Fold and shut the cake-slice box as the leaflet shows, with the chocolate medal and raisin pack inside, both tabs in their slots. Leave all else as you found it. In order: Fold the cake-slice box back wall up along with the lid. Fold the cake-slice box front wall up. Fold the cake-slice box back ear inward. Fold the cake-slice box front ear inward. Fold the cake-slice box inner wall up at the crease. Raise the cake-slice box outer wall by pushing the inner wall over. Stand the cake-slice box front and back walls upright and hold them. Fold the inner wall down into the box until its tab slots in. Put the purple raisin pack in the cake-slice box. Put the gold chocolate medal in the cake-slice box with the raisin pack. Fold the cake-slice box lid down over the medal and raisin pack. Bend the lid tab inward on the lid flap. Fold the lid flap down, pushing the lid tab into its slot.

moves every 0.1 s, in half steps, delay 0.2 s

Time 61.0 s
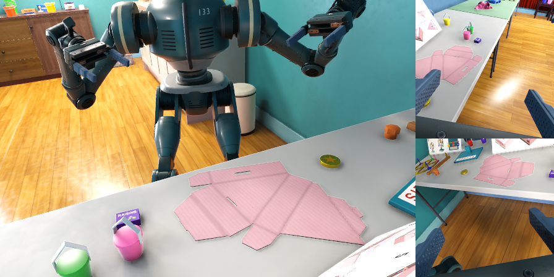C529 R428553449577539450443508418110e370594515 L563542452425532442443514581110e599581534

hold
B502498502
B507494509
B515489518
B522483527
B529478535
B535473542
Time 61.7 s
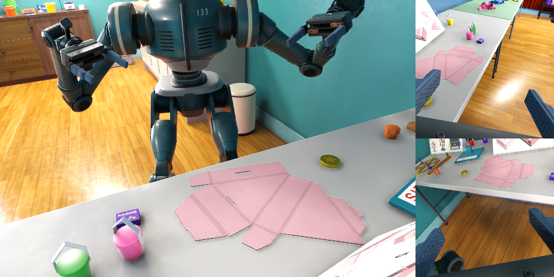C529 R429553442580539454447508415110e367594505 L563542450428532438439514578110e595581534

B540470548
B543468551
B546466554
B547465557
B546466556
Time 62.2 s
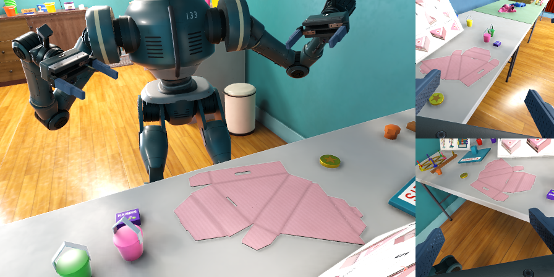C529 R432553412586539469463508407110e360594463 L563542444440532427426514566110e580581532

B545467554
B543469551
B538472546
B533475540
B526480532
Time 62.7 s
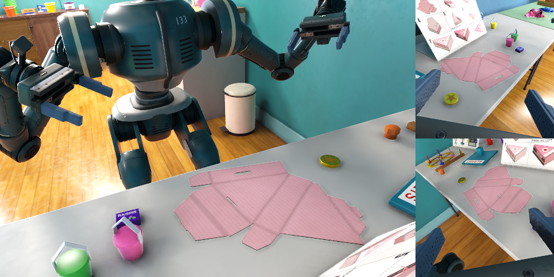C529 R442554381591539486481508402110e361594417 L564542438455532417415514551110e564581527

B519485524
B512490515
hold
hold
hold
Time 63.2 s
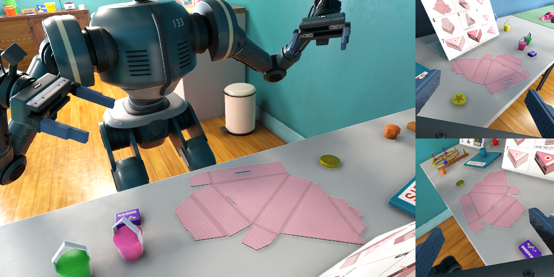C529 R447554369592539493489508401110e364594399 L565542435462532413411514544110e558581524

hold
hold
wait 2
L501502498
L501506494501500503500
L502510487504498505500e504504488
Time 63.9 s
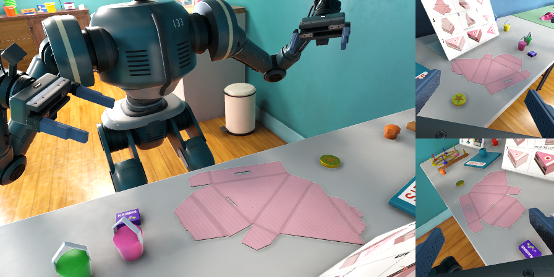C529 R447553369592539493489508401110e364594400 L565542435462532413411514544110e558581525

L504516479507496508500e507506481
L505520473509496509500e507508477
L506526467512496511500e510508471
L505530460514496512500e513508466
L504534453515496514500e513508462
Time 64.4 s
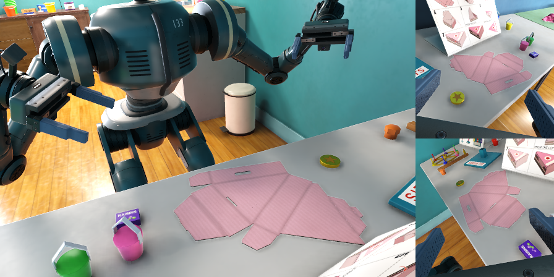C529 R447553369592539493489508401110e364594399 L566547429462536415410505542110e559582520

L500538446520494514500e513508457
L496540442522492514500e516506452
L492542437523492512500e517504448
L489544434524492510500e517502444
L486544430526492506500e518496442
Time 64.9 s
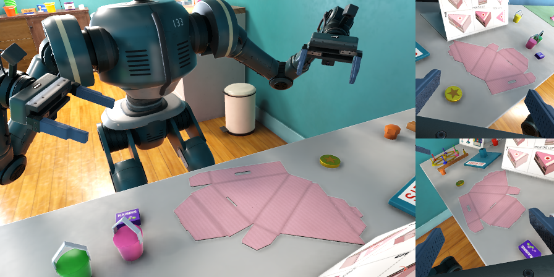C529 R447554369592539493489508401110e364594399 L565557415461546420408486537110e563584508

L484542431527490505500e517492439
L481542432527488500500e517488439
L482540435526488498500
L484538435525486495500
L485534441525486490500e517476441
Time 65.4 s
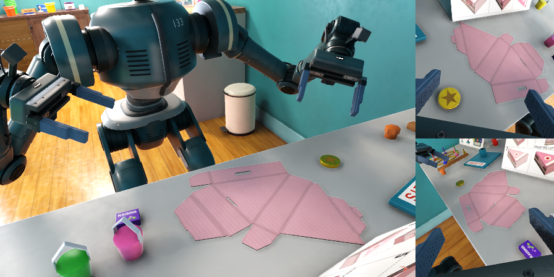C529 R447554369592539493489508401110e364594400 L561568397466563430406475523110e568582492

L487532446522484487500e517470446
L491528451520484483500e515468449
L496524455518482482500e513468453
L500518460515482483500e511466456
L502514465512484481500e510468463
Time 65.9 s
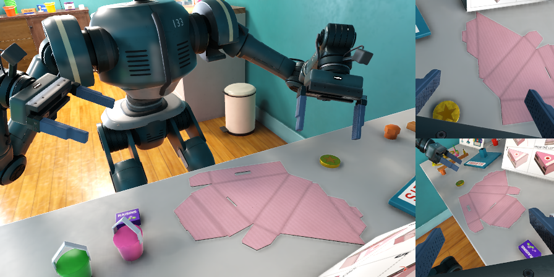C529 R447553369592539493489508401110e364594399 L559576382485579441401484504110e572574477

L506512470510486480500e508470466
L508508475507486481500e507472472
L510504480504486484500e505474478
L508502484503488486500e504482484
L508502488501492489500e503484486
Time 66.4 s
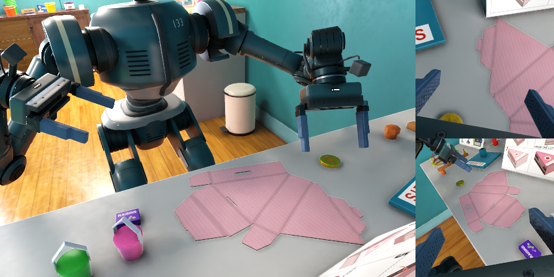C529 R447553369592539493489508401110e364594399 L561579375506585447401500490110e574566469

L506500492502494492500e503488490
L505498496e501492494
Le501496498
hold
hold
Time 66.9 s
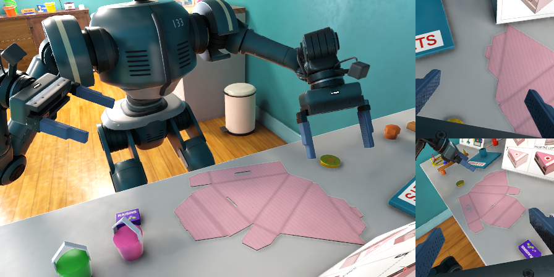C529 R447553369592539493489508401110e364594399 L562579373514585449401507485110e575564466

L500500500
hold
R505498498501498498500
R513498497501496498500
R520498497502494496500e513500484
R529496497504492497500e521504477
R536496496505490496500
R542496497505490496500
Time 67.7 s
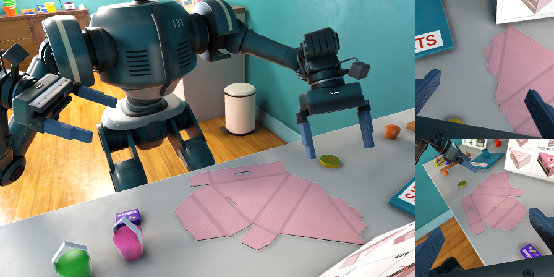C529 R451553369593538496492509401110e367594396 L562579373513585449401506485110e575564466

R547496497505488496500e528496467
R555496499504486497500e536494460
R561498500505484498500e538492456
R566500502504484500500e537486454
R571502507504484502500e539482455
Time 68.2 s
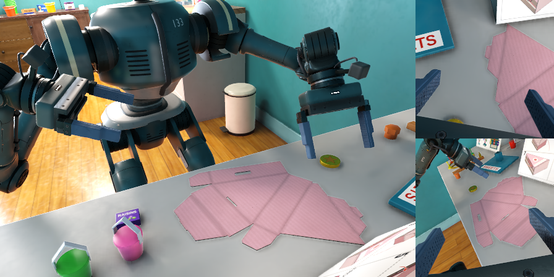C529 R463552368593535509504513401110e375593386 L562579373513585449401507485110e575564466

R573506510500484504500e540478453
R575512511499484506500e540474453
R576518514499484511500e541468451
R573522515496486512500e539464455
R569528515495486515500e538460456
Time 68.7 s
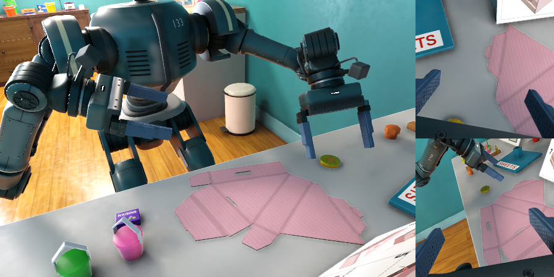C529 R483554371589539524519515403110e386586374 L562579373513585449401507485110e575564466

R565534513492488516500e537458458
R560538510491490518500e533456461
R553542507489492517500e531454466
R545544500488494519500e527454469
R538546497486496518500e525454472
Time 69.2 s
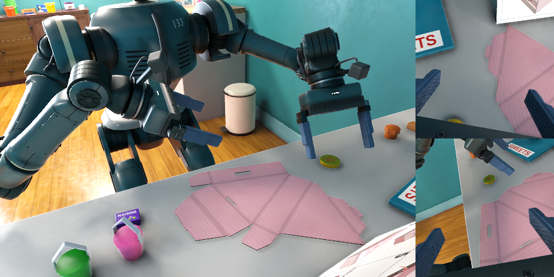C529 R500562375579553531528513405110e396575363 L562579373513585449401507485110e575563466

R530544493486498518500e519456476
R523540489486500515500e517458480
R516538486488500514500e515462483
R513534484489500512500e514468487
R508528484490500511500e512472490
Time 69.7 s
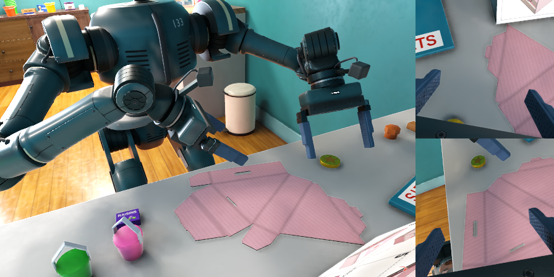C529 R509574373569568525529505405110e401564357 L562579373513585449401507485110e575564466

R505522487491502509500e508478493
R504516488492502507500e505482494
R502510492e502488496
hold
R500502500
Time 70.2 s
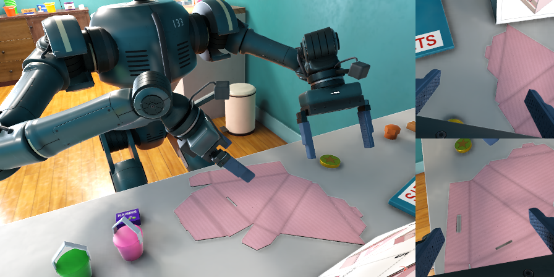C529 R511580370563575519528500404110e403558355 L562579373513585449401506485110e575564466

hold
hold
R500502500500500500486 L500504500501500498486
R500506500500500500473 L500506500501500498473
R500508500 L500508500500500500500
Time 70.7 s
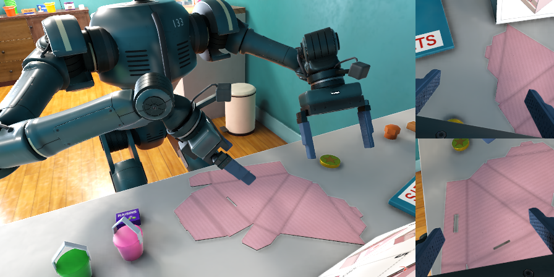C529 R511581369563575519528500404110e403558355 L562579373513585449401507485110e575564466

R498508499500500500469 L500508500500500500469
R498506499 L500508500
R500506500499500502473 L498508499500500500473
R500508500 L500508500
R500508500500500500477 L500508500498500499477
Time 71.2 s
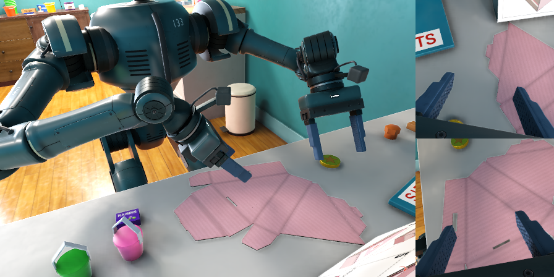C529 R511582369563575519528500404068e403559356 L562581373514585449401507485068e575564467

R499508502 L500506500
R499506502500498500481 L500506500500500500481
R500506500 L500508500
R500508500500500500482 L500508500500500500482
R500508500 L499508502
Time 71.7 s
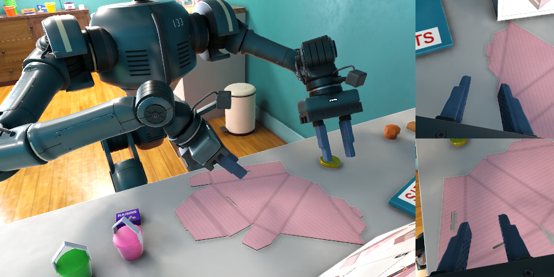C529 R511584369563576519529500404028e403560356 L562583373514585448401507485028e574565467

R500508500500500500482 L499508502500500500482
R500508500 L500508500
R500508500 L501506498
R500504500 L500504500
hold
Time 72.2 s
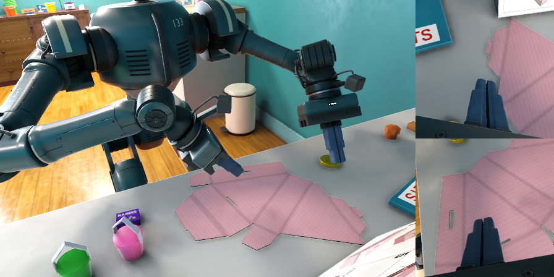C529 R511586369563576519529500404000e402561356 L562585373514585449401507485000e574566468

hold
hold
R508522502 L496524500
R517542502 L490548497500498500500
R521552502 L487560498
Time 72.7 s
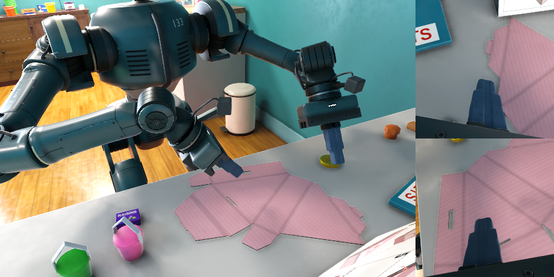C529 R511588370563576519529500404000e403562357 L562587373514584448401507485000e574567468

R520546501 L487552498
R511540501 L494542499
R504530500 L498530499
R500518500 L500518500
hold
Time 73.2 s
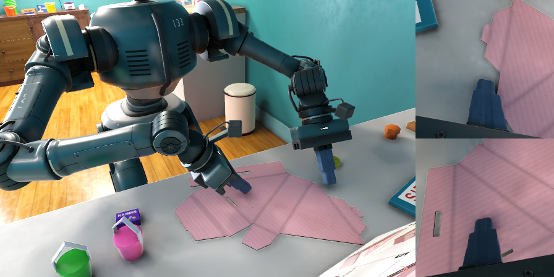C529 R515600370563576519529500404000e406567358 L560600372515585449402507484000e572572470

hold
R500510500 L492504498
R500512500 L484504496
R498514499 L479504496
L481502497
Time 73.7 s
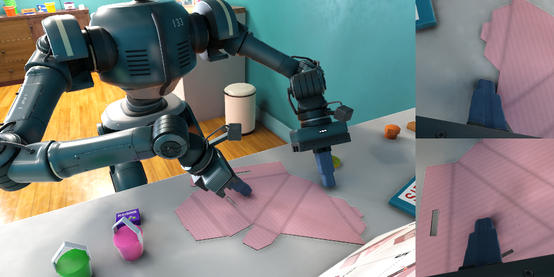C529 R515600370563575519529499404000e405567359 L559600372515584448402508484000e572572470

L487502498
L490500497
L490494497
L490486497
L489478499
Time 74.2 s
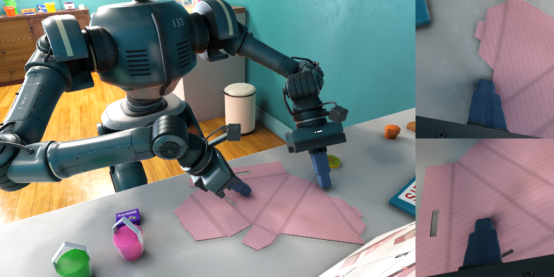C529 R515600370563575519529499404000e405567359 L557600372516584449402508483000e571572469

L488472501
L485468503
L481466506
L478464509
L476464512
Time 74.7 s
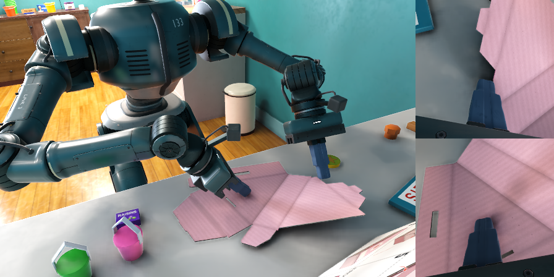C529 R515600370563575519529499404000e405567359 L555593373516584449402509483000e572570467

L472470515
L469474516
L466478519
L462484521
L460490522
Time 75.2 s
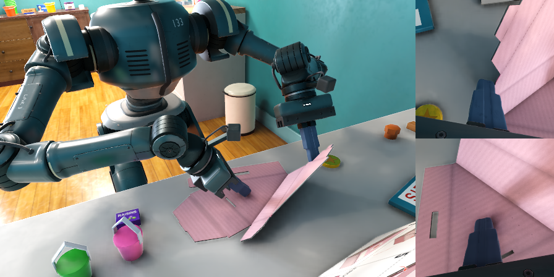C529 R515600370563575519529499404000e405567359 L549585377516584449402508483000e573568466

L465494525
L468500524
L474502520499502502500
L492500516501516503500
L507496517501530503500
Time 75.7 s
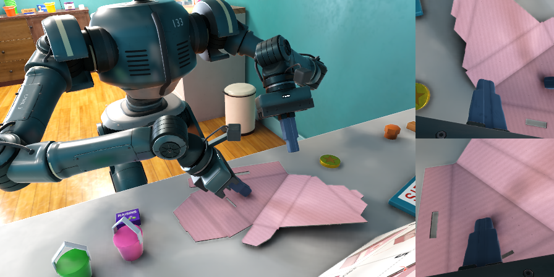C529 R515600370564575519529499404000e405567359 L540584383514584448401507484000e572569466

L503496520500536504500
L487498520502538505500
L477502519503538504500
L471502517501538503500
L468504515500536504500
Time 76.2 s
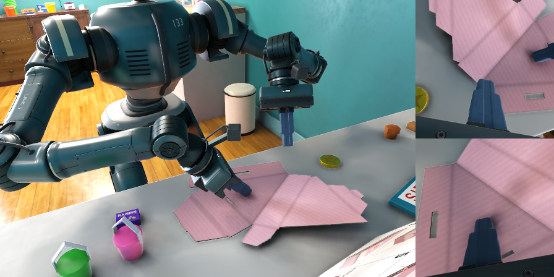C529 R515600370564575519529499404000e405567359 L538583388496585448401504515000e576567476

L468506515502536505500
L467506512502538505500
L467506512502538505500
L467506512500536504500
L467508512500538504500
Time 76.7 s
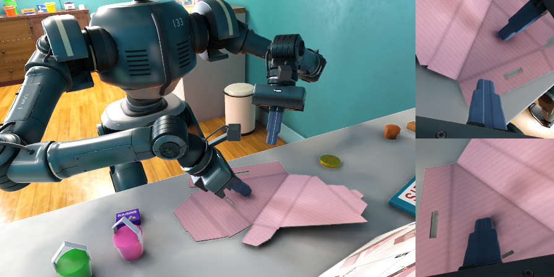C529 R515600370564575519529499404000e405567359 L529584392475585453412500548000e576567478

L467508512502538505500
L467510512503536504500
L468510510501536503500
L469510511500538504500
L469512511502538505500
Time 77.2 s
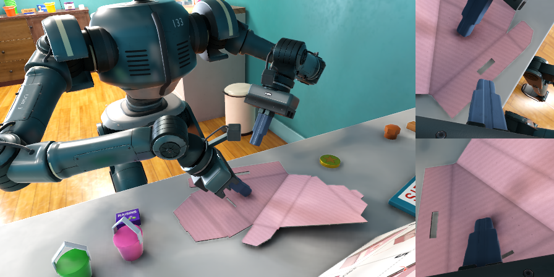C529 R515600370564575519529499404000e405567359 L520586395458584465433497574000e575569476

L469514511503536504500
L470514510501536503500
L472514511500538504500
L472516511502538505500
L474520507502536505500
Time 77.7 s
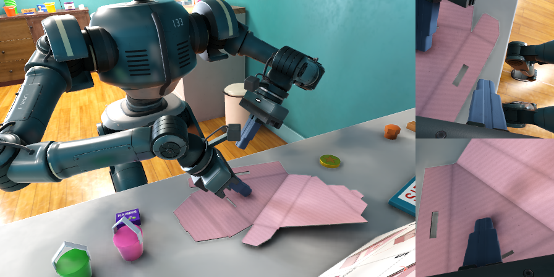C529 R515600370564575519529499404000e405567359 L512589398446582483462495593000e572572471

L483532503501526503500
L489544499500518500500
L496544498500508500500
L499538497
L502522496
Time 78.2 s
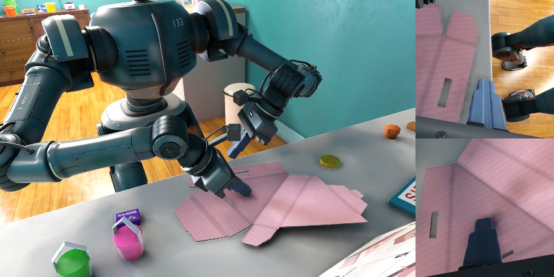C529 R515600370564575519529499404000e405567359 L508598399442581496484493598000e569575467

L501508498500500500500
hold
hold
L514492489501484498500
L527476482500468496500
L536466478498460495500
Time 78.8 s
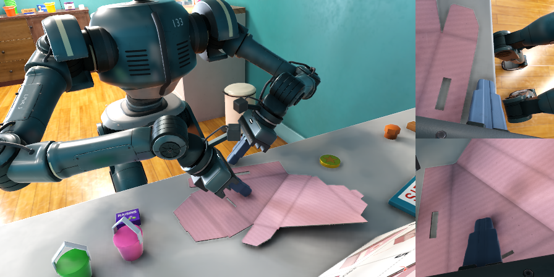C529 R515600370564575519529499404000e405567359 L509600398442581494480493598000e569576468

R499514502 L540468475500460496500
L542472474500460496500
L545476474497460496500
L547480474497460496500
L549482474500460496500
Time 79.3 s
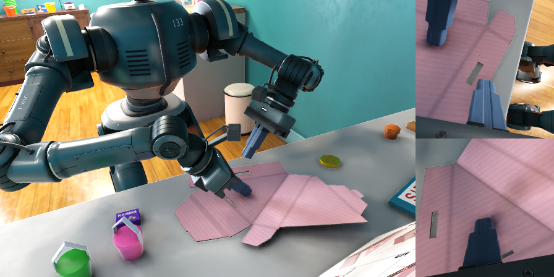C529 R515600370564575519529499404000e405567359 L519592392451583473446496584000e573571472

L549484474500462496500
L551486474500462496500
L551488474500460496500
L551490474498460495500
L553492475498462495500
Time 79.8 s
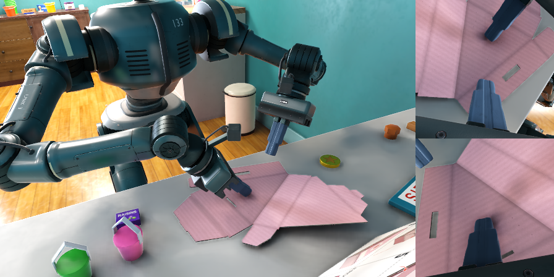C529 R515600370564575519529499404000e405567359 L532587386467585458420499560000e575568474

L553494475499462497500
L553496475499460497500
L553498475498460495500
L552498477498460495500
L552500477500462496500
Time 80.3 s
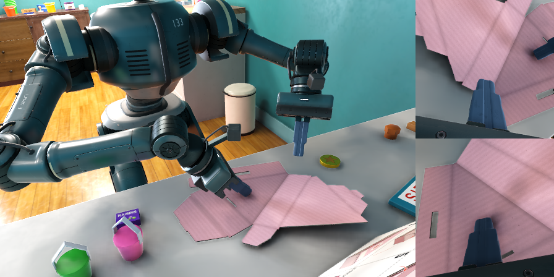C529 R515600370564575519529499404000e405567359 L546585380488585449404502527000e576566474

L554504478500462496500
L552508477500462496500
L547516479498464495500
L538526483500468496500
L516548490499480497500
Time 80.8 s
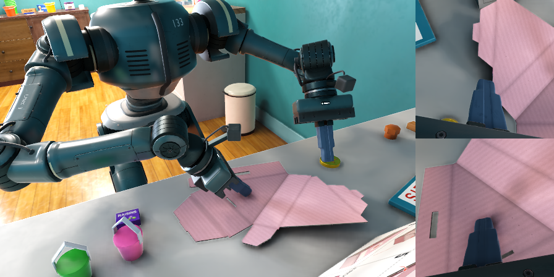C529 R515600370564575519529499404000e405567359 L560587374509585448400506493000e575566470

L495564493
L490562497
L494544499
L497524501
hold
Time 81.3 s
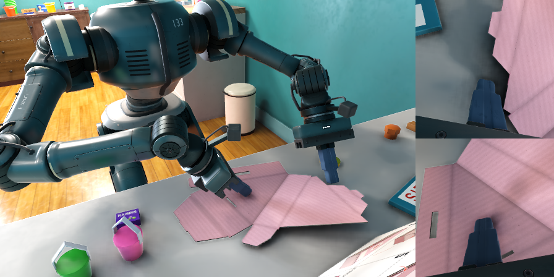C529 R515600370564575519529499404000e405567359 L561600372515584448402508484000e572572471

hold
L497500501499506502500
L497494505496514503500
L495494509493522505500
L493498510490530506500
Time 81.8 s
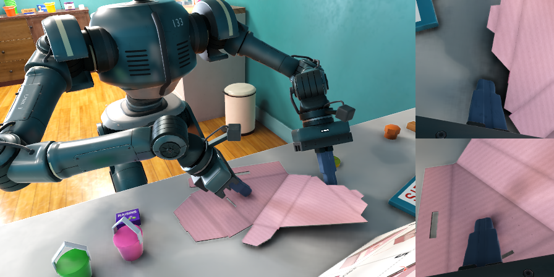C529 R515600370564575519529499404000e405567359 L560599373512583446401507488000e573571473

L493500510490534506500
L492500512488534505500
L492500512488532505500
L491500513487532507500
L493500514489532508500
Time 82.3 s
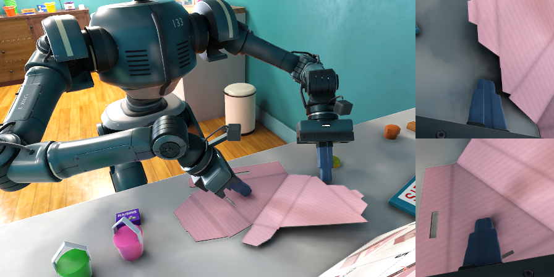C529 R515600370564575519529499404000e405567359 L558599376491578438401502517000e575570483

L493500514488532505500
L493500510488532505500
L492502507491528504500
L491502500494518504500
L489502490497510501500
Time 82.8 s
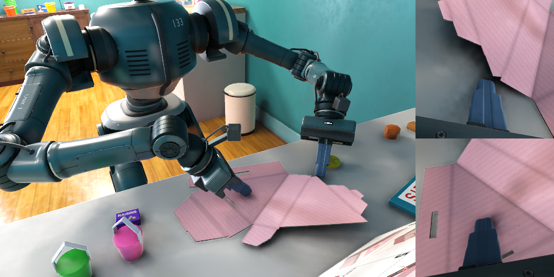C529 R515600370564575519529499404000e405567359 L556599379470570436410500543000e576569489

L488502485501512498500
L489502481504518497500
L490502479505524498500
L490500479505524498500
L486490484504524497500
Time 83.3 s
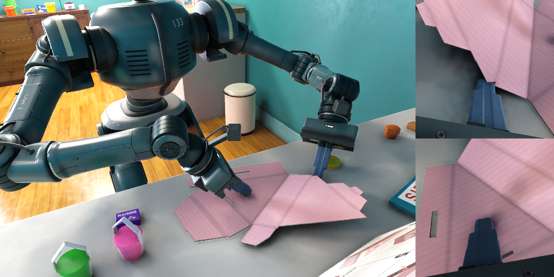C529 R515600370564575519529499404000e405567359 L553599376461571441417501556000e575571482

L479478489504524497500
L472470502503524499500
L466468514503526499500
L461472523502526496500
L459476524502526496500
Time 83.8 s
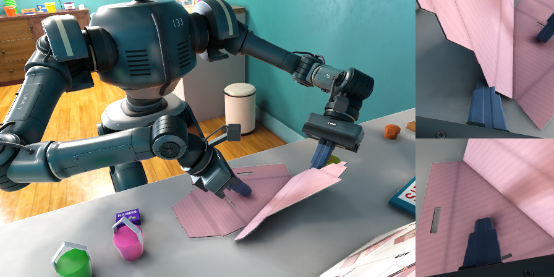C529 R515600369563575518529499404000e405567359 L548593375451574453431500573000e575569474

L462484521504524497500
L469488518503524499500
L474496516503524499500
L475496519502524496500
L470488541505524496500
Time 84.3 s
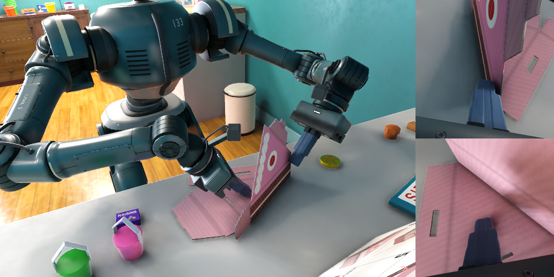C529 R515600370563575519529499404000e405567359 L540589380444576467449500586000e575567471

L462480561506524496500
L438488565508524497500
L411500556508524497500
L396516546508522497500
L398528538508522497500
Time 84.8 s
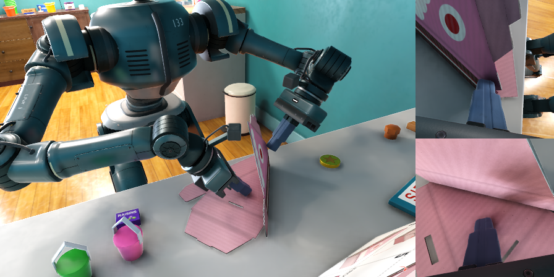C529 R515600370564575519529499404000e405567359 L525587394442579483469498595000e575566472

L420544524507518499500
L447558511504514500500
L473560504
L490556502
L497546501
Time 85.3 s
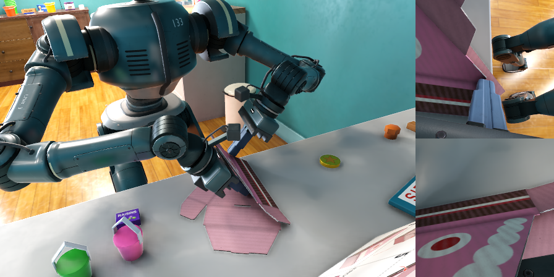C529 R515600370564575519529500404000e405567359 L507595399441580493482495598000e571572467

L499546502506500496500
hold
hold
hold
hold
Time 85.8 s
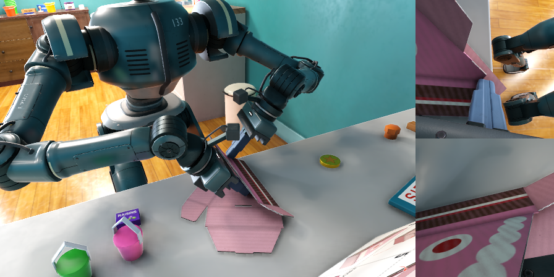C529 R515600370564574519529499404000e405567359 L507595399440580493483496598000e571572467

hold
hold
hold
hold
hold
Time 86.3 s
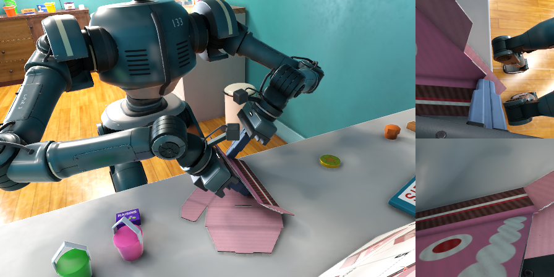C529 R515600370564574519529499404000e405567359 L507595399440580493483496598000e571572467

hold
L500528500
L502510501
L505494503
L512478504
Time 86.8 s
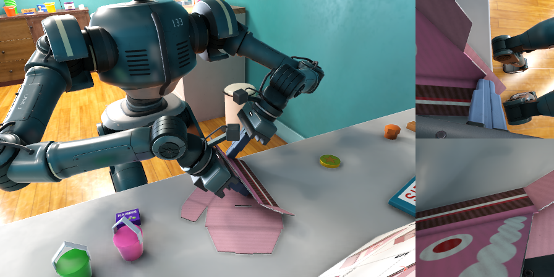C529 R515600370564574519529499404000e405568359 L507595399441580494483494598000e571572467

R499514497500500504500 L521468506
L532466507
L544474511
L553482516
L561490522
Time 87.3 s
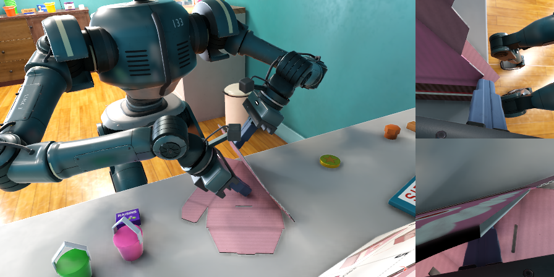C529 R515600370563575519530500404000e405567359 L514588401442581495482493598000e574567469

L564492528
L565492531
L562494532
L554492534
L544490533
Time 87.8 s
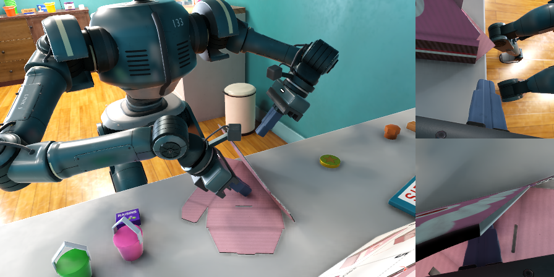C529 R515600370563575519530500404000e405567359 L530585409441581495482494598000e578563481

L523492521
L508498506
hold
hold
hold
hold
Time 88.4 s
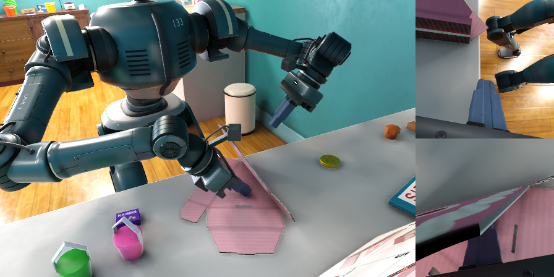C529 R515600370563575519530500404000e405567359 L535583413442581495482494598000e579561487

L503504499
hold
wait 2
L479462501
L456428502500498500500
L442426500500490500500
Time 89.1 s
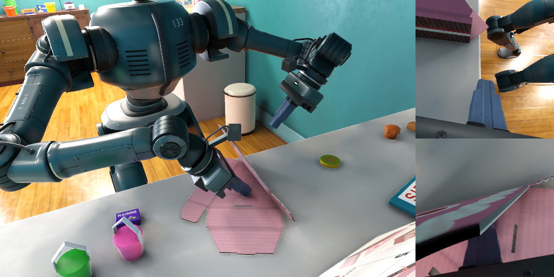C529 R515600370563575519530500404000e405567359 L535583413442581495482493598000e579560486

L438450493500480500500
L442472486498472499500
L446486483499466497500
L447500480499462497500
L450510479499462497500
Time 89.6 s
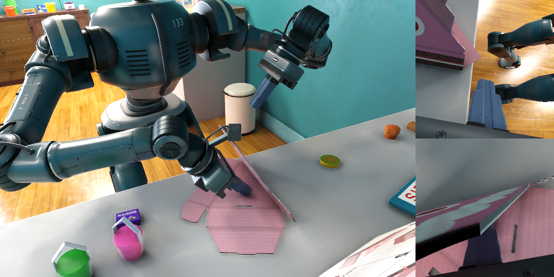C529 R515600370563575519530500404000e405567359 L520569412444582485467495594000e580557480

L453520478498462499500
L455526477498462499500
L463532476498464499500
L467538476498464499500
L472544477499462497500
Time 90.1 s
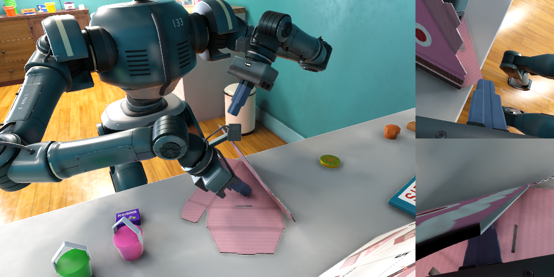C529 R515600370563575519530500404000e405567359 L508573406455583467437497578000e578559474

L478546477499462497500
L482548477499462497500
L486550479498462499500
L490552479498462499500
L495552479499464497500
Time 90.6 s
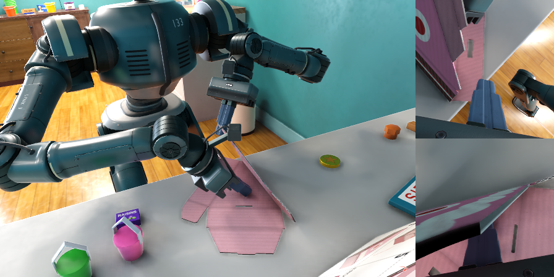C529 R515600370563575519530500404000e405567359 L501585400470583453415499552000e573567467

L501552476499474497500
L506550474500486500500
R497512501 L508544479500496500500
R497510501 L506532488
L513518497500510500500
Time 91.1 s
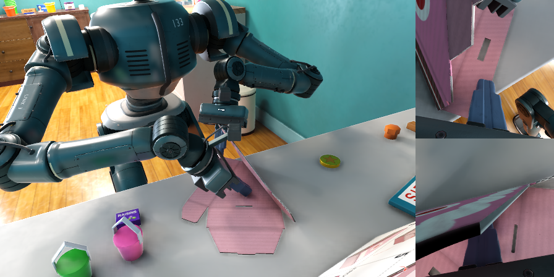C529 R515600370563575519530500404000e405567359 L501598394483583447405500531000e569575465

R499510502 L524514506503518499500
L536514509504526497500
L540514509504532497500
L546514508503536499500
R497510501 L548514507501536498500
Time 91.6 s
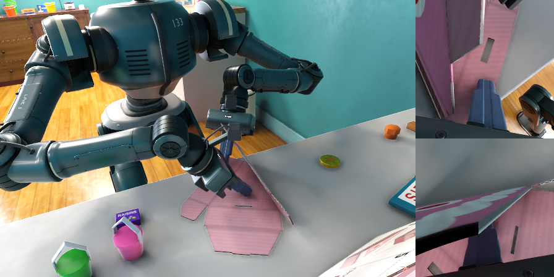C529 R515600370564575519529499404000e405567359 L505600395475582449411500545000e573571473

L544514502501530498500
L534514499504524497500
L530514498504522497500
L530514498504522497500
L539514495504528497500
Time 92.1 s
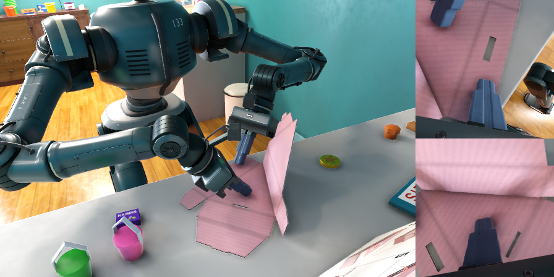C529 R515600370563575519529499404000e405567359 L514600396461582458427500568000e577565480

L544514493502534496500
L546516490502536496500
L541516485502536496500
L534516486503532499500
L529514488503524499500
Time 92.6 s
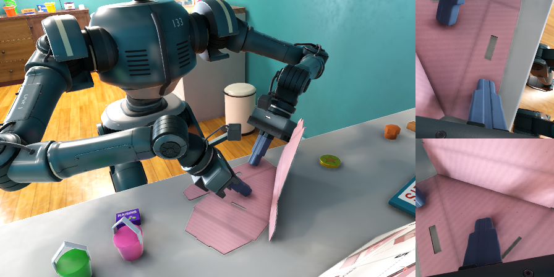C529 R515600370563575519529499404000e405567359 L523599394452582470448501586000e578563478

L517514493501514498500
hold
hold
R499508502 L507514495501506498500
R499506502 L512516490501514498500
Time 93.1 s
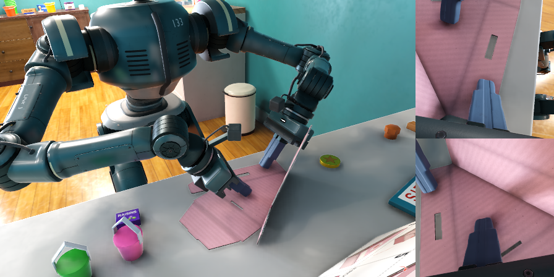C529 R515600370563575519529499404000e405567359 L527599392448582478462501592000e577563476

L515516488501520498500
L518516487501522498500
L518516487501520498500
L514514489501516498500
L507500495501510498500
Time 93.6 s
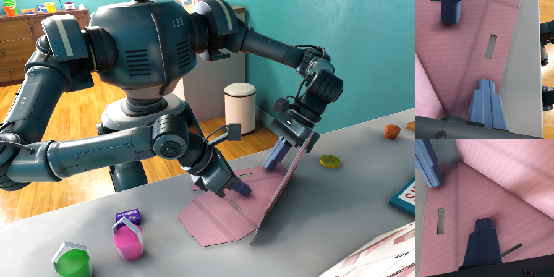C529 R515600370563575519529499404000e405567358 L530599390445582485476501597000e576563470

L497484501
R499508502 L473476513504504502500e504488497
R499510502 L448478527507506504500e504488497
R499512502 L432488537509506505500e499498497
R499514502 L425494538509506505500
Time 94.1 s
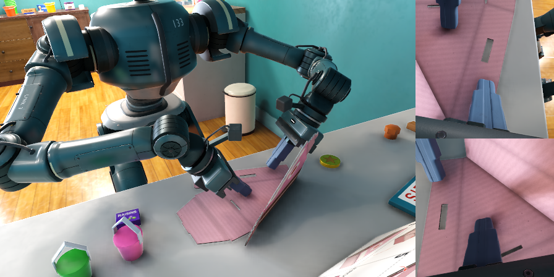C529 R515600370563575519529499404000e405567358 L528596391444582491483499599000e576561467

L431508525507506504500
L445522510
L466530501
L487528498
L499518497
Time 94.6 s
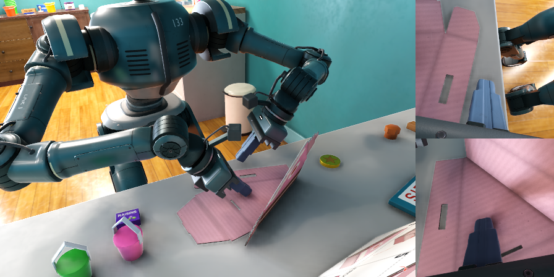C529 R515600370563575519529499404000e405567359 L511598397442581498487493599000e574564465

hold
hold
L504510484
L507508472
L507508468498500499500
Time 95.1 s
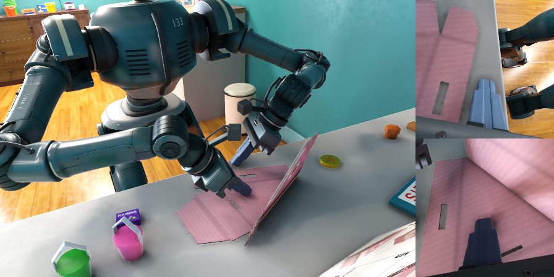C529 R515600370563575519529499404000e405567359 L510600397441581498487493599000e574565465

L505508473
L503506486
L502504487
L503500490
L503494490
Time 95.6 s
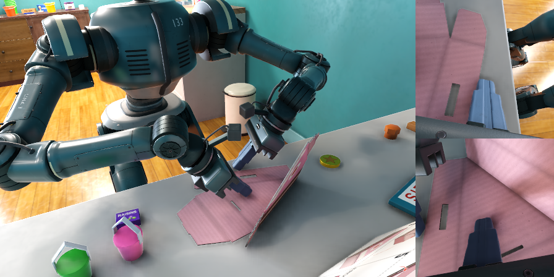C529 R515600369564575518529499404000e405567359 L511600393441581499488492599000e572565461

L503486490
L501480489
L503476486
L502472483
L505472478
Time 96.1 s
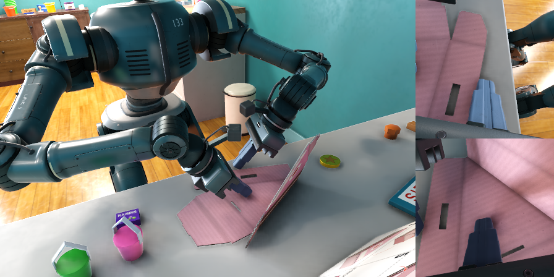C529 R515600369564575518529499404000e405567359 L511597392441581499488492599000e572564460

L504474475
L504476471
L504482471500500500500
L506488470
L505492469
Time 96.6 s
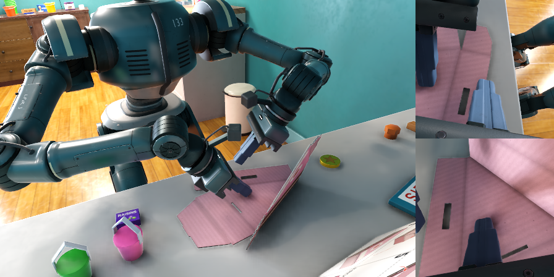C529 R515600369564575519529499404000e405567359 L512591386441581498488493599000e571561455

L504498471
L504498475500500500510
L506490496500496500507
L506478519498488499517
L511478517498478499500
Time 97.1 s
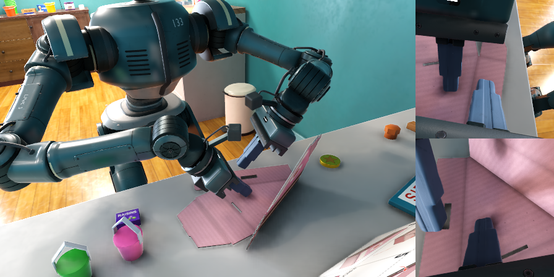C529 R515600369564575519529499404000e405567359 L513589379441581498488493599005e569559450

L516484504498468499511
L520490492498464499500
L522492489498464499500
L522496487498464499500
L523500485498462499500
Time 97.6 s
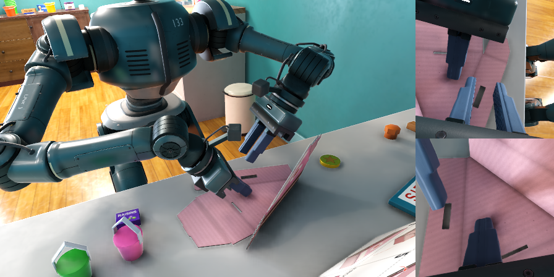C529 R515600370564575519529499404000e405567359 L516584381445581483464495593024e574558459

L522504484498462499500
L521508481498464499500
L520512483498464499500
L518514482496464498500
L517516484496464498500
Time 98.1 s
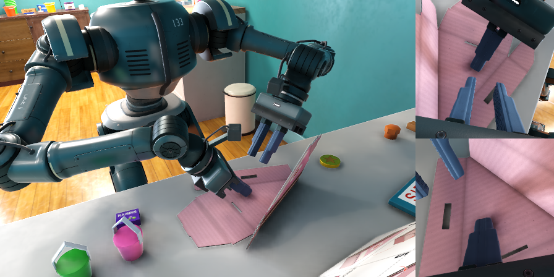C529 R515600370564575519529499404000e405567359 L522585377454581464435497576024e576558464

L516518486498464499500
L515520488498464499500
L515520488498462499500
L514520489499462497500
L513520493498466499500e498504499
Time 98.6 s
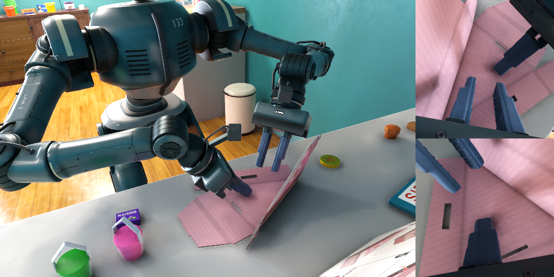C529 R515600370564575519529499404000e405567359 L526589373470581450414499550024e576559467

L506512496498478499500
L504504497
hold
hold
L491496509502516501485
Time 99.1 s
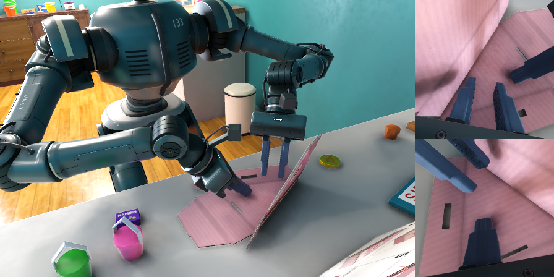C529 R515600370564575519529499404000e405567359 L528592372482581444405501532024e576560467

L484490519504532502476
L479490523502538501500
L478494525502538501500
L477496527504538502500
L477498527504538502500
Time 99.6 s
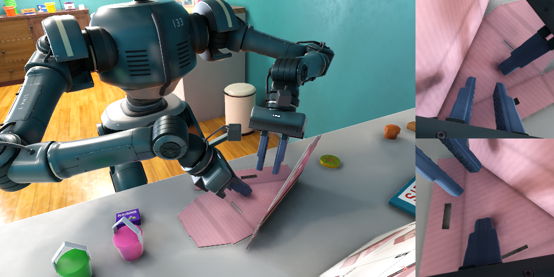C529 R515600370564575519529499404000e405567359 L525591376470581450414500551024e577559468

L477500527503538504500
L477502527503538504500
L479502528502540501500
L477504528502540501500
L479506528504538502500
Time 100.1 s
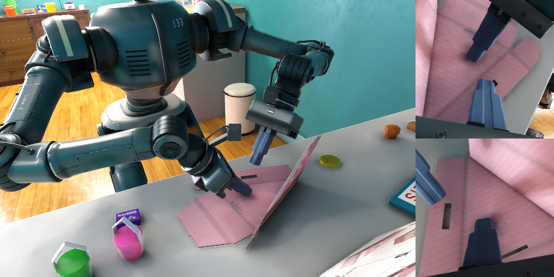C529 R515600370564575519529499404000e405567359 L519590383453581466437497578000e577559468

L479508528504538502500
L482510527504538502500
L482514527502538501500
R498516504 L483518525502536501500
R498518504 L487524520502532501500
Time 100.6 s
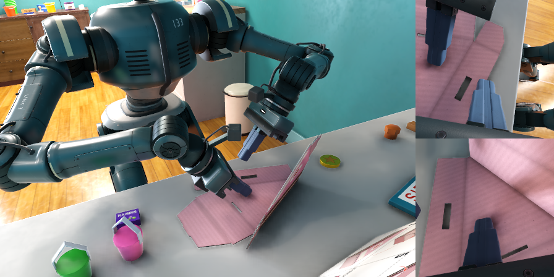C529 R515600370564575519529499404000e405567359 L513592391444581486468494595000e575560465

L493534505502520501500
L500542491
L504528484
L504510484
L504496484
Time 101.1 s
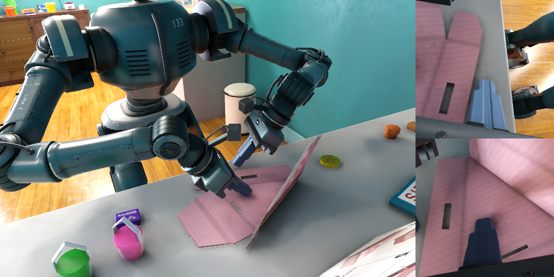C529 R515600370564575519529499404000e405567359 L511600393442581497486493599000e573564462

L504488484
L503480481
L502476479
L503474477
L504476475
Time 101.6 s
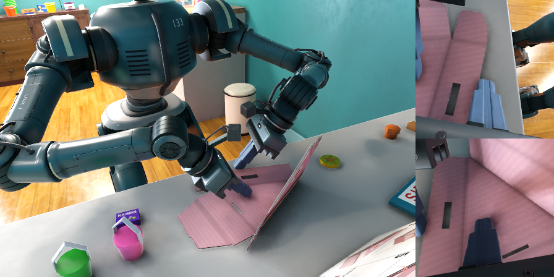C529 R515600369564575518529498404000e405567359 L511597390442581498487492599000e572562459

L504478471
L504482466
L505486464
L505492464
L507496465
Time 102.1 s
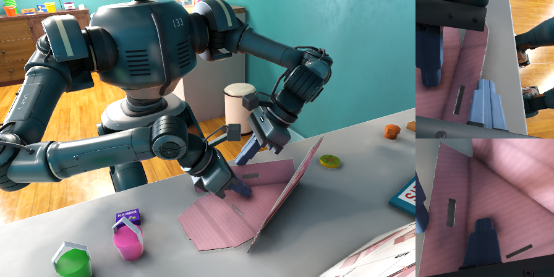C529 R515600369564575518529498404000e405567359 L512591385441581498487493599000e571560453

L507502465
R497518505 L506502467
L504502475
L503490504
L502476530500496500515
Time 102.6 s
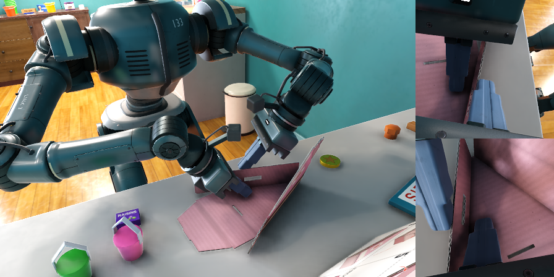C529 R515600369564575518529499404000e405567359 L513590376441581498487493599000e568559448

L509472527498482499500
L514478507498468499524
L519486494498462499500
L521490490498462499500
L523494489498462499500
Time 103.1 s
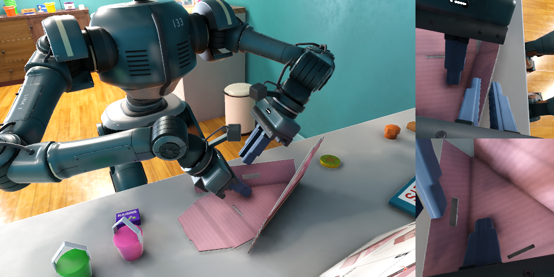C529 R515600369564575519529499404000e405567359 L515585380443581488471494596022e573557456

L525498486498464499500
L524504483498462499500
L523510482498462499500e510492521
L520512483498462499500
L520512483496462498500
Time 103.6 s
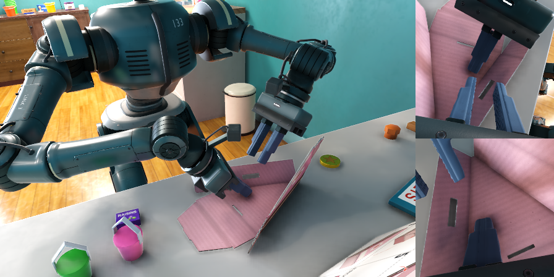C529 R515600369564575519529499404000e405567359 L521584377452582468440496580024e576556462

L517516484496462498500
L517518484498464499500
L516520486498464499500
L517522489498462499500
L515522492498460499500
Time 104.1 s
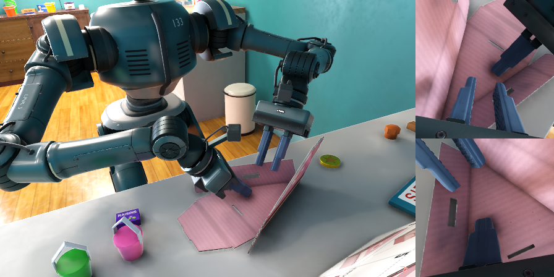C529 R515600369564575519529499404000e405567359 L526588373467581452417499556024e577556465

L513520491498464499500
L507512495498478499500
hold
hold
hold
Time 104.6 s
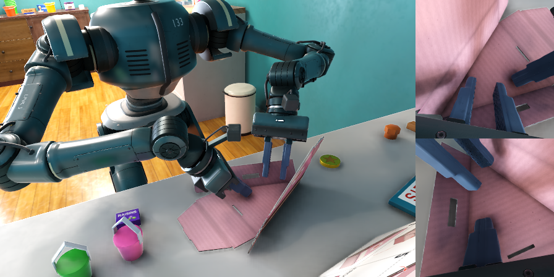C529 R515600369564575519529499404000e405567359 L529592371482580443405500531024e576558466

L496516491501500498505
L490532484501500498507
L489536483
R497514501 L494532490
R497492487502502505500 L496528495
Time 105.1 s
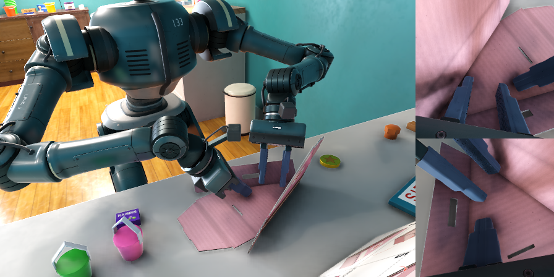C529 R515600369564575519529499404000e405567359 L527597368483581444405501531031e575561463

R494468468502506505500 L499524497
R488452436499504506500 L502520501
R478456410497500510500
R478464399497498510500 L502520501504498500500
R483466397497498510500
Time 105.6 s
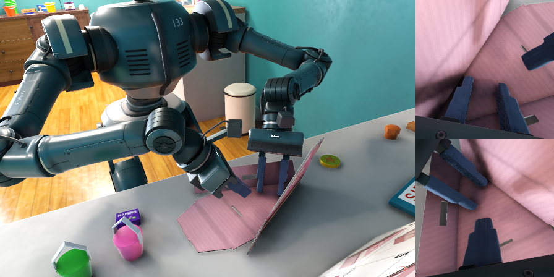C529 R513592357560578517527500404000e405561356 L527599368482580442405501531031e574562463

R502476395496498512500
R522490395495498513500
R533512413495498513500
R531530439495498509500
R523548469497500505500
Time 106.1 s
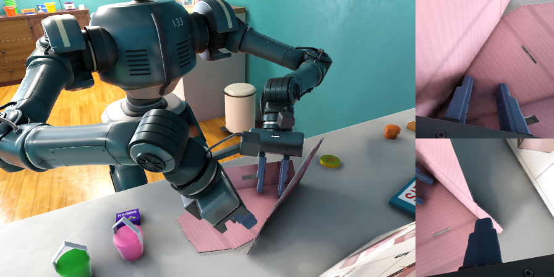C529 R514588332551584516529501404000e419553355 L527599367482580443405500530031e574562463

R511560497
R490544520
R470518532
R460502538
R464500544
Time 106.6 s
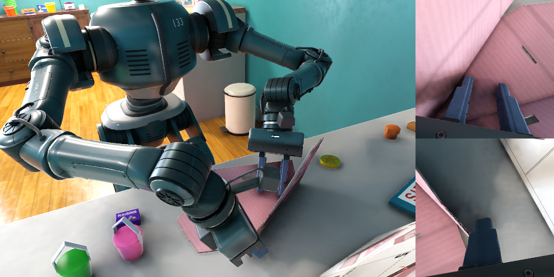C529 R514597331549586515530500404000e419556356 L527599367482580443405500530031e574562463

R477498549
R492496552
R512494551
R529496544
R546500533
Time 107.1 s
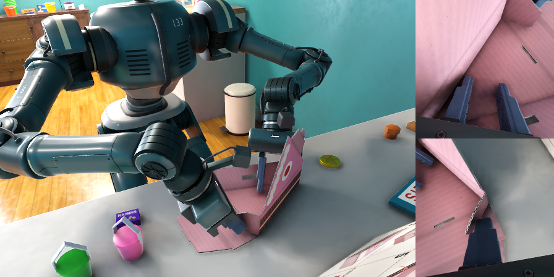C529 R509596344549586515529500404000e410558355 L527599367482580443405500530031e574562463

R546502524
R516486526
R478466534
R454456542499506502500
R445458551500512504500
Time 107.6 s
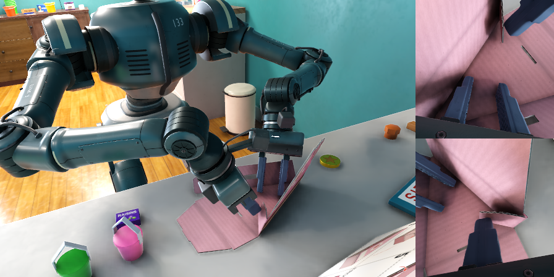C529 R515592353549586515529500404000e414557355 L527599367482580443405500530031e574562463

R440468559500516504500
R438480565500518504500
R435492570502518505500
R436500573502518505500
R436504573500518504500
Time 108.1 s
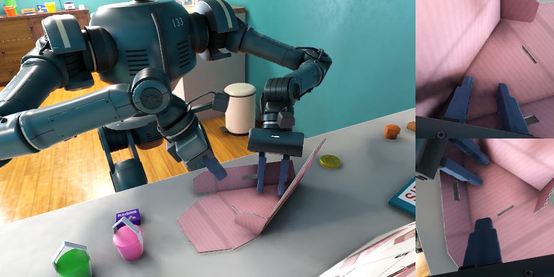C529 R499585369548587507515499401000e399554355 L527599367482580443405500530031e574562463

R440504570500516504500
R461504545501510503500
hold
hold
hold
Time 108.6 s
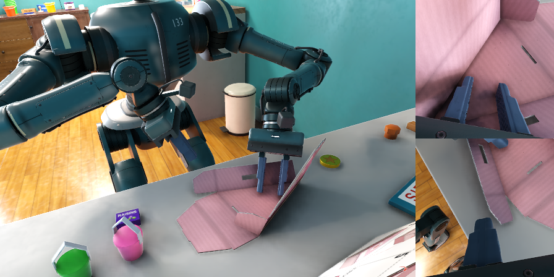C529 R487585382547588501504499400000e392554356 L527599367482580443405500530031e574562463

hold
hold
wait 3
R495536502
R491568504
R497570496
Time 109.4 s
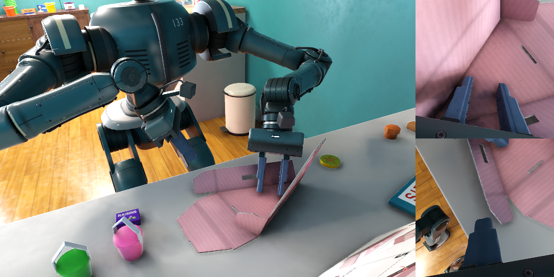C529 R487585382547588501504499400000e391555356 L527599367482580443405500530031e574562463

R510550480500502500500
R512522463502508501500
R510500454501514503500
R516486450499518502500
R527484455501522503500e528486489
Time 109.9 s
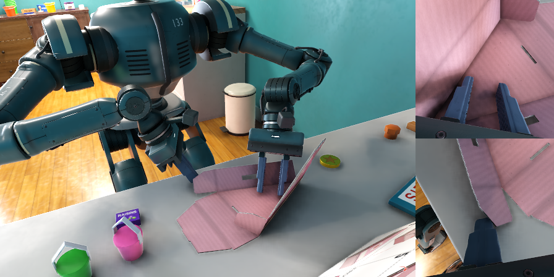C529 R487598378546589501501500400000e390559358 L527599367482580443405500530031e574562463

R539484468501526503500
R547486483501528503500
R549490500501532503500
R548496511500536504500
R542502515500536504500
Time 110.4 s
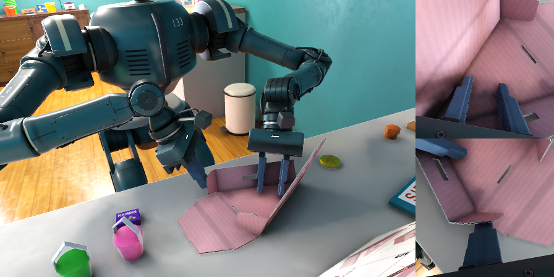C529 R496594370543590491478501402000e402558355 L527599367482580443405500530031e574562463

R533504510500534504500
R521496481499522502500
R510484454499510497500
R495480444496508491500
R482482451490512484500
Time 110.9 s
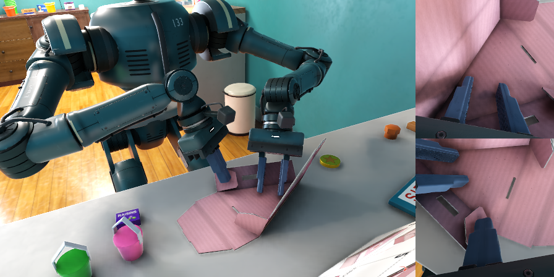C529 R505593370537591480453499412000e414557356 L527599367482580443405500530031e574562463

R471486460486518479500
R462488465484522478500
R458494467489524483500
R455502466493528487500
R448510462499532493500
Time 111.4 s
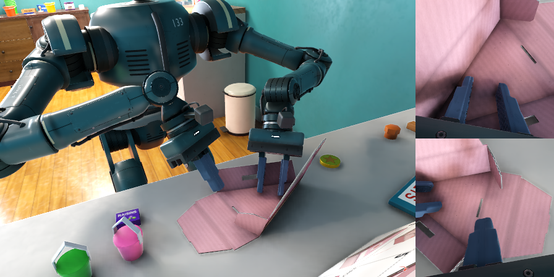C529 R498588358547581465441499419000e400558356 L527599367482580443405500530031e574562463

R439516460503536499500
R438520459506536501500
R441522461506534501500
R455532470505526503500e474502507
R475544483504516502500e484506505
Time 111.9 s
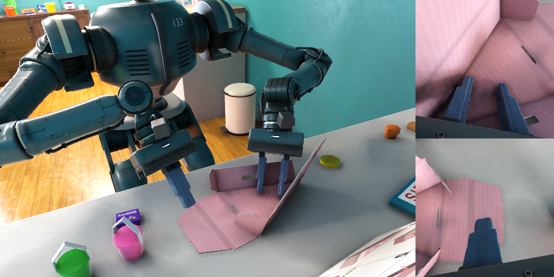C529 R483591348538580453419503441000e389560358 L527599367482580443405500530031e574562463

R490544493502508501500
R499538497
R503522499
hold
hold
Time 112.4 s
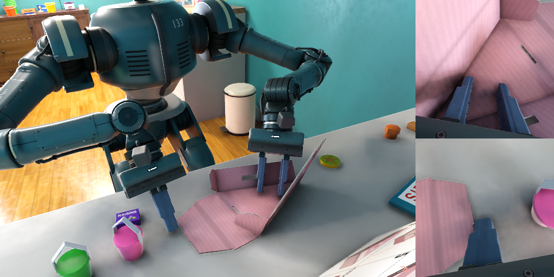C529 R478600345532581450413503450000e387562359 L527599367482580443405500530031e574563463

R509506505
R514504507
R516504508
R513502505
R510502503
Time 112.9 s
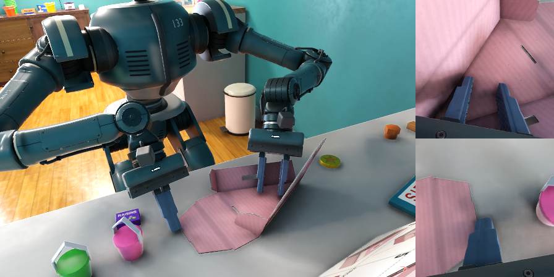C529 R480600346531581450413503450000e389563359 L527599367482580442405500530031e574563463

R510500503
R509494505
R511488505
R512482506
R516478508
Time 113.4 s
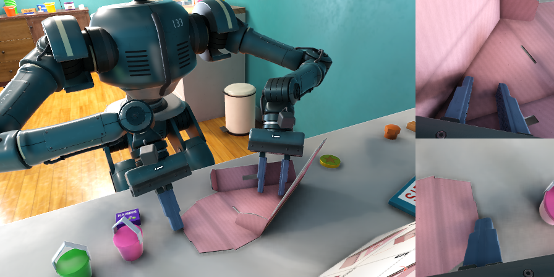C529 R481599346530581450413502451000e390563359 L527599367483580443405501530031e574563463

R520476510
R517474506
R519476507
R523480512501500498500
R531486518505500489500
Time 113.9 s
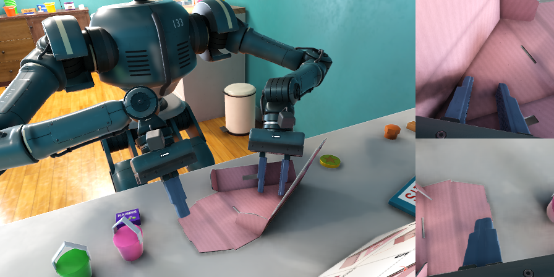C529 R485593348532581451414503450000e395561357 L527599367483580443405501530031e574563463

R542490524510500480500
R547504526515500474500
R543518522514500476500
R504512500505500491500
R463498476495498509500
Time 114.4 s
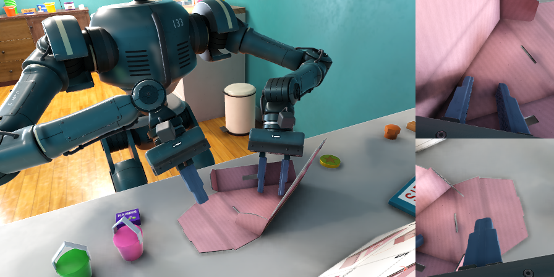C529 R495592355545579458416522451000e399565358 L527599367482580443405501530031e574563463

R435496460489498521500
R431504458486500522500
R453506474490500515500e470480501
R483504489
R499502497
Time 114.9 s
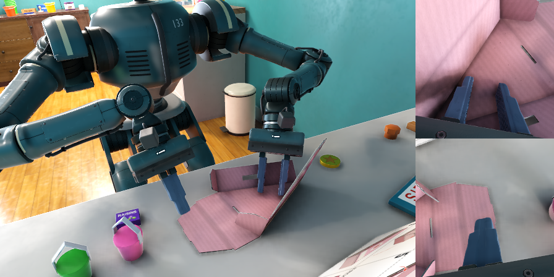C529 R482592347535580452414507449000e390561358 L527599367483580443405501530031e574563463

hold
R499504497501500503500
R491518491499500511500
R486534484497500519500
R489540486496500516500
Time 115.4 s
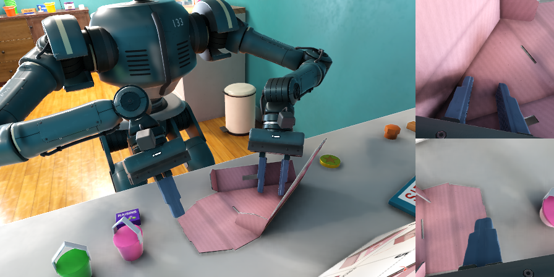C529 R481594346532581452414504449000e390560358 L527599367482580443405501530031e574562463

R498536495496500512500
R505522503
R511510505
R511504505
R511504505
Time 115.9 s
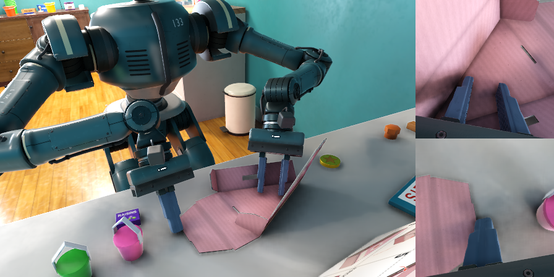C529 R480600345525583449414495449000e393562358 L527599367483580443405501530031e574562463

R509504505
R509502505
R511496505
R512490506505498496500
R512482506505498491500 L498520504
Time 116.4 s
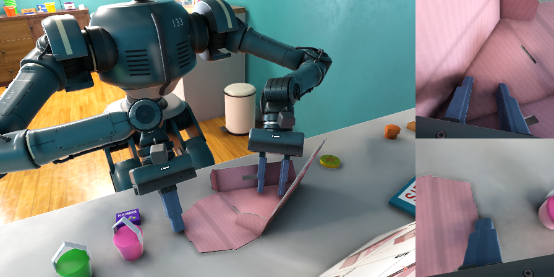C529 R481600345523583449414494450000e395562358 L527599367483580443405501530031e574562463

R514480507505498489500
R518478509507498490500
R521474511507498490500
R525476513505498489500
R529480517505498491500
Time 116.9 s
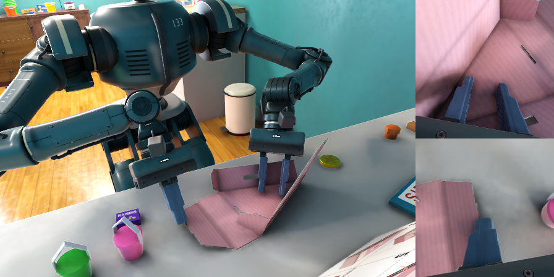C529 R483594346528583452413501450000e395561357 L528599368483580443404501530030e574562464

R540484523509498487500
R552494531513498480500
R555512533515498474500
R546528528516498477500
R508516502506500492500
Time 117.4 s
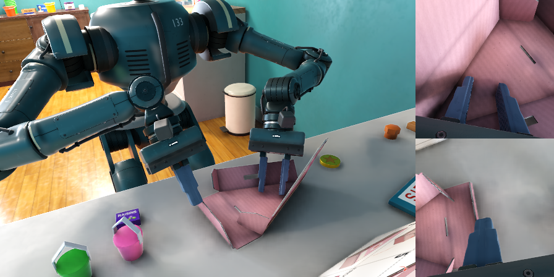C529 R493590353541581458415517450000e399563357 L527599368483580443405501530030e574562464

R464498477495500509500
R437496461490500520500e458470494
R431504458489500521500
R455506473493500514500
R483504489496500507500
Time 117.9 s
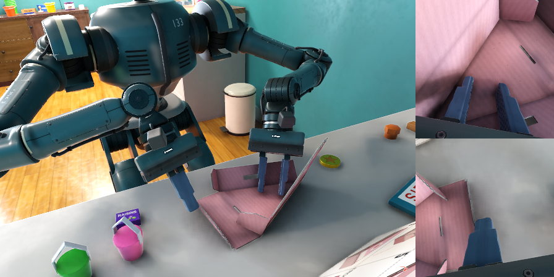C529 R485592348535583456414510449000e392561358 L527599368483580442405501530030e574563463

hold
hold
R514502478511498505500
R524504456520498513500
R530506450525498517500
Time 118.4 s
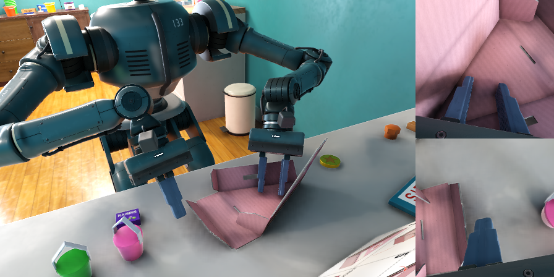C529 R483593345532584457414506449000e392560357 L527599367483580442405501530030e574563463

R525510459524498519500
R519518472520498514500
R513528484512500511500
R513530497506500505500
R517528506
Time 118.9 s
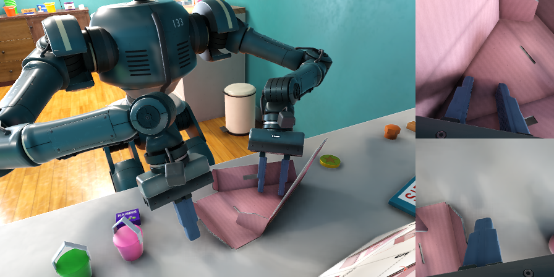C529 R489596336519595474414504449000e404558355 L527599367483580442405501530030e574563463

R525518513
R530510515501500498500
R536504518
R533500519502500496500
R523490512503500490500
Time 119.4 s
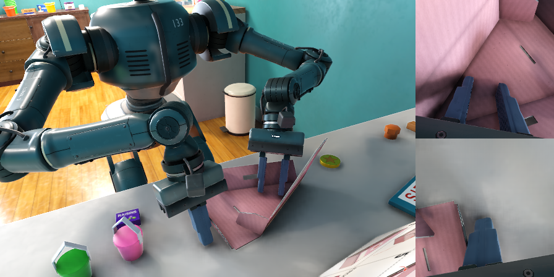C529 R495600339519595476414504449000e410560356 L527599367483580442405501530030e574563463

R511478505504502484510
R504472502504502479507
R505472503504500475518
R507472504501502476500
R508472506500502478524
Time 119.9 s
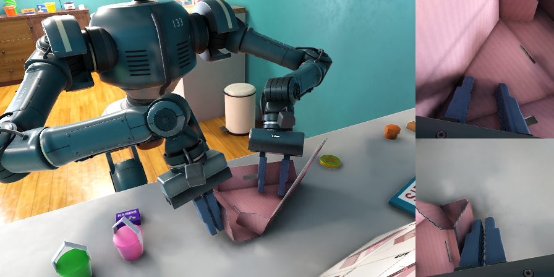C529 R498595341533592478415518450008e407561356 L527599368483580443405501530030e574563463

R512476508497502485500
R515478510494502490500
R524478514492502494500
R532482516491504495500
R536490518493502496500
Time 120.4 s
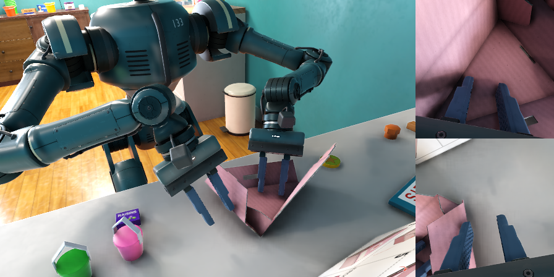C529 R502588343544586474418528451032e405561356 L527599368483580443405501530030e574563463

R530496515495502497500
R518504509
R505510503
hold
R498508499
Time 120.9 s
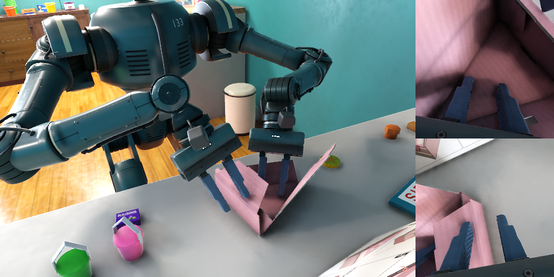C529 R508587347546583469417527451032e410562356 L527599368483580443405501530030e574563463

hold
hold
hold
L504490509502504501504
L511460519499508502519
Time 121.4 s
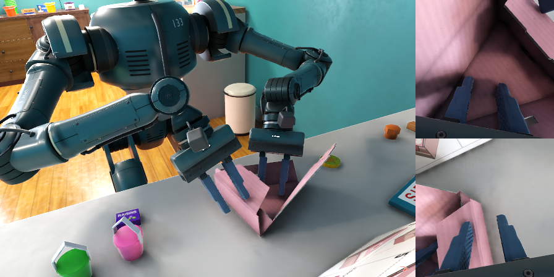C529 R508587347546583469417527451032e410562357 L527599368483580443405501530030e574563463

L522434527493516505500
L531428536487522507522
L543440542486526511500
L554454543486528511521
L565476544486528511500
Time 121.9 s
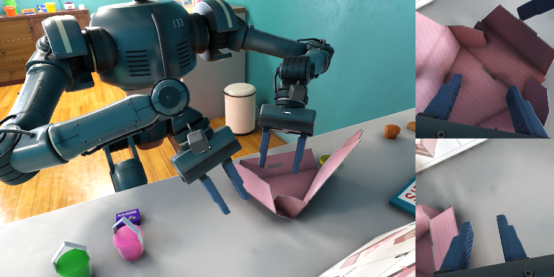C529 R507588347546584469417527451032e410562357 L534585376470575441410499544065e579556476

L569496540484528510521
L565524531484528510500
L557546520484528510521
L539568507486528511500
L515574492487528509500
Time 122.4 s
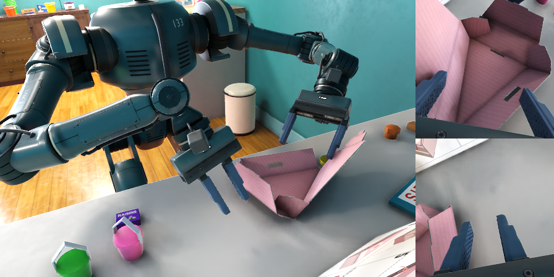C529 R507587347546584469417527451032e410562357 L550587385449562441424499565104e580557492

L478558473491530504500e486538448
L452532462497530501496
L446510461498528499500
L453504469500524500485
L467502481500516500500
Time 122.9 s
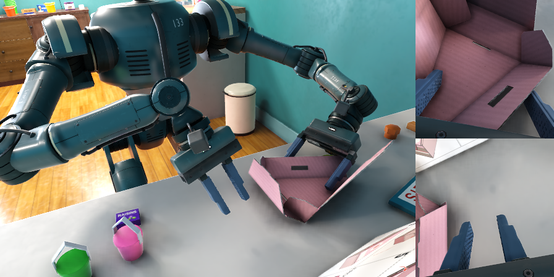C529 R507588347545584469417527451032e410562357 L545598378432556453444500583105e576566479

L482502491
hold
hold
hold
L500500500500500500485
hold
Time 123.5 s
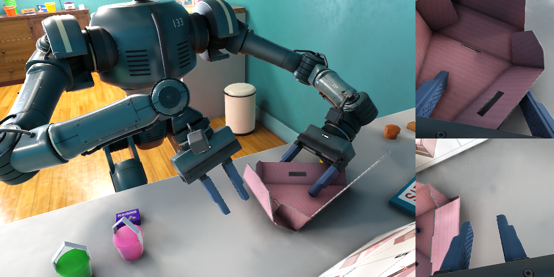C529 R507588347546584469417527451032e410562357 L541599376428556458450501586091e575567473

hold
hold
L500500500500500500485
hold
hold
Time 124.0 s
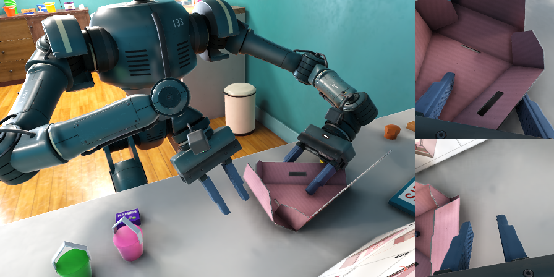C529 R507588347546584469417527451032e410562357 L541599376428556458450501587067e575567473

hold
L500498500500500500484
hold
hold
hold
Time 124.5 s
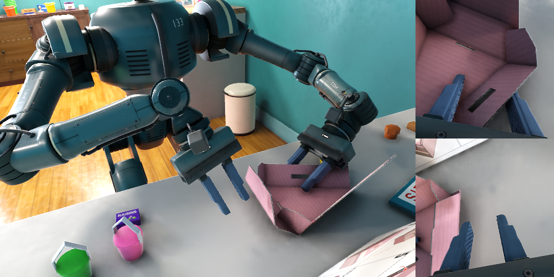C529 R507588347546584469417527451032e410562357 L541598376428556458450501587045e575567473

L500500500500500500485
hold
hold
L500500500
hold
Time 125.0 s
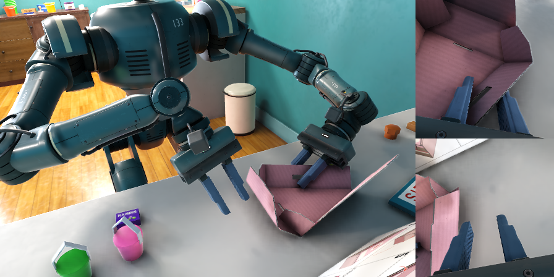C529 R507588347546584469417527451032e410562357 L541598376428556458450501587030e575567473

hold
hold
hold
L500498500
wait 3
L502498501500500500512
L504494505
L522480514
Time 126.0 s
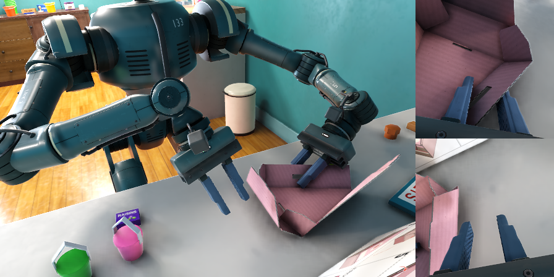C529 R507588347546584469417527451032e410562357 L541598376428556458450501587034e575567473

L540466523501498498495
L544458520504492497500
L533456510507486495491
L520460492512480490500
L510462476514474485500
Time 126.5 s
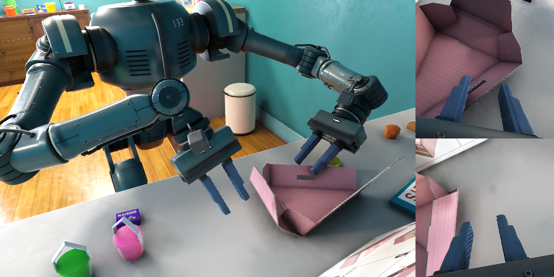C529 R507588347546584469417527451032e410562357 L549589380432558456445500584031e578562478

L507474465514470485500
L506486458514470485500
L506502454514470485500
L506514454514470485500
L506528458515470483500
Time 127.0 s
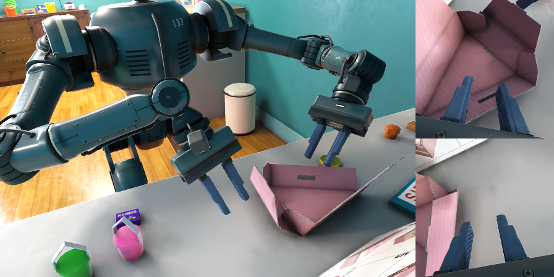C529 R507588347545584469417527451032e410562357 L551584371453572450426498567031e579555472

L507532465513472484500
L504522479507480490500
hold
L500500500
hold
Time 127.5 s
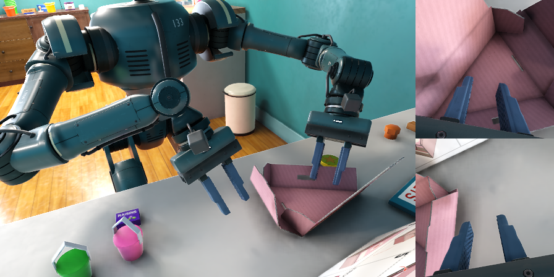C529 R507588347546584469417527451032e410562357 L552590363470581449414500551031e578553465

R496500498500500500487 L500504500500502500500
R479496496501498507500 L504528497500506500500
R462494496502496514476 L505550496500510500500
R453492496502496519500 L504554497500508500500
R452492493502496519486 L498540499
R458496494503498517500 L482522504500496500500
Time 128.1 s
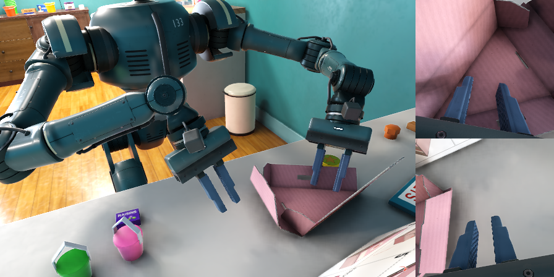C529 R502587346540587471416522450010e407559356 L553596363468581451416500555031e576557464

R465502493503498515500 L465510511500490500500
R472510493503498513500 L448510518503486499500
R476514490503498511500 L439510523503484499500e504496509
R480518490504500509500 L432510524502480501500
R482516491503500508500 L429510524500480500500
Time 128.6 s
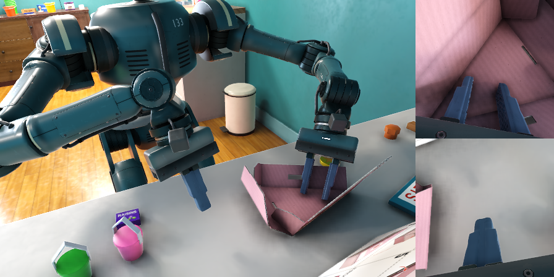C529 R492587344529592473415511448000e404557355 L545599365472581448413501549031e577557466

R489512495502500505500 L427510524500480500500
L432510524503482499500
L441510519503484499500
L452510516502486501500
L470508510
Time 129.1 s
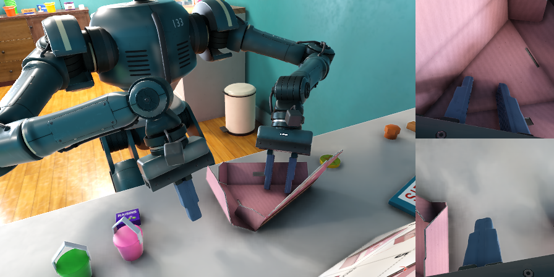C529 R489590343524594475415508448000e403557355 L528599370481580444406501534031e576559465

hold
L496508503503498499500
hold
L499508502
hold
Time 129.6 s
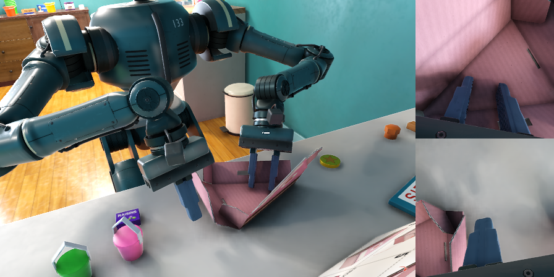C529 R489590343524594475415508448000e403557355 L523599372484580443404501528031e575560464

hold
R498500499
hold
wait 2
R498508513501510498500 L499512502
R495514522501522494500 L499514502
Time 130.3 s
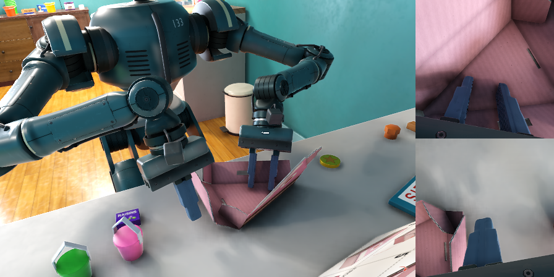C529 R489590343525594475415508448000e403557355 L523599372484580443404501528031e575560464

R498516526499522493500
R501514521500518491500
R507514517502510492500
R510510512501504489512
R512496508501502485500
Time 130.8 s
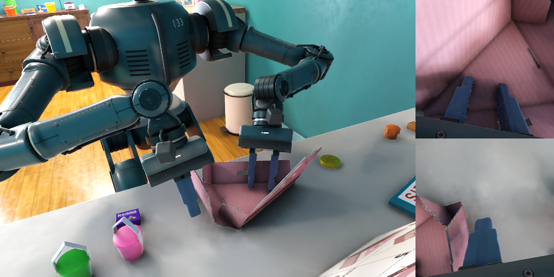C529 R489593348527592471409515462000e402561356 L523599372484580442404501528031e575560464

R511480505499502479528
R512474504498502481500
R515476505495502488514
R523480507492502494500e516490495
R531484514493502496500
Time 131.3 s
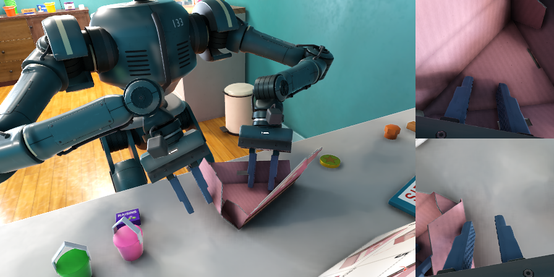C529 R492589350539587469411527463032e399562357 L523599372484580442404501528031e575560464

R536490514493502496500
R536496514493502496500
R526504511
R515510505498500499500
hold
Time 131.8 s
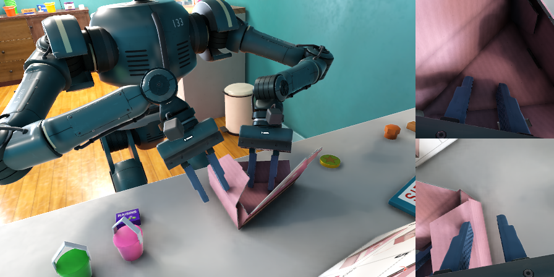C529 R500586353541583463411528463032e407562356 L523599372483580442404501528031e575560464

R500508500
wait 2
L499510502
L502504501
L504492502
L509480505500502500511
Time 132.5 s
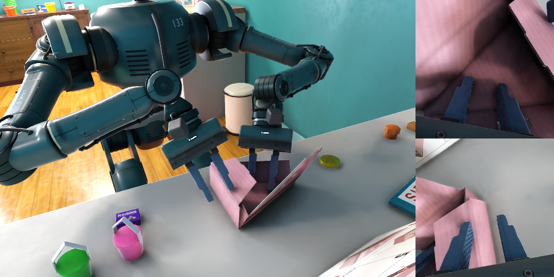C529 R501587354542583463412528463032e407562357 L522599372484580443404501528031e575560464

L519464512496512503500
L529456522492522507525
L537458528489528508500
L543466531488532510539
L548476529487532512500
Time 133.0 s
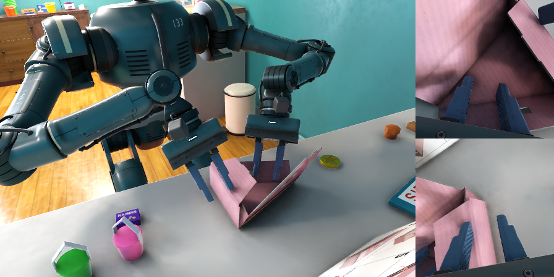C529 R501587354542583463412528463032e407562357 L527592375475578442408499538031e579556473

L553484527487532512540
L556496522487532509533
L558504518487534509538
L555516515487534509500
L549526509486534511532
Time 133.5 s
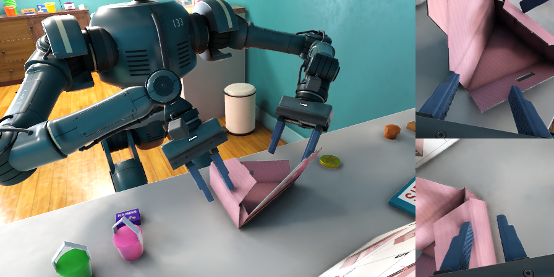C529 R501587354542583463412528463032e407562357 L541587382452568444423497563073e581555487

L535542498486532511500
L521548490488530510500
L507534490493520505500
hold
hold
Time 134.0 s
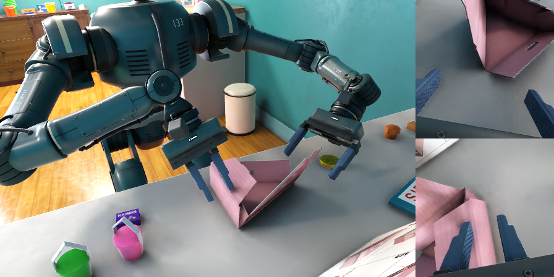C529 R501587354542583463412528463032e407562357 L551596383432556454444500583110e578563482

hold
L471508485500512500500
L445514472500526500496
L436512467500530500500
L449506476501524498482
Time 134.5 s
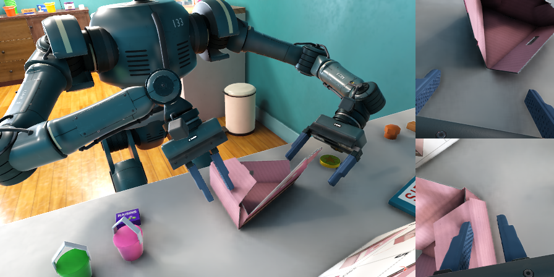C529 R501587354542583463412528463032e407562357 L547597381428556458450500587110e577565476

L466502487501516498500
L483500494500506500500
L495500497
hold
hold
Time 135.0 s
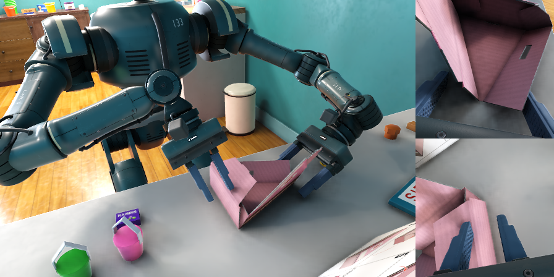C529 R501587354542583463412528463032e407562357 L537598376423556470464500593091e574566468

L502502501500500500485
L500500500
hold
hold
L501500498500500500484
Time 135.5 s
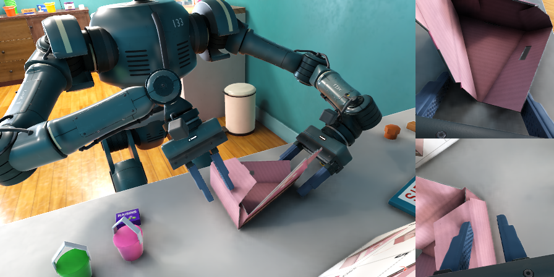C529 R501587354542583463412528463032e407562357 L537598376423556470464501593076e574566468

hold
R496508498
L500500500500500500490
L500500500500500500490
R496506498 L500500500500500500494
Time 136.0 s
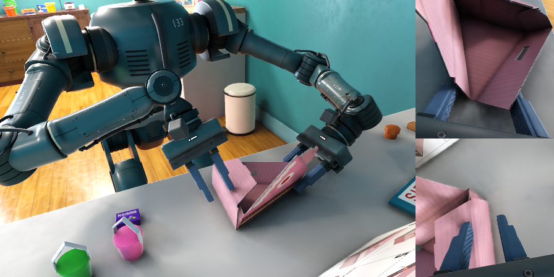C529 R501587354542583463412528463032e407562357 L537598376423556470464501593056e574566467

hold
R496506498
L500500500
L500500500502500501490
L500500500502500501490
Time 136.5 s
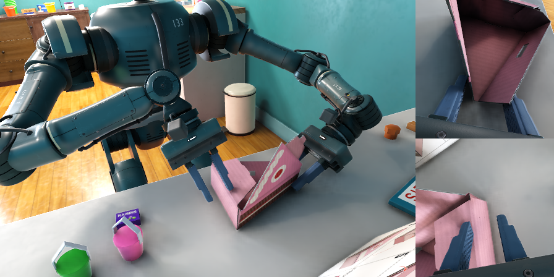C529 R501587354542583463412528463032e407562357 L537598376423556470464501593045e574566468

L500500500500500500490
hold
L498500499500500500503
hold
hold
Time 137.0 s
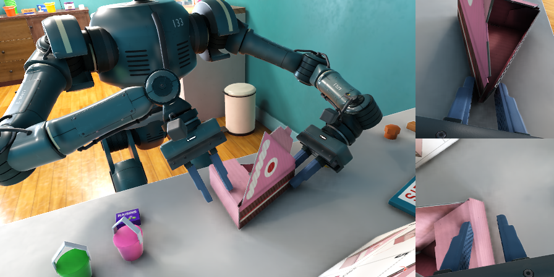C529 R501587353542583463411528463032e407562357 L537598376423556470464500593027e574566468

hold
hold
L499500497500500500497
hold
hold
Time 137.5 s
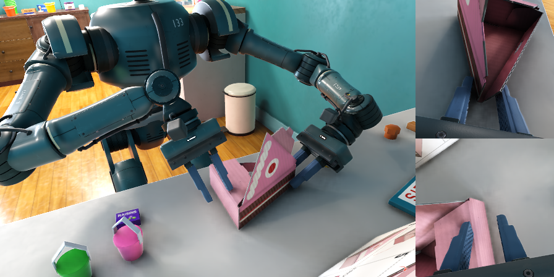C529 R500587353542583463411528463032e407562357 L537598376423556470464500593028e574566467

hold
L499500497500500500497
hold
hold
hold
hold
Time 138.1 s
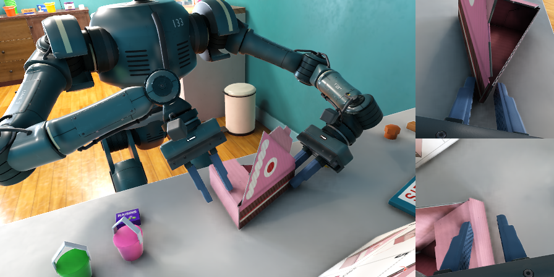C529 R500587353542583463411528463032e407562357 L537598376423557470464500593025e574566467

hold
R503504499503502499500
R509502500504504493497
R521502506505502487500
R529504513505502482497
R529510513503502481500
R522514509500502487497
R511514505495502497500
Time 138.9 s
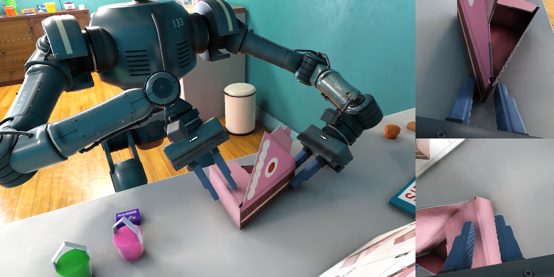C529 R505587355549579464414538466027e407566358 L537598376423557470464500593025e574566467

R504510502489502508500
R502510501485502517497
R500508500481502524494
R500508500479502528500
R500508500481502528500
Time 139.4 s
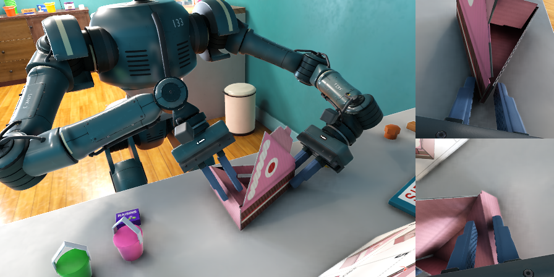C529 R507589355545578456412531465019e413565358 L537598376423557470464500593025e574566467

R498508499484502523497e539470495
R497508496486500520492e527460491
R497508496487500516500e524458492
R499510497488500514496e525460495
R496516495487500507500e511476497
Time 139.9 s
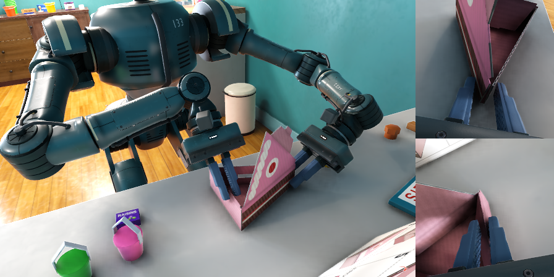C529 R506590355528577442407506463011e423557357 L537598376423557470464500593025e574566467

R496520495488500501500e499490497 L498500499
R496528495492500498500e498496499
R497534496496502500500e501496498
R497532496 Le502496501
R498528499
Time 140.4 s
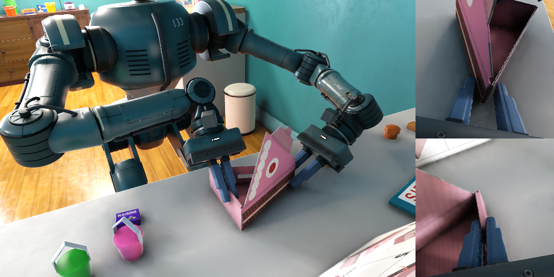C529 R506593355527571435407500462006e424553356 L537598376423557470463500593025e574566467

R496526498
R498526499
R496524498499502502500
R501500498498500499500 L501502498500500500500
R501498498
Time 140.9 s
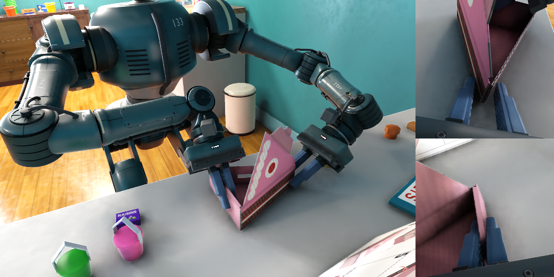C529 R506596355527571435407501463006e424553356 L537598376423557470463500593025e574565467

hold
hold
hold
R499514497
R498526495496502500500
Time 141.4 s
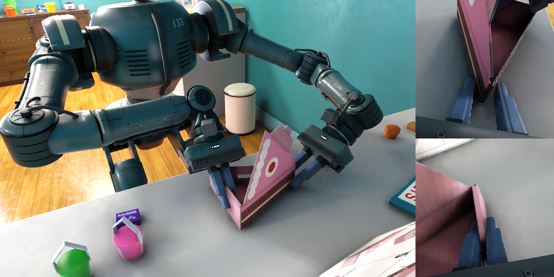C529 R506596355527571435407500462006e424553356 L537598376423557469463501593025e574565467

R497528496
hold
hold
hold
hold
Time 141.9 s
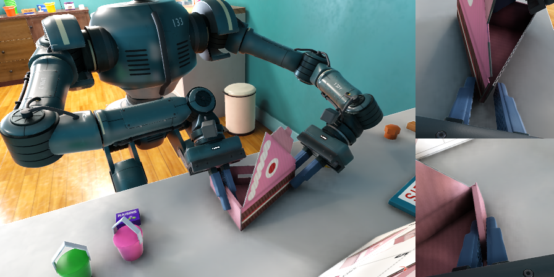C529 R506596355527571435407501463006e424553356 L537598376424557469463501593025e574565467

hold
hold
hold
hold
R497524496
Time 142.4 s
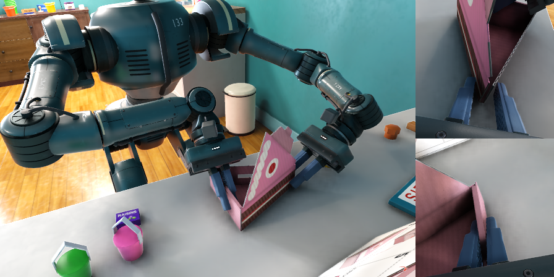C529 R506597355527572436407501463006e424553356 L537598376424557469463501593025e574565467

R497524496494502499503
hold
hold
hold
hold
hold
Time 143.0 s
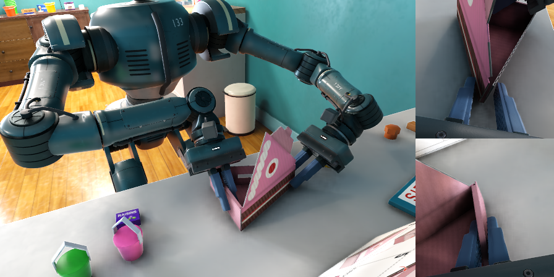C529 R506597355527573437407501462009e424554356 L537598376424557469463501593025e574565467

R497508496494502499507
R499492497496502500517
R497476501497502501500
R495462509502502501507 L500500500
R492458516507500504500
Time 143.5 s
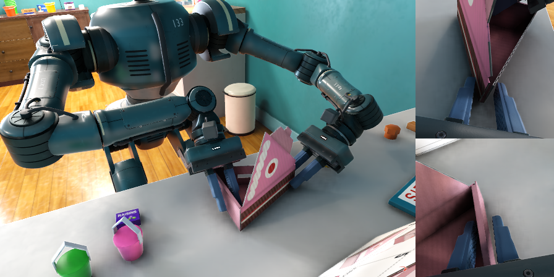C529 R506595355525574437407500463026e424553356 L537598376423557470463500593025e574565467

R491456518509500505500
R488454519511500505500
R487456520512500504500
R491472513
R495490504
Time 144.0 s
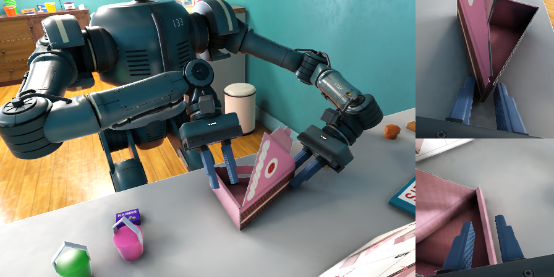C529 R503583360522580444407500463028e424547355 L537598376423557470463500593025e574565467

hold
hold
R458500494504502502515 L498500504500494500500
R415498490505504503529 L498500508500486500500
R395500489508504502500 L495500509500480500500
R397506490508504502532e396496497 L495500511500476500500
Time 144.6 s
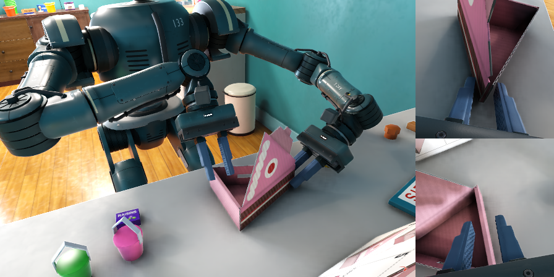C529 R497582359521581446407500464034e416547354 L537598376424557467461500592025e575565470

R397514490507504504500 L495502511500476500500
R397520490507506504519 L495500509500480500515
R402530490507506504500 L497500505500488500500
R408540491507504504500 L504498506500496500524
R429544493505504503500 L520492514
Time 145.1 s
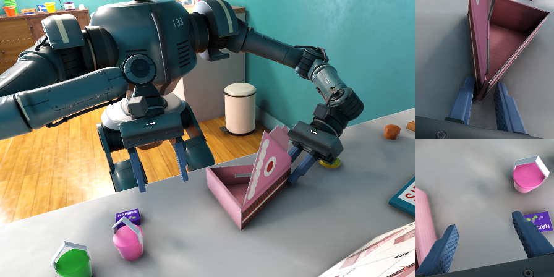C529 R469585357517585450405501468075e388547355 L536598379432557454444500583035e577564479

R449542494504504502500 L536482525
R474528498 L549468532
R491510500502500501500 L549458532500498500514
L538462522503486499500
L527474514508472497509
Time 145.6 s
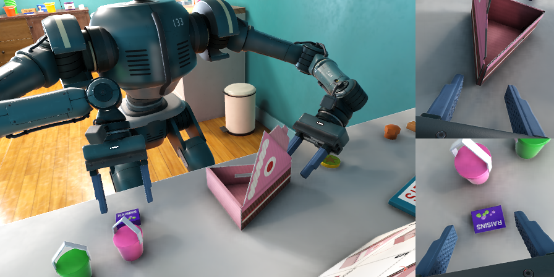C529 R455594355515587453404500471075e375549360 L544593384433557453443500582059e579560486

L522484509509464496500
L522488509509462496500
L526490511511462497500
L528492512509464496500
L529496515510462494500
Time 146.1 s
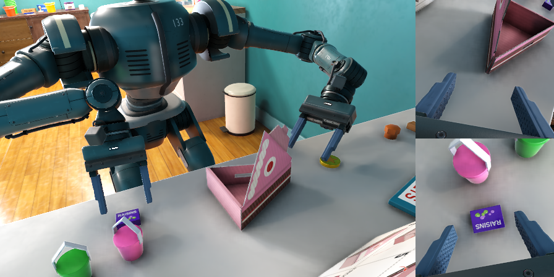C529 R455594355515587453404500470075e375549360 L551587388449562441423497564072e581553496

L528498516512462495500
L529500515511462497500
L529504515509462496500
L529504517509462496500
L528506516511462497500
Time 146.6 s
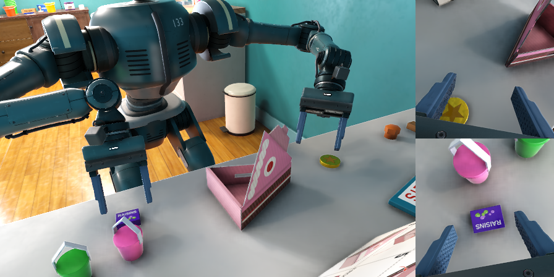C529 R455594355515587453404500470075e375549360 L558587392474570434406496533072e581548503

L528512516511462497500
L528516516511462497500
L526518515512462495500
L520520513509464496500
L512514508505478498500
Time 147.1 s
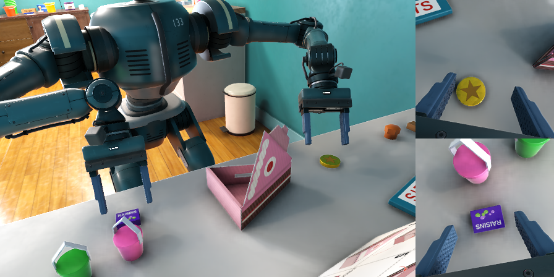C529 R455594355515587453404500470075e375549360 L566589396500577436400499499072e580547505

L505504503503492499500
hold
hold
R498512490500500500487
R498524481500500500478
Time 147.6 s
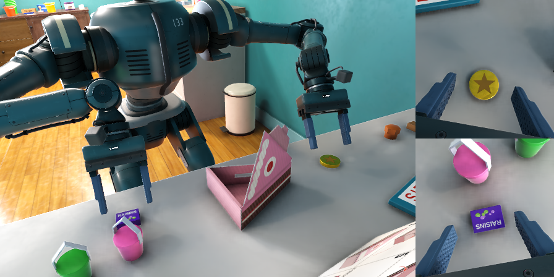C529 R455594355515587453404500470075e375549360 L568591398509579439401501486072e581548504

R500528482
R502522487
R501512494
hold
R500500500
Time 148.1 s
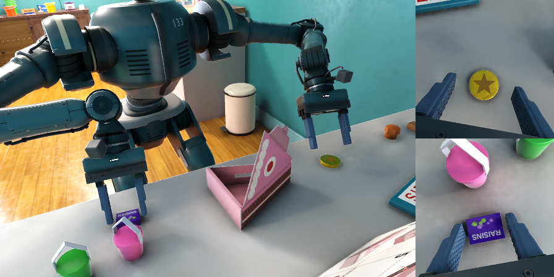C529 R456599352514587453405500470053e374551361 L568591398509579439401501486072e581548504

hold
R500500500500500500497
R500500500500500500496
hold
R500500500500500500497
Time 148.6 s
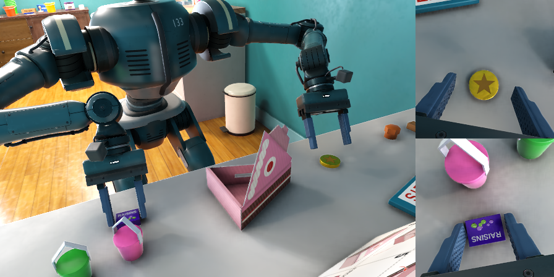C529 R456599351515587453405500470049e374551361 L568591398509579439401501486072e581548504

hold
R500500500500500500497
hold
hold
hold
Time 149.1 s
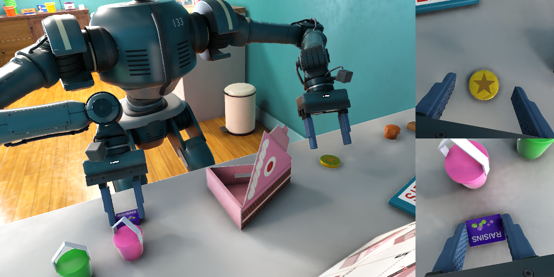C529 R456599351515587453405500470044e374551361 L568591398509579439401501486072e581548504

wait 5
R499476502
R503450504e504476493
R520430510e527470482
R541424516e555474472
R568430526500502500500e592480464 L500502500
R587446533e617480465
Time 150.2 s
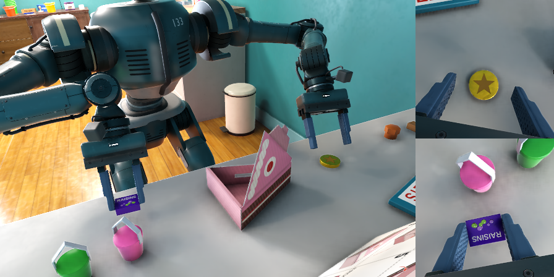C529 R459586354515587453404500470044e379546358 L568591398509579439401501486072e581548504

R600462537e626460472
R606472538500502500500e628438482
R607482537e624432498
R609492533500502500500e621454510
R610500527e616482519
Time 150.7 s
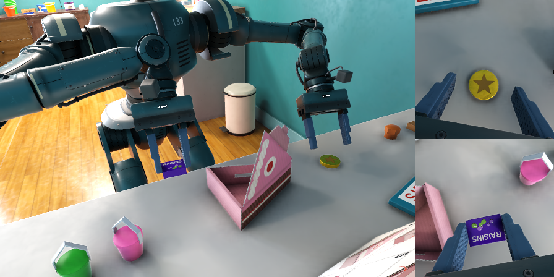C529 R485577363514587453404500472044e412534352 L568592398509579439401501486072e581548504

R611510521e606498525
R604530503
R594542487501502498500
R559530485
hold
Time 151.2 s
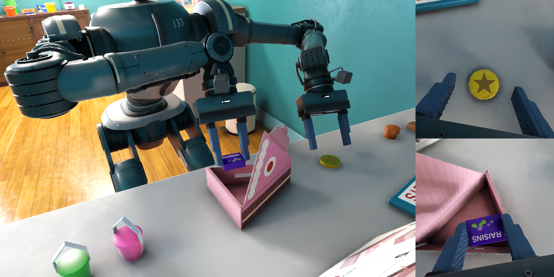C529 R513581367512587453404500474044e438534359 L568591398509579439401501486072e581548504

R501502498498498499500
hold
R500504500
R499528497
R498552495
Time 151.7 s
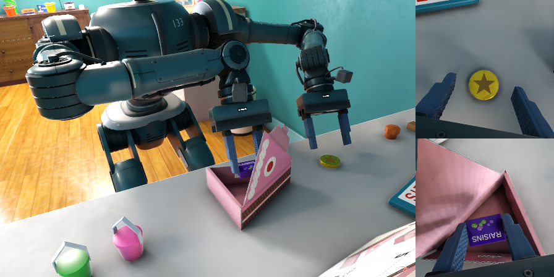C529 R515583366513587452404500473044e440535360 L568591398509579439401501486072e581548504

R499562493
R500558496500498500500
R501546498
R501534498500500500510
R500518500
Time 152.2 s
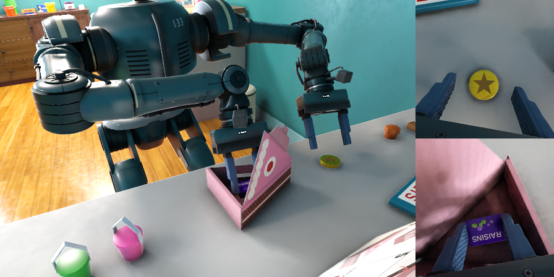C529 R515597365513587453404500473044e439542360 L568591398509579439401501486072e581548504

hold
hold
hold
hold
R499470502
R498438504500498500496
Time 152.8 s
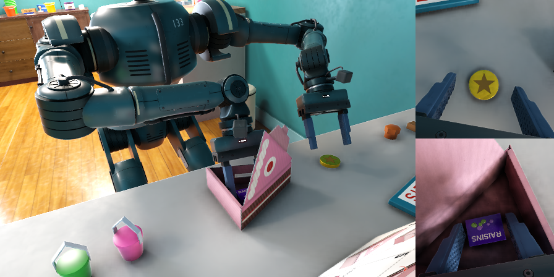C529 R515599365513587453404500473054e440543360 L568591398509579439401501486072e581548504

R498420504500496500500
R496422503500492500483
R491444500500480500500
R486470497500470500481
R480488494500464500500
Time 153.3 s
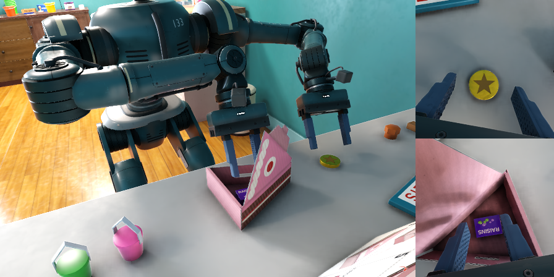C529 R514582365517587454406500466036e437534358 L568591398509579439401501486072e581548504

R478494495500462500482
R478498495501462498500
R478500495501464498487
R476500494500464500500e443498489
R476502494500462500500e445498492
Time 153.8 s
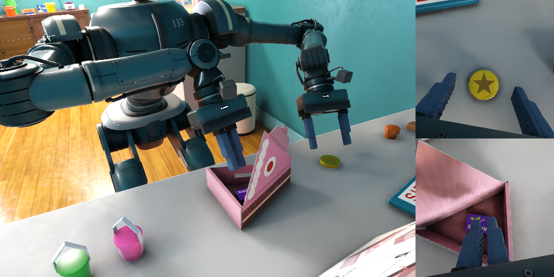C529 R509580364532587462423500437000e422534354 L568591398509579439401501486072e581548504

R478502495498462499500e445498494
R478504495500464500500e444506496 Le501496498
R478502495500464500500e447508498
R476504494501464498500e448510500
R475506496501462498500e448510500
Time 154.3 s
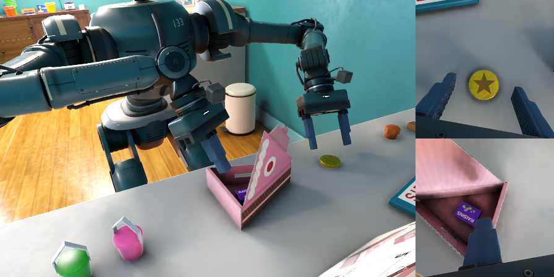C529 R503580363543587474448500414000e408535352 L568591397509579439401501486072e581547504

R475504496500462500500e450508501
R475504496498464499500e455504504
R475504496498464499500
R475504496500462500500
R475506496500462500500
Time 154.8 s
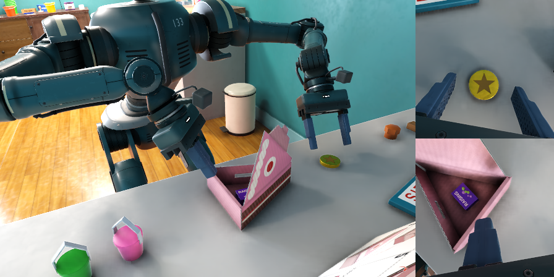C529 R496582362549586489480499402000e395537353 L568591398509579439401501486072e581547504

R475504496500462500500
R477504497500466500500
R485502499500478500500
hold
R500500500
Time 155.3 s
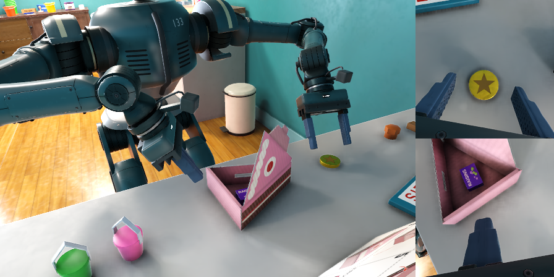C529 R490583361550586504509499400000e387538355 L568591398509579439401501486072e581547504

hold
L500504500500500500487
L499524493
L500542487500500500479
L500540482
L501526485
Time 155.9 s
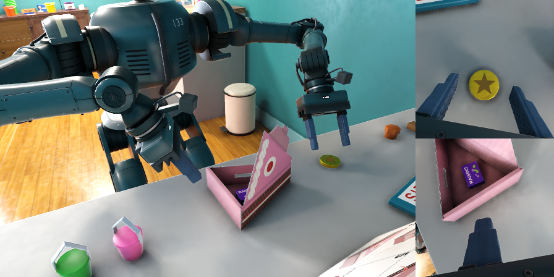C529 R490583361550587504510499400000e387539355 L568594397509579439401501486058e581549502

L502512492
hold
hold
hold
L500500500500500500497
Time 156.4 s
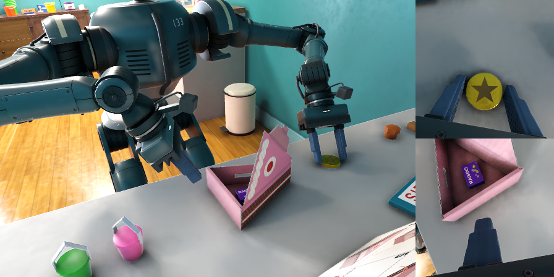C529 R490583361550587504510499400000e387538355 L568599394509579439401501486050e581551500

L500500500500500500496
hold
L500500500500500500497
hold
hold
hold
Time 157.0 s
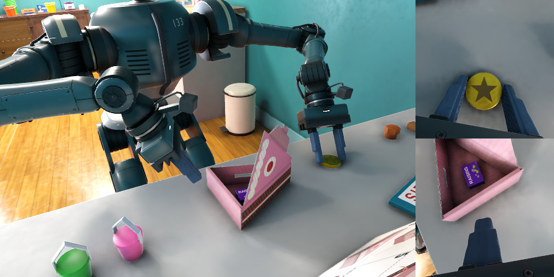C529 R490583361550587504510499400000e387538355 L568599394509579439401501486044e581550500

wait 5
L499476502
L498452504
L488428510
L475416514500502500500
L456410516
L438414516500502500500
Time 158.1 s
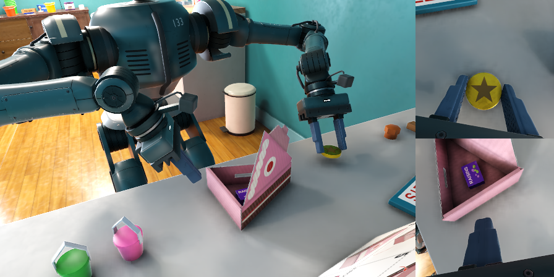C529 R490583361550587504510499400000e387538355 L566588396509579439401501486044e581547502

L424422508500504500500
L416430502
L408446491500504500500e507488425
L402460481
L399478469502504501500
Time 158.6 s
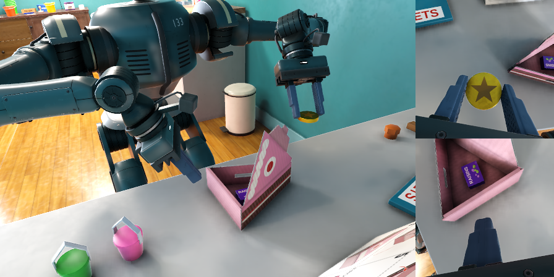C529 R490583361550587504510499400000e387538355 L548568398508578439401501489044e583543491

L401496456
L410516443500504500500
L422534433
L440550429499504502500
L453562424499504502500e464528434
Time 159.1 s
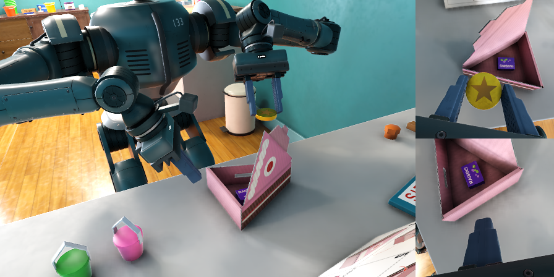C529 R490583361550587504510499400000e387538355 L523566387506579439400501492044e577545459

L470572422500504500500
L484570427498504499500
L494546454
L500518482
hold
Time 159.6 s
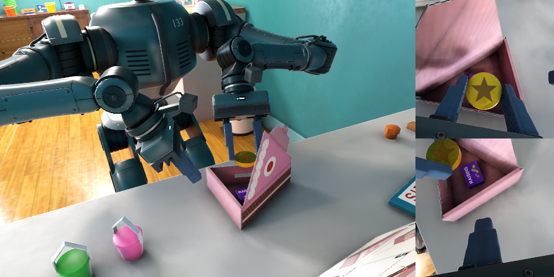C529 R490583361550587504510499400000e387539355 L514582368504579439400501495044e569553447

hold
hold
hold
L503530495
L505558491500498500500
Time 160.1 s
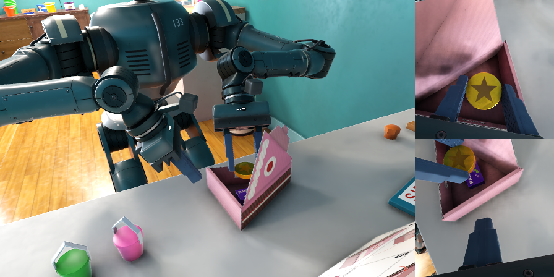C529 R490583361550587504510499400000e387539355 L514583367504579438400501495044e569553447

L504560493
L502542496500498500510
L500522500500500500500
hold
hold
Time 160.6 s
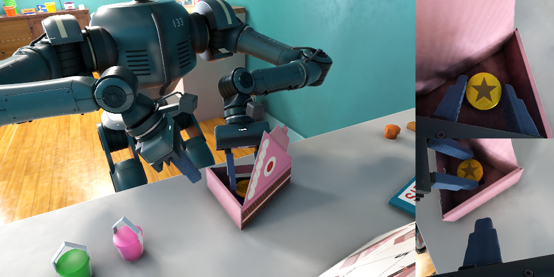C529 R490583361550587504510499400000e387539355 L515595365504579439400501494054e568559448

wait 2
L501468503
L501438507500502500489
L508432515500512500500
L519446523500522500479
L529460531499530502500
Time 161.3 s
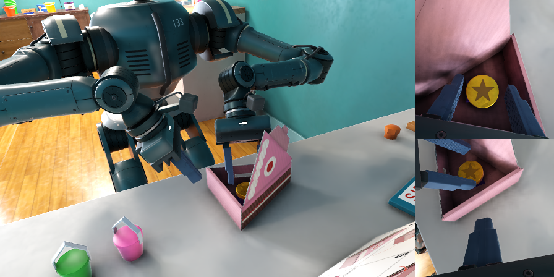C529 R490583361550587504510499400000e387539355 L515587367503579438400501496045e570555449

L534470535499536502479
L536476534499540502500
L539476533499540502480e530476574
L543476531499538502500
L544476529497538501500
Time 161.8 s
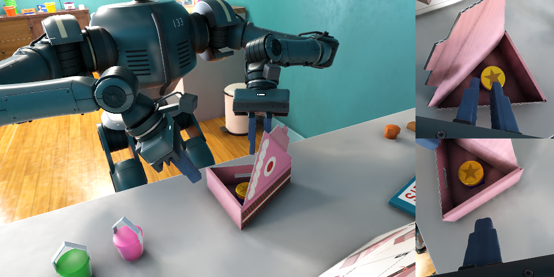C529 R490583361550587504510499400000e387539355 L523577375484578440403500526008e579549467

L545478525497540501500
L545480521499540502500
L548480511499540502500
R502500501 L549482500499540502500
R509506505500500504500 L544486484500540500500
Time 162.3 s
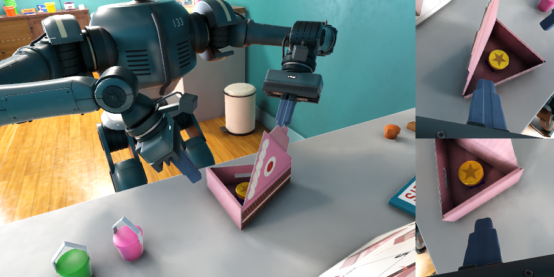C529 R490583361550587504510499400000e387539355 L535571382463577448418499557000e582546478

R519510512498500508500 L534490468498540499500
R522512514499498511500 L521496455497540501500
R524512514499498511500 L510500449499540502500
R524512514499500511500 L499504445500540500500
R522512514499500511500 L491508446498538499500
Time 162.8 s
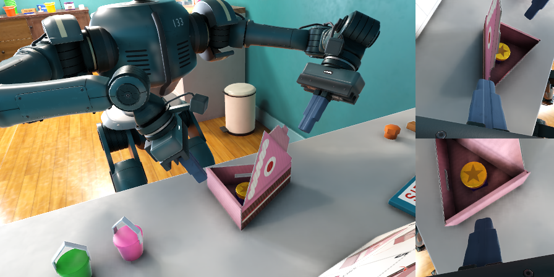C529 R494585363545589504511499401000e395538353 L544568375445575464444499583000e578547464

R512516508 L474512446498530499500
R504518502 L454514445498522499500
R498516499 L430520444
R500510500500500500500 L421522448
L447516468500500500500
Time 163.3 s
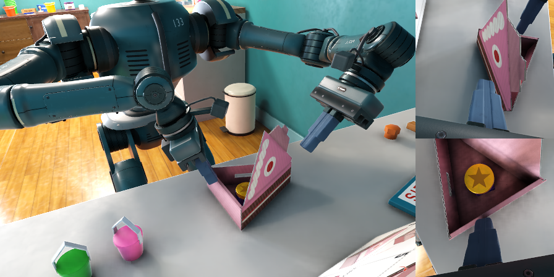C529 R497589365539592504511499401000e401539353 L537571360437575480469500595000e568547443

L480506487
hold
hold
hold
hold
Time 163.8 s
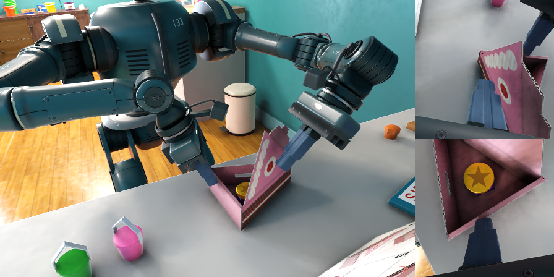C529 R497589365540592504511499401000e401539353 L528573355437575480470500595000e564547439

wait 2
R498506499 L493500505
R498508499 L482502513
L469502520500504496500
L461504523501508494500
L460508527502510492500
L465516529503512490500
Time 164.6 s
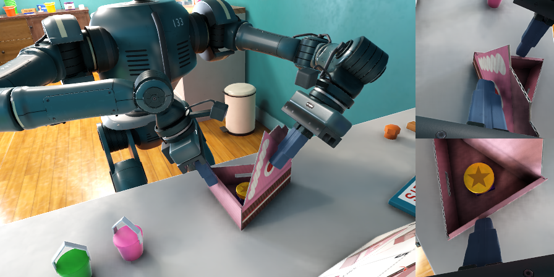C529 R497589365540592504511499401000e400539353 L523573358438576481471501596000e566548441

L471522526503512490500
L473524522505512491500
L477528519502512492500
R496506500 L481530515502510492500
R491496500499504497500 L487532512502510492500
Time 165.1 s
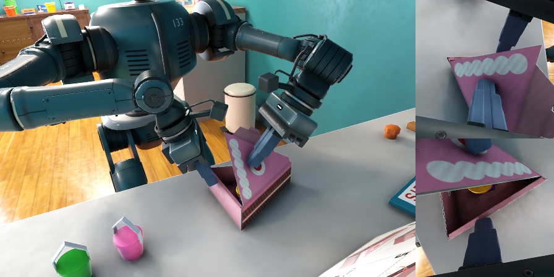C529 R497589365540592504511499401000e400539353 L515578364443582489481500598000e566549441

R485484499500510491500 L489530508503512490500
R484478505497520489500e467484503 L492526507501512489500
R486478515492528489500e476484503 L495522504500510491500e496498495
R488482523490532488500e487488500 L498520504500506496500
R492484525490532488500 L499516502
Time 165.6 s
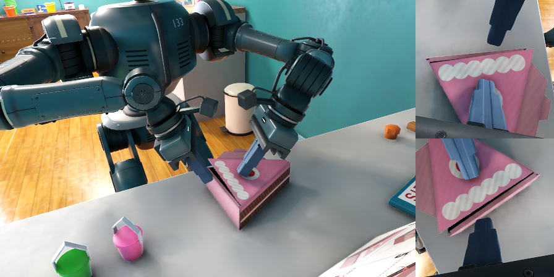C529 R494586366546589498500497400000e395537353 L511586367450586495491500600000e564550439

R496490516495520493500
R499498506499508497500
L499514502503500499500
R500502500
R502502501500502500500
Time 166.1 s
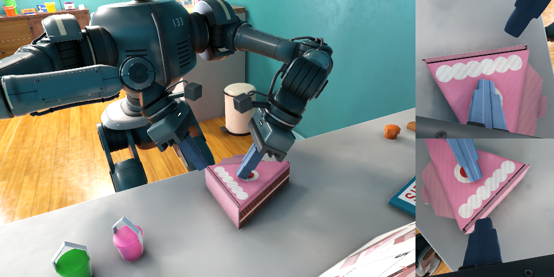C529 R493583370550585484482493402000e394536353 L511587367451587496493501600000e564550439

R503500513496514498500
R505498525492526494500
R508498529490532488500
R511500528490534488500
R511502526490536488500
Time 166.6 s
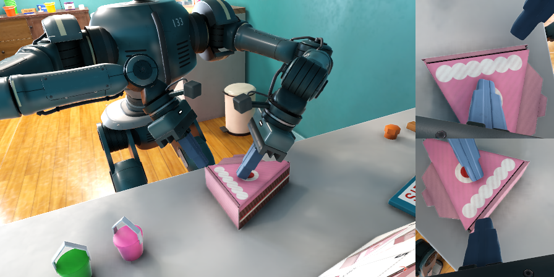C529 R494583374551582475469490405000e400537353 L511587367451587496493501600000e564550439

R513504527490536488500
R513504527490534488500
R516504526489534490500e589510510
R516506526489534490500e595500517
R517508524490534488500e594490523
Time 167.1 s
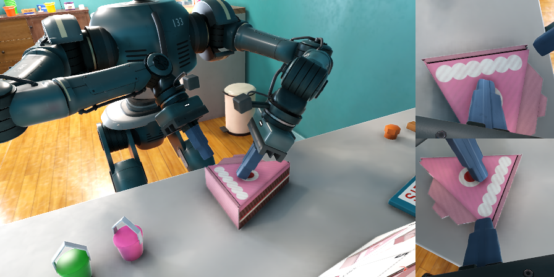C529 R497583381548573452440487421000e420541354 L511587367451587496493501600000e564550439

R518506523488536487500e598486532
R519506523490536488500e595484537
R520508522490534488500e588488543
R521508520490534488500e582490546
R522508518490534488500e578474553
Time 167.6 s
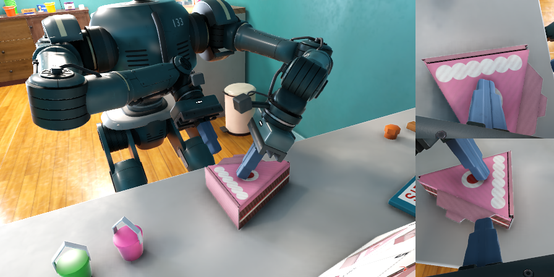C529 R501585388537563432418489444000e445538362 L511587367451587496493501600000e564550439

R522510518489534490500e580460563
R524508514490534488500e572456566
R526508511490536488500e562470563
R529506504490536488500e551480558
R530506499492532489500e540486550
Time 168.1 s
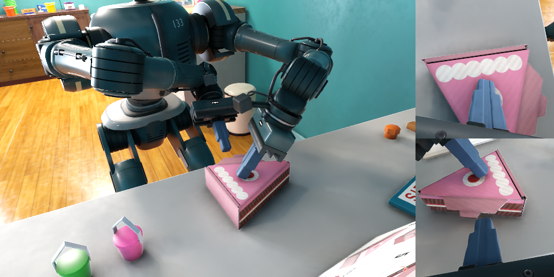C529 R507587393520553417404495473000e464530378 L511587367451587496493501600000e564550439

R519504498496518494500e521492529
R507502499499506497500
hold
hold
R502504492498500499500
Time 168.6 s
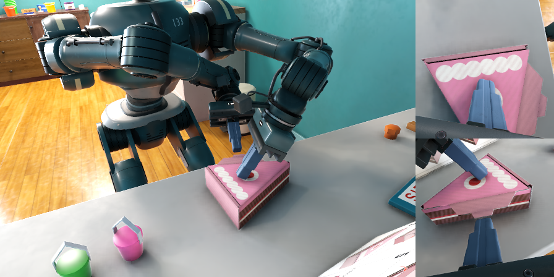C529 R512588393507548412400500492000e470528385 L511587367451587496493501600000e564550439

R504506484496502500500
R502506483496502500500
R500508487496500500500
R501510489496500500500
R501512489496502500500
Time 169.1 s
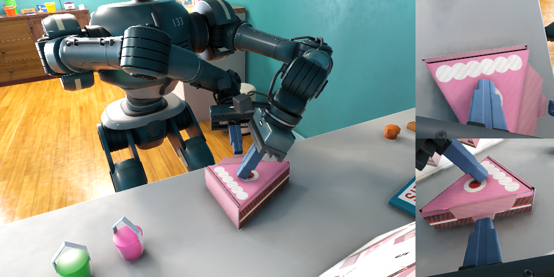C529 R512589390507545411400501493000e470529385 L511587367451587496493501600000e564550439

R502512487496502500500
R501512485496502500500 L498514504
R501510480
R502510479
R501508476
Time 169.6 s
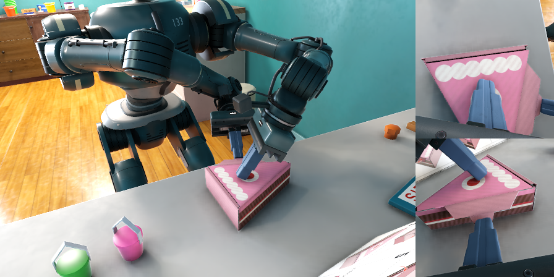C529 R513592388506542409400500494000e470531386 L511587367451587495493501600000e564550439

R500506473
R500504469
R502504470
R502510483
R502516496
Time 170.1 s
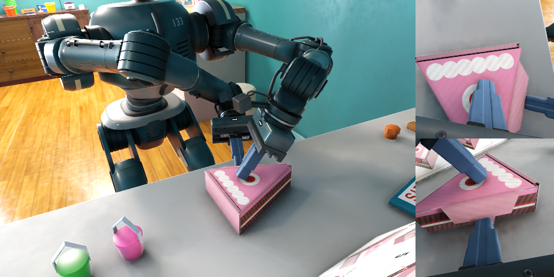C529 R513594383506542409400500494000e468530383 L511586367451587495493502600000e564550439

R500514513504500500500
R499506524511500501500
R499494533517500502500
R499484538520500501500
R501476530520500501500
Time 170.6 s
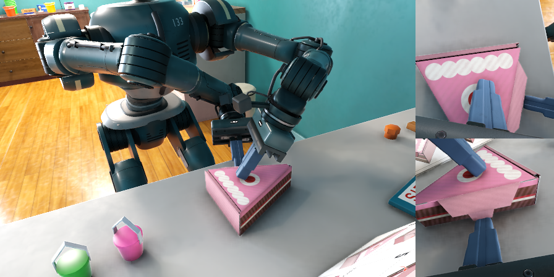C529 R513595387505548412400500494000e469532383 L511587367451587496493501600000e564550439

R500472518518500500500
R501480507
R501492503504500500500
R500500500
hold
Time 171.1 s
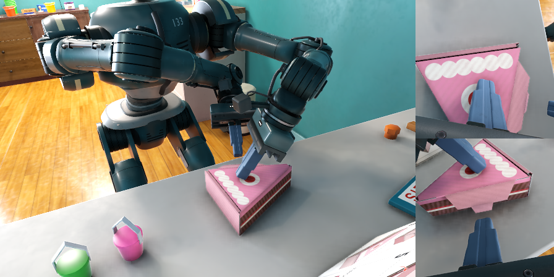C529 R513590391505558419400500494000e467529381 L511587367451587496493501600000e564550439

hold
hold
R501502498
hold
R501502498
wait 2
R501518485494500499500 L501516503
R501532471489502499500 L500518504
R501532467489502499500 L498520504
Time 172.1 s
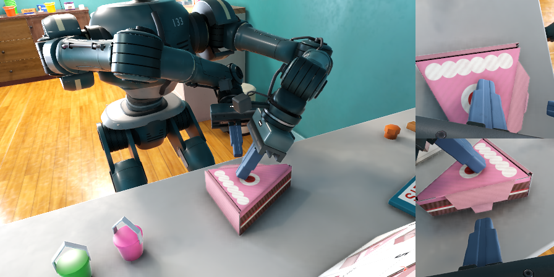C529 R513590391505558419400501494000e467529381 L511587367451587496493501600000e564550439

R500522473493500501500 L498522504
R501510476499500502500
R502502479504500500500
R502496479
R501494480
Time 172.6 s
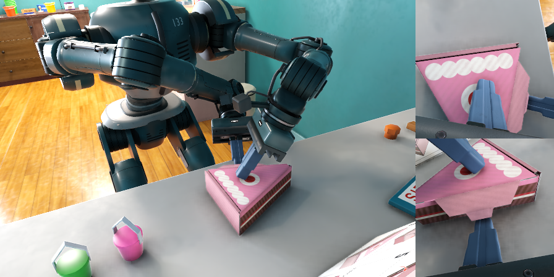C529 R513596383504553415400500495000e466531380 L511587367451587495493501600000e564550439

R501490480497500501500
R500488482496500500500
R501486485494500499500
R501486489491500500500
R501486494
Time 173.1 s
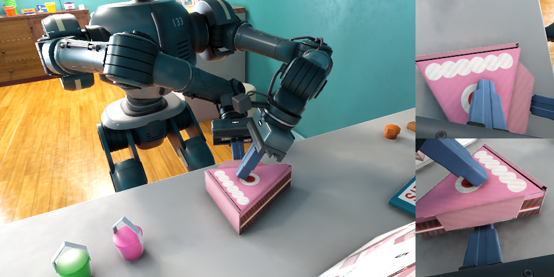C529 R513594379505552415400500495000e464529378 L511587367451587495493501600000e564550439

R501486494
R500488496
R501492498
R501494498
hold
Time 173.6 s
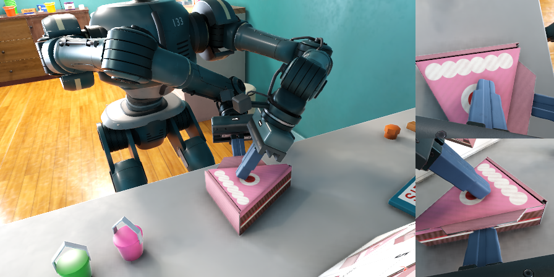C529 R513591378505550413400500495000e464528378 L511587367451587495493501600000e564550439

hold
R502512501
R500526504
R500534513504500500500
R500528518509500500500
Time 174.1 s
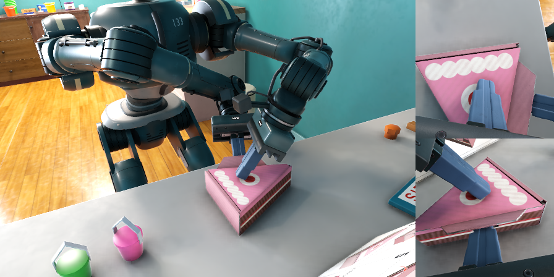C529 R513592378505549413400500495000e464529378 L511587367451587495493501600000e564550439

R500516522509498500500
R499508524509498500500
R500498527511500501500
R501490525511500501500
R499476520511500501500
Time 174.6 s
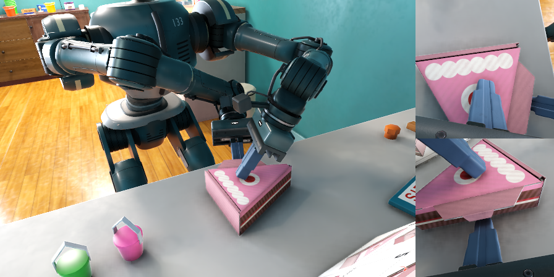C529 R513596383505555417400501494000e465532379 L511587367451587495493501600000e564550439

R498468513509500500500
R500478504
R502492501502500501500
hold
hold
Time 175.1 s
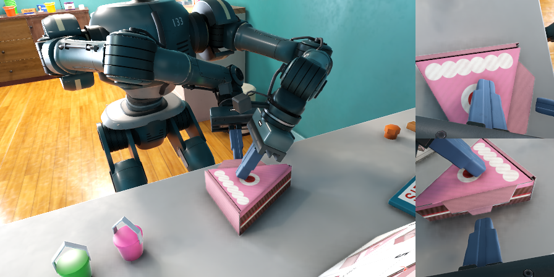C529 R512591387505561421400501494000e464529378 L511587367451587495493501600000e564550439

R501490494e499486502
R502478487e496466503
R502480483503500499500e490462497
R502490483504500500500e492472498
R501510485502500501500
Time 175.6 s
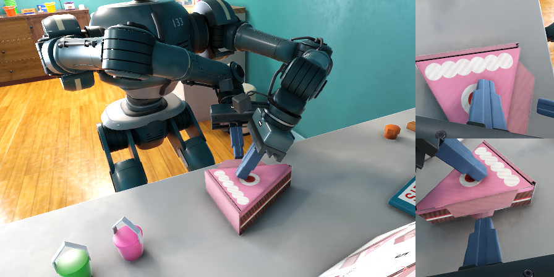C529 R513588386505561421400501494000e463523378 L511587367451587495493501600000e564550439

R501526489497500501500
R501532489496500500500
R501530485496500500500
R501524480496500500500
R502518479494502499500
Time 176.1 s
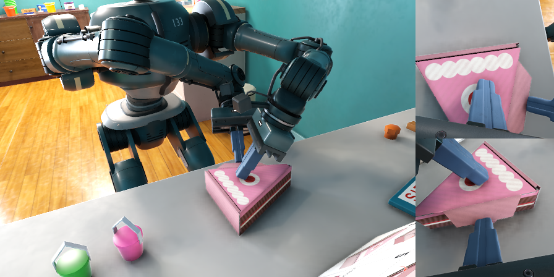C529 R513592383505560420400500494000e464525378 L511587367451587495493502600000e564550439

R502512479494502499500
R501508480496500500500
R500506482496500500500
R500504482496500500500
R502502483
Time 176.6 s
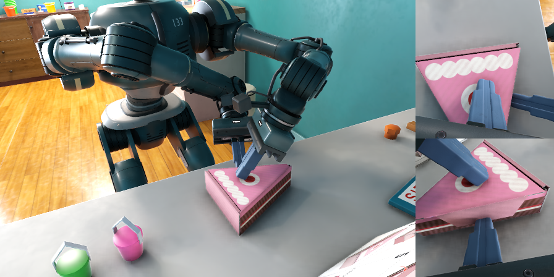C529 R513595379505557418400500494000e464526378 L511587367451587495493501600000e564550439

R500500482
hold
hold
hold
R500498504503502499500
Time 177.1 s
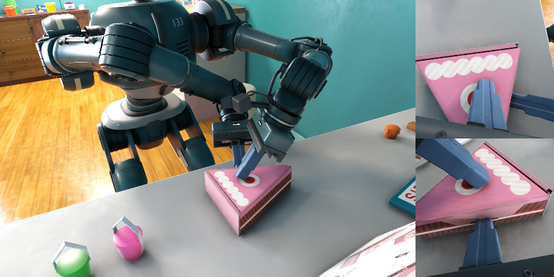C529 R513595377505556417400500494000e463526378 L511587367450587495493502600000e564550439

R501492521506502501500
R500486540511500501500
R499480547511498501500
R500486531509500500500
R501496512
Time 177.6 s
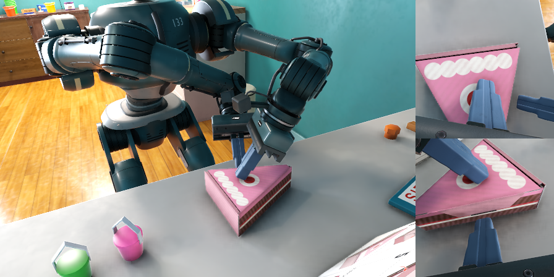C529 R513592384505561421400500494000e464525378 L511587367450587495493502600000e564550439

hold
hold
R490488506504492500510 L501516503
R478476511506484501514 L501510503
R473470513508482502500 L502504501
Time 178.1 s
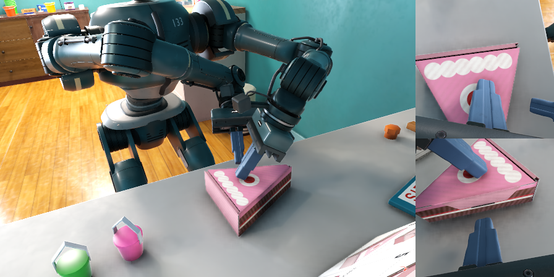C529 R512591386506563423400500493000e463524378 L511587367450587495493501600000e564550439

R472472515511482501515 L504494500503500499512
R469476513508480502500 L513472500
R464476509505478503512 L523450498500500500524
R462476508505478503500 L539444498
R463478506506478501511 L551454497500500500521
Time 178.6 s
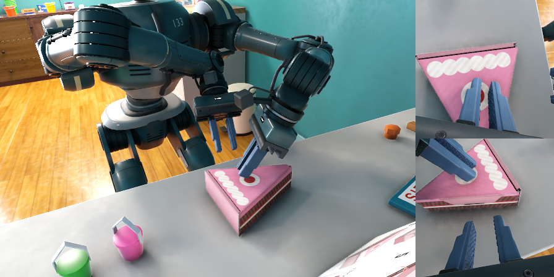C529 R504584390518568429403500475033e454517371 L513581367451587497493500600020e564547438

R463480506505478503500 L556460495
R462480508505478503511 L559460494500500500520
R462478508505478503500 L559460494
R465480507505480503500 L556464495
R479488505504488502500 L535478498
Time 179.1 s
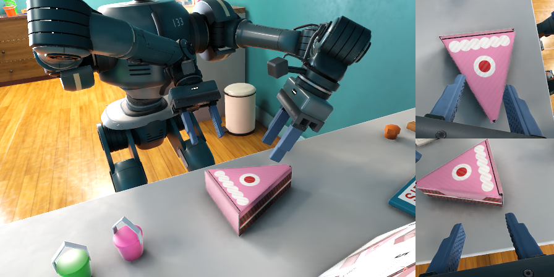C529 R494578391531572438411500455055e441512365 L528569366451587496493500600055e566541440

Re488492496
R500500500
hold
hold
hold
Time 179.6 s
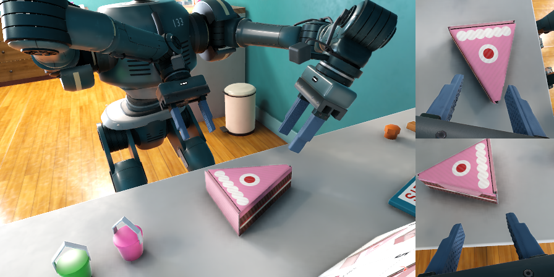C529 R491576392533574441413500451055e436510363 L533567366451587496493500600055e566539440

hold
L498502499
hold
hold
hold
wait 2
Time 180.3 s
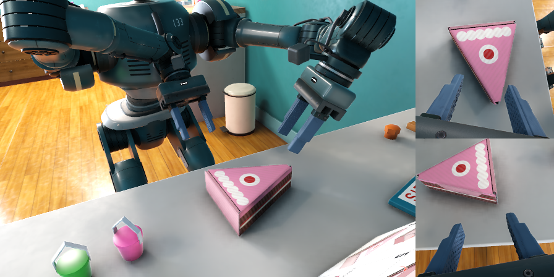C529 R491576392533574441413500451055e437510363 L532567366451587496493500600055e566539439

hold
hold
hold
hold
hold
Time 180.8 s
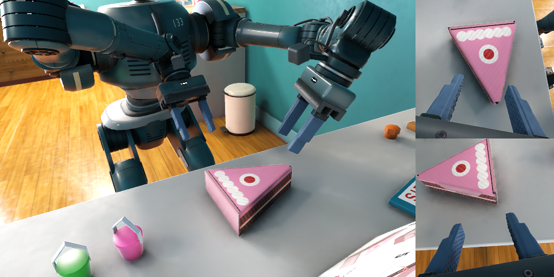C529 R491576392533574441413500451055e437510363 L532567366451587496493500600055e566539439

done
